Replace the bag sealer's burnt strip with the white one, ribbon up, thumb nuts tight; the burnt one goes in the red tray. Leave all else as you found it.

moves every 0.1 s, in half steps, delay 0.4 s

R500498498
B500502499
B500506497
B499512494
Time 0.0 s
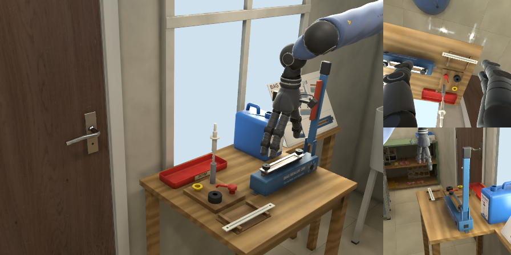C523 R570633530500600500436500423152t500408677i515590678m485590678e672533578

B499518490
B499524487
B499530484
B498536481
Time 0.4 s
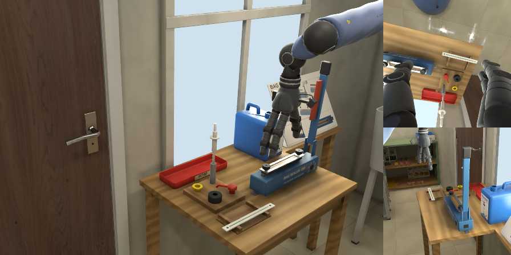C523 R570633530500600499435500424152t500408677i515590678m485590678e672534577

B498541478
B499546475
B499551473
B498556471
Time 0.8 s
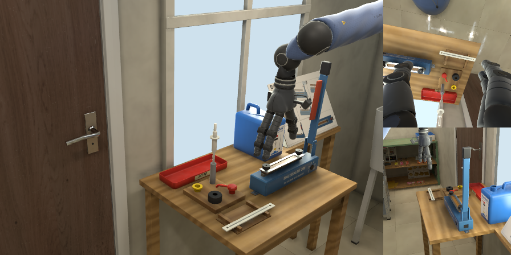C523 R565633528500600500432500427152t500408677i515590678m485590678e670534571

B498559468
B498563466
B498566465
B498568464
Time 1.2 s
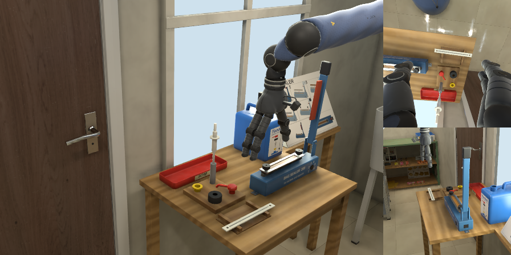C523 R556633525500600500427500432152t500408677i515590678m485590678e665534561

B498570463
B499572461
B499574461
B498574461
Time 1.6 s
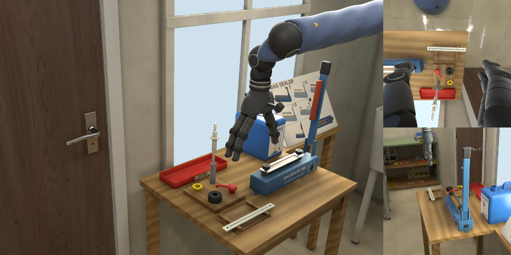C523 R547632522500600500421500439152t500408677i515590678m485590678e656534546

B498573461
B498573461
B498572461
B499571462
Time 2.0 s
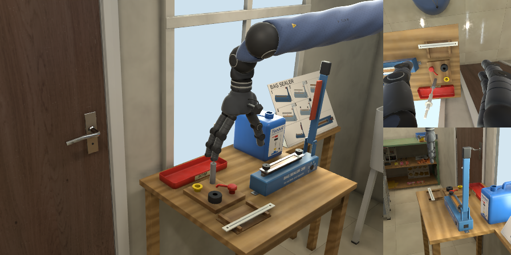C523 R531633519500600500414500450152t500408677i515590678m485590678e645534531

B499568464
R500498498 B498566465
B498562467
B498559469
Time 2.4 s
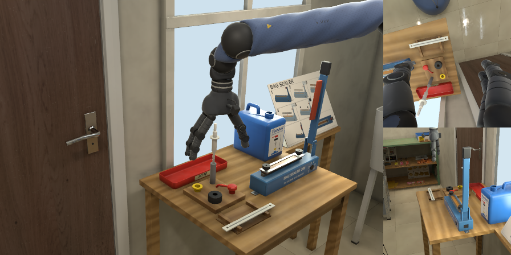C523 R518633518500600500408500460152t500408677i515590678m485590678e632534517

B498555471
B499551473
B499546475
B498541478
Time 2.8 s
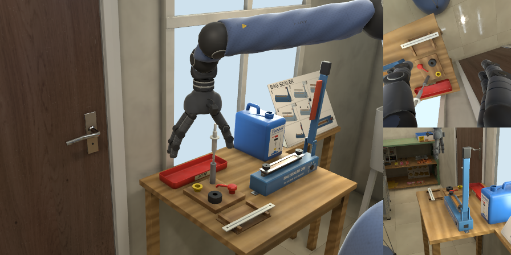C523 R507633519500600500405500469152t500408677i515590678m485590678e619534506

B498536481
B499530484
B499524487
B499518490
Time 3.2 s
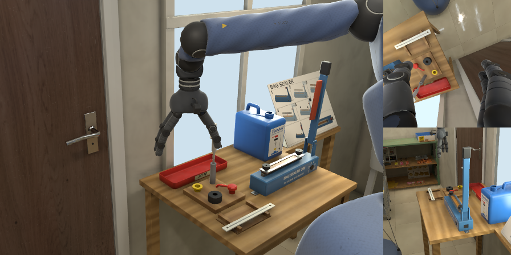C523 R496633521500600500402500478152t500408677i515590678m485590678e608534498

B500512494
B500506497
hold
hold
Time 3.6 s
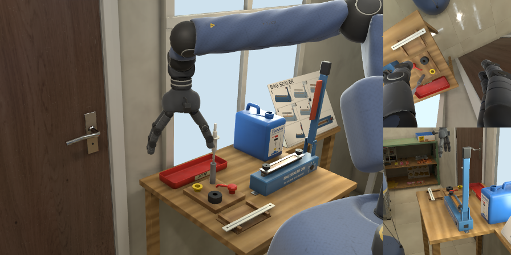C523 R491633522500600500402500482152t500408677i515590678m485590678e601533494

hold
hold
R520506502500506500500t500501500i500499500m500499500
R546512508500514500500t500510500i500490500m500490500
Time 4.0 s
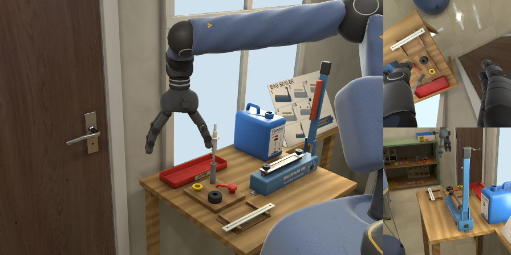C523 R490633522500600500401500483152t500408677i515590678m485590678e599533493

R572520516500522500500t500512500i500488500m500488500e564500520
R588526520500526500500t500511500i500489500m500489500e576492512
R596526521500528500500t500508499i500490499m500490499e586500520
R594528523500530500500t500507500i500489500m500489500e586514530
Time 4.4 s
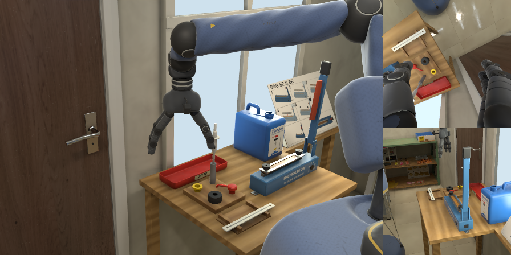C523 R493634523500600500401500486152t500409677i515589678m485589678e601534494

R592530529500528498500t500506500i500489500m500489500e582522532
R588530532500528498500t500506500i500489500m500489500e576524530
R584530534500528498500t500507500i500489500m500489500e572522524
R582530536500526498500t500507500i500489500m500489500e568524522
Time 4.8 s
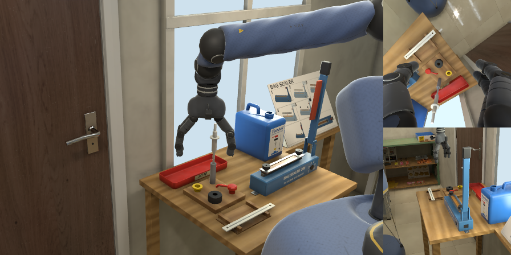C523 R512639528499600500400499506129t500423677i515574678m485574678e618533498

R578528540500526498500t500508500i500489500m500489500e564526520
R576528544500526498500t500508500i500488500m500488500e560526518
R572528548500524500500t500509500i500488500m500488500e556526518
R570530550500522500500t500509500i500488500m500488500e552528516
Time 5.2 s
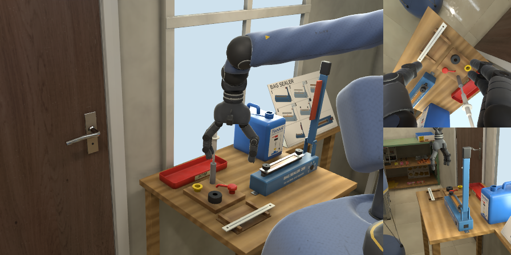C523 R530646534500600500403500525110t500430677i515562678m485562678e636538504

R564530550500522498500t500509500i500488500m500488500
R562528554502522498500t500509500i500488500m500488500
R558526556502522498500t500510500i500488500m500488500
R556528558502522498500t500511500i500488500m500488500e530526514
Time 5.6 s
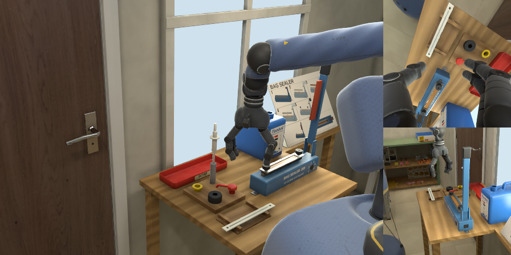C523 R549653546499600499411500545084t500440677i515547678m485547678e650543507

R552528560502520500500t500512500i500494500m500494500e526524514
R550526560502520500500t500512500i500495500m500495500
R550526558500520500500t500513500
R550526558500518498500t500501499
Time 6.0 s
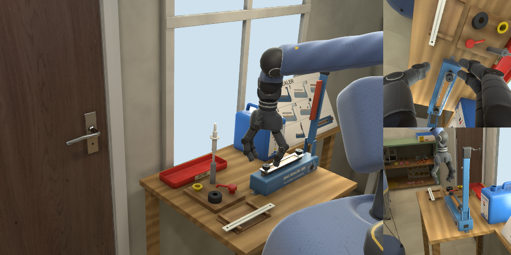C523 R562660558500600499419500559060t500452677i515534678m485534678e659549511

R542520548502514498500t500508498i500492498m500492498
R530514534502512500500t500504500i500499500m500499500e508516508
R516506518t500510498i500494498m500494498
Rt500517495i500490497m500490497
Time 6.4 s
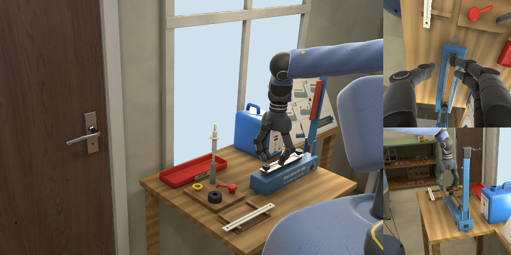C523 R574667572499600499429501571039t500466677i515527678m485527678e665555514

R498496498502500498500t500502500i500501500m500501500
Rt500497502i500506502m500506502
R498498498
R498504498i500505501m500505501
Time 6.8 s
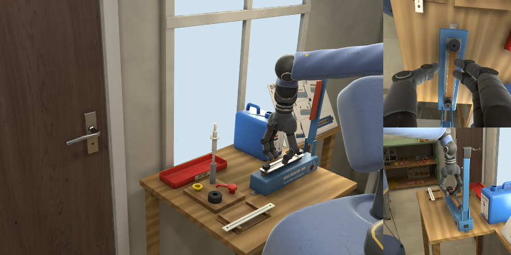C523 R580670579499600499435500576028t500473676i515523677m485523677e667558515

R496508498
R496508498502500500500t500499500
R498506498
R498506498
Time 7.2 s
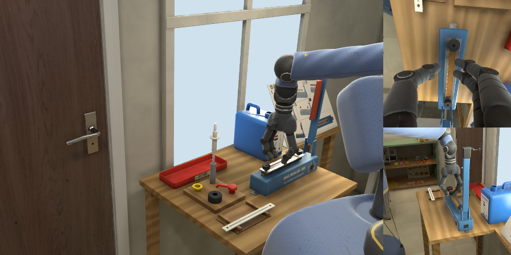C523 R580670579500600500435500576030t500473676i515526678m485526678e667558515

R498506498
R498506498
R498506498
R498506498
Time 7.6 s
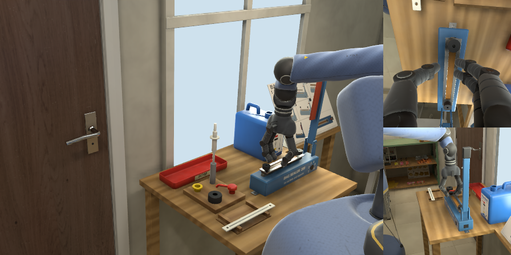C523 R580672579500600500435500576032t500472677i515527678m485527678e667559516

R498506498
R500506498
R498496498
hold
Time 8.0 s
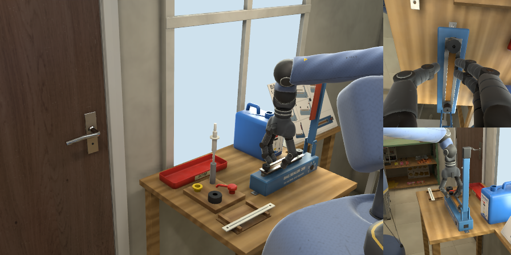C523 R579674579500600500435500576032t500472677i515527678m485527678e667560516

R498498498
hold
hold
hold
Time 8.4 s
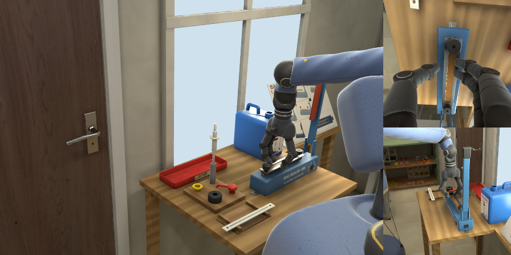C523 R579675579500600501435500576032t500472677i515527678m485527678e667561517

R494492492
R488488486498500500500
R486490482
R482496474
R446498444
R410498423e452496510
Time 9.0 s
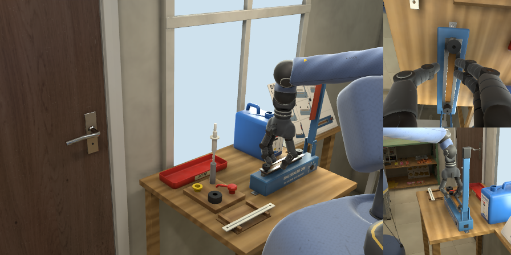C523 R579675579500600500435500576032t500472677i515527678m485527678e667561517

R418498464i500490498e436498512
R454498528m500492498e446508516
R510500570i500498500m500496499e480516514
R552500570m500499500e514514506
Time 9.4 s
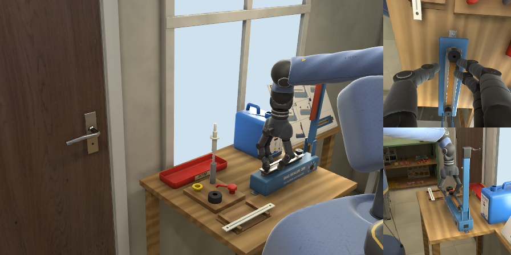C523 R573674573500600500435500576037t500472677i515536680m485527678e665560517

R574498530e552506494
R560498476t500512498e564500486
R492494428t500504499e524494490
R426494418502500498500t500501500e468496504
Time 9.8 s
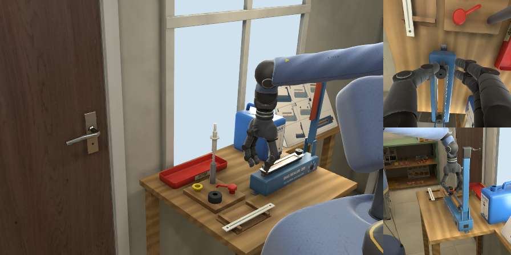C523 R563674574501600499435501576040t500464678i515526678m485527678e655560519

R418498464i500491498e440502516
R454500528m500492498e446510518
R510500570e480514512
R552498570i500501500m500499500e516514504
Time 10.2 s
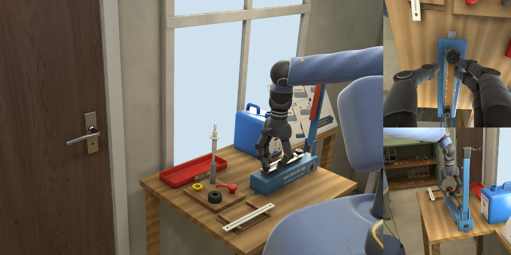C523 R573674573499600500435500576036t500473676i515535680m485527678e665560517

R576496532i500501500e552506494
R560498476t500512497e564498486
R490496428t500503499e524494490
R424494416e470496504
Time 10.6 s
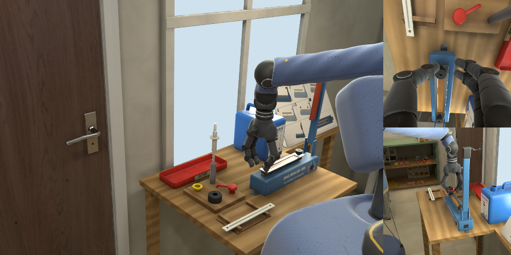C523 R563674574501600499435501576039t500465678i515526678m485527678e655560519

R418498464i500491498e442502514
R454500530m500492498e448510516
R510500570i500498500e480514512
R552498570e516514506
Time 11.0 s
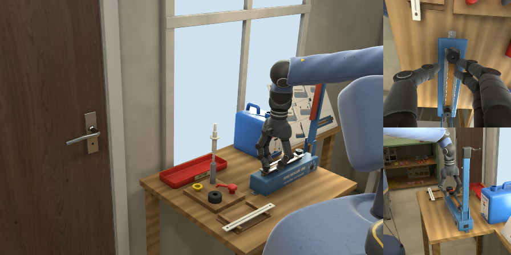C523 R573674573500600500435500576035t500473676i515535680m485527678e664560517

R576496532e552506494
R560498476t500512498e564500486
R490496428t500503499e524494490
R424494416e470494504
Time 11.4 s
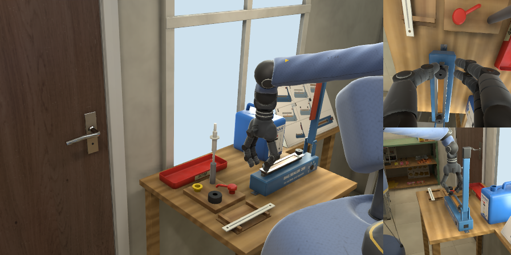C523 R563674574501600499435501576040t500465678i515526678m485527678e655560519

R418498464t500499500e440502514
R454500528e448510516
R510500570e480514512
R552498570e516512506
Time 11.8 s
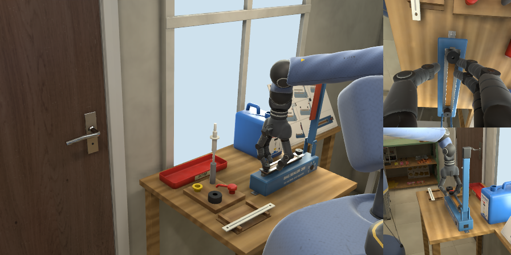C523 R573674573500600500435500576035t500473676i515534680m485526678e664560517

R576498530t500508499e552506494
R560498474t500512498e564500486
R490496428t500504500e524494490
R424494418t500501500e468494504
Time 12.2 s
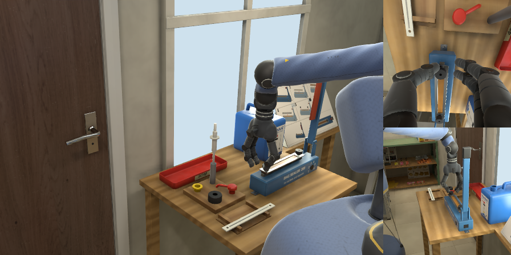C523 R563674574501600499435501576040t500464678i515527678m485527678e655560519

R418498464t500499500i500491498e440502514
R454500528e446512518
R510500570e480516514
R548500572e508514508
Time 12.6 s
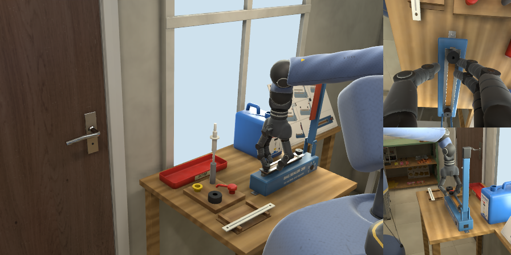C523 R573674573500600500435500576035t500473676i515535680m485526678e664559517

R544496552e514508502
R512498522t500513498
Rt500505499
Rt500501500
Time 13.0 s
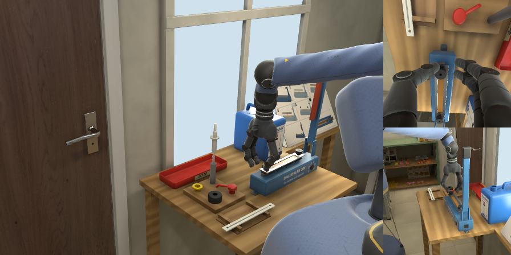C523 R563674574501600499435501576040t500464678i515526678m485527678e655560519

hold
hold
R528496474
R546496450t500499500
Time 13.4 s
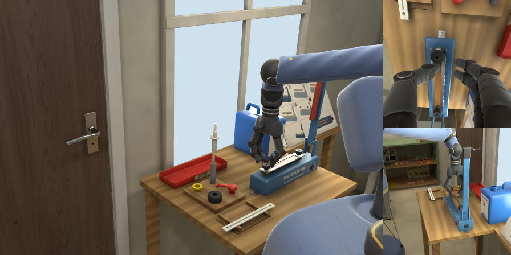C523 R569674581500600499435501576031t500473677i515526678m485526678e656560519

R496494426e528496492
R428498420e468494504
R418500466e438502514
R452502528e446512518
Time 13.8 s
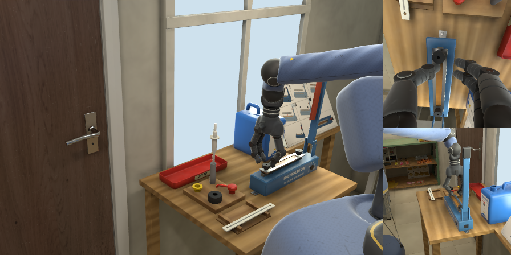C523 R571674579501600500435501576031t500473677i515526678m485526678e660560518

R510500568i500499500e480516514
R552500570m500499500e514514506
R574498532t500508498e550506494
R558498476t500512498e564498486
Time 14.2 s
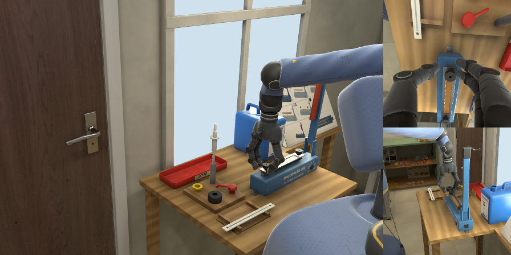C523 R564673568501600501435500576034t500472677i515527678m485529678e658558517

R492496428t500504499e526494490
R426494416t500501500e470496504
R418498464t500499500i500491498e440502514
R454500528e446510518
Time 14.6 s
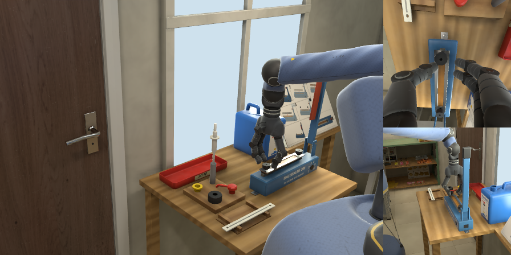C523 R572674579500600499435501576035t500469677i515526678m485526678e660560518

R510500570e480516514
R554500570i500500499m500499500e514514506
R574498532i500501500e550506492
R558498476t500511498i500501500e564498484
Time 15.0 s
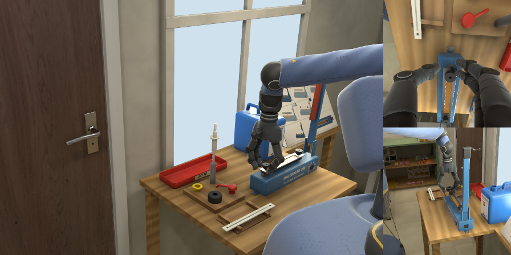C523 R564673567501600501435500576033t500473676i515527678m485529679e658558517

R490494428t500503500e526494490
R426492416e470494504
R418498464t500499500i500491498e440502514
R454500530e446510518
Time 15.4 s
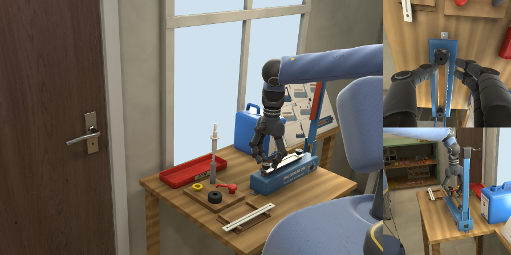C523 R572674579500600499435501576034t500470677i515526678m485526678e660560518

R510500570i500499500e480516514
R548500568e512514506
R538498520t500507499e526506498
R504500466t500511498e522500496
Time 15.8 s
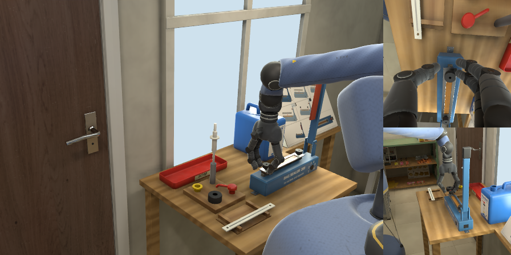C523 R565673567500600500435500576035t500473677i515529678m485532679e658558517

R490496458
hold
Rt500500501
Rt500499501
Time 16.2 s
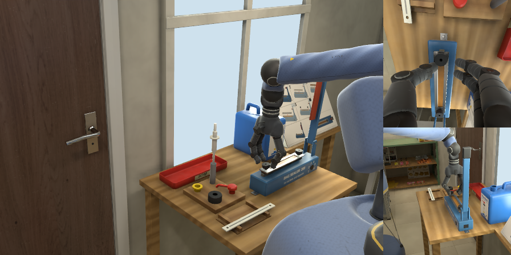C523 R569674578500600499435501576035t500469677i515527678m485527678e658560518

Rt500498500
hold
R498494496
R496494496
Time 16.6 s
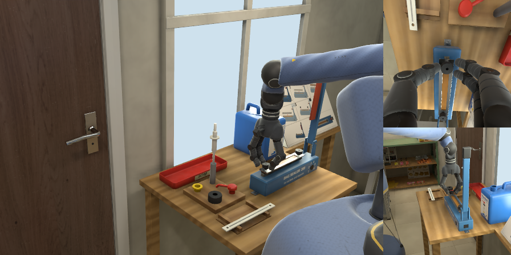C523 R568674573501600500435500576031t500474676i515527678m485527678e659559518

hold
hold
hold
Rt500504500i500495500m500495500
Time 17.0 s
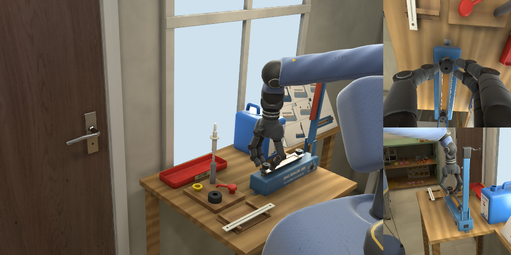C523 R568674573500600500435501576033t500472676i515527678m485527678e659559517

hold
Rm500495500
Rt500499500i500495500m500495500
Rt500498500i500495500m500495500
Ri500495500m500495500
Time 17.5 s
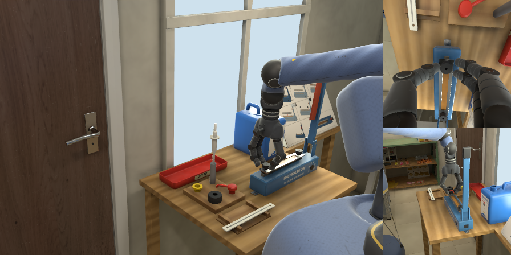C523 R568673573500600500435501576029t500473676i515525678m485525678e659559517

Ri500495500m500495500
Ri500495500m500495500
Ri500495500m500499500
Ri500495500
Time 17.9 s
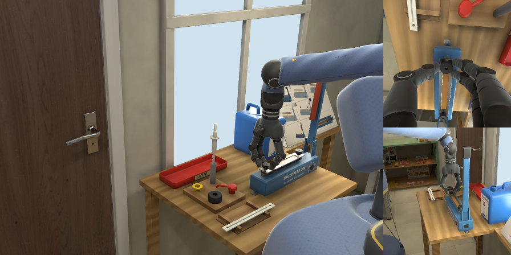C523 R568673573500600500435501576024t500472677i515519678m485519678e659559517

Rt500502499i500498499m500497498
R500498496t500507498i500495498m500493498
Rt500512496i500492496m500489496
Rt500513496i500490496m500488496
Ri500490496
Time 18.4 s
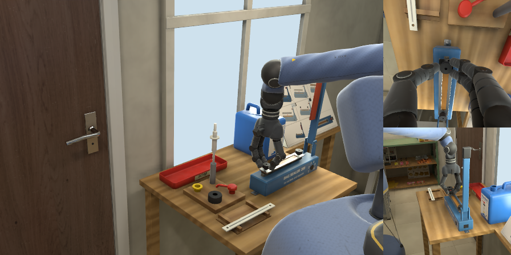C523 R568673573500600500435500576020t500473676i515515678m485516678e659559517

R498494496m500488495
R498492496
R500490498
hold
R498490496
Rt500508498i500493498m500491497
hold
Rt500510497i500492497m500490496
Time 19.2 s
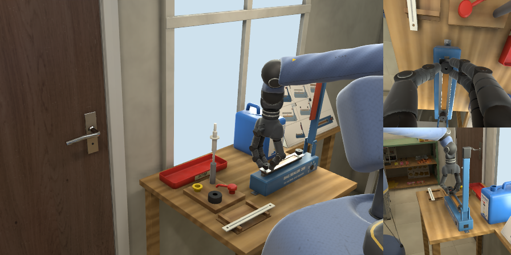C523 R568673573500600500435501576017t500475676i515514678m485515678e659559517

R500490498t500508497i500494497m500491497
R500470498
R512460492
R542474480i500495498e542488482
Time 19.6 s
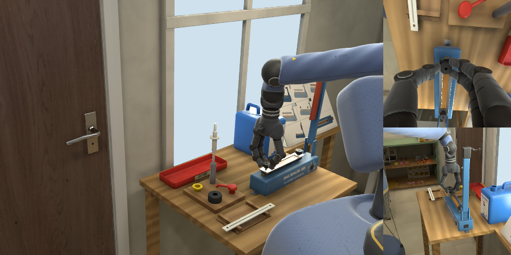C523 R568672573500600500435500576018t500474676i515513678m485515678e659558517

R570502472e570500482
R582528470e582518488
R580546470e580528492
R576558470e576534494
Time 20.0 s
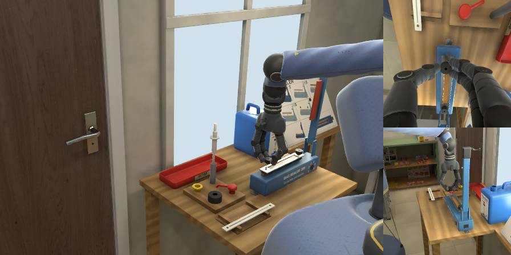C523 R570667572500600500435500576018t500474676i515513677m485515678e661556515

R572560472e570536494
R568560474500500500500e564538496
R554558478e552536498
R530552488
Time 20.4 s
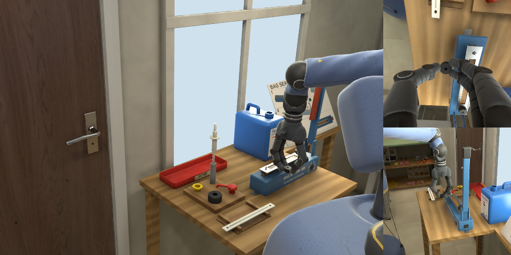C523 R587675566500600500435500576018t500474676i515513677m485515678e677558512

R510542494
R502532498
R500524498
R498510498
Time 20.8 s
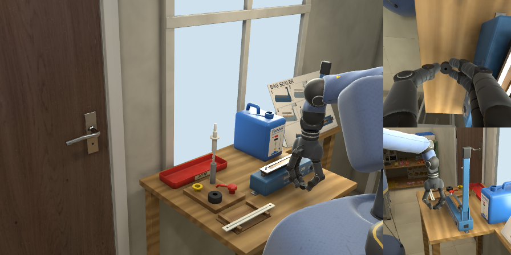C523 R601688561500600500435500576018t500474676i515513677m485515678e691565510

hold
hold
R498498498t500507498i500496499m500493497
R498500498t500503499i500498499m500497499
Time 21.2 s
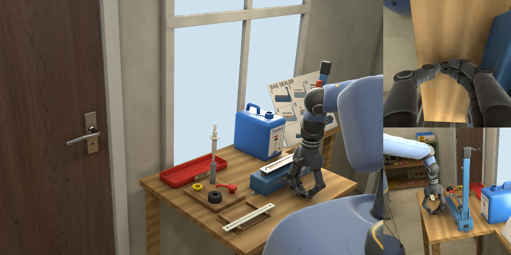C523 R602695561500600500435500576018t500474676i515513677m485515678e692570512

Rt500499500i500501500m500501500
Rt500498500i500502500m500502500
Rt500497500i500503500m500503500
R500496498t500496500i500504500m500504500
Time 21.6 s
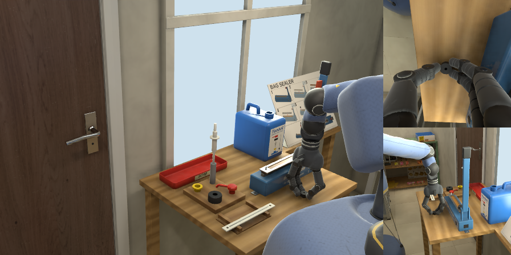C523 R601695561500600500435500576018t500474676i515513678m485515678e692570513

R500478498t500496500i500504500m500504500
R498456502t500499500i500507500m500507500e500478488
R500440520t500501500i500508500m500508500e492472488
R502434542t500504500i500507500m500506500e484474492
R504434564e476478498
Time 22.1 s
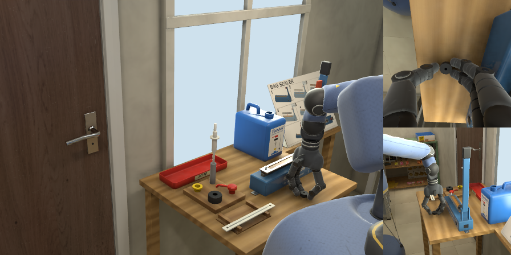C523 R602695561500600500435500576024t500470676i515516678m485518678e692571513

R504438576e466480504
R504440580t500501501e460482508
R504440582e456484510
R504444584e450488512
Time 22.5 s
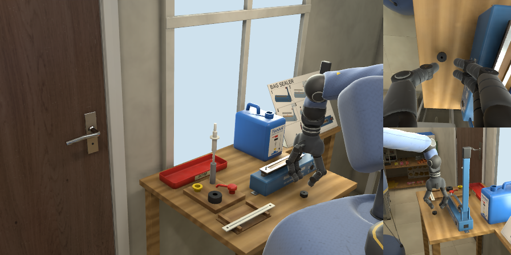C523 R602683568500600500435500576032t500471676i515525678m485526678e691565510

R508454586e446494516
R512480586e446506524
R514506580
R510532552
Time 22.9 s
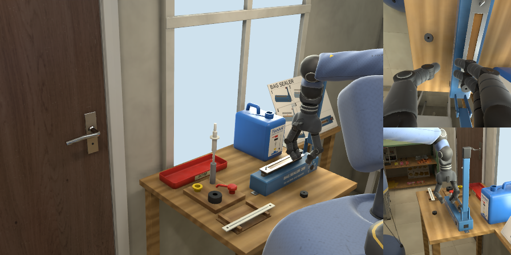C523 R603670586500600499435500576031t500472677i515526678m485526678e683560511

R500546518
R474532498
R456508498504500498500
R488496526512500488500e454494510
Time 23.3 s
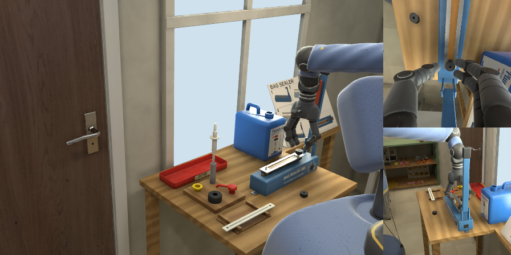C523 R606667602500600499435501576031t500472677i515526678m485526678e672560515

R534496548520500478500t500502499e460486502
R562496520516500484500t500508498
R554496470506500496500t500511497
R496496428492500510500t500504499
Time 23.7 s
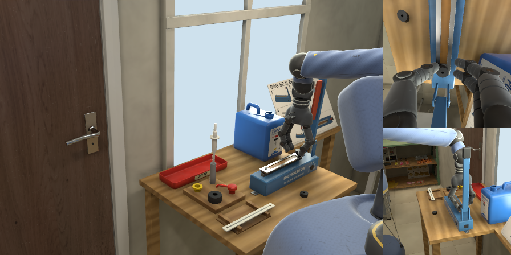C523 R601674606502600501435500576035t500468678i515526678m485526678e668564519

R432496420482500520500t500501500i500499500e522514502
R428500472484498514500t500499500i500489498e478518518
R460502534494498504500i500496499m500490498e444518528
R508500570508500490500t500499500i500499500
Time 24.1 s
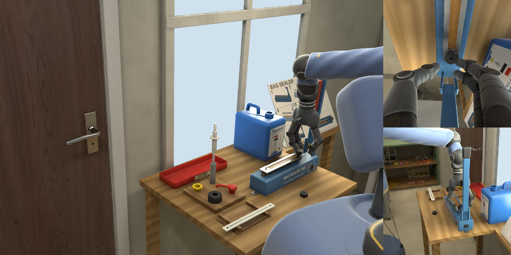C523 R612673606509599508435499576035t500473676i515534679m485526678e670561516

R546500564518500480500m500499500
R566494522516500484500
R552494470506500496500t500511498
R492494428492500510500t500503500e552496482
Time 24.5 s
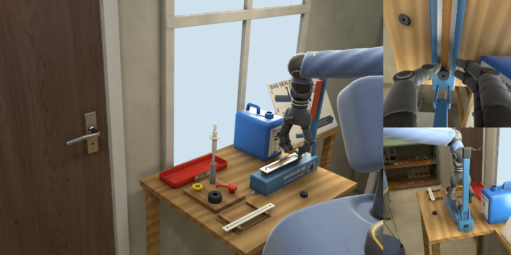C523 R601674605502600501435500576033t500471676i515526678m485527678e668563518

R432496420482498520500e522510500
R428500472486498514500t500499500i500489498e480520518
R460502534t500499500i500496499m500490498e446522528
R508498570508500490500i500499500
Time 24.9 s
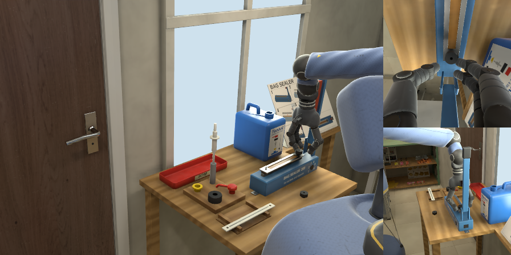C523 R612673606509599508436499576035t500473676i515534679m485527678e670561516

R546498564518500478500
R566494520516500484500t500508499
R552494468506498496500t500511498
R494496428492498510500t500503499e552496484
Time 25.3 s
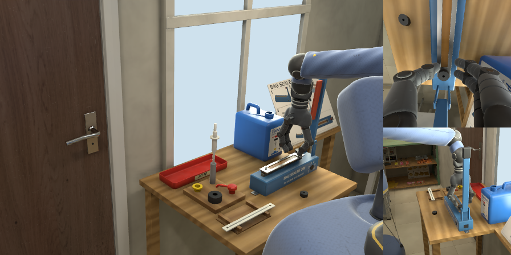C523 R600673603501600501435500576032t500472676i515526678m485528678e668563518

R430496420482500520500e520510500
R426500472484500514500t500499500i500489497e480520518
R460500534494498504500i500496499e446520528
R508496570508500490500
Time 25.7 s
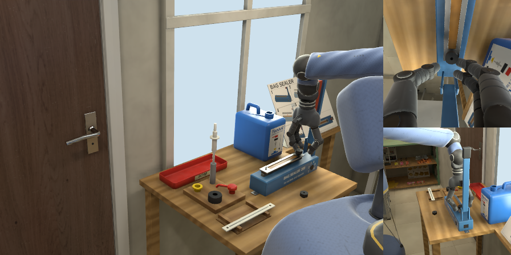C523 R612673606509599508435499576035t500473677i515534680m485526678e670561516

R542500568518500480500m500499500
R538498546516498484500
R512498520t500512498i500501500
Rt500505499
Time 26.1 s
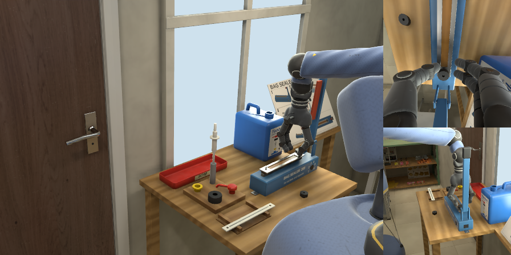C523 R601673605502600501435500576033t500471677i515526678m485527678e668562517

R498494496t500501500
hold
hold
R524494472
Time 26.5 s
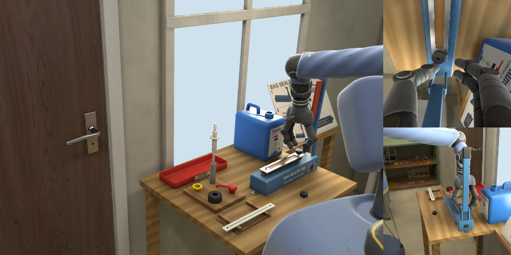C523 R607674613511599508435501576032t500472677i515526678m485526678e662562519

R540494444500502502500e562490478
R494494422490502512500e556500484
R432498422482500520500i500498500e522516504
R428502476484498516500i500488498e480524522
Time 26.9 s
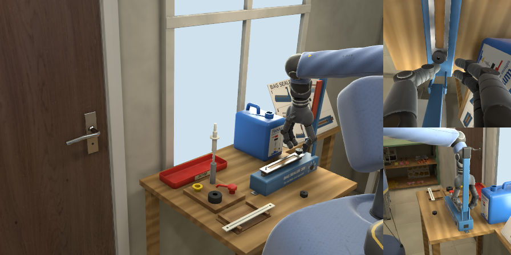C523 R607674613511599509434500576032t500472677i515527678m485526678e662562518

R460504534492498504500i500495499m500489498e446524530
R508498570506500490500i500499500e438510524
R546500566518500480500m500499500e458498510
R564494522516500484500
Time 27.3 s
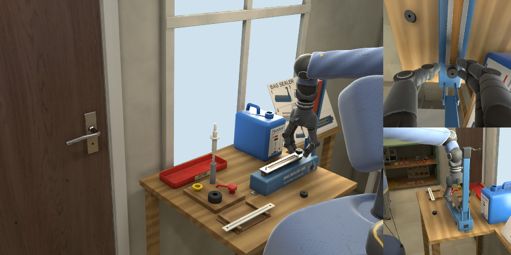C523 R603673599502600502435499576036t500472677i515529678m485534680e673560515

R552494468506498496500t500510498
R492496428492498510500t500503499
R432498422482500520500t500501500e524514502
R428500474486500514500t500499500i500489497e478518518
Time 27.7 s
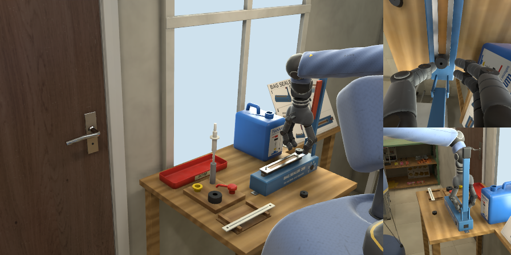C523 R608674611510599508435501576036t500468678i515526678m485526678e664561518

R460500532i500496499m500489498e446520528
R508498568508500490500i500499500m500496499e442510522
R546500566518500480500e458498510
R564494522516498484500t500507499
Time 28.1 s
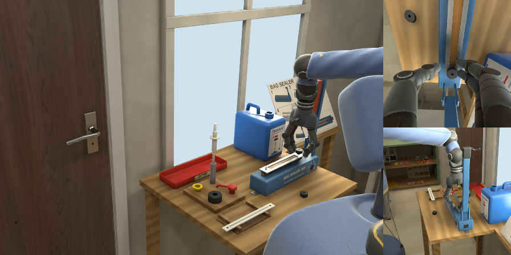C523 R605673600503600503435499576037t500473676i515530679m485536680e673561515

R552496468506498496500t500510498
R492496426492500510500t500503500
R432496420482500520500e524514502
R428500474486500514500t500499500i500488497e478518520
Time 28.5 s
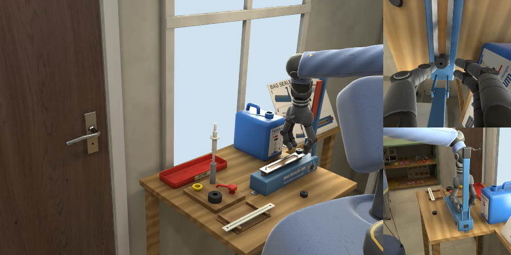C523 R607673611510599507435501576037t500467677i515527678m485526678e663561518

R458500534494498504500i500496499m500489498e446520528
R508500570508498490500e440510522
R546500564518500480500i500501500m500499500e460498510
R564494522516500484500t500508499e512490492
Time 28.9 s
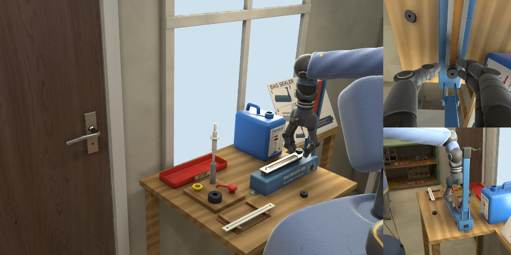C523 R603673599501600502435500576036t500473677i515528679m485533680e673560515

R552494468506500496500t500510498e552490480
R494496426492500510500t500503499e554500484
R432496420482498520500i500498500e526516502
R426500472486498516500t500499500i500488498e482524520
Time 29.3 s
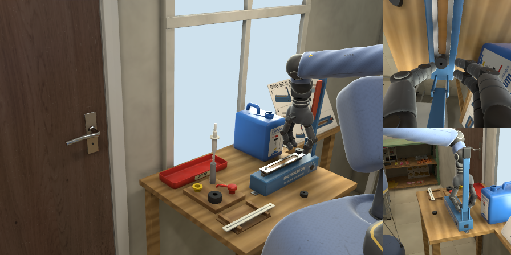C523 R607673611510599508435501576036t500467677i515526678m485526678e663561518

R458502534494500504500i500495500m500490498e448522528
R508498570508500490500i500499500
R546498564518500480500
R566496520516500484500t500507499
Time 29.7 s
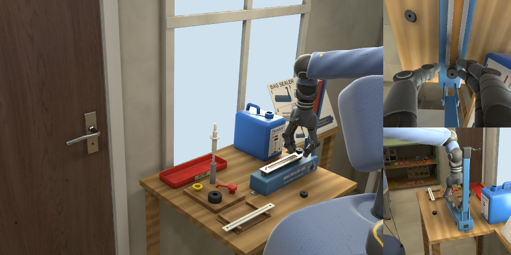C523 R603673599501600502435500576036t500473676i515529678m485533680e672560515

R550498468504498496500t500509499e548490480
R490496428492498510500t500503500e548496482
R434494422484500520500t500501500e528512500
R456500476486500514500t500499500i500490498e498524516
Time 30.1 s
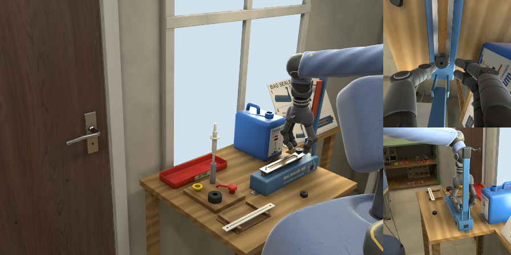C523 R608673611510599508435500576036t500468677i515526678m485526678e664561518

R504502534492500506500i500497499e478524522
R518502542m500493498
R508498518
Rm500499500
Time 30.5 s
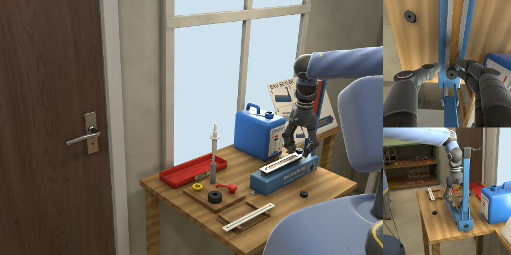C523 R603673599501600502435499576035t500473677i515528679m485533679e672559514

Rm500501500
hold
R498498498m500501500
hold
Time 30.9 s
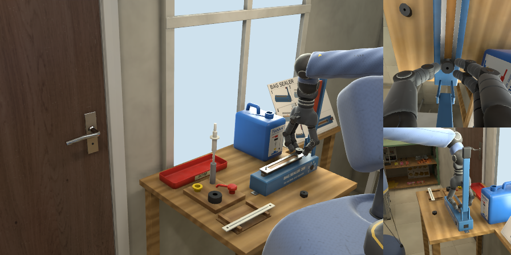C523 R606674606500600500435500576031t500472677i515526678m485525677e670562517

R498498498
hold
hold
Rt500504500i500496500m500497500
Rt500505500m500496500
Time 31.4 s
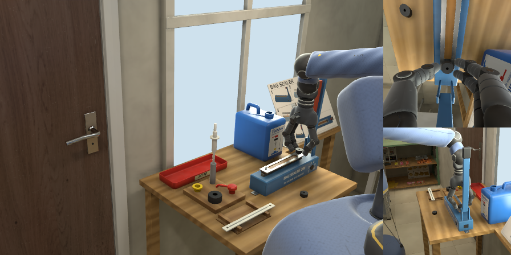C523 R606674606500600500435500576032t500472677i515526678m485526678e670562517

Rt500505500i500495500
Rt500502500i500495500m500496500
Rt500499500i500495500m500496500
Ri500495500m500496500
Ri500495500m500496500
Ri500499500m500496501
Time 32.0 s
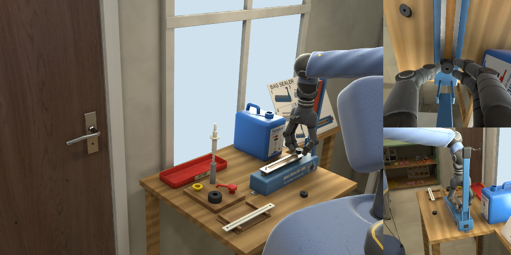C523 R606674605500600500435500576024t500476677i515522678m485523678e670562517

Ri500501500m500496501
Rt500503499i500498499m500499499
Rt500508498i500493498m500496498
Rt500509497
Rt500509497i500492498m500494498
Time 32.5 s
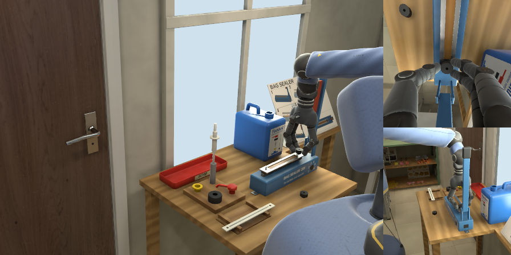C523 R606674606500600500435500576021t500474677i515518678m485518678e670562517

Rm500493497
R498494498t500509497i500491497
R498492498m500493497
R498490498t500510497
Rt500511496i500490496m500492497
Rt500513495i500489496m500491497
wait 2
R500478498
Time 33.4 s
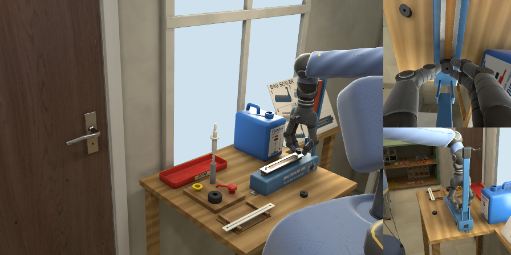C523 R606674606500600500435500576018t500476676i515517678m485517678e670562517

R500458490
R504466460
R512492430e548490478
R518522416e562502478
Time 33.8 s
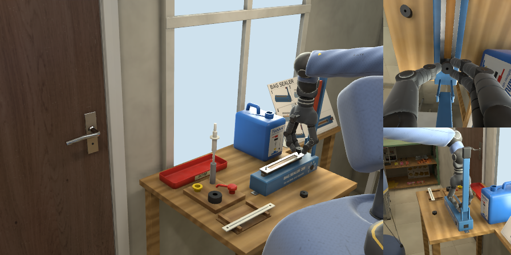C523 R606673606500600500435500576017t500477676i515517678m485517677e670562516

R516542414e564514484
R514556414
R512558416
R512560422
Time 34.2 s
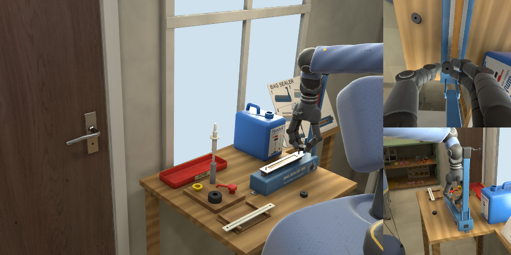C523 R608668598500600500435500576017t500477676i515517678m485517677e676558512

R510558432
R506552454
R502542478e520550518
R500536494e514548520
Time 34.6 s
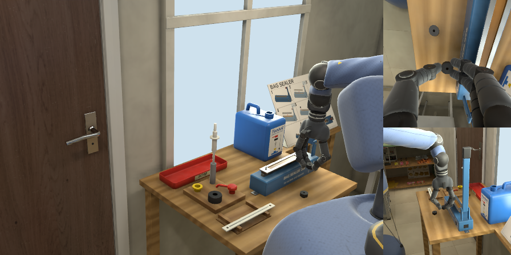C523 R611679580500600501435500576017t500477676i515517678m485517677e690562508

R500530498
R498514498i500488495
hold
hold
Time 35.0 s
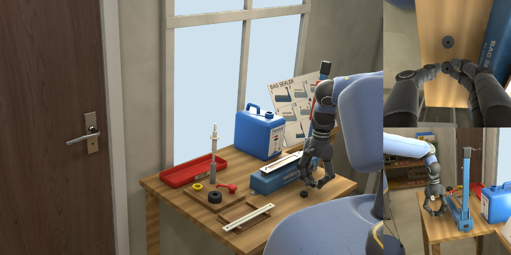C523 R613691570500600500435500576017t500477676i515517678m485517677e697570509

hold
hold
hold
Rt500506498i500494498m500496499
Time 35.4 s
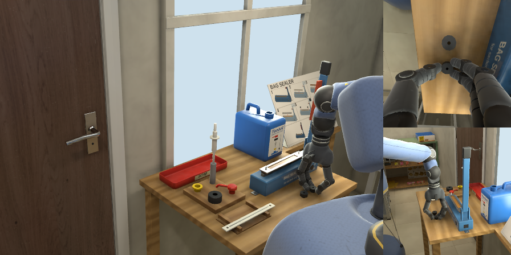C523 R613696570500600500435500576017t500477676i515516678m485517677e698573511

R498498498t500501500i500499500m500499500
Rt500499500i500502500m500502500
Rt500498500i500503500m500503500
Rt500497500i500504500m500504500
R498496498t500492500i500512500m500511500
R498476498t500485500i500519500m500515500
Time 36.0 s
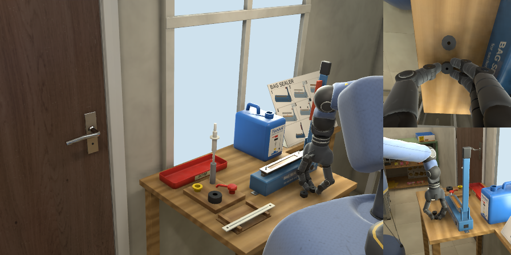C523 R613696570500600500435500576019t500476676i515517678m485517678e698573511

R496452500t500488500i500516500
R480428508t500496500i500508500
R462414518i500501500e458458498
R446412526e438454504
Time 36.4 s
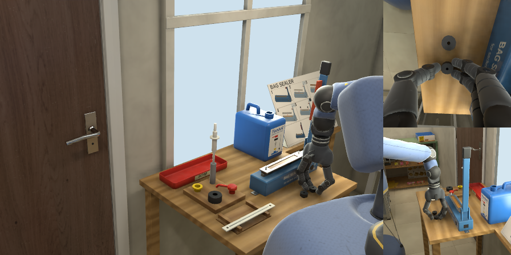C523 R613696570500600500435500576027t500472676i515521678m485522678e698573511

R436418534e430462512
R428444546e418478524
R420472556
R428506554
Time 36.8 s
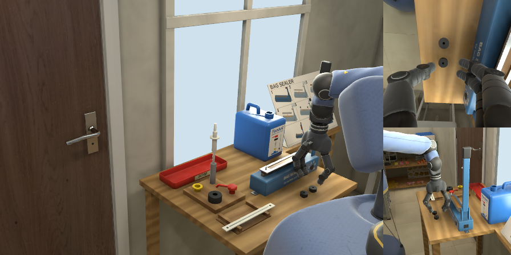C523 R609682572500600500435500576050t500463676i515536678m485534678e694567509

R442528544
R468538524
R490538504
R500522496e500512508
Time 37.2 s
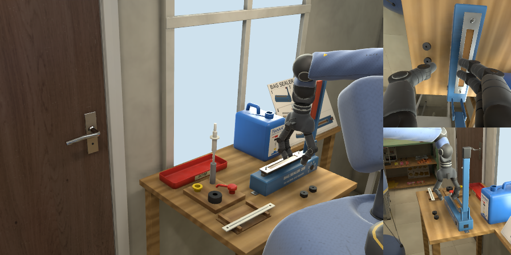C523 R594670582500600499435500576049t500464676i515535678m485535678e677560513

Re498504502
hold
hold
hold
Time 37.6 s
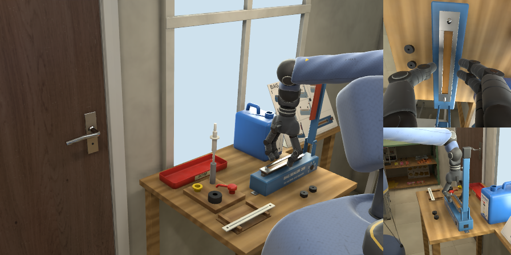C523 R586678588500600499435501576049t500464676i515535678m485535678e668565519

hold
hold
R500496498
hold
hold
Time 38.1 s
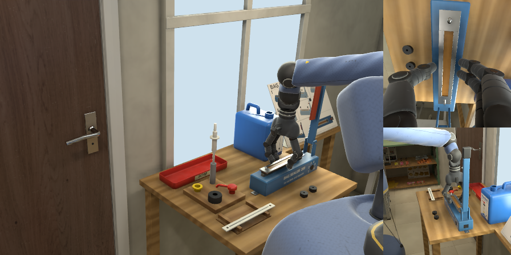C523 R586679588500600500435500576049t500464676i515535678m485535678e668565519

hold
Rt500505500i500495500m500496500
hold
Rt500505500i500495500m500496500
Rt500505500i500495500m500496500
Rt500505500i500495500m500496500
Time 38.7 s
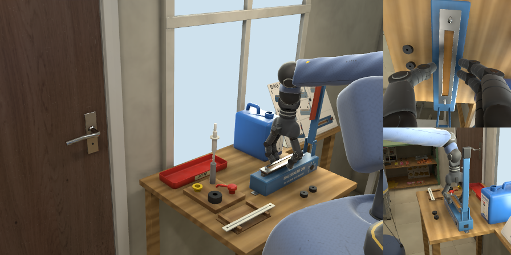C523 R586678588500600500435500576049t500464676i515535678m485535678e668565519

Rt500505500i500495500m500496500
Rt500499500i500501500m500496500
Rt500504499i500497499m500498500
Rt500513496i500490497m500492498
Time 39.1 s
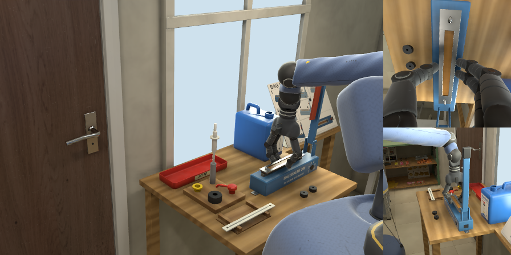C523 R586678588500600500435500576037t500470677i515529678m485530678e668565519

Rt500521492i500484495m500487495
Rt500522492i500483495m500484495
Ri500482495m500484495
R498492498
R498486498
R498482498
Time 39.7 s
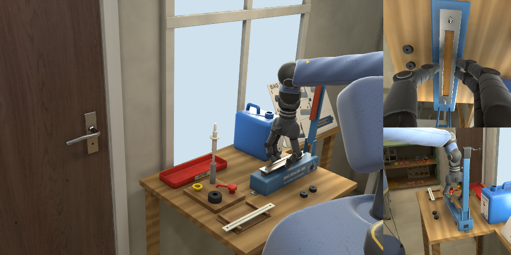C523 R586678588500600500435500576033t500472676i515527678m485528678e668565519

R500482498
R500486498
R498490498
hold
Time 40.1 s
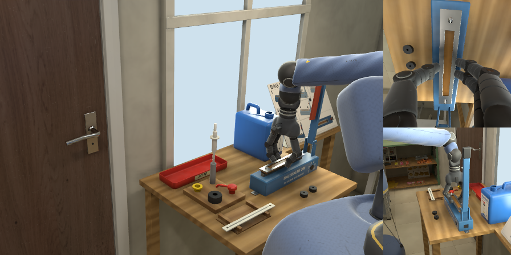C523 R586678588500600500435500576032t500473676i515527678m485527678e668565519

hold
hold
R500490498
R500484498
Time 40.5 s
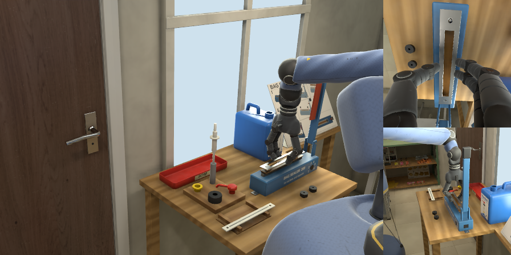C523 R586675588500600500435500576032t500473676i515527678m485527678e668564518

R498480496
R498476496
R506472488
R520472474
R542488450e552490478
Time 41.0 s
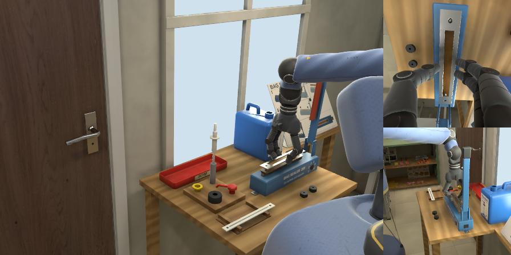C523 R586674588500600500435500576032t500473676i515527678m485527678e668563518

R558508432
R560530426
R554552432
R546564442e558534492
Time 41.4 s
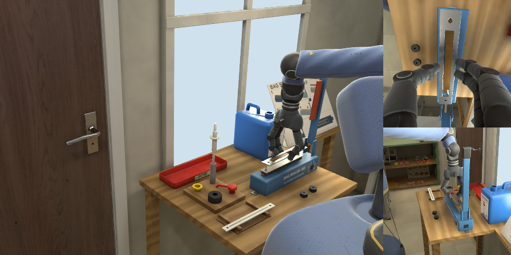C523 R588669586500600500435500576032t500473676i515527678m485527678e671561515

R538568450498498498500e546532496
R524558466e530532504
R510546484500500500500e514530510
R502534494e506524512
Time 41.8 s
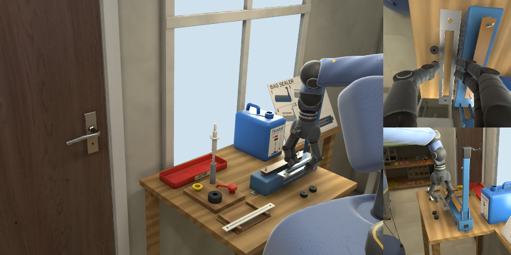C523 R599674573500600501435499576032t500473676i515527678m485527678e689563510

R500526496e502522512
R498514498e500514508
hold
hold
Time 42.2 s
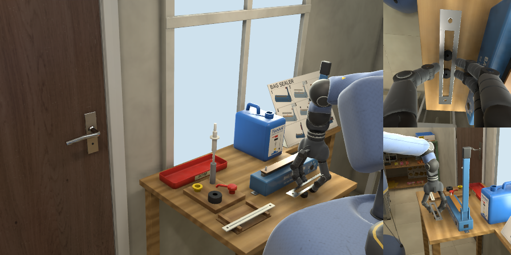C523 R607690564500600500435500576032t500473676i515527678m485527678e695569510

hold
hold
R498498498t500515495i500486496m500488497
R498500498t500505499i500495499m500496499
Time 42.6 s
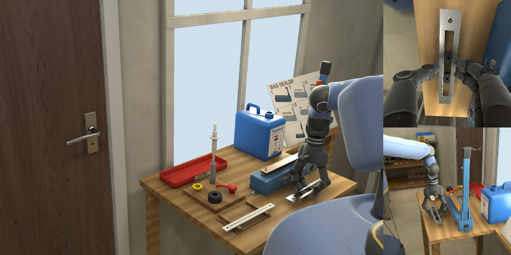C523 R607694564500600500435500576032t500473676i515527678m485527678e696571511

Rt500499500i500501500m500501500
Rt500498500i500502500m500502500
Rt500497500i500504500m500504500
R500494498t500497500i500504500m500504500
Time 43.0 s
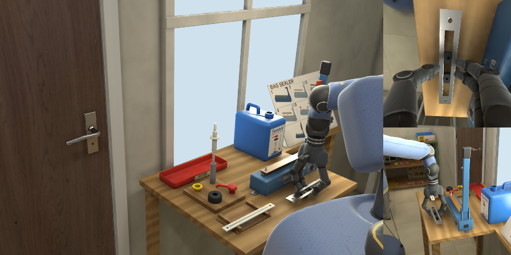C523 R607694564500600500435500576032t500473676i515527678m485527678e696572511

R498476498m500503500
R496452500m500501500
R484432514t500499500e482470492
R472420528t500499500e462462496
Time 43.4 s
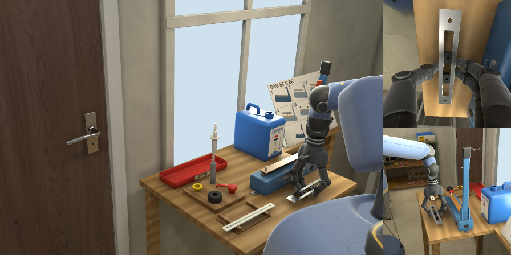C523 R607694564500600500435500576037t500470676i515529678m485530678e696572511

R458418542e446464504
R452426552t500499500e436470512
R444450564e422482524
R436480570e414498534
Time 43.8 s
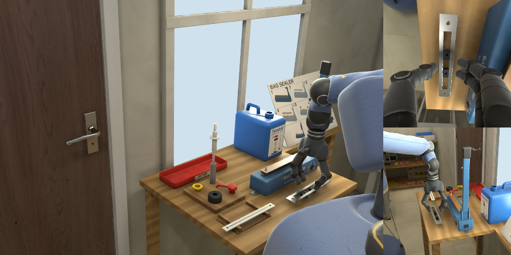C523 R606685566500600500435500576043t500467677i515532678m485532678e695567510

R442512564
R456534550
R476540526
R492536506
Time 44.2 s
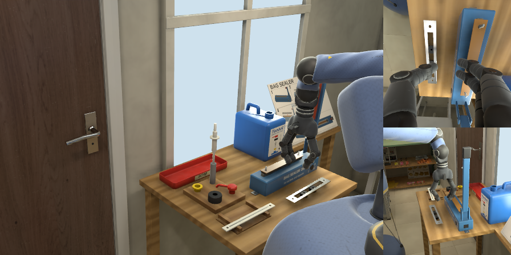C523 R596671577500600500435500576044t500466677i515532678m485532678e681560512

R500520496
R500506496
hold
R498498498
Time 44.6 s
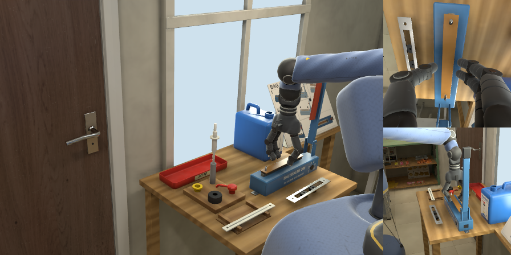C523 R586676588501600499435501576044t500466677i515532678m485532678e668564519

Rt500504500i500495500m500496500
Rt500505500i500494500m500495500
Rt500505500
Rt500505500i500494500m500495500
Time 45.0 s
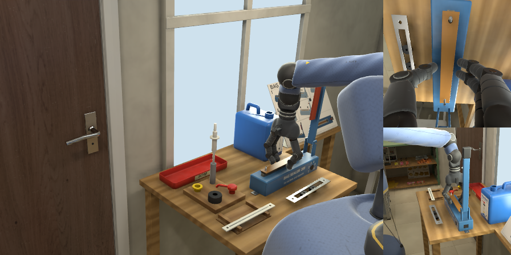C523 R586679588500600500435500576044t500466677i515532678m485532678e668566520

Rt500505500i500494500m500495500
Rt500505500i500494500
Rt500505500i500498500m500495500
Rt500499500i500500499m500495500
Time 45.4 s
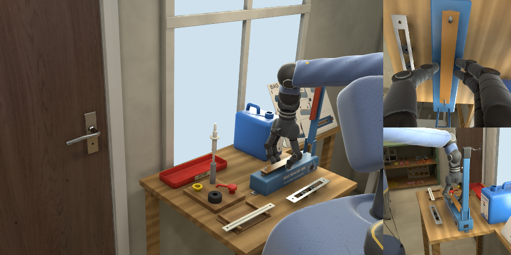C523 R586679588500600500435500576035t500470677i515527678m485528678e669566520

Rt500508497i500493497m500495498
Rt500516494i500486495m500489496
Rt500523491i500482494m500485494
hold
R500494498
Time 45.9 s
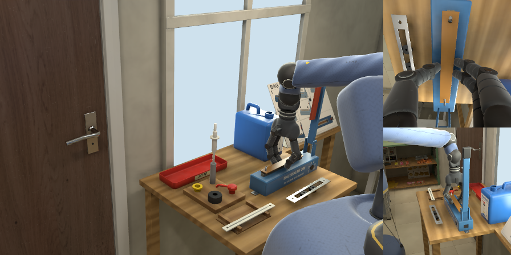C523 R586679588500600500435500576028t500473677i515524678m485523678e669566519

R500488498
R498484498
R498480498
R498476498e492490496
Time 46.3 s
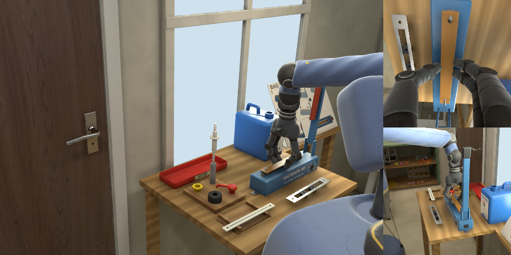C523 R586679588500600500435500576024t500476676i515522678m485523678e669566520

R498472498e492486494
R498472498
R498482498
hold
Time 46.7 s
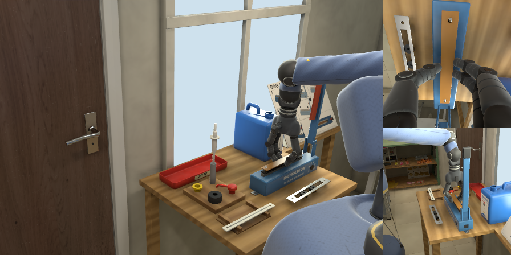C523 R586676588500600500435500576024t500476676i515522678m485523678e669565519

hold
hold
hold
hold
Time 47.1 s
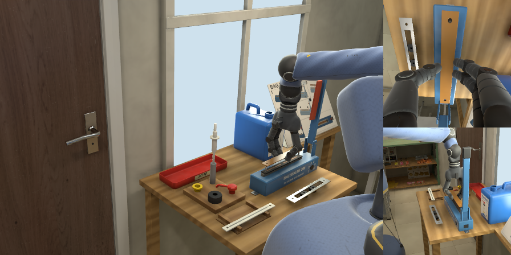C523 R586672588500600500435500576024t500476676i515522678m485523678e668562517

hold
R498496498
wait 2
R490484486
R480474474
R462476450
R446486428
R440490418500502500500e486492498
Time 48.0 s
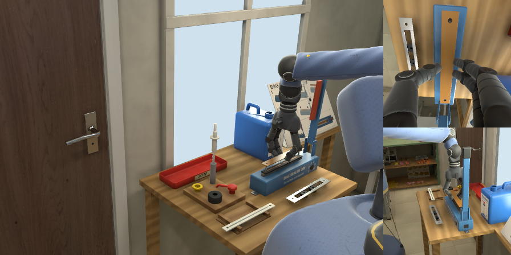C523 R586672588500600500435500576024t500476676i515522678m485523678e668562517

R438492418e482490498
R438494418e480494502
R436496418e476498504
R436504420498502500500e472502508
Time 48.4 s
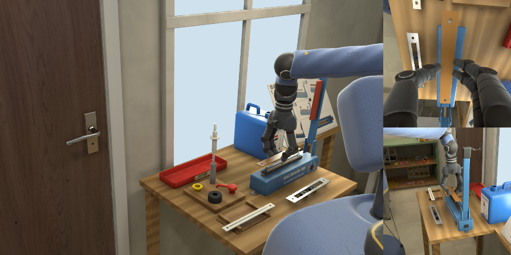C523 R578669579500600501435500576024t500476676i515522678m485523678e667560516

R436514420e466506512
R436524424e464512516
R436534428e460520520
R438542432e456526524
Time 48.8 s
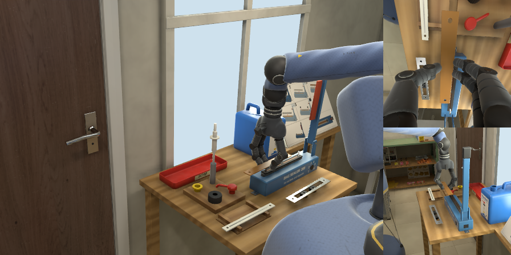C523 R565668561500600501435499576024t500476676i515522678m485523678e663557515

R440550436498502502500e452530524
R442552440
R450552446
R466546466
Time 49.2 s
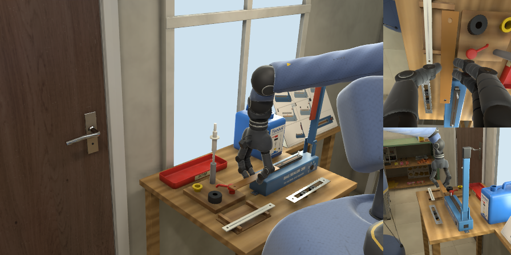C523 R551673545501600501436500577024t500476676i515522678m485523678e654558518

R484542484
R496534494500500500500e492520512
R500526496
R498512498
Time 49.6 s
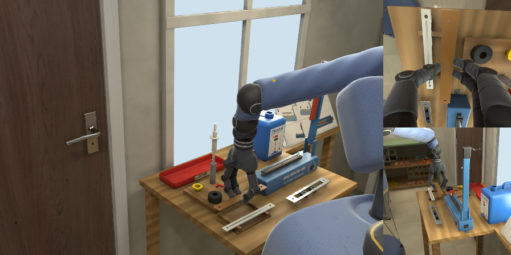C523 R539685532500600500437500578024t500476676i515522678m485523678e643564523

hold
R500498498i500484495m500484494
hold
hold
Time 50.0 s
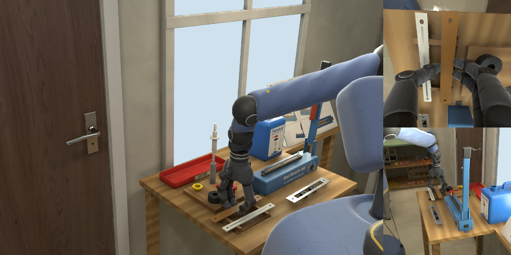C523 R537693530501600500437500577024t500476676i515522678m485523678e639568525

hold
R498498498t500511497i500492498m500492498
Rt500501500i500499500m500499500
Rt500498500i500501500m500501500
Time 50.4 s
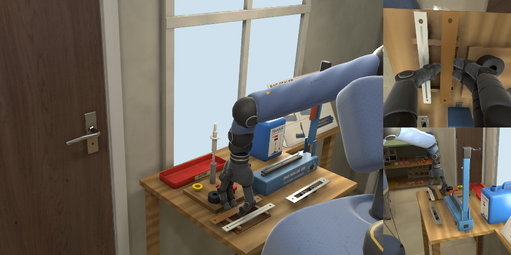C523 R537694530500600500437500577024t500476676i515522678m485522678e640569526

Rt500497500i500503500m500503500
Rt500497499i500504499m500504499
R498496498t500496500i500506500m500505500
R500476498t500497500i500504500
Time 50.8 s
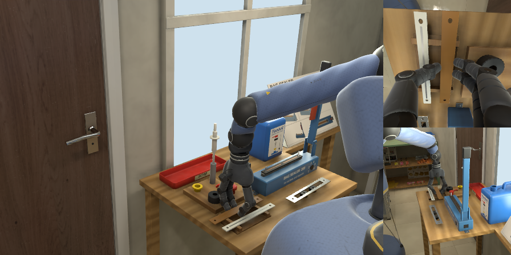C523 R537694530500600500437500577026t500475677i515523678m485523678e639569526

R504454504
R520446530
R536450558e540478486
R548456576e544482486
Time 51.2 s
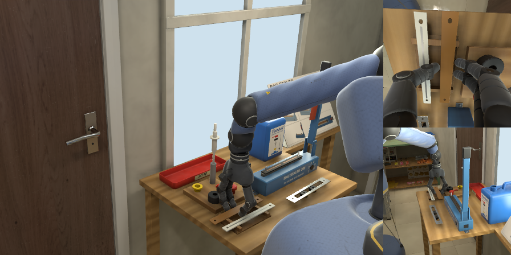C523 R537693530500600500437500577035t500471676i515528678m485528678e639569526

R552460584500498500500e542486488
R556464584e538492490
R556462584e532490490
R558466584e528492490
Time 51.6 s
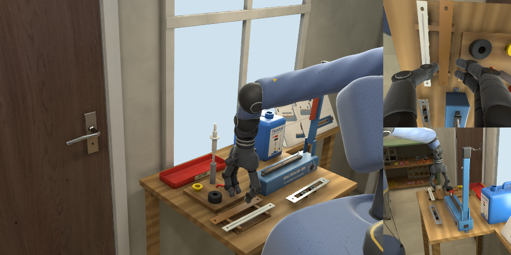C523 R543683539500600500437500577037t500470676i515529678m485529678e645564523

R560470582e524496492
R564478580502498498500e526500494
R570484578e528502496
R576494574e530508498
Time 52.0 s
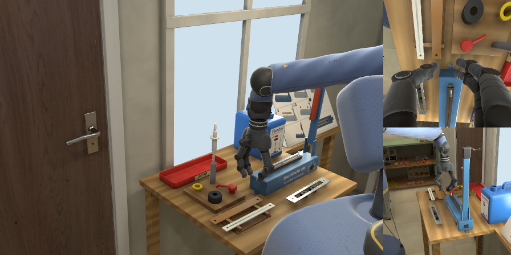C523 R554676556500600499436500577037t500470676i515529678m485529678e654561520

R578502568e532512500
R572516558e528518504
R556526546502498500500e520522508
R530534524
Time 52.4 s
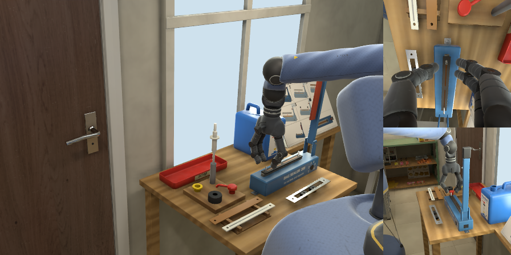C523 R571671576500600499435500576037t500470676i515529678m485529678e661560518

R510532506
R498520498
hold
hold
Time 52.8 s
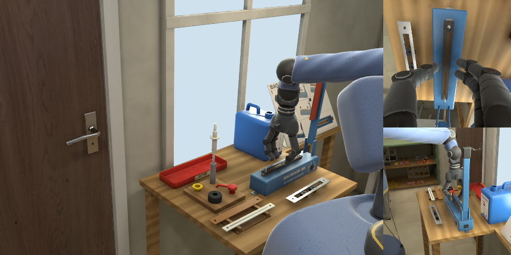C523 R585676588500600499435500576037t500470676i515529678m485529678e667563518

hold
R498498498t500504500i500496500m500496500
Rt500505500i500495500m500495500
Ri500495500
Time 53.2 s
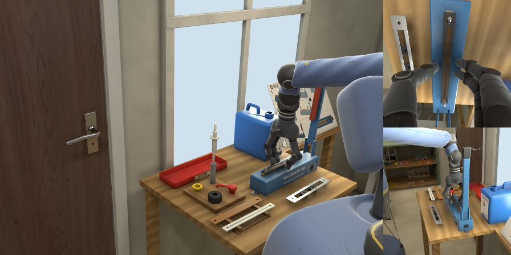C523 R586680588500600500435500576037t500470676i515529678m485529678e668566519

Rt500505500i500495500m500495500
Rt500505500i500495500m500495500
Ri500495500
Rt500505500i500495500m500495500
Rt500499500i500495500m500495500
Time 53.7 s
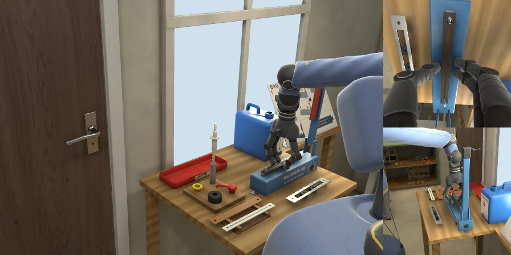C523 R586680588500600500435500576029t500474676i515525678m485525678e668566519

Rt500499500i500499500m500495500
Rt500508497i500494498m500495498
Rt500518493i500490495m500491496
Rt500524490i500485494m500487494
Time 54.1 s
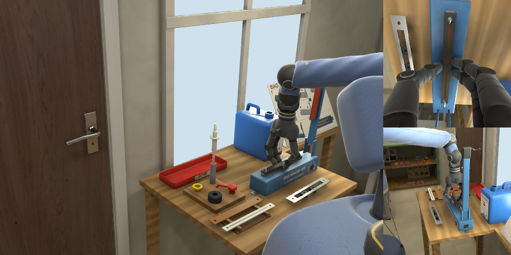C523 R585680588500600500435500576020t500478677i515520678m485520678e668566519

Rm500486494
Ri500484494m500485494
R498494498
R498488498
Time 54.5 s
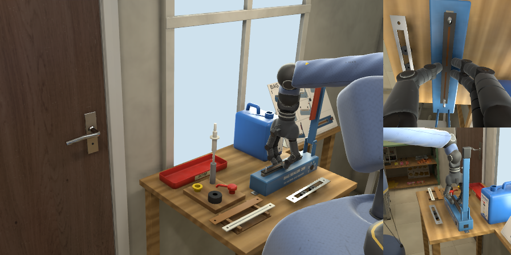C523 R585680588500600500435500576017t500478676i515518678m485518678e668566519

R498482498
R498476498
R498472498
R498470498
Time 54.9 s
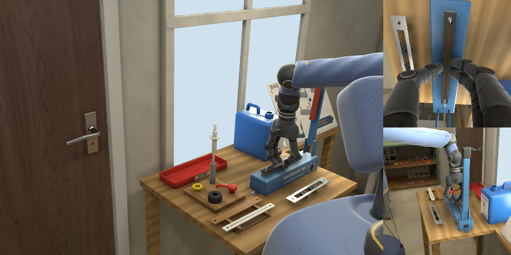C523 R586680588500600500435500576016t500480676i515518678m485518678e668566519

R500470498
R500480498
R498490498
hold
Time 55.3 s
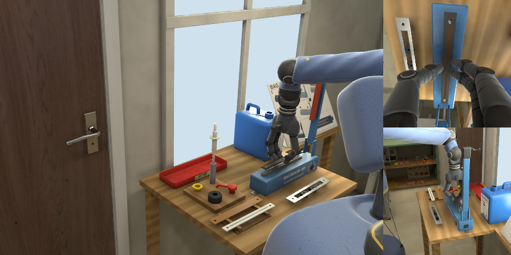C523 R585675588500600500435500576016t500480676i515518678m485518678e668564518

hold
R486486494e482492500
R468478490
R434482484
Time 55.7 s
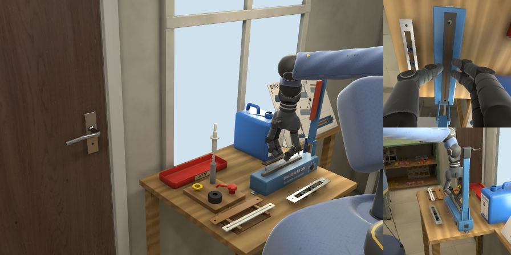C523 R585672588500600500435500576016t500480676i515518678m485518678e668562517

R410496483
R398504497500500498500e410510523
R400506517e400512521
R408506539e398520521
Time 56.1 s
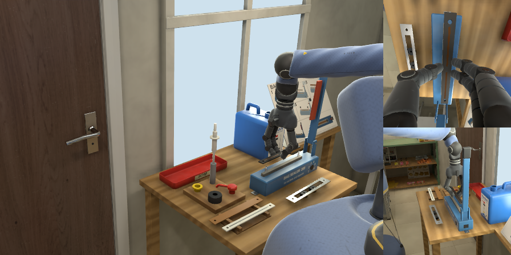C523 R582670588500600500435500576016t500480676i515518678m485518678e665560517

R422506558e396530521
R430504570e394534517
R432508572e388540515
R426508566e384544509
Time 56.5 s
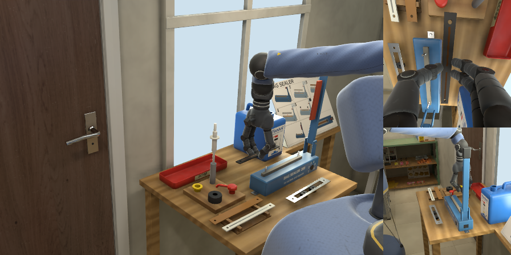C523 R559671589501600500435501576016t500480676i515518678m485518678e647561521

R420512552e380550505
R412518530e386550499
R406522505504502500500
R406524483
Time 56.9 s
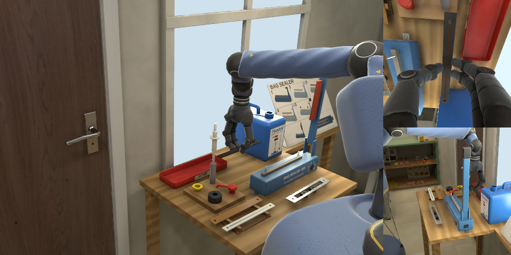C523 R544673604501600499435501576016t500480676i515518678m485518678e623567524

R408524467
R412524462
R416526460500502500500e436532486
R430520466
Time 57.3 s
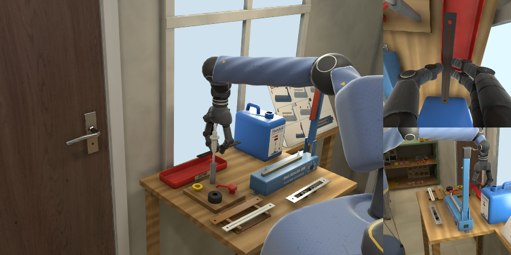C523 R524677609501600499436501576016t500480676i515518678m485518678e599577524

R450512476
R474504486
R492500494502500502500
hold
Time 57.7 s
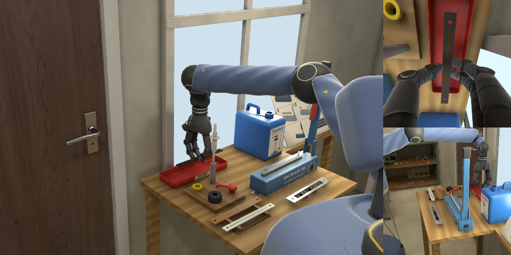C523 R506683602501600499436501577016t500480676i515518678m485518678e585583522

hold
hold
hold
hold
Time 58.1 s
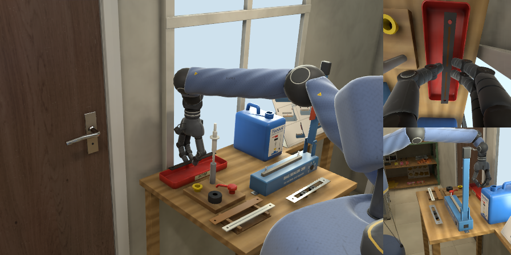C523 R501685600500600500436500577016t500480676i515518678m485518678e580585521

R502498498t500520492m500484494
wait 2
R500498496
hold
R502506492
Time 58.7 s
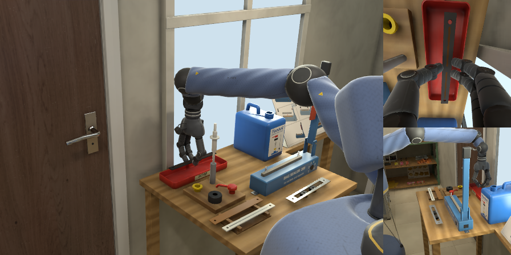C523 R501685600500600500436500577016t500480676i515518678m485518678e581584521

R504522486
R506534486
R504536490
R500528496500498500500
hold
R498500496500500500500
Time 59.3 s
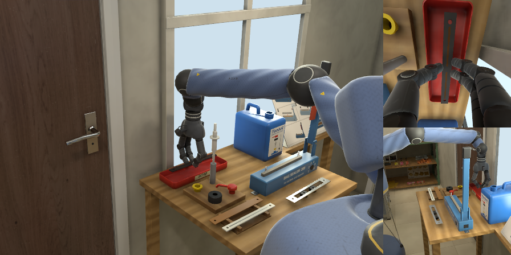C523 R501687598500600500436500577016t500480676i515518678m485518678e583585522

hold
hold
Rt500510496i500492497m500492497
R500500498t500499500i500499500m500499500
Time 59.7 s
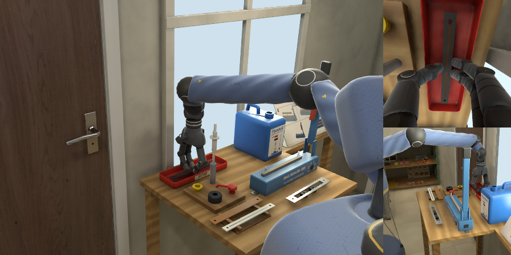C523 R502694598500600500436500576016t500480676i515518678m485518678e585588524

Rt500498500i500501500m500501500
Rt500498500i500503500m500503500
Rt500499500i500503500m500503500
R500494498
R500474498
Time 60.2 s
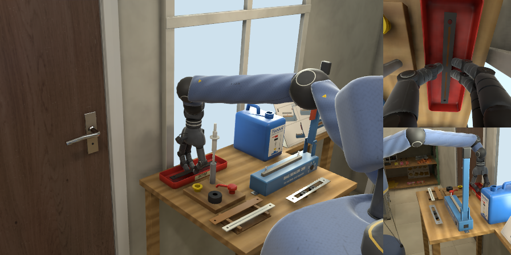C523 R502693597500600500436500577017t500479676i515518678m485518678e585588524

R496454494i500502500m500502500
R482440476t500499500e478472480
R464440456e472468474
R450448436e470472474
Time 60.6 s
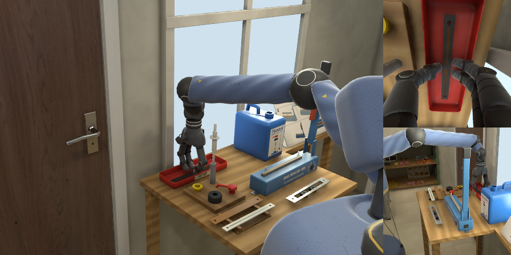C523 R502693597500600500436500577022t500477676i515521678m485521678e585588524

R446458420t500499500e476464472
R469466406e508452480
R501472398e546452496
R537482402e580462512
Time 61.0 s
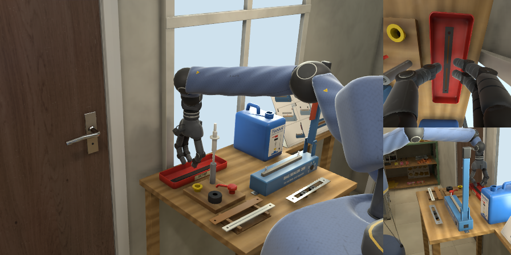C523 R498682593500600500436500577025t500476676i515523678m485523678e583581520

R563492410e596472521
R574496416e602478521
R578500416e600484519
R578500416496502500500e596488515
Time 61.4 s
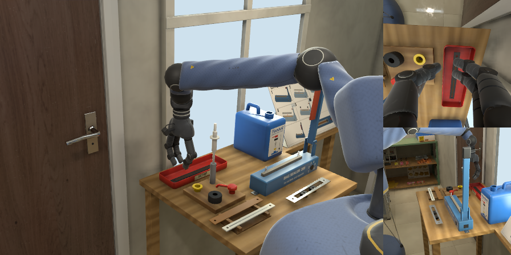C523 R492675574501600501436500577026t500475676i515523678m485523678e586570516

R578500418e590492511
R578506422e586498510
R580514422e582504510
R582522426e580510510
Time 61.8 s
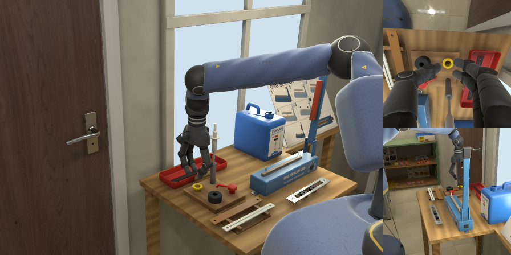C523 R506674555500600501436499577026t500475676i515523678m485523678e609563520

R582528430e578514508
R582536434e574518508
R580540440
R564534452
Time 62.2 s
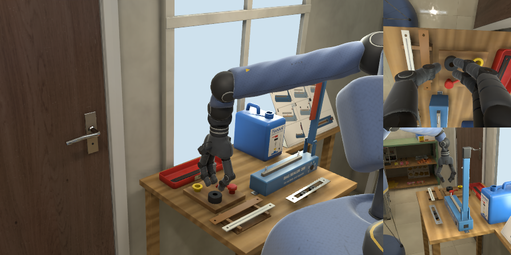C523 R523676538500600501437499577026t500475676i515523678m485523678e629561521

R544524466
R522512482
hold
hold
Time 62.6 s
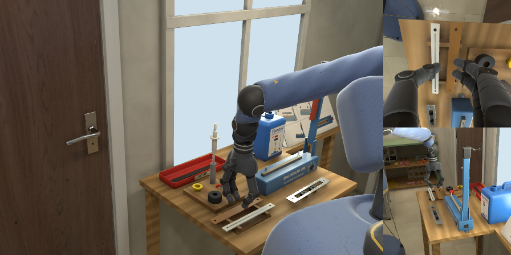C523 R541683524500600501437499577026t500475676i515523678m485523678e645563522

hold
hold
hold
hold
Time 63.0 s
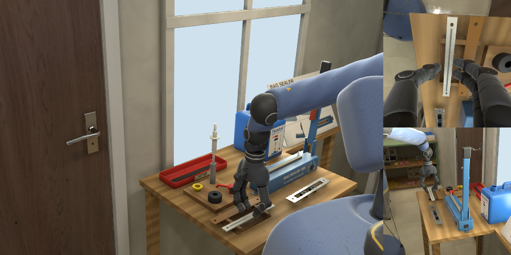C523 R547687520500600500437500577026t500475676i515523678m485523678e651566523

R496498500
hold
R498498498
hold
hold
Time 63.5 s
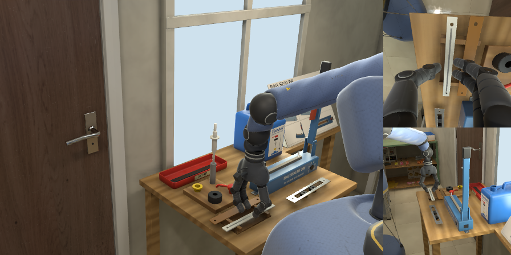C523 R547687520500600500437500577026t500475676i515523678m485523678e651566523

R498512498t500498500i500503500m500503500
R498524498502502500500
R498530498t500498500
R498526498e496514508
R500514498
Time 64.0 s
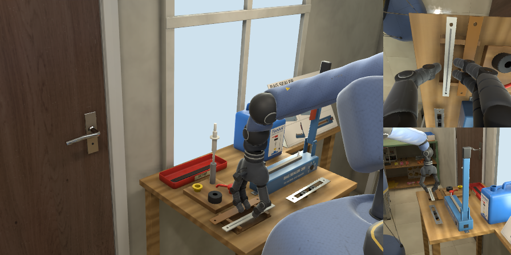C523 R547687520500600500437500577026t500475676i515523678m485523678e650566523

hold
hold
R498498498t500505500i500495500m500495500
hold
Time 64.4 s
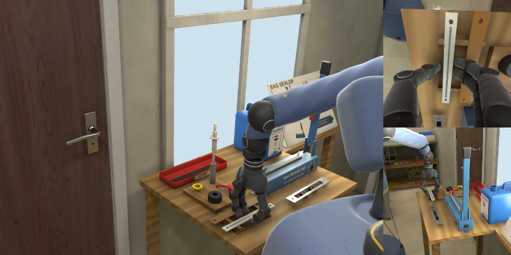C523 R547694520500600500437500578031t500473676i515526678m485526678e649569525

Ri500495500m500495500
Rt500505500i500495500m500495500
Rt500505500i500495500m500495500
Rt500499500i500495500m500498500
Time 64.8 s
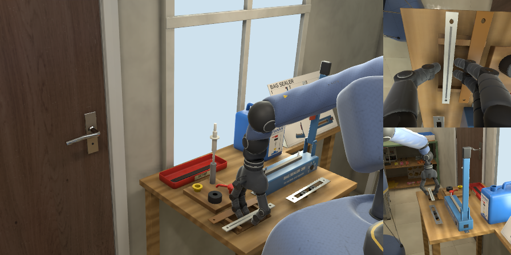C523 R547694520500600500437500578027t500475676i515524678m485524678e649569525

Rt500507497i500495498m500494498
Rt500515493i500489495m500489495
Rt500522490i500485493m500484493
hold
R498496498t500520492
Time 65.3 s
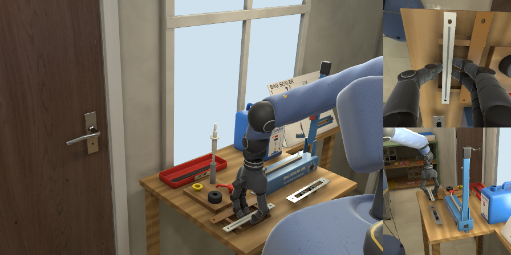C523 R547694520500600500437500578019t500478677i515520679m485520679e649569525

R498494498
R500480500
R502460502
R514452522
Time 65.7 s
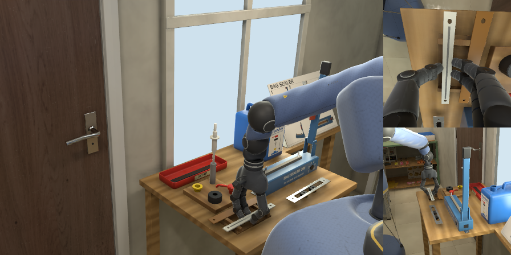C523 R547694520500600500437500578016t500480675i515518678m485519678e649569525

R534456554
R550460576e554486484
R554462582500498500500e550486482
R552462582e544490484
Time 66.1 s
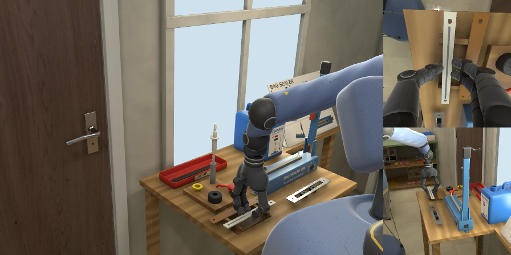C523 R547690520500600500437500578016t500480676i515519678m485519678e650567524

R552464582e540494486
R552462582e532492486
R552464582502498498500e520474478
R552464582e508460472
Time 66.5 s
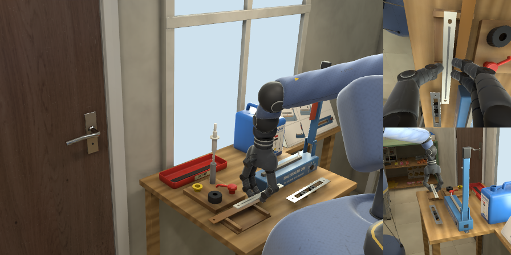C523 R557681535500600500437500577016t500480676i515519678m485519678e661563520

R552466584e506472480
R550472588e504492494
R545482592500498500500e498504504
R539490592e488510510
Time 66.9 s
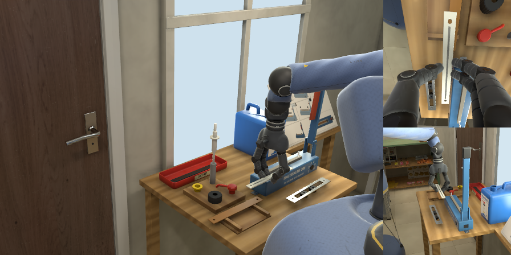C523 R569674554500600500436500577016t500480676i515519678m485519678e668560516

R534502588e480516516
R524512568
R510524532
R502524508
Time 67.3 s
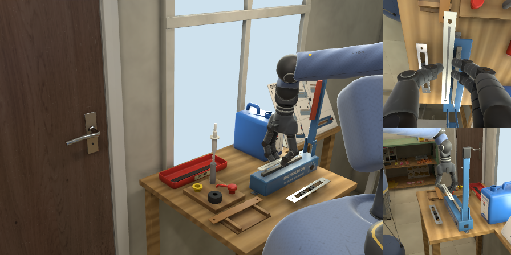C523 R580668574499600499435500576016t500480676i515519678m485519678e669556513

hold
hold
hold
hold
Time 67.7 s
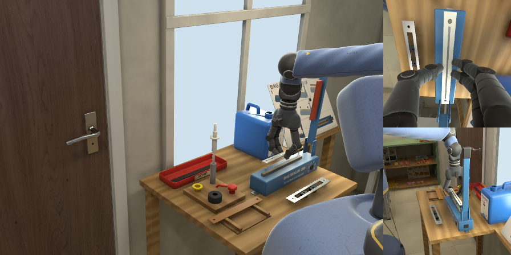C523 R586671588500600499435501576016t500480676i515519678m485519678e667560516

R500500498
R500502496
R500502496
R498502498
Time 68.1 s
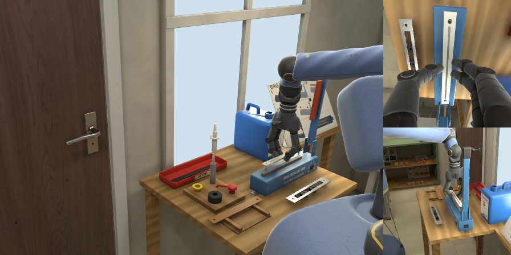C523 R586673588500600500435500576016t500480676i515519678m485519678e667560517

R498504498
R498504498
R498504498
R498504498
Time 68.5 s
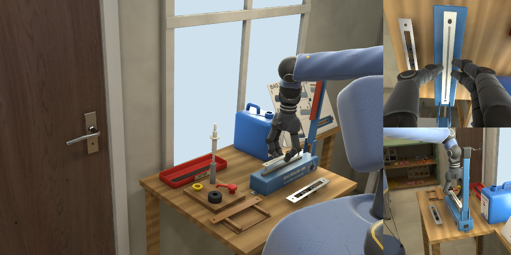C523 R586673588500600500435500576016t500480676i515519678m485519678e667561517

hold
hold
hold
hold
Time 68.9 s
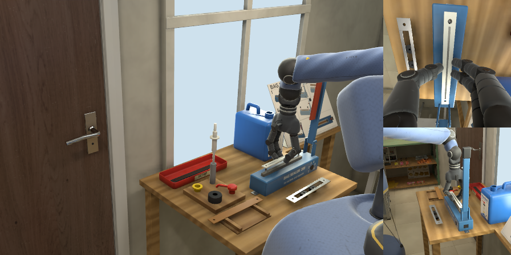C523 R586675588500600500435500576016t500480676i515519678m485519677e667562517

R500506496
R500518496
R498522498
R498518498
R498508498e494506504
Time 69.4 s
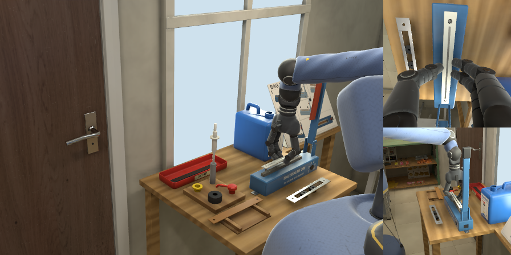C523 R586676588500600500435500576016t500480676i515519678m485519677e667562517

hold
hold
R498498498
Rt500515494i500488496m500488496
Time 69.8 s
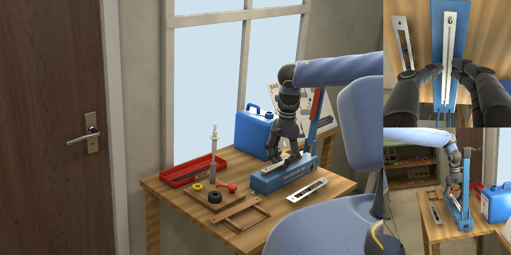C523 R586680588500600500435500576016t500480676i515519678m485519677e668565519

Rt500505499i500496499m500496499
R498500498t500499500i500501500m500501500
Rt500498500i500502500m500502500
Rt500497500i500503500m500503500
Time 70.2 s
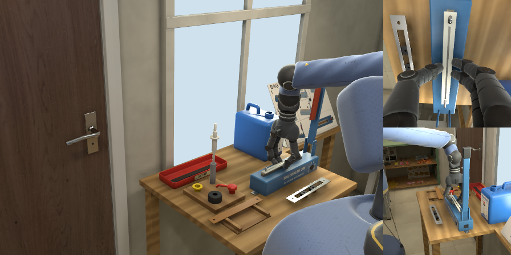C523 R586681588500600500435500576016t500480676i515519678m485519677e667564519

Rt500496500i500504500m500504500
R498494496t500487500i500514500m500514500
R498478496t500478500i500522500m500522500
R496458494t500483500i500517500m500517500
R482450480t500492500i500508500m500508500
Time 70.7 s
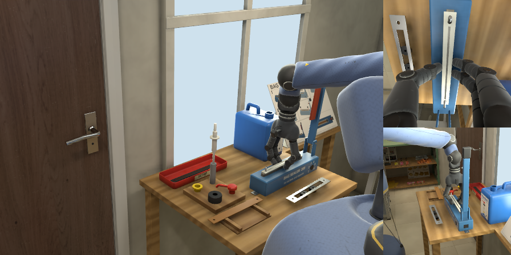C523 R586681588500600500435500576021t500477676i515520678m485521678e667564519

R466454462502500498500t500500501
R448472442t500502500m500499500e480480494
R434486428500502500500e476486498
R430496422e474494502
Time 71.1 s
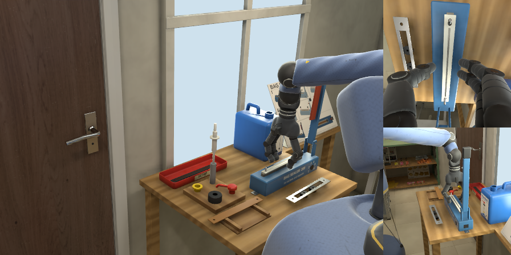C523 R585677588500600500435500576057t500459676i515538678m485539678e667562517

R430502420
R432508420
R434516422
R436524422e464510514
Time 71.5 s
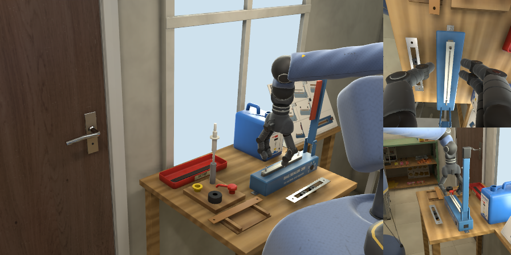C523 R575670577500600501436500576058t500459676i515540678m485540678e664557515

R436530422498502500500e462510514
R438534422e460516518
R440536422e460522520
R442536424e458522518
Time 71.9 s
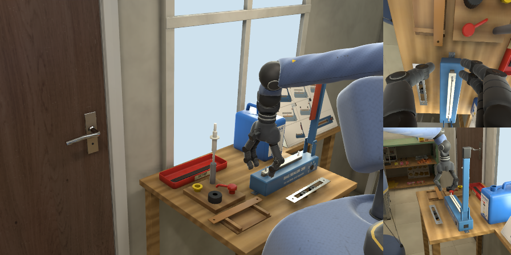C523 R561673560500600501436499577058t500460676i515540678m485540678e658558517

R444534426e456522516
R456528442e462518514
R468518458
R482508478
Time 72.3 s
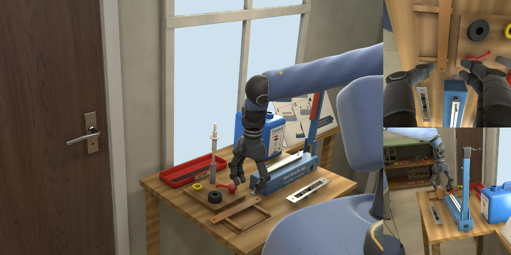C523 R547680543501600501437500577058t500460676i515540678m485540678e649559520

R494502492
R500498498
hold
R500500498t500504500i500496500m500496500
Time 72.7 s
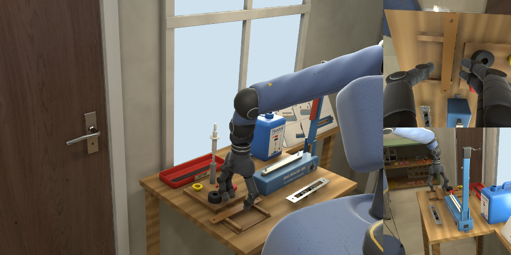C523 R538687531501600500437500577058t500460676i515540678m485540678e640562522

R498510500500504500500i500495500m500495500
R496524504t500505500
R496530502500504500500t500505500i500495500m500495500
R498526500i500495500m500495500
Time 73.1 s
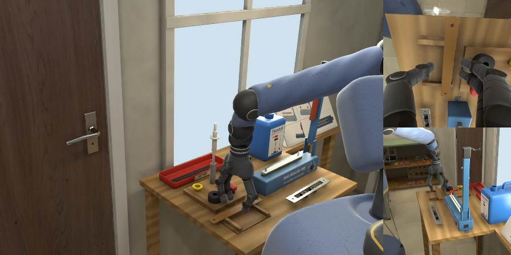C523 R537687530500600500436500577058t500460676i515540678m485540678e639563522

R500514498502500500500t500504499
Rt500512497i500492498m500491498
Rt500519495i500488497m500487497
Rt500498501i500502501m500501501
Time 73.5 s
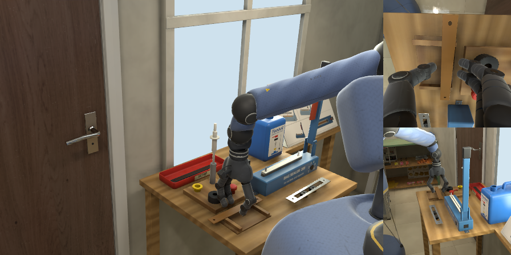C523 R537691530500600500438500579049t500464676i515535678m485535678e639566524

Rt500495503i500504502m500503502
Rt500502500i500498500m500498500
Rt500515496i500489497m500489497
Rt500521492i500483495m500483495
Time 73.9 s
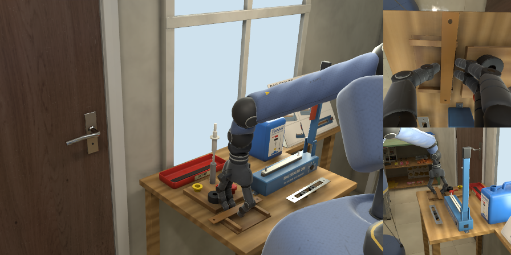C523 R537694530500600500439500579028t500475674i515525676m485526676e638567525

hold
Rt500517494i500485496m500485496
hold
R498494498
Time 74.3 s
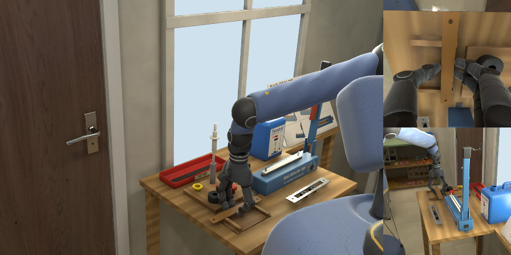C523 R537694530500600500439500579027t500476675i515525677m485525677e638567525

R498488498
R500470500
R506452506e514474484
R524440526e532468480
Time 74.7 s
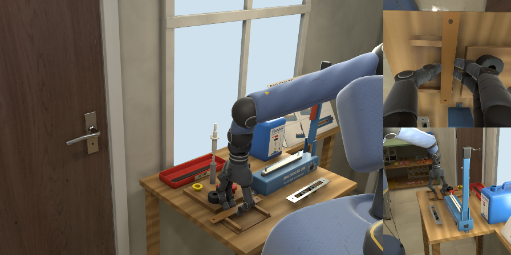C523 R537694530500600500439500579024t500477675i515524677m485524677e638567525

R544434546500498500500e548470478
R554434558e554472478
R558438562e550476478
R560448566500498498500e546482482
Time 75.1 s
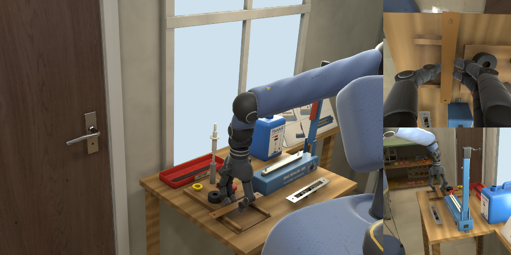C523 R537688531500600501439500579024t500477675i515524677m485524677e640564523

R560458572e540488486
R562470576e536494490
R564482578500498498500e532500494
R566492578e528506498
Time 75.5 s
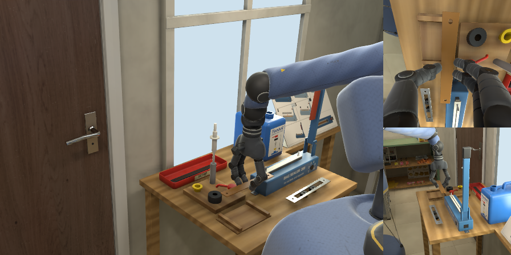C523 R549675543500600500438499578024t500477675i515524677m485524677e652557518

R564498580e524510500
R564500580502498500500e520512502
R564500578
R562500576502498498500
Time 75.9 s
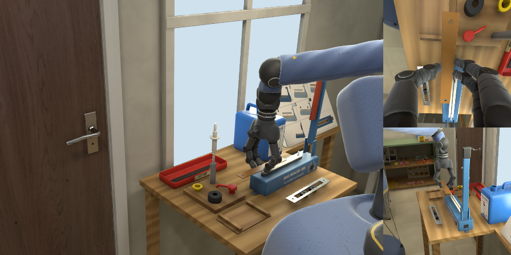C523 R563668560500600500437500577024t500477675i515524677m485524677e660555515

R554504568
R534516542
R512524516
R502516502e498508506
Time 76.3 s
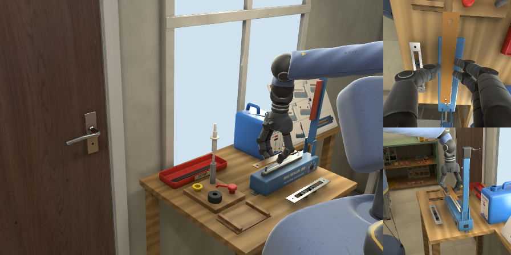C523 R577668578499600499436500576024t500477675i515524677m485524677e666557515

hold
hold
hold
R498500496
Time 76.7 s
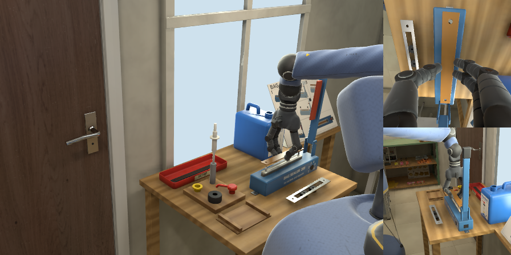C523 R586672588500600499435500576024t500477675i515524677m485524677e667561517

hold
R500502496500498500500
R500502496
R498504496
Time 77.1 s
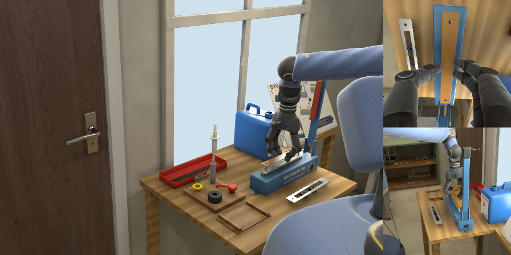C523 R586673588500600500435500576024t500477675i515524677m485524677e666560516

R498504498
R498504498
R498504498
hold
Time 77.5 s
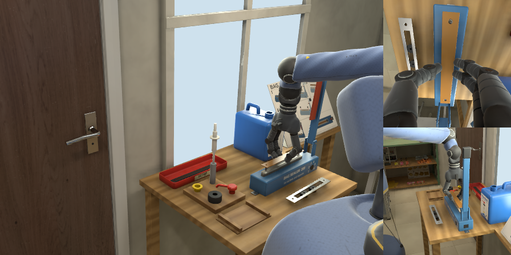C523 R586674588500600500435500576024t500477675i515524677m485524677e667561517

hold
hold
hold
R500506498
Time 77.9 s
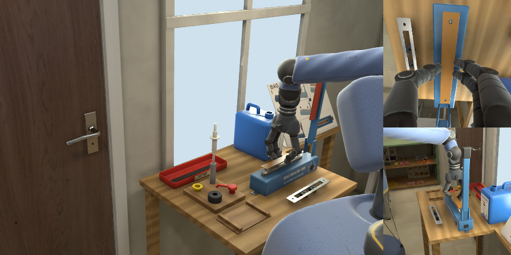C523 R586675588500600500435500576024t500477675i515524677m485524677e667561517

R500514498
R498516498
R498512498
R498506496
hold
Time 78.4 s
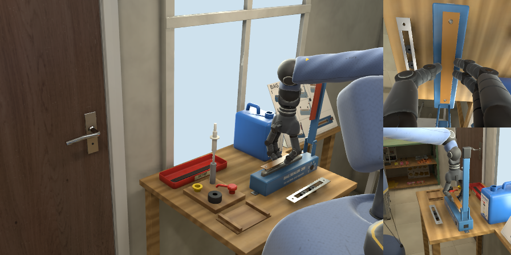C523 R586676588500600500435500576024t500477675i515524677m485524677e667562517

hold
hold
R498500498t500509497i500493498m500493498
Rt500500501i500499500m500499500
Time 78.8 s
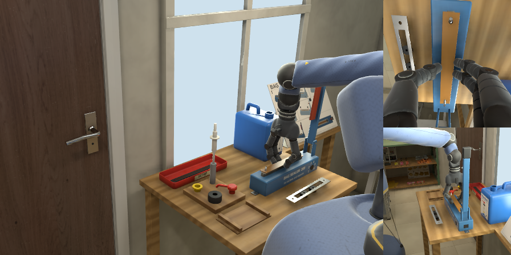C523 R586679588500600500435500576024t500477675i515524677m485524677e667564519

Rt500499500i500502500m500502500
Rt500498500i500503500m500503500
Rt500497499i500504500m500504500
R500496498t500491500i500508500m500508500
R500480498t500482500i500516500m500516500
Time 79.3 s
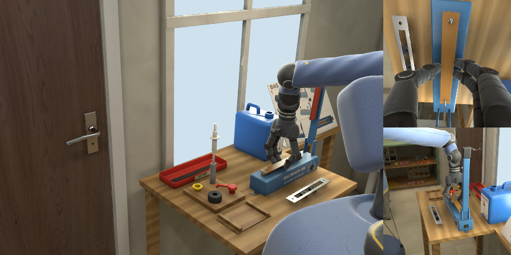C523 R586679588500600500435500576026t500475676i515524677m485524678e667564519

R500460496t500484501
R508450484i500510500e512476482
R522450470e528474474
R540466450m500502500e554482470
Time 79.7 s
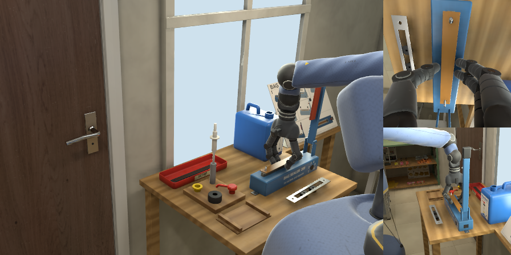C523 R586679588500600500435500576038t500470676i515530678m485530678e667564519

R554488436500500500500e574494470
R556518432e578510476
R550542436e568524486
R540560446e556534496
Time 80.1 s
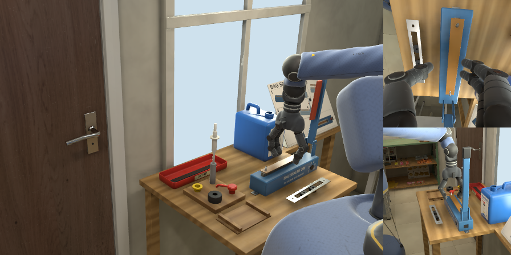C523 R589670584500600501435500576063t500456676i515542678m485542678e671559514

R532564456e544536502
R522556468e530530504
R514538480
R504516490
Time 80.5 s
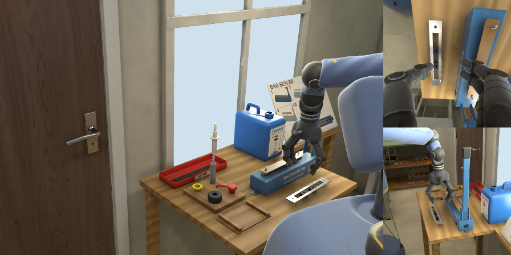C523 R601676570500600501434499576064t500456677i515542678m485543678e687560508

R500504494
hold
hold
R500510498t500504500i500496500m500496500
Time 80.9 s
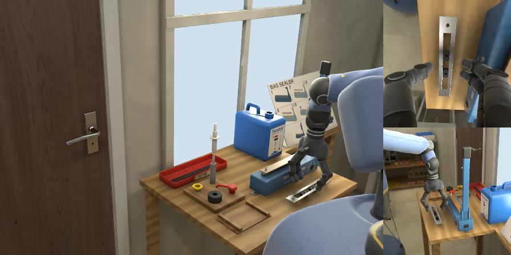C523 R606687564500600500435500576064t500456677i515542678m485543678e694565508

R502524498500498500500t500505500m500495500
R502528498t500505500
R500524498t500505500i500496500m500495500
R498512498t500505500i500496500m500495500
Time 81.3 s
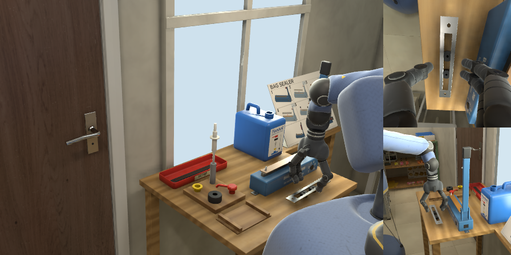C523 R606687564500600500435500576064t500456677i515542678m485543678e694566509

R498502498t500505500i500496500
Rt500505500i500496500m500496500
Rt500505500i500496500m500496500
Rt500505500i500496500m500496500
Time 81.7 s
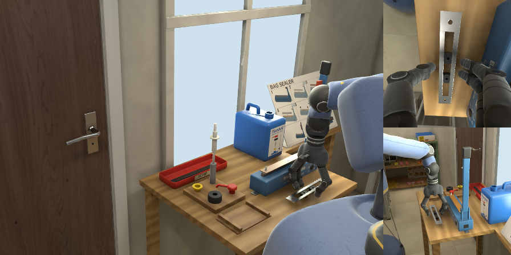C523 R606694564500600500434500575053t500462677i515538678m485537678e695569510

Rt500505500i500496500m500496500
Rt500505500i500496500m500496500
Rt500499500i500496500m500496500
Rt500499500i500496501m500496501
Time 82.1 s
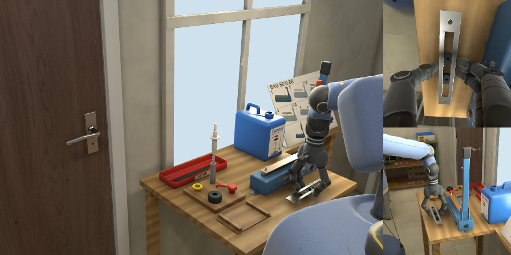C523 R606694564500600500434500575042t500468677i515533678m485532678e695569511

Rt500505499i500498500m500498500
Rt500515496i500493498m500493498
Rt500523492i500488496m500487495
R498494498t500522492i500485495m500485495
R498488498t500522492i500483495m500483495
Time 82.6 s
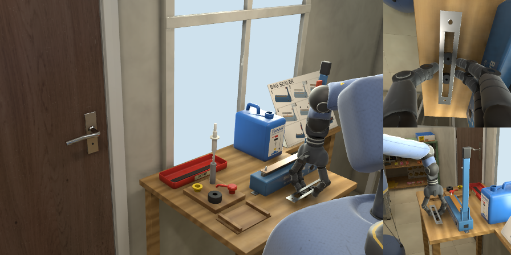C523 R606694564500600500434500575036t500469677i515528678m485528678e695570511

R498472498
R496456502e498480490
R484438516t500521492e480470492
R468426532e462468500
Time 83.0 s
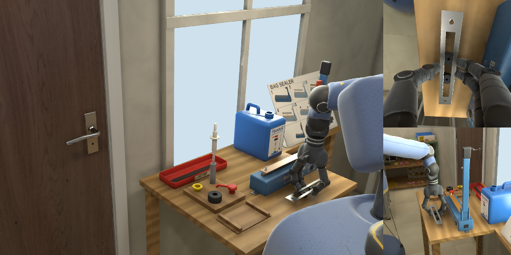C523 R606693564500600500434500575032t500474676i515529678m485529678e695569511

R458424544e448470506
R454430550500502500500e440472510
R450444556e432480518
R446460562e424490524
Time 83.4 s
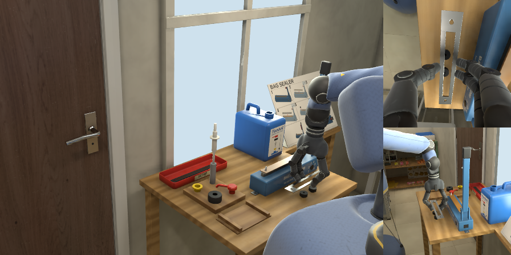C523 R604683567500600500434500575032t500474676i515529678m485528678e693565509

R444480562e422502530
R450496554e430512530
R468512532e460518524
R488520510e488520516
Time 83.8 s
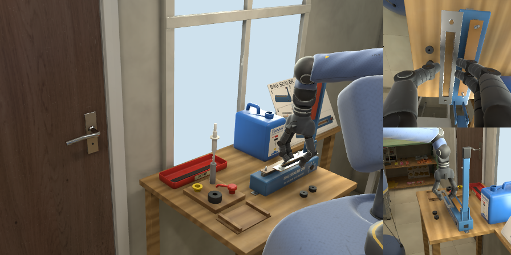C523 R594670578500600500434500576032t500474676i515529678m485529678e681558511

R500512500e502512508
hold
hold
hold
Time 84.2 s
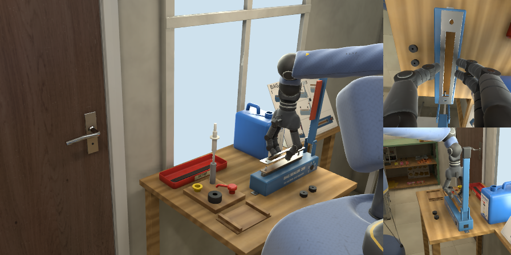C523 R585671588500600499434501576032t500474676i515529678m485529678e666559516

R500498494
R502500492
R502502494
R500502496
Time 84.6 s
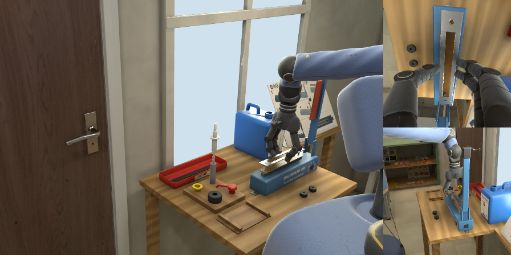C523 R585673588500600500434500575032t500474676i515529678m485529678e667560516

R498502496
R498502498
R498504498
R498504498
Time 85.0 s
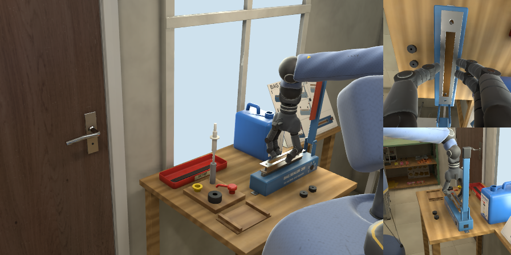C523 R586674588500600500434500576032t500474676i515529678m485529678e668561516

hold
hold
Rt500520493i500483494m500482494
hold
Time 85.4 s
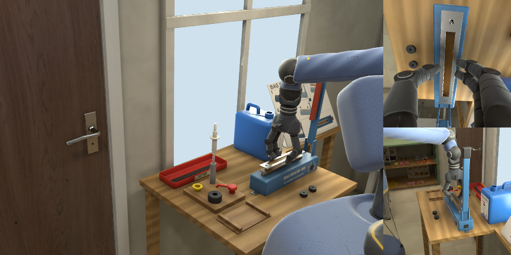C523 R586675588500600500434500576032t500474676i515529678m485529678e668561517

R500498498
R500510498
R498518496
R498514498
hold
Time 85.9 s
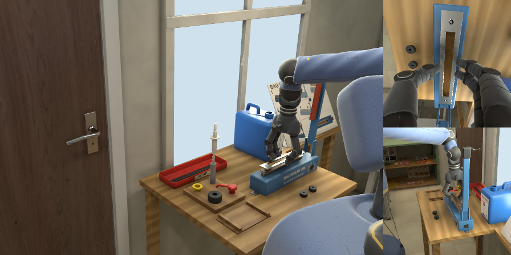C523 R586675588500600500434500576032t500474676i515528678m485528678e668562517

hold
hold
R498498496t500511497i500492498m500491498
Rt500499500i500499500m500499500
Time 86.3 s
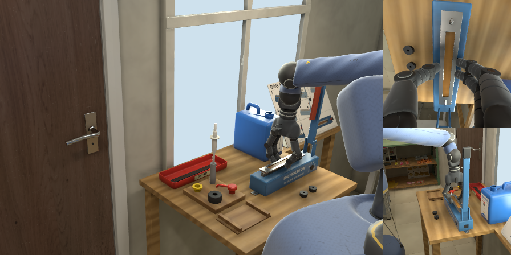C523 R586679588500600500434500576032t500474676i515528677m485528678e668564518

R498500498t500498500i500501500m500501500
Rt500497500i500503500m500503500
Rt500497500i500504500m500504500
R500494498t500493500i500506500m500506500
R500478498i500504500m500504500
R502460494i500502500m500502500
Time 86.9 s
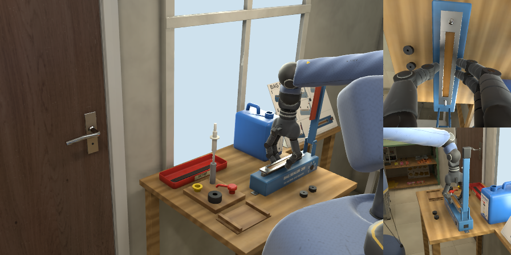C523 R586679588500600500434500576035t500471677i515529678m485529678e668564518

R516454480t500499500e514476480
R536460466
R556476454
R568498448
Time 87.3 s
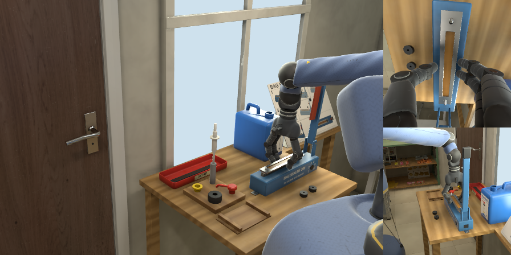C523 R586678588500600500434500576046t500465677i515534678m485534678e668563518

R568528452
R560550458e562524488
R552564466
R542564472
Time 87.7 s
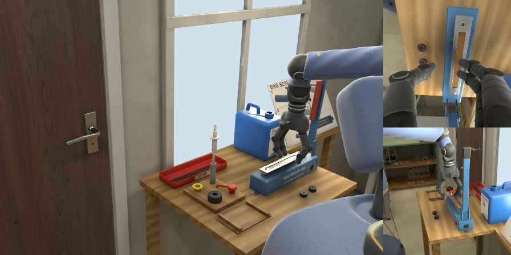C523 R594670581500600501434499576048t500464677i515535678m485534678e677558512

R532554480
R522536488
R510516492
hold
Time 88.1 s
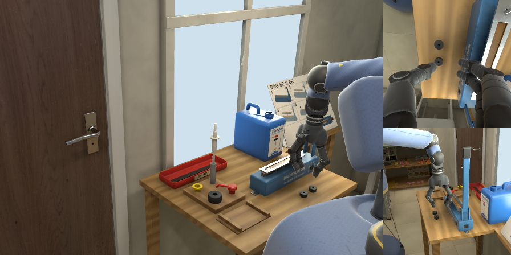C523 R607680573499600501434499575048t500464677i515535678m485534678e692563508

hold
hold
R498512498500502498500t500505500i500496500m500496500e494504506
R498526498m500495500
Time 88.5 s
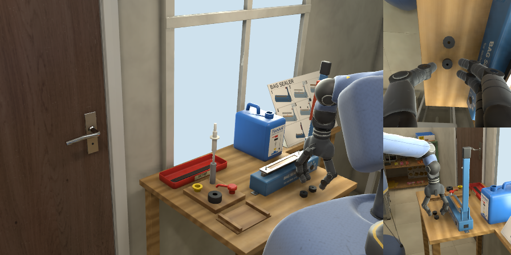C523 R613689570500600500434500576048t500464677i515535678m485534678e698568508

R498530498t500506500i500496500
R500524498t500506500i500496500m500495500
R500512498t500506500i500496500m500495500
R500502498t500506500i500496500m500495500
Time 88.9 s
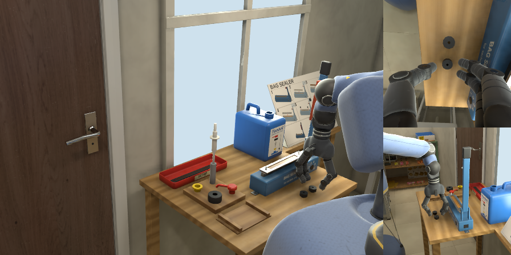C523 R613689570500600500435500576048t500464677i515535678m485534678e697568509

Rt500506500i500496500m500495500
Rt500506500i500496500m500495500
Rt500506500i500496500m500495500
Rt500506499i500496500m500495500
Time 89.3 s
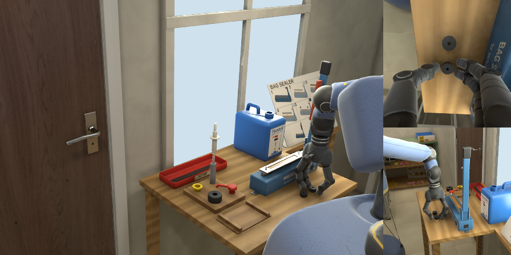C523 R613696570501600500435500576034t500472677i515529678m485528678e697571510

Rt500503499i500496500m500499500
Rt500500499i500496501
Ri500496501m500501500
R498496498t500504499i500499499m500497499
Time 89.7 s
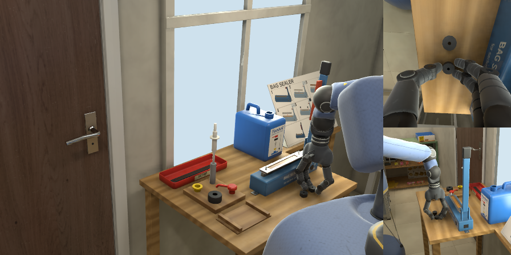C523 R613695570501600500435501576023t500478677i515525678m485522678e697571511

R498490498t500510497i500496498m500493498
R498474498t500514496i500493497m500490497
R498454506t500510497i500494498m500492498e496480490
R494438530e480474496
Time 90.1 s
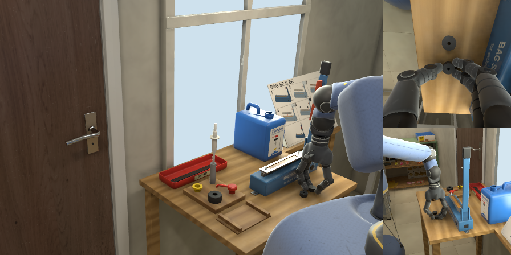C523 R613695570501600500435500576021t500478677i515521678m485522678e697571510

R490430556i500493498m500491497e464474504
R488430572e454476510
R488432576m500490497e446478512
R486434578t500510496i500492497e440480514
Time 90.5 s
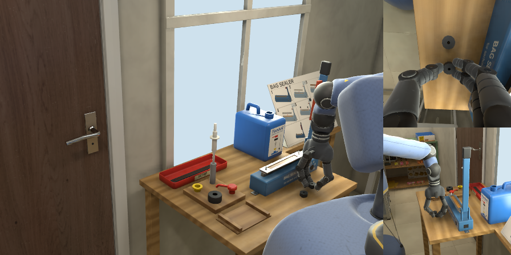C523 R613691571500600500435500576018t500481676i515521678m485522678e697568509

R484440578m500490497e434484518
R482456580t500511495i500491497m500489496e428494526
R480478578t500513495e430508530
R484506552e452518526
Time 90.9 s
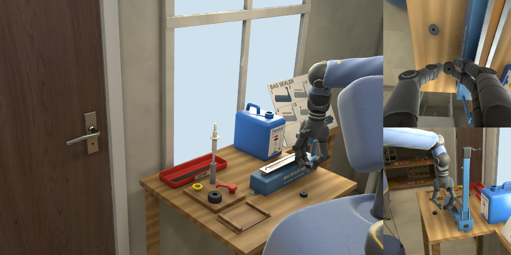C523 R611676585500600500435500576018t500481676i515521678m485521678e687562510

R492522520t500512495
R498514502
R498502498
hold
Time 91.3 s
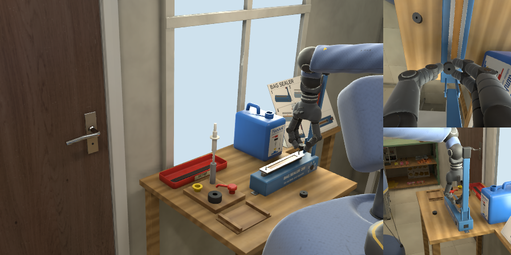C523 R607667603500600499435500576017t500481676i515521678m485521678e672560515

hold
R500500492
R502500488
R502502492
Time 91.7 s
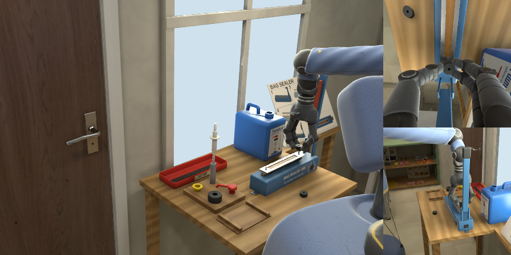C523 R606670606500600500435500576017t500481676i515521678m485521678e670562517

R500504496
R498506498500500502500
R498506498
R500508498
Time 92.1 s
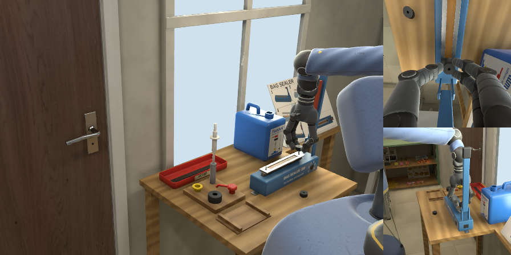C523 R606671605500600500435500576017t500481676i515521678m485521678e671562516

R498508498
hold
hold
hold
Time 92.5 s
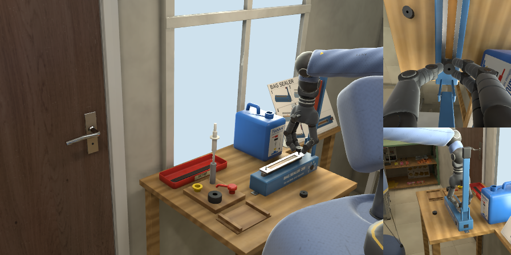C523 R607673605500600500435500576017t500481676i515521678m485521678e672563517

R498498498t500510497i500494498m500492498
Rt500503499i500498499m500497499
Rt500499500i500501500m500501500
R498500496t500498500i500502500m500502500
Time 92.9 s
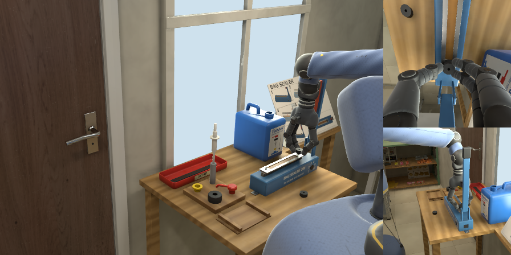C523 R607674605499600500435499576019t500480677i515521677m485521678e673564517

Rt500497500i500503500m500504500
R498498502502500496500t500496500i500504500m500504500
R502496526510500486500t500494500i500505500m500505500
R500494542516500480500i500503500m500502500
R466494512504500496500e462500510
R438494466490500514500t500501499e496510508
R460494434490498516500t500508498e538508494
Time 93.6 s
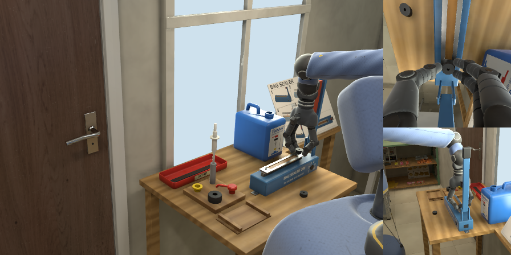C523 R607674605500600501435500576025t500477677i515523677m485524678e672564517

R508496432498500506500t500511498i500500501e560500482
R560494486508500490500t500504499e538492484
R582494548516500480500t500501500e494492498
R540498568512502484500t500499500e458504514
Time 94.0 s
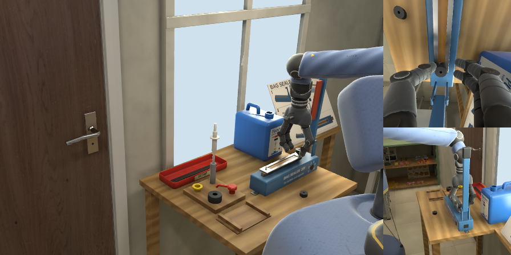C523 R600674605502600501435500576037t500467677i515526677m485527678e666563518

R482500550504502494500m500495499e442516526
R436500506492500508500i500496499m500499500e458520524
R426496462484500520500i500499499e496522514
R456496430488500518500t500506499e540512496
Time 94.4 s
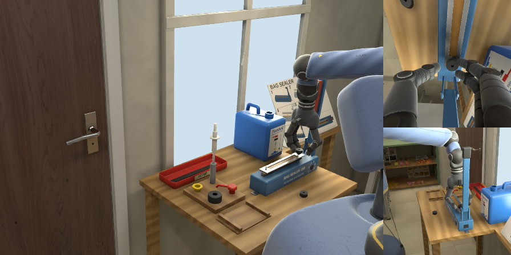C523 R611673606509599508434500575035t500473676i515532680m485529678e672561516

R506496430498502504500t500511498
R560494486510500490500t500503499
R582494550516500480500t500501500
R542498570512502484500t500499500m500491498e456502514
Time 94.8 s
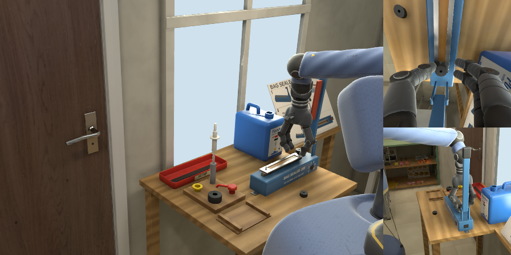C523 R601674605501600501435500576037t500467677i515526678m485527678e666563518

R482502552504502494500e438510524
R436500504492500510500m500498500e458520524
R426496460484500520500e496522514
R458494430488500516500t500506499e538512496
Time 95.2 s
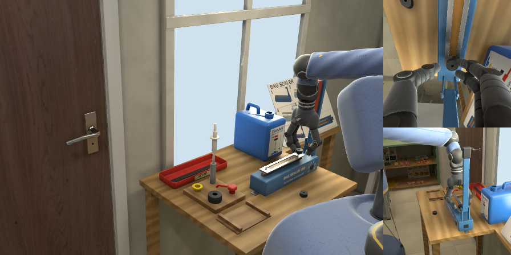C523 R611673607509599508434500575035t500473676i515532679m485529678e672562516

R506494430t500510498e560502484
R560494486510500490500t500504500e538492484
R582494550518500480500t500501500e496492496
R540500568512502484500e456502516
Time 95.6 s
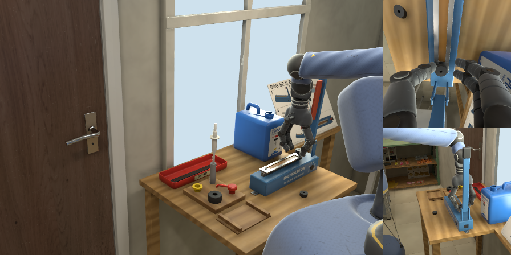C523 R601674605501600501435500576037t500467677i515527678m485526678e666564518

R482502552504502494500t500499500
R436500506492500508500
R426496460484500520500
R458494430488500518500t500506499
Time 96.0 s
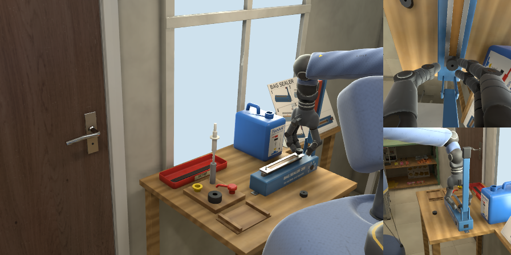C523 R611673606509599509434499575035t500473676i515532679m485528679e672562516

R506494430498500506500t500511498e558498480
R558494488510500490500t500504499e532486480
R580492550518500480500t500501500e492490496
R542498568512502484500t500499500m500492498e458504516
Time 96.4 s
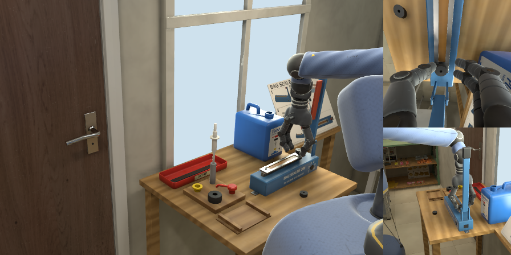C523 R601674605501600501435500576037t500467677i515527678m485526678e667564519

R482502550504502494500e440514528
R436500506492502508500e458520524
R424496468484500520500e488524518
R444494466488500518500
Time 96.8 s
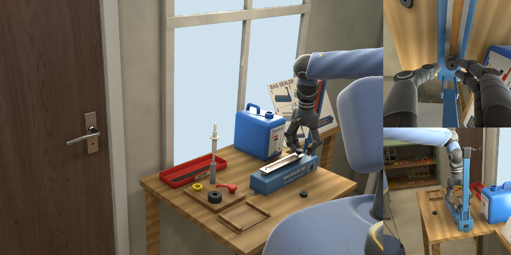C523 R611673606509599509434499575035t500473676i515532679m485528679e672562516

R472496488t500512498
R492498498498500502500t500509498
Rt500506499
hold
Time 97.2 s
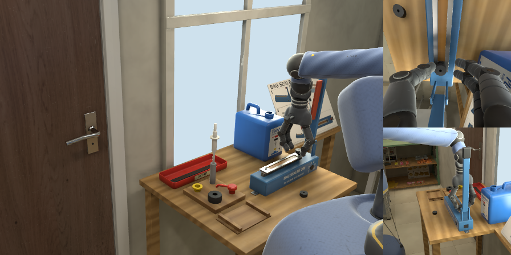C523 R600674606501600501435500576040t500464678i515527678m485526678e666564519

R504496492
R514498464
R532496442502500498500t500501500
R564494488512500488500t500498500e532486482
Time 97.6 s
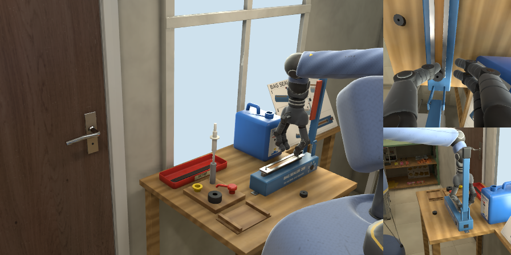C523 R598674606500600500435500576031t500474676i515527678m485526678e666565520

R580492550518500478500t500497501e488486496
R538498570512502482500t500496501m500490498e452500516
R480502552504502494500i500493499
R436500506492500510500m500499500
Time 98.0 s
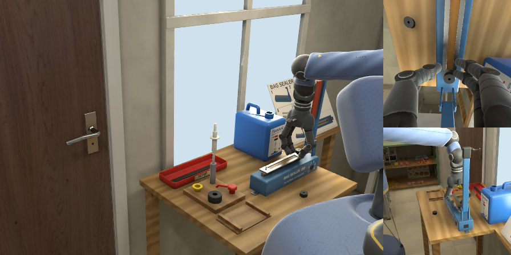C523 R603674599501600502435499576031t500476676i515527678m485532679e674564517

R426496462484500520500
R458494430488500516500t500506498e532510496
R506496430496500504500t500511497
R558494486508500490500t500504499
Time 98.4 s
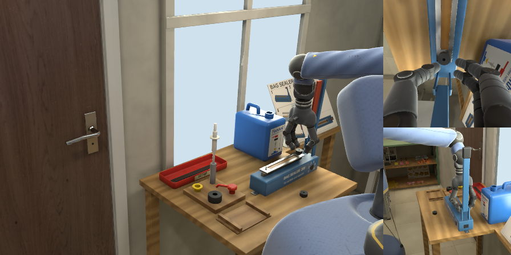C523 R607674611509599508435500576033t500471677i515527678m485526678e667563518

R582494552518500480500t500501500
R542500570514502484500m500491498e456498514
R482502550504502494500e436508524
R434498504492500508500t500499500
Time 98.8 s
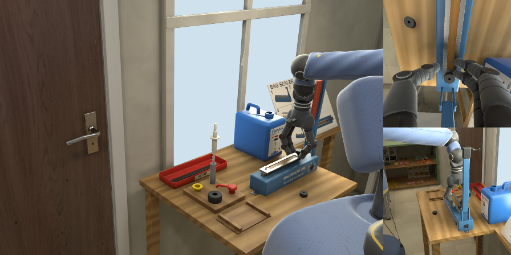C523 R603674599502600502434500576033t500472676i515526678m485530679e673564517

R426496462484500520500i500499500
R458496432488500518500
R508496432496502504500t500511498e556498482
R560494486508500490500t500504500e532486482
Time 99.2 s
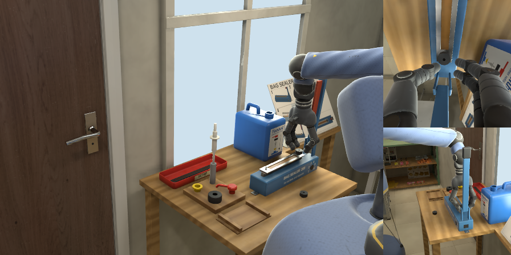C523 R607674611509599508435500576033t500471677i515527678m485527678e667563518

R582494550518500480500t500501500e494490496
R542500568514502482500e458504516
R482502552504502494500t500499500e438512526
R436500506490500510500
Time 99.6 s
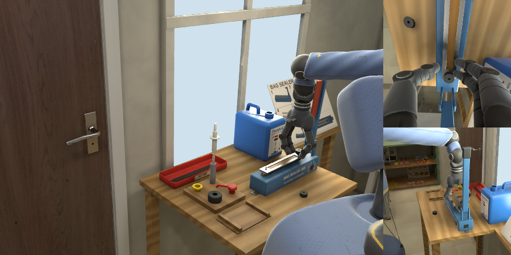C523 R603674599502600502435499576033t500472676i515526678m485530679e673564517

R426496460484500520500
R458494430488500516500
R508496430498500504500t500511498
R560494488510500490500t500504499e536490482
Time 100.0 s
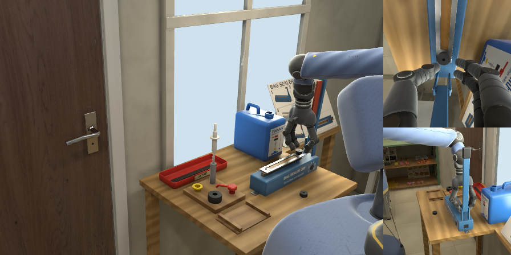C523 R607674611509599508435500576033t500471677i515527678m485527678e667563518

R582494546516502482500t500501500e498490494
R536498544502502496500t500499500e484510512
R480502514486494514500e482520518
R470500498486458512500i500494498e474500508
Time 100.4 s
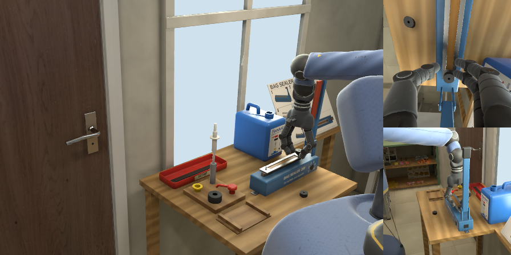C523 R603674599502600503434499575034t500472677i515527678m485530679e674565517

R484496496494424504500i500498499e472480498
R494492496500438500500e484484496
R498496498500474500500e492500502
hold
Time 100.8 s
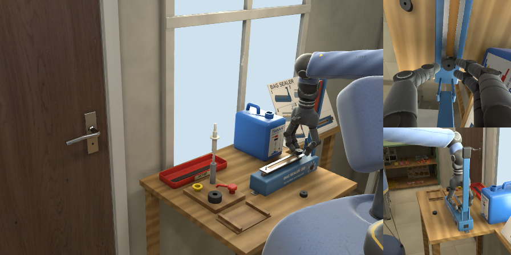C523 R607674606501600501430500572032t500472676i515527678m485527678e672565517

hold
Rt500502500i500499501m500497500
R498496496t500505500i500496501m500495500
Rm500495500
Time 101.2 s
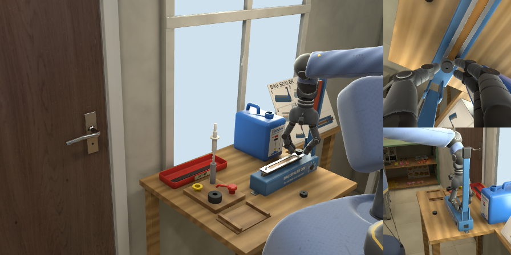C523 R606674606500600500410500543032t500472676i515526678m485526678e669561516

Rt500505500i500495500m500495500
Rt500499500i500494500m500495500
Ri500494500m500495500
Ri500494500m500495500
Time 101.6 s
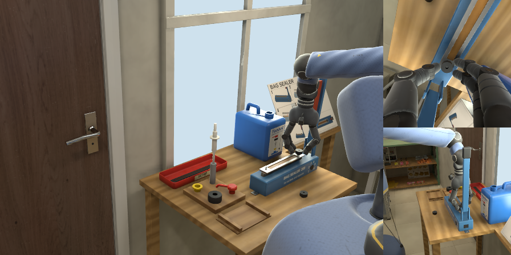C523 R606674606500600500410500543029t500474676i515525678m485524678e669561516

Ri500499500m500495500
Ri500500499m500494500
Rt500510497i500492497m500493497
Rt500520492i500483493m500486493
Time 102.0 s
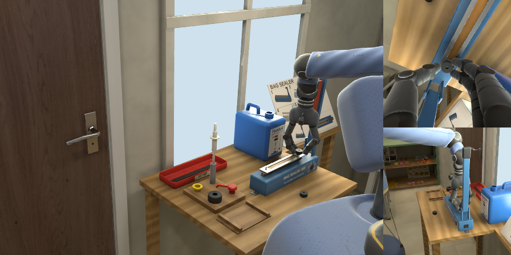C523 R606674606500600500410500543022t500474677i515519679m485518678e669561516

Rt500521492i500483494m500486493
Rt500522491i500482493m500484493
R500496498502510500500
R500496498502524500500
R500496498500532500500t500523490i500482492m500483492
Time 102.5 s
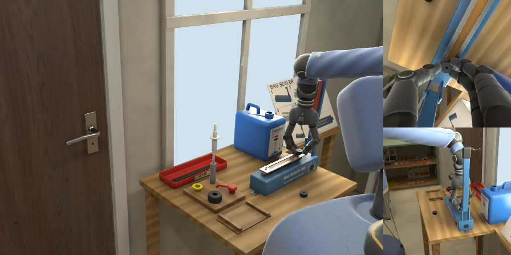C523 R606674606500600500410500543017t500476676i515516678m485515678e669561516

R500496498500534500500t500524490i500480492m500481492
R500496498500534500500t500526489i500480491m500480491
R498496498500534500500t500529487i500477490m500478490e496510508
R498496498500534500500t500530486i500476490m500476489
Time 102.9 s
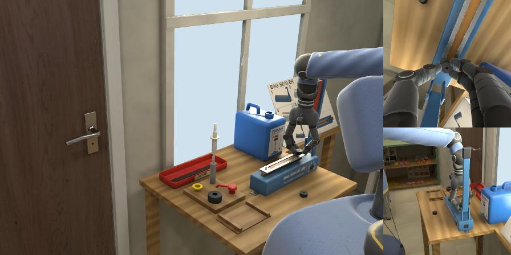C523 R606674606500600501415499553016t500476676i515515678m485515678e670562517

R498496498500532498500
R500496498500522500500
R500496498500510500500
hold
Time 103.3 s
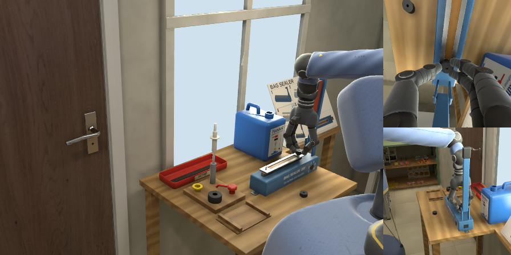C523 R606674606500600500431499573016t500477676i515515678m485515678e672564517

hold
Rt500519493i500486494m500485494
Rt500503499i500497499m500497499
Rt500499500i500501500m500501500
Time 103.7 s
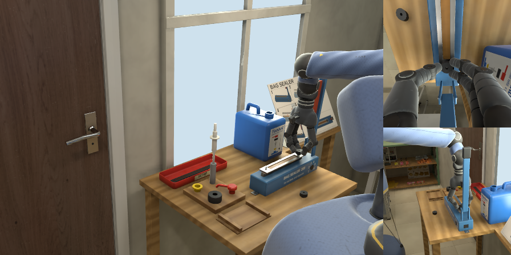C523 R606674606499600500441499581016t500477676i515515678m485515678e672565518

Rt500498500i500502500m500502500
Rt500497500i500503500m500503500
Rt500495500i500507500m500508500
Rt500494500i500511500m500510500
R498496498t500497500i500511499m500508500
Rt500501500i500505500m500504500
Rt500503500i500501500
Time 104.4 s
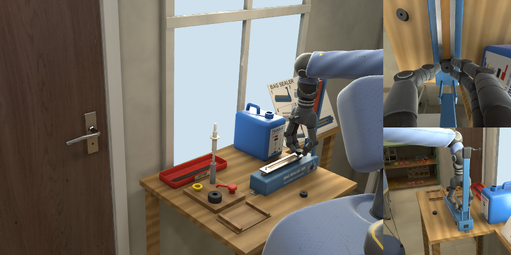C523 R606674606500600500442500581023t500473676i515519678m485518678e672565518

R498498498500490500500i500498500
R498498498500464500500
R498496498500442500500e484486496
R498496496500434500500
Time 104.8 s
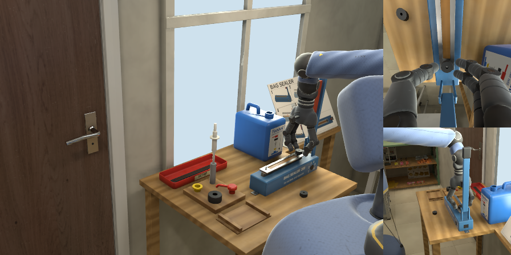C523 R606674606500600500442500581035t500470676i515529678m485527678e672565518

R498494496500444500500
R500498498500470500500
hold
hold
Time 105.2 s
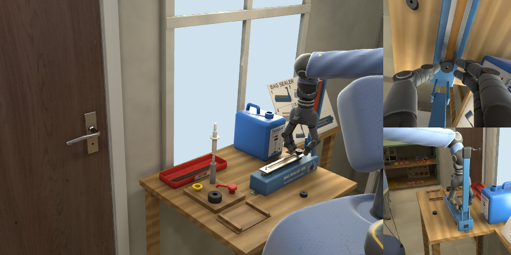C523 R606674606500600500420500560033t500472676i515527678m485527678e671563517

hold
hold
hold
R498494496
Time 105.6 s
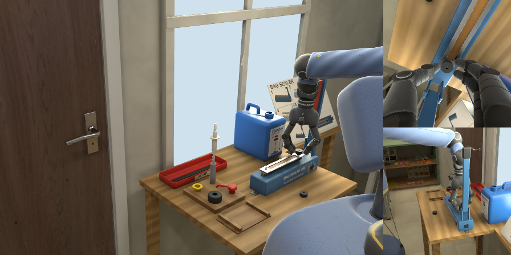C523 R606674606500600500410500543033t500472676i515527678m485527678e669561516

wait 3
Rt500504500i500495500m500495500
hold
Rt500504500m500495500
Rt500504500i500495500m500495500
Rt500499500i500495500m500495500
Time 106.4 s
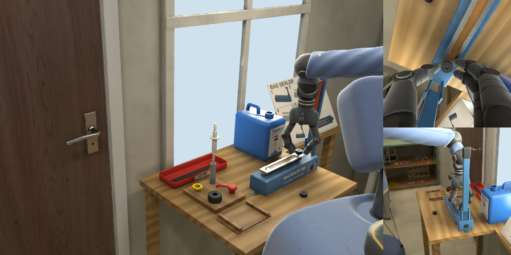C523 R606674606500600500410500543033t500472676i515527678m485527678e669561516

Rm500495500
Ri500495500m500495500
Ri500501500m500494500
Rt500509497i500494497m500493497
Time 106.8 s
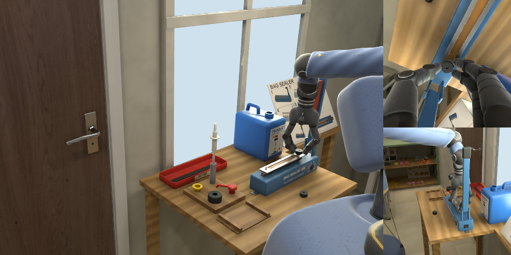C523 R606674606500600500410500543024t500475677i515522678m485521678e669561516

Rt500521492i500485494m500485493
Rt500527489i500480492m500480491
Rt500521492i500484494m500483493
R498496498502504500500m500483493
R498496498502518500500
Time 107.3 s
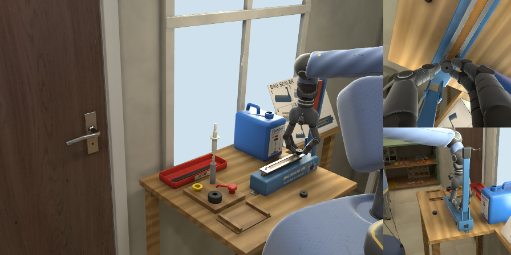C523 R606674606500600500410500543021t500474676i515518678m485516679e669561516

R498496498500530500500
R498496498500532500500t500524490i500482493m500480491
R498496498500534500500t500527488i500480492m500478490e498512508
R498496498500534500500t500530486i500478491m500476489
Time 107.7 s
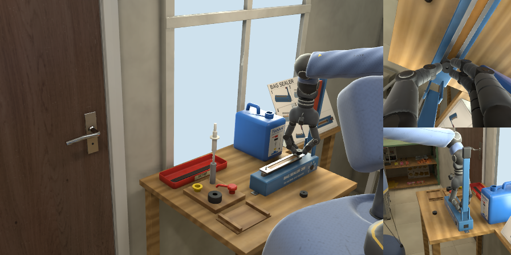C523 R606674606500600500410500544017t500477676i515516677m485516678e670561516

R498496498500534500500
R498496498500534500500i500479490
R500496498500528500500
R498496498500516500500
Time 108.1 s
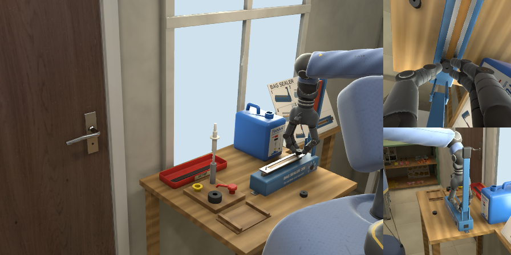C523 R606674606500600500423499563016t500477676i515516677m485516678e671563517

hold
hold
Rt500518493i500487495m500485494
Rt500503499i500498499m500497499
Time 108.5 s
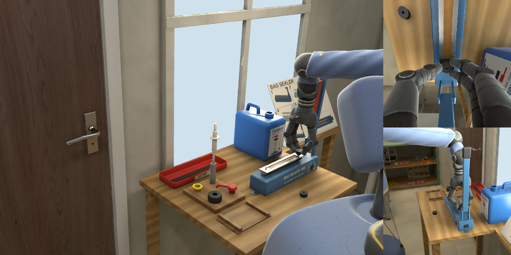C523 R606674606499600500439500580016t500477676i515516677m485516678e672565518

Rt500499500i500501500m500501500
Rt500498500i500502500m500502500
Rt500497500i500503500m500503500
Rt500496500i500508500m500507500
Rt500495500i500509500m500509500
Rt500497500
Rt500501501m500504500
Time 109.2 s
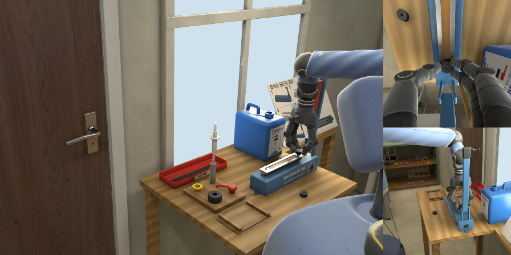C523 R606674606499600500441500581021t500474676i515518678m485518678e672566518

Rm500501500
R500496498500490498500t500502500
R500496498500464498500e488492500
R498496498500442500500
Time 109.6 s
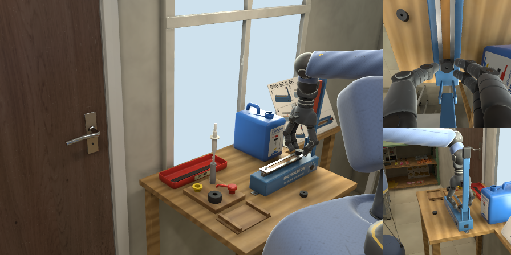C523 R606674606499600500442500581034t500470676i515526678m485526678e672566518

R498496496500434502500e486484494
R500498498500444500500
R498496498502470500500
hold
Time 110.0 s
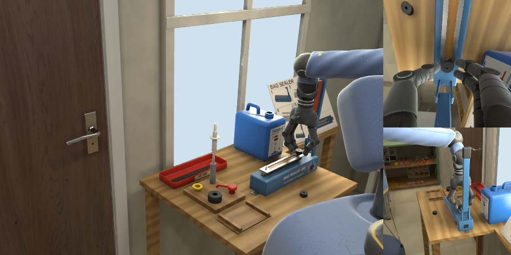C523 R606674606500600500432500574032t500472677i515527678m485527678e671564518

R500496498500500500500
hold
hold
Rt500505500i500496500m500494499
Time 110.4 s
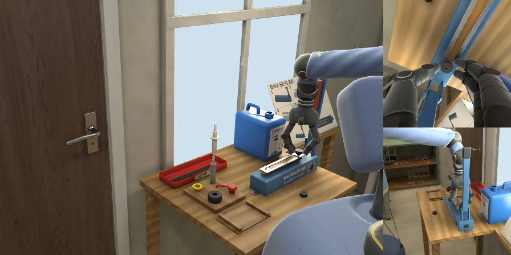C523 R606674606500600500409499543032t500472676i515527678m485527678e669561516

Rm500494499
Rm500495500
Rt500499500i500496500m500496500
Rt500499500i500496501m500496501
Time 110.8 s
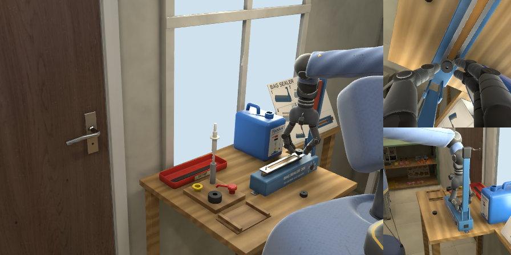C523 R606674606500600500410500543032t500472676i515527678m485527678e669561516

Rm500495500
Ri500496500m500495500
Ri500494500m500494500
Rm500499500
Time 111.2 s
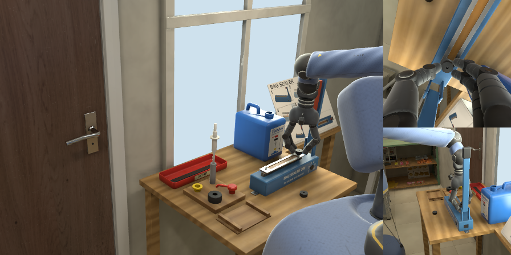C523 R606674606500600500410500543024t500475677i515522678m485521678e669561516

Ri500498500
Rt500511497i500494497m500492497
Rt500521492i500486494m500483493
R500498496500506500500t500524490i500483492m500481492
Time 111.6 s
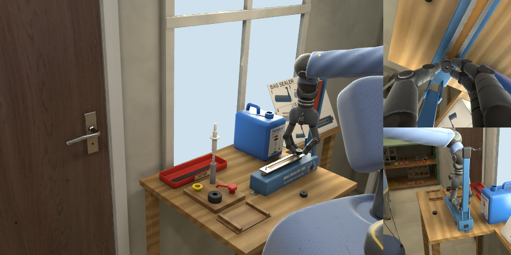C523 R606674606500600500410500543021t500474677i515517679m485517679e669561516

R498496496500518500500i500482493m500481492
R498496498500528500500t500523490i500481492m500480491
R498496498500532500500t500526488i500479491m500477490
R498496496500534500500t500529486i500477490m500476489
R498496498500534498500t500530485i500476489m500475488
R498496498500530500500
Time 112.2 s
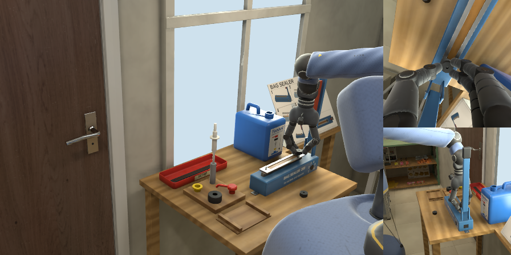C523 R606674606500600500412500548016t500477676i515516678m485516678e670562516

R498496496500522500500e498508506
R498496496500516500500
R496496498500514500500
R496496498500512500500
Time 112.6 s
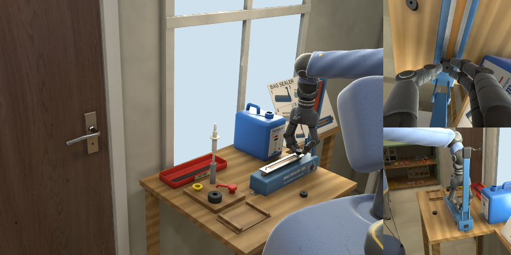C523 R606674606500600500427500568015t500477676i515516678m485514678e671564517

R496496498500512500500
R496496498500510500500
hold
R498496498500504500500
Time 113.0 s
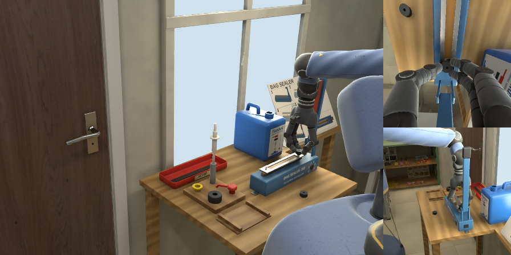C523 R606674606500600500436500577015t500478676i515516678m485514678e672565518

hold
hold
Rt500519493i500485494m500485494
R496498498t500503499i500497499m500497499
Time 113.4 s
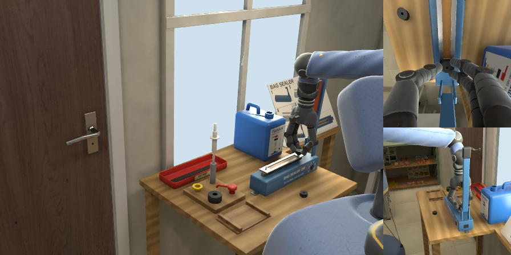C523 R606674606500600500440500580015t500478676i515516678m485514678e672565518

Rt500499500i500501500m500501500
Rt500498500i500503500m500502500
R498498496t500498500i500504500m500503500
Rt500495500i500509500m500509500
Rt500485500i500519500m500521500
R498494498t500487500i500516500m500521499
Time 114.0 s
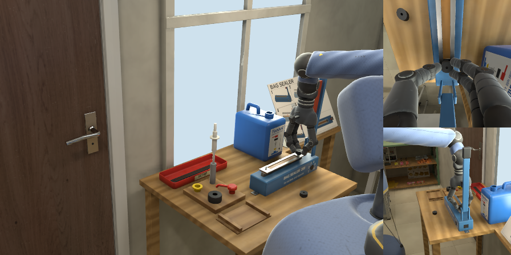C523 R606674606499600500441500581019t500475676i515517678m485516678e672566518

R498474496t500493500i500510500m500512500
R498454490t500501500m500503500
R496458454502498498500e516474480
R494476418500496498500m500498500e540478472
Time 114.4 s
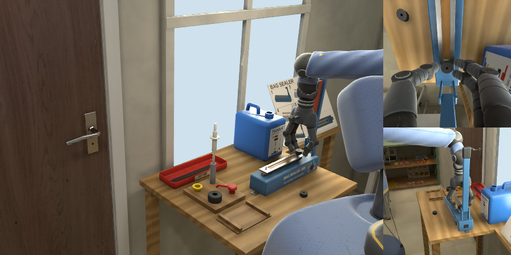C523 R606674606499600500441500581040t500466676i515529678m485528678e672566518

R495496396500496500500e556490472
R495514392500496500500e560502476
R493536396498494500500e554514486
R489554402498494500500e544524496
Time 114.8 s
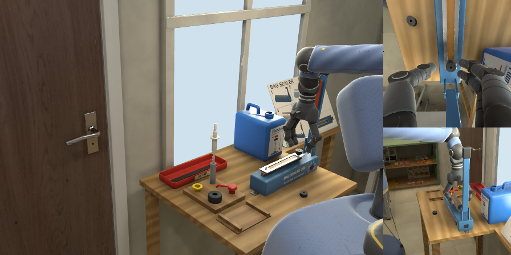C523 R606667599500600501441500581049t500464676i515535678m485536678e674562515

R488568412498494500500e536532504
R488572422e528536508
R490562438498496502500e520534510
R492544456
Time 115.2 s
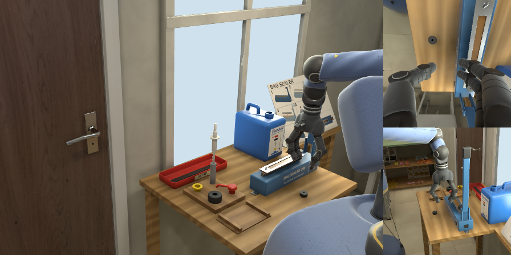C523 R604672577500600501438499578049t500464676i515535678m485535678e687560509

R496520476
R498504492
hold
hold
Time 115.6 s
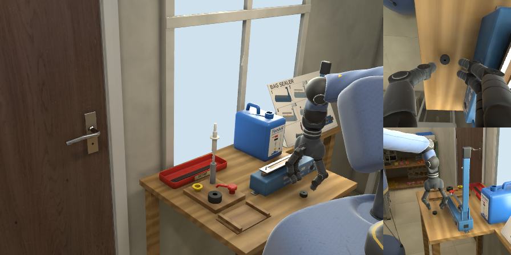C523 R602687562500600501435499576049t500464676i515535678m485535678e692566510

hold
R498512498t500504500i500496500m500496500
R498524498t500505500
R500530498i500495500m500495500
R500526498t500505500i500496500m500496500
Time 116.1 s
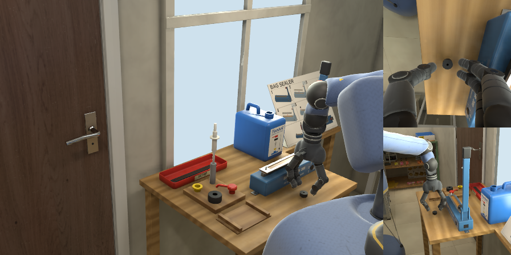C523 R602689560500600501435499576049t500464676i515535678m485535678e694568510

R498514498t500505500i500496500m500496500
Ri500496500m500496500
Rt500504500i500496500m500496500
Rt500504500i500496500m500496500
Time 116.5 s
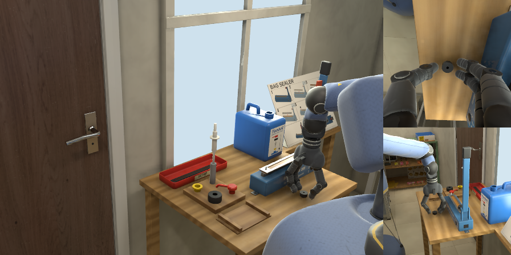C523 R602694560500600500435500576040t500469676i515531678m485531678e694570512

Rt500504500i500496500m500496500
Rt500504500i500496500m500496500
Rt500504500i500496500m500496500
Rt500504500i500496500m500496500
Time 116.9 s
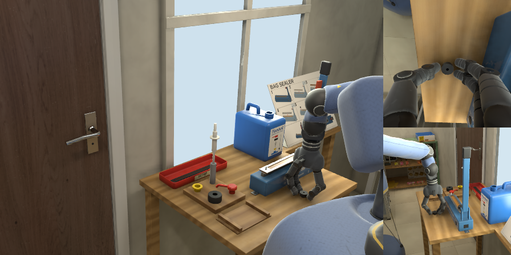C523 R602696560500600500435500576030t500473676i515526678m485526678e693572513

Rt500505500i500496500m500496500
Rt500499500i500496500m500501500
Ri500495500
R500498498t500504498i500498499m500496499
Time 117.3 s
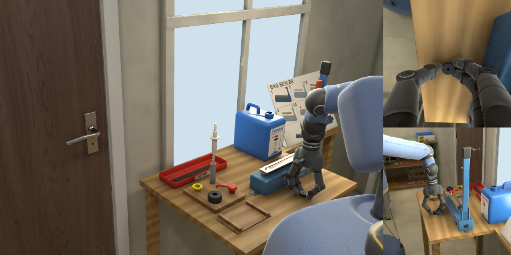C523 R602696560500600500435500576022t500477676i515522678m485522678e693572513

R500494498t500511497i500495498m500492498
R498486498m500492498
R496468498t500509497e492484494
R488450502t500509497i500495498m500491497e488472490
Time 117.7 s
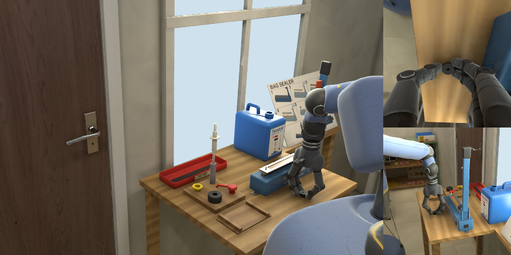C523 R602695560500600500435500576021t500477677i515519678m485522678e693572513

R462436510
R440432518i500494498
R430432524t500510496m500490497
R426432526e426466510
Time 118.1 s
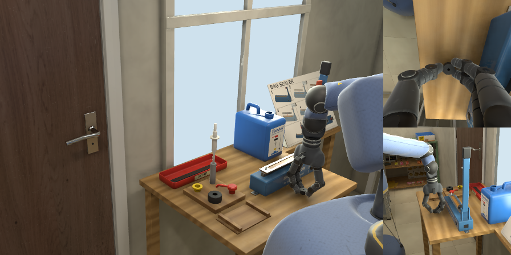C523 R602691561500600500435500576017t500480676i515518678m485522678e693570512

R424434526m500489496
R422442526t500510496
R420462528t500511496i500494498m500488496
R428486526t500512496e422498520
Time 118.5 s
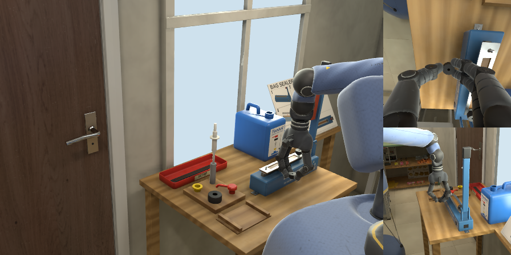C523 R589677565500600500435500576017t500480676i515517677m485521678e684563512

R454510516i500494498
R482518504m500487496
R498512498500500500500
R500502498
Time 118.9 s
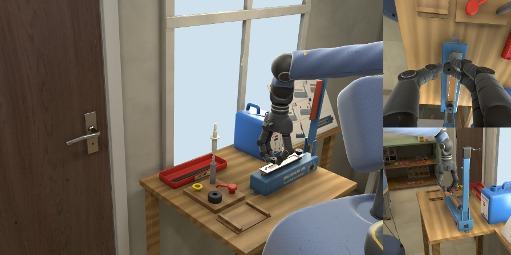C523 R572667571500600500435500576016t500481676i515517677m485521678e667557514

hold
hold
R498498492
R500500488502500500500
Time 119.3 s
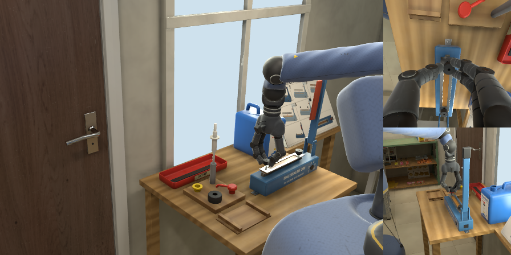C523 R568670573500600500435500576015t500481676i515516677m485522678e660558517

R500504490
R498504494
R498506496
R498506498
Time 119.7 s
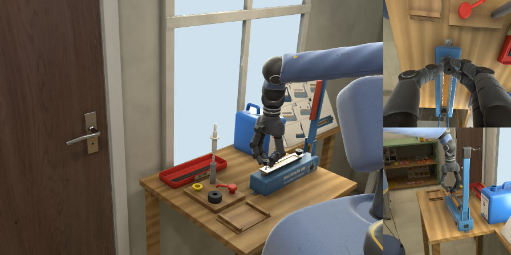C523 R568671572500600500435500576015t500481676i515516677m485522678e660558517

R500510498i500496499m500486495
R500514498
hold
hold
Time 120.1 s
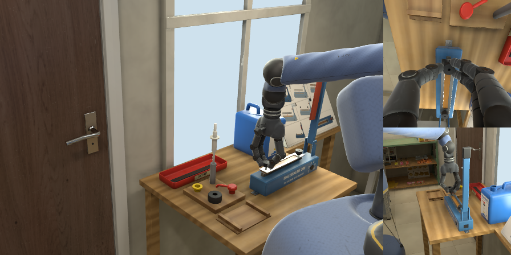C523 R568672571500600501435500576015t500481676i515516677m485522678e661559517

R500496498
R498472498
R498472496
hold
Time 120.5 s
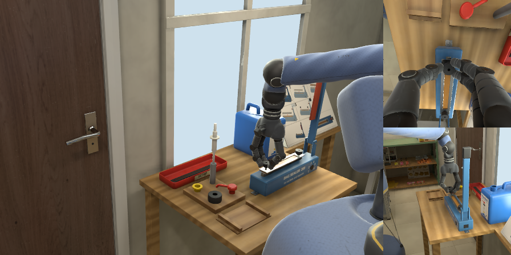C523 R568673571500600501435500576016t500481676i515517677m485522678e661559517

hold
hold
hold
hold
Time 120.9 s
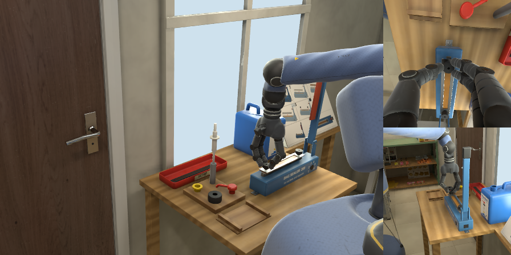C523 R568671572500600500435500576016t500481677i515517678m485521678e661559517

R500500498
R500500498
R498500498
hold
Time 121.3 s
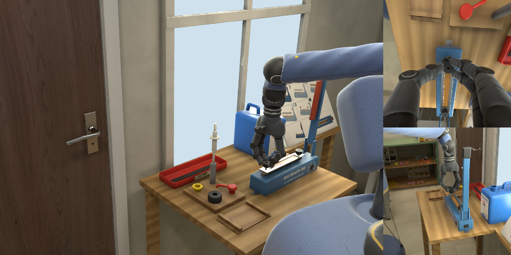C523 R568670572500600500435500576016t500481677i515517678m485521678e661558517

hold
hold
R500500502
R502502504
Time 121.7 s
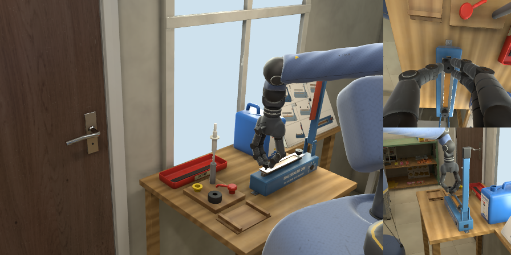C523 R568671572500600500435500576016t500481677i515517678m485521678e661559517

R504502504
hold
R498502502500498500500t500513495i500493498m500488496
R496502500
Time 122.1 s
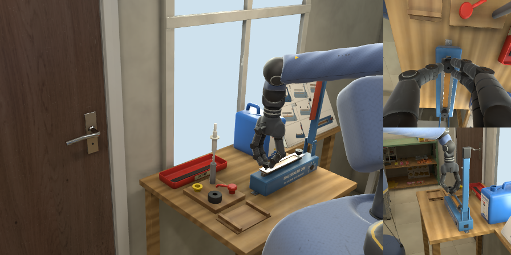C523 R569671572500600500435500576016t500481677i515517677m485521678e661559517

R496502496500500500500i500492497m500492497e496500500
R498502494
R500504496
R502504498
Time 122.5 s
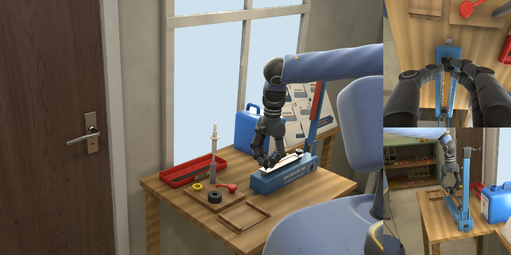C523 R569671573500600500435500576014t500481676i515517678m485517677e661559517

R502506498
R500510498
R498514500
R498518500
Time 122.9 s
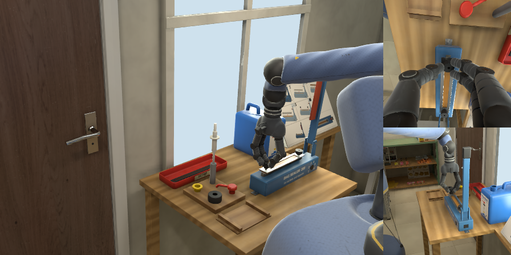C523 R569671572500600501435500576013t500482676i515517678m485518677e661558517

R500518498
hold
hold
R500504498
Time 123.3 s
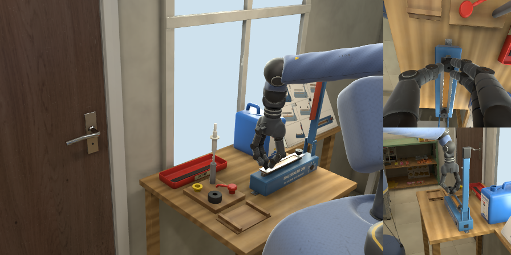C523 R569672572500600501435499576013t500481676i515517677m485517676e661559517

R500492498
R500490498
hold
hold
R498496498
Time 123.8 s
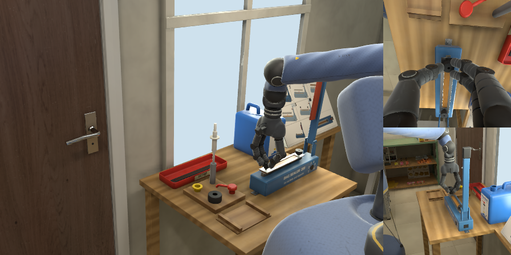C523 R569671572500600501435499576013t500481676i515517677m485518676e661559517

R498500496i500490496m500490497
R500502498
R500502498
R498502498
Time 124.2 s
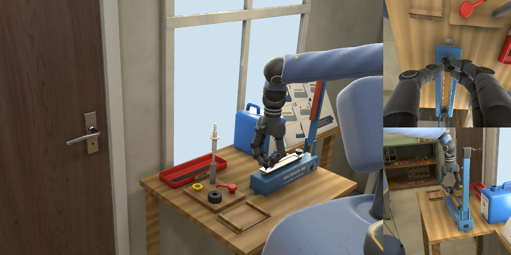C523 R569671572500600500435500576013t500482676i515517678m485518677e661559517

R496502498
R496502496
R498504494
R500504494
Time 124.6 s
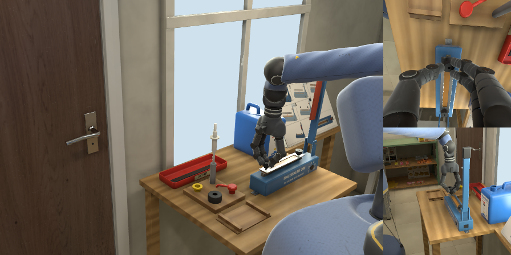C523 R569671572500600500435500576013t500483676i515518677m485518677e662559517

R502504494
R500506496
R498510498
R498514498
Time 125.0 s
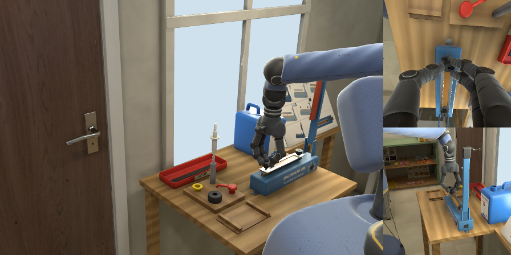C523 R569671572500600501435499576013t500483676i515517677m485518677e661559517

R498518496
hold
R500518496
hold
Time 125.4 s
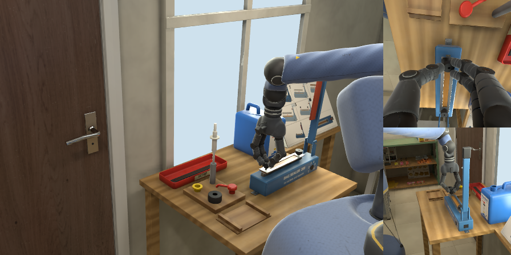C523 R569671572500600501435499576013t500483676i515517677m485518677e662559517

hold
R500504496e494500502
R500492496
R498492496
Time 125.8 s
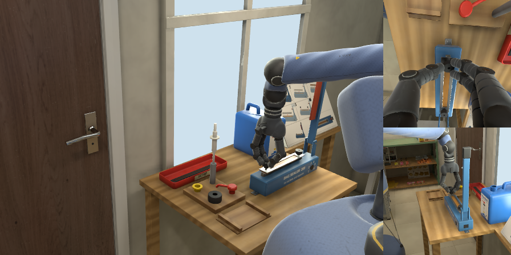C523 R569671573500600501435499576013t500482676i515517677m485518676e662559517

hold
hold
hold
R502498498
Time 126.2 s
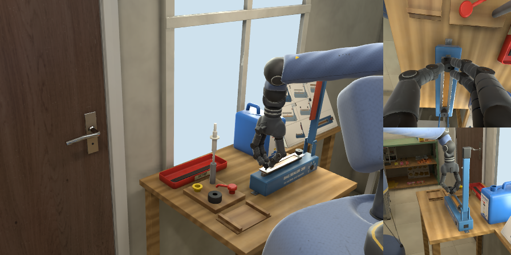C523 R569671572500600501435499576013t500482676i515517677m485518677e661558517

R506502498
R506502498
R504502500
R500504500
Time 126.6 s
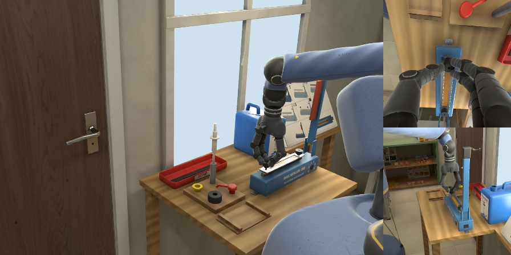C523 R569670572500600500435500576012t500483676i515517677m485518678e661558516

R498504498
R500504496
R500504494
R502504494
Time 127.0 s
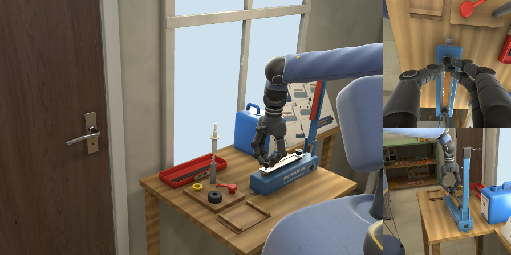C523 R569671573499600500434499576012t500483676i515518677m485518678e662558517

R504506496498500498500
hold
R502510498
R502516498
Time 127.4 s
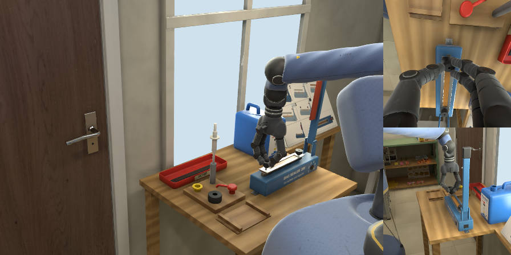C523 R569671572499600501435499576012t500483676i515518677m485518678e662559517

R502520498
hold
hold
R502504496
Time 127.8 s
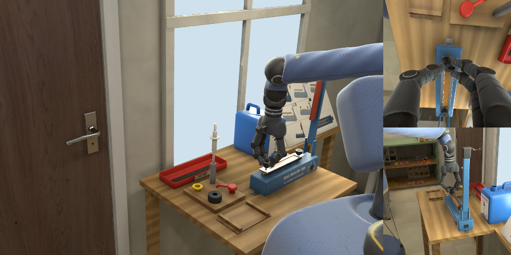C523 R569671573500600500435499576012t500483676i515519677m485518677e662559517

R502494496
R502492498
hold
hold
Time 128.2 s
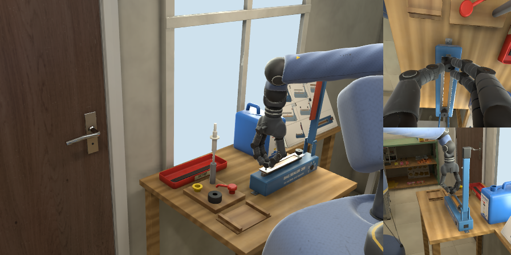C523 R569671573500600501435499576013t500483676i515518677m485518677e662559517

hold
R500500498
R500502498500502500500
R502504500
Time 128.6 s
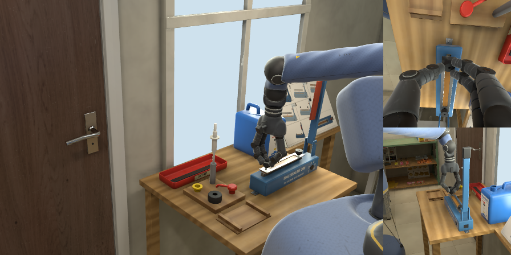C523 R569671573500600500434500576012t500483676i515519677m485518678e662559517

hold
R500504500
R498504498
R498504496
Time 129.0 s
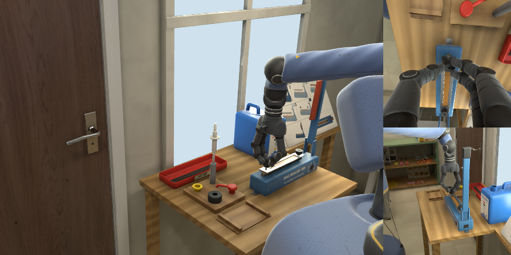C523 R569670573500600500435500576012t500484676i515519677m485518678e662559517

R500504494
R502504494e496500500
R504506496
R502508496
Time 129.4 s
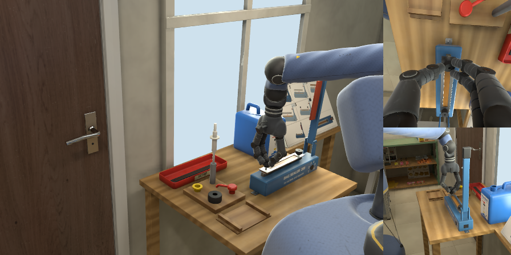C523 R569671573499600500435500576012t500484676i515518677m485518678e662559517

R500510498
R500516498
R500520498
hold
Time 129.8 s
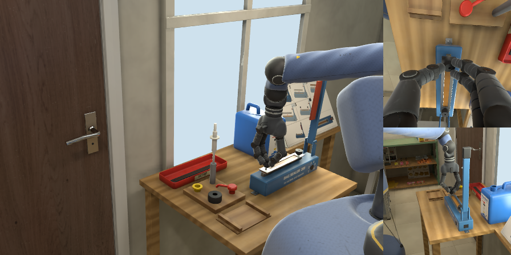C523 R570671573499600500435499576012t500484675i515519677m485518678e662558516

hold
R502506496
R502494496
R500492498
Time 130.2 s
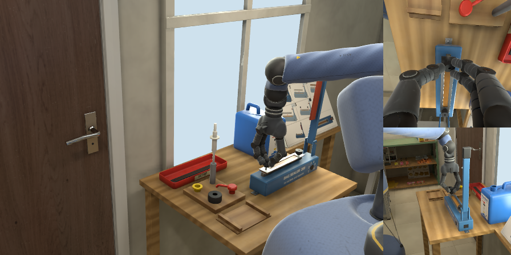C523 R569671573499600501435499576012t500484675i515519677m485518677e662559517

R500494498
hold
Rt500509497i500491498m500492497
R500498496t500511495i500490497m500490496
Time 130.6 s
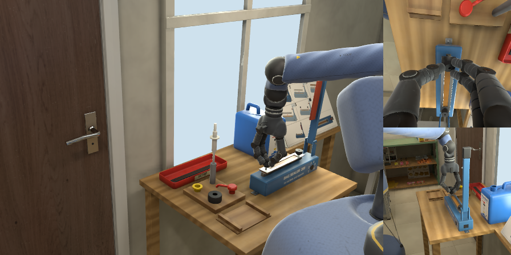C523 R570671573499600500435500576012t500484675i515519677m485518678e662559517

R502500492
R504504490t500511496
R504504492500500498500t500510496i500489496
R504506494
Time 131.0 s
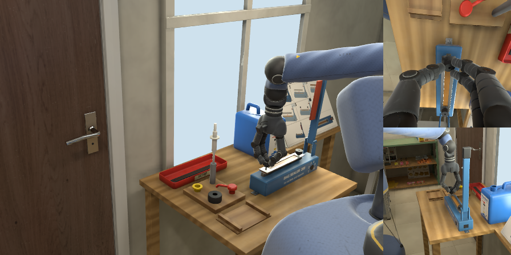C523 R570670573500600500435500576012t500484676i515519677m485518678e662559517

R500506494
R498506494t500508497i500486496m500488496
R498506492
R500506490
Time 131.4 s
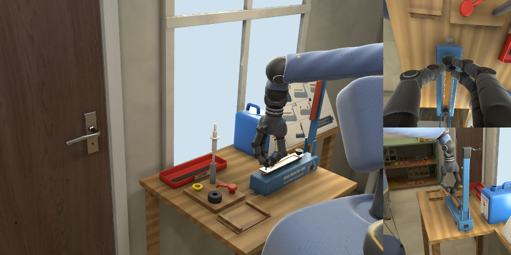C523 R570670572500600501435499576012t500485675i515520678m485519678e663559516

R502506490
R504508490
R502510492
R502512494t500509496i500487496m500489496
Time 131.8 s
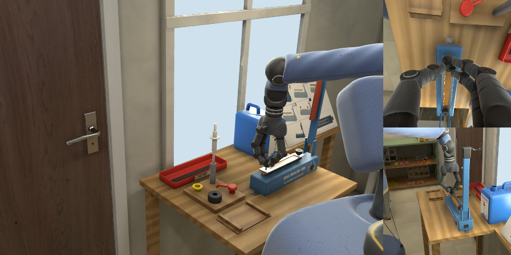C523 R570671572500600501435499576012t500485675i515520678m485519678e663559516

R500518494
R500520492
R502520492
hold
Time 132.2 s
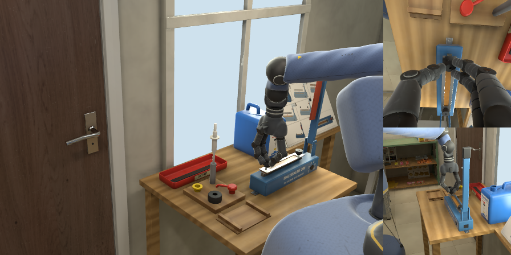C523 R570671572499600501435499576012t500486675i515521678m485520678e663559516

hold
R500506492
R500494492e490494498
R500494492
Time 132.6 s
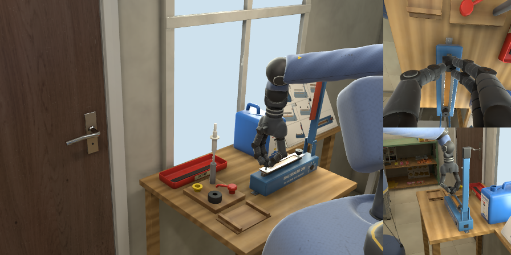C523 R570671572499600502435498576011t500487674i515521678m485520678e663559517

R500494492
hold
R500496494i500487496
R500496494500498498500
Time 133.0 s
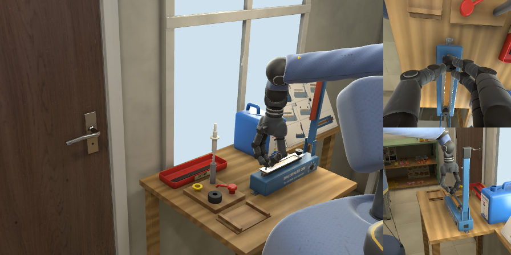C523 R570671572500600501435499576012t500486674i515521678m485520678e663559516

R498498494506498496500
R496498492512500492500
R496498490514500490500
R496500492514500488500
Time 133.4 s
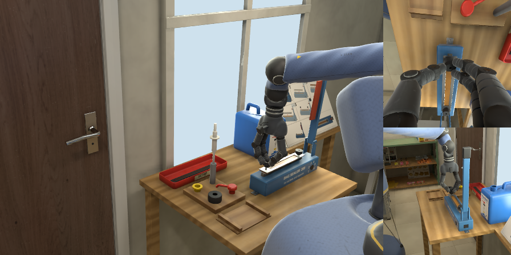C523 R570670572500600501435500576012t500487675i515521678m485520678e663558516

R494502492514500488500
R494500492514500490500
R498500494510500494500
R498498496
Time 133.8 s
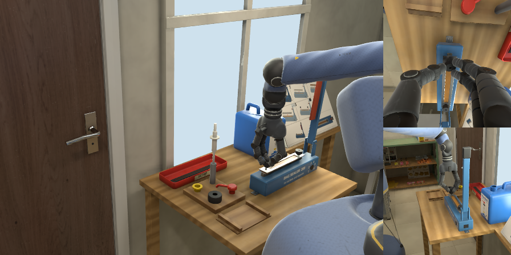C523 R570670572504600508435497576011t500487675i515521678m485520678e660556515

hold
hold
R498500496506500494500
R496500494512500488500
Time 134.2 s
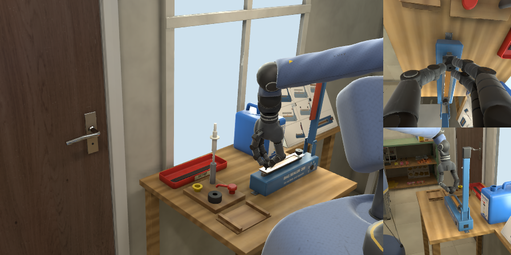C523 R569671571511598518435494575011t500486675i515521678m485520678e656553514

R494500492514500484500
R494502494514500484500e444482494
R494502494514500486500e436470484
R494502494514500486500e434462476
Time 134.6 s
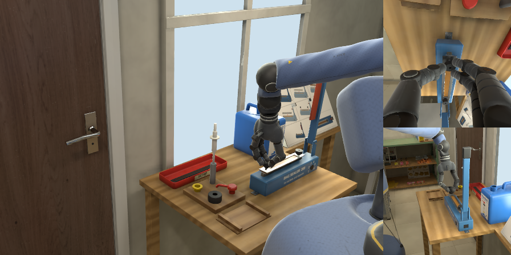C523 R569671571512597519434493575011t500486675i515521678m485520678e654552514

hold
R500502496
R502502498
R500502498
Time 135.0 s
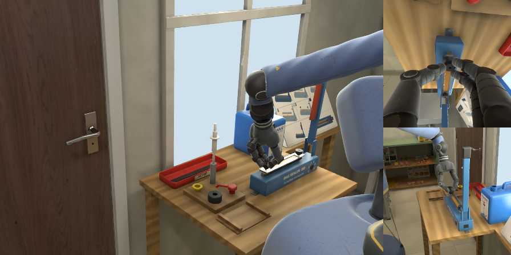C523 R568672570522593529434493574011t500486675i515520678m485519678e643547511

R500504498
hold
R500502498500500498500
hold
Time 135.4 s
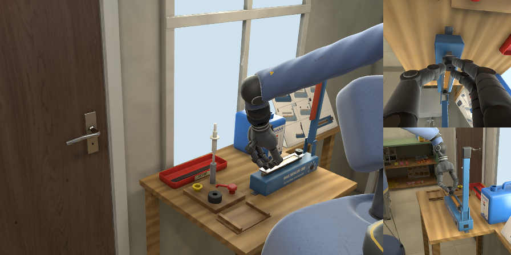C523 R568672570526591533433492574011t500486675i515520678m485519678e638544509

Rt500507497i500491497m500493497
Rt500502499i500497499m500498499
R500500498t500499500i500501500m500501500
R500498498t500498500i500502500m500502500
Rt500497500i500504500m500504500
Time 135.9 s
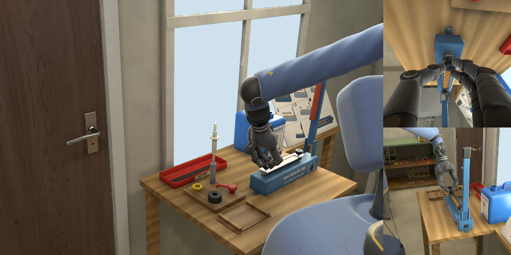C523 R568672570526591533433492574011t500486675i515520678m485519678e637544509

R502498504496500504500t500496500i500505500m500505500
R502496508490500508500t500489501i500508500m500506500e528510508
R502498510482500514500i500507500e544518512
R500498510476500518500i500506500
R502502508472500522500t500497501i500499500
R502504506472500524500
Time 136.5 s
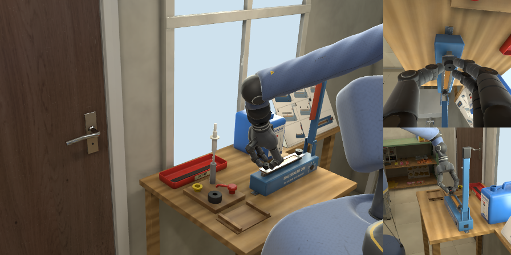C523 R568672571524592531434493574020t500481675i515524678m485523678e638544510

R502502504474502522500
R500502500478500518500i500498500
R498500498486500510500
R498498498494500504500
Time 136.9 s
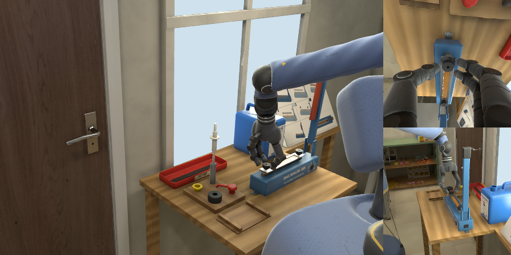C523 R569673572511598513434497575033t500473676i515529678m485527678e649549512

hold
hold
hold
hold
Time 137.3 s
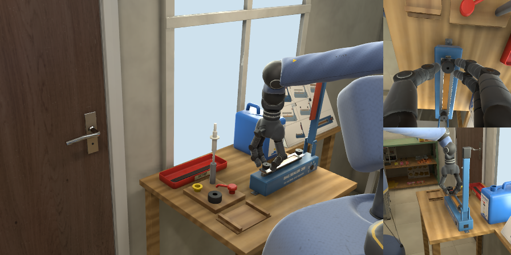C523 R569674573501600500435500576032t500472677i515527678m485527678e658556516

R504500524e490504504
R504500542
R470498510
R438496464
R456496430e496494496
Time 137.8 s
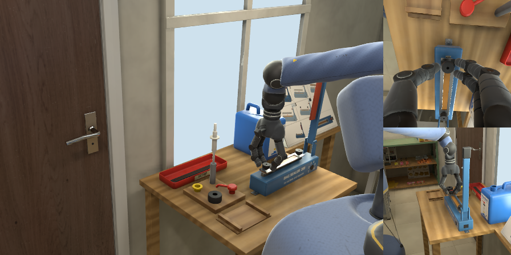C523 R569674573500600500435500576032t500472677i515527678m485527678e659556516

R508498434t500511498e538492488
R568496492t500504499e564502488
R590496557t500501500e554512496
R544500568t500499500m500490498e504516510
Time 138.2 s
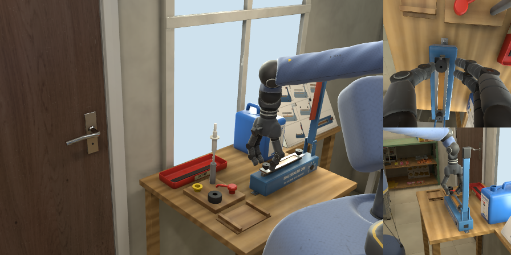C523 R564674574500600499434501575041t500463678i515527678m485527678e654557517

R476502544i500491499e454512520
R424498498m500499500e434506518
R418496456i500499500e448500508
R456494428t500506499e498496496
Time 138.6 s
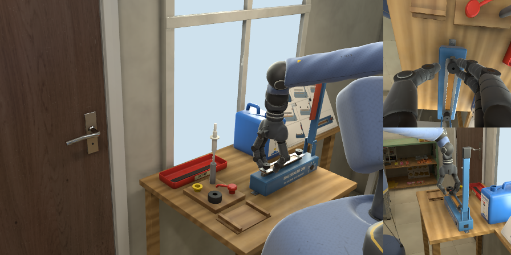C523 R571674570500600500434500575036t500473676i515530678m485533679e663556514

R512494434t500511498e542496490
R570496496t500504499e566504490
R590500559t500501500e552512498
R542502568m500490498e504516510
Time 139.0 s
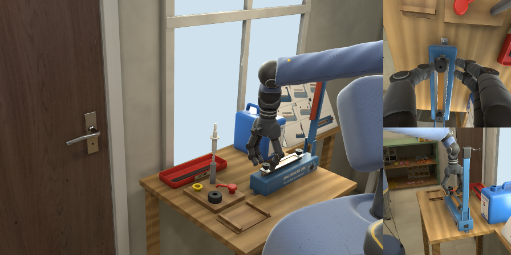C523 R564674574501600499434501575041t500463678i515526678m485526678e653556517

R476500544t500499500i500492498e454512518
R426496496i500496499m500499499e436506516
R420496456e450500510
R458496430t500506499e498496498
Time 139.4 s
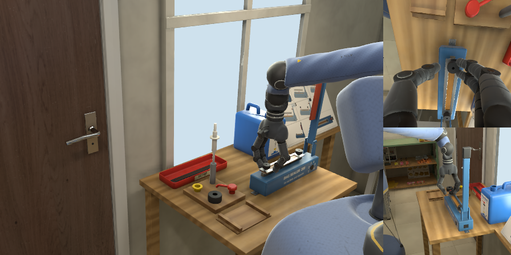C523 R573673573500600500434500575037t500473676i515534680m485530679e663556515

R512496436t500511498
R570496494t500504499
R590498557t500501500e554512496
R544502568m500490498e502512508
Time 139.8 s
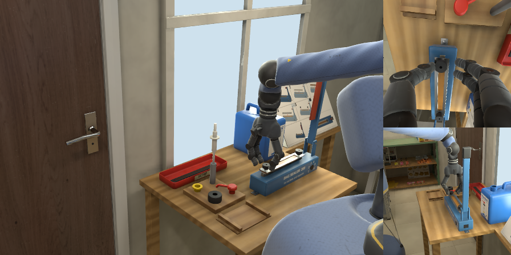C523 R564674574501600499434501575041t500463678i515526678m485526678e654556517

R476502546m500496500e452512518
R426498498t500499500e436506516
R420496456i500499500e450500508
R458494430t500506499e498496498
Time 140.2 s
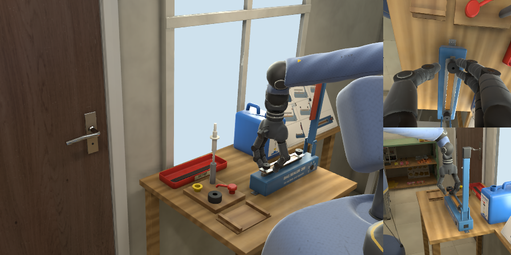C523 R573673572500600500434500575037t500473676i515534679m485530678e663556515

R512496436t500511498
R570496494t500504499
R592498557t500501500e554512496
R544502568t500499500m500490498e502512508
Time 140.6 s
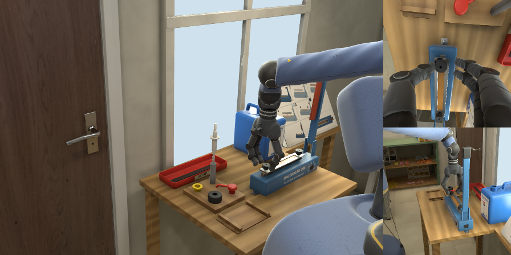C523 R564674574501600499434501575041t500463678i515526678m485526678e654556517

R476502546m500496499e452512518
R426498498i500496499e436506516
R420494456i500499500e452500508
R458494430t500507499e498496498
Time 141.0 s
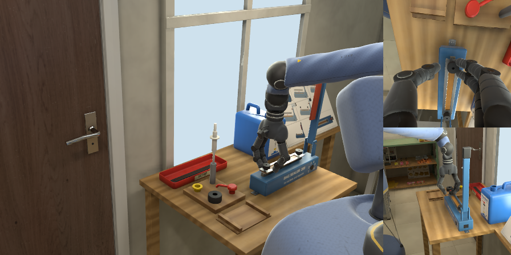C523 R573673572500600500434500575037t500473676i515534680m485530679e663556515

R514496436t500511498m500501500e542496490
R572496494t500504499e566504490
R590498557t500501500e554512496
R544502570t500499500m500490498e504516510
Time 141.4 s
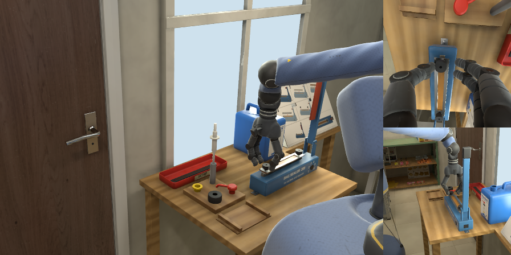C523 R564674574501600499434501575041t500463678i515527678m485526678e654557517

R478502546i500492498e454512518
R426498498m500498500e436506516
R416494462e446502510
R440494462t500507499
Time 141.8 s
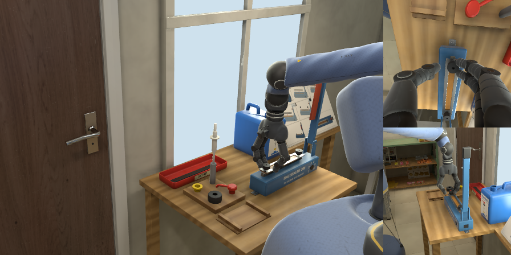C523 R572673572500600500434500575037t500473676i515534680m485530679e663556515

Rt500513498
Rt500508498
Rt500504499
R504498494
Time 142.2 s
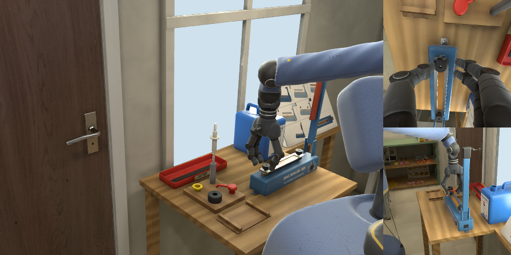C523 R564674574501600499434501575042t500461678i515527678m485526678e653557517

R516498466
R538498446
R572496494t500499500e564500488
R588494556t500498501e546504494
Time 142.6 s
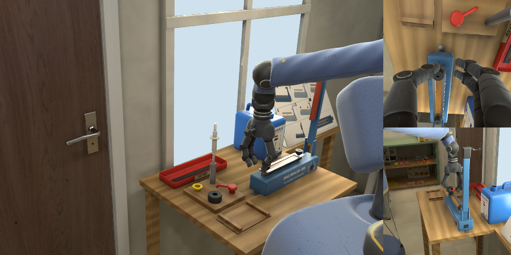C523 R560674573501600500435501576032t500472677i515527678m485526678e652557517

R542500568e498512508
R476502546m500496499e452512518
R424498500t500499500e434506518
R418494458e450500510
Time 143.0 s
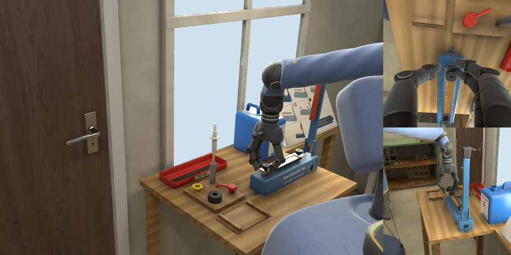C523 R568674568500600501434500575034t500474676i515526678m485536680e661556515

R458496430e498498498
R512496434t500511497e542498490
R570498494t500504499e566504490
R590498557t500501500e554512496
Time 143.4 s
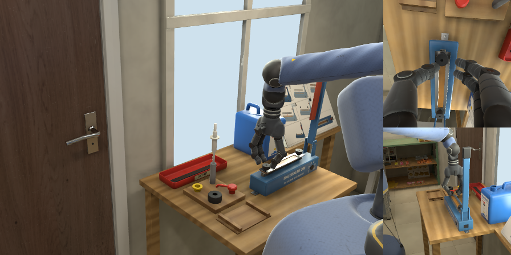C523 R568674578501600499435501576038t500466678i515527678m485526678e656557517

R544502570m500490498e502516510
R478502546m500496499e454512518
R426498498m500499500e436504516
R418494456i500499500e450500508
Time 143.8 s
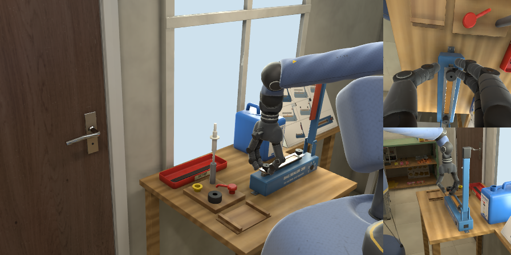C523 R568673568500600501434500575036t500473676i515526678m485535680e661556515

R458494430e498498498
R512496434t500511497e542498490
R570498494t500503499e566504490
R590498555e556512496
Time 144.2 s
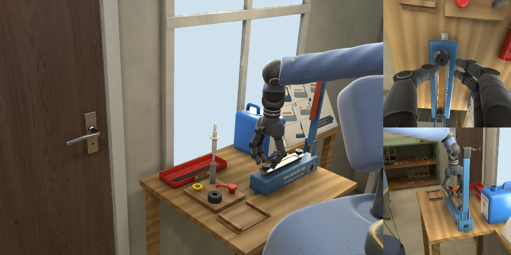C523 R568674578501600499435501576038t500466678i515527678m485526678e656557517

R538502546m500490498e510512506
R476502508500496498500e468506512
R458498488502460498500i500492499m500499500e458490504
R480496492502424500500i500497500e472480492
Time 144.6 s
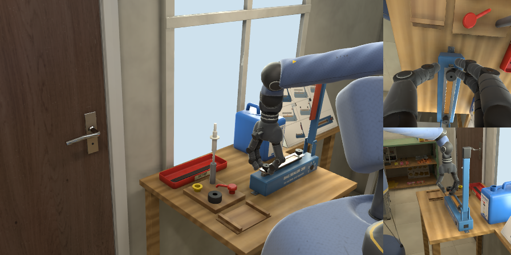C523 R568673568500600501434500575036t500473676i515527678m485535680e661556515

R498496496500436500500i500499500
hold
R500498500500496500500i500501500
R498498500
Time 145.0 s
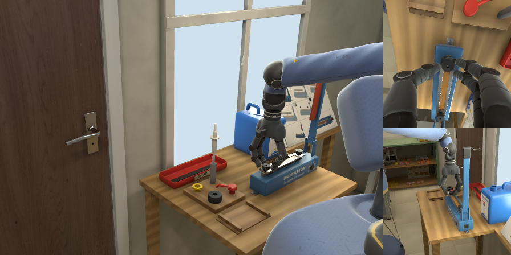C523 R569674573500600500425500566032t500473676i515527678m485526678e659556516

Rt500502501i500497500m500497500
Rt500504501i500495500m500494500
Rt500504500i500495500
Rt500506500i500495500m500494500
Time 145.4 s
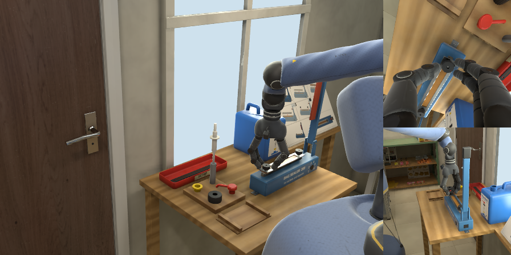C523 R569674573500600500410500543031t500472676i515526678m485526678e657553514

Rt500501500i500495500m500494500
Ri500495500m500494500
Ri500499500m500494500
Rt500506498i500497499m500497499
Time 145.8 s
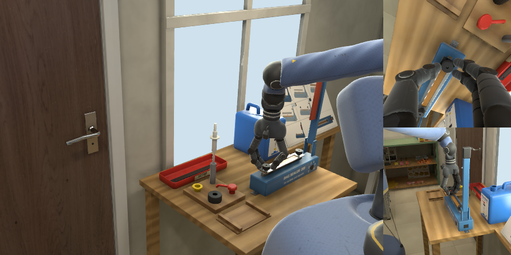C523 R569674573500600500410500543025t500475677i515523678m485522678e657553514

Rt500519493i500488495m500489495
Rt500527488i500481492m500483492
Rt500525489
R496496498500512500500t500526488i500480492m500482492
R496496498500526500500t500529486i500478490m500479490
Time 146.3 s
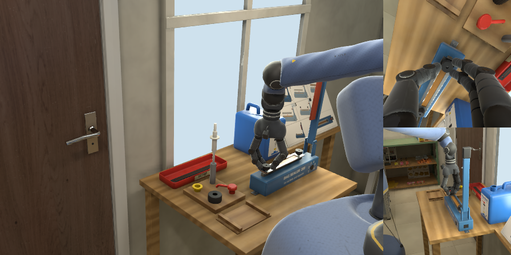C523 R568674573500600500410500543020t500475677i515520679m485516679e657553514

R496496498500532500500t500532484i500476489m500477489
R498496498500532500500
R498496498500528500500
R498496498500520500500
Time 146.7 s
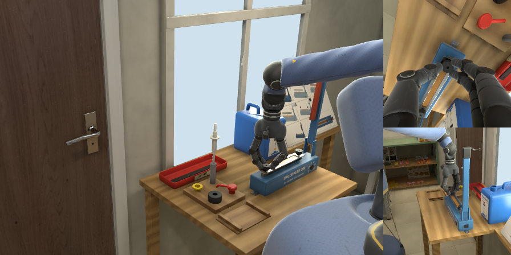C523 R569674573500600500411500546016t500478676i515518678m485515678e657554514

R496496498502514500500
R496496500502512500500e496502502
R496494500500514500500
R496496500500514500500
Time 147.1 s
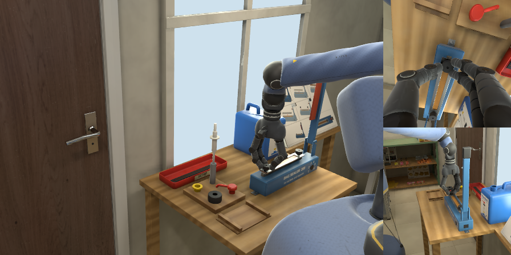C523 R569674573500600500423500563016t500478676i515518677m485515678e659556516

R498496500500514500500
R498494500500514500500
R498496500500514500500
R498496500500514500500
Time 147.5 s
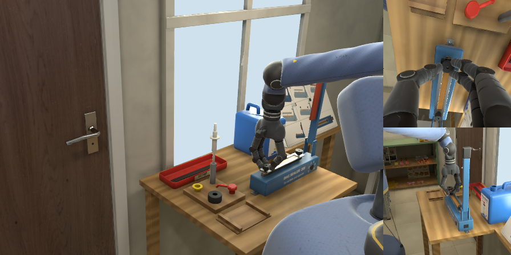C523 R569674573500600500428500570016t500478676i515518677m485515678e659556516

R498494500500514500500
R498496500502514500500
hold
hold
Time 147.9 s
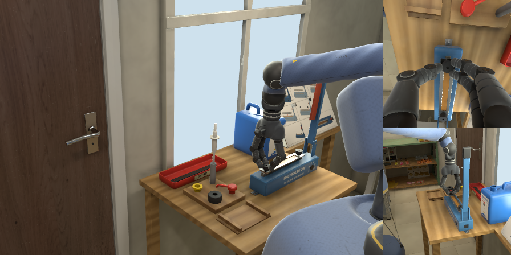C523 R569674573500600500435501576016t500478676i515517677m485515678e659558516

Rt500528487i500481492m500480491
Rt500512496i500492497m500491497
Rt500499500i500501500m500501500
R498498500t500498500i500502500m500502500
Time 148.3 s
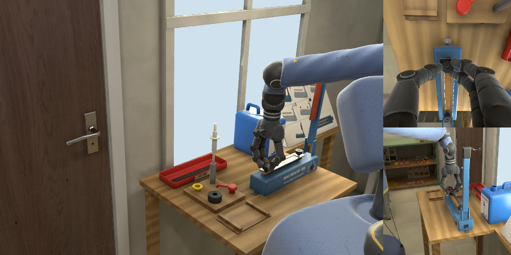C523 R569674573500600500440500580016t500478676i515517677m485516678e660558517

Rt500498500i500503500m500503500
Rt500497500i500504500m500504500
Rt500490499i500511500m500513500
R498494498t500480499i500519500m500520500
R498476498t500484499i500517500m500519500
R500458496t500492500e498480488
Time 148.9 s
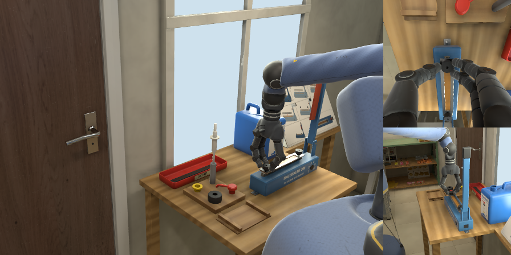C523 R569674573500600500441500581022t500475677i515520678m485518678e660558517

R516444488500498500500i500505500e514470478
R534436478500496500500e534470470
R556440468500492500500e554472464
R566448464500490500500
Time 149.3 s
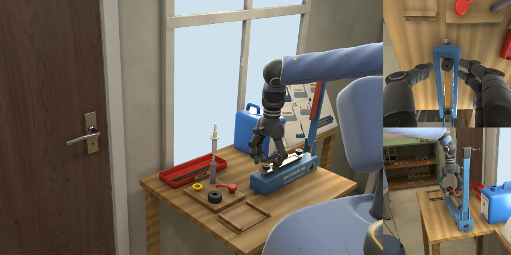C523 R568673573500600500441500581054t500459676i515535678m485535678e660558516

R554458470500492500500
R536470478498496498500
R518486488498498498500
hold
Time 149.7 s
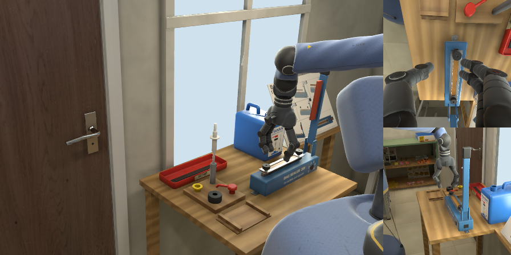C523 R578659568500600501437499578060t500458676i515540678m485540678e667550509

hold
hold
hold
hold
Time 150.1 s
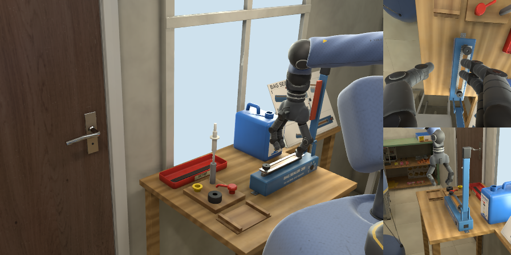C523 R585654565500600501435499576060t500458676i515540678m485540678e676547504

R498496496
R498494496
hold
hold
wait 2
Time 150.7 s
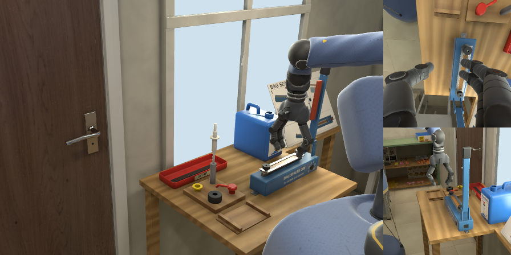C523 R585654564500600500435500576060t500458676i515540678m485540678e676547504

hold
hold
hold
hold
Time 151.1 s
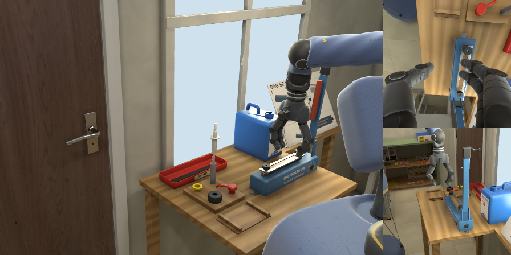C523 R585654564500600500435500576060t500458676i515540678m485540678e676547504

hold
hold
hold
hold
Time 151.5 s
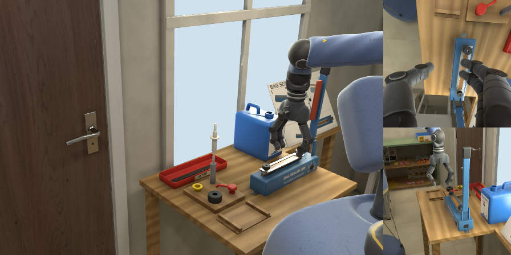C523 R585654564500600500435500576060t500458676i515540678m485540678e676547504

done
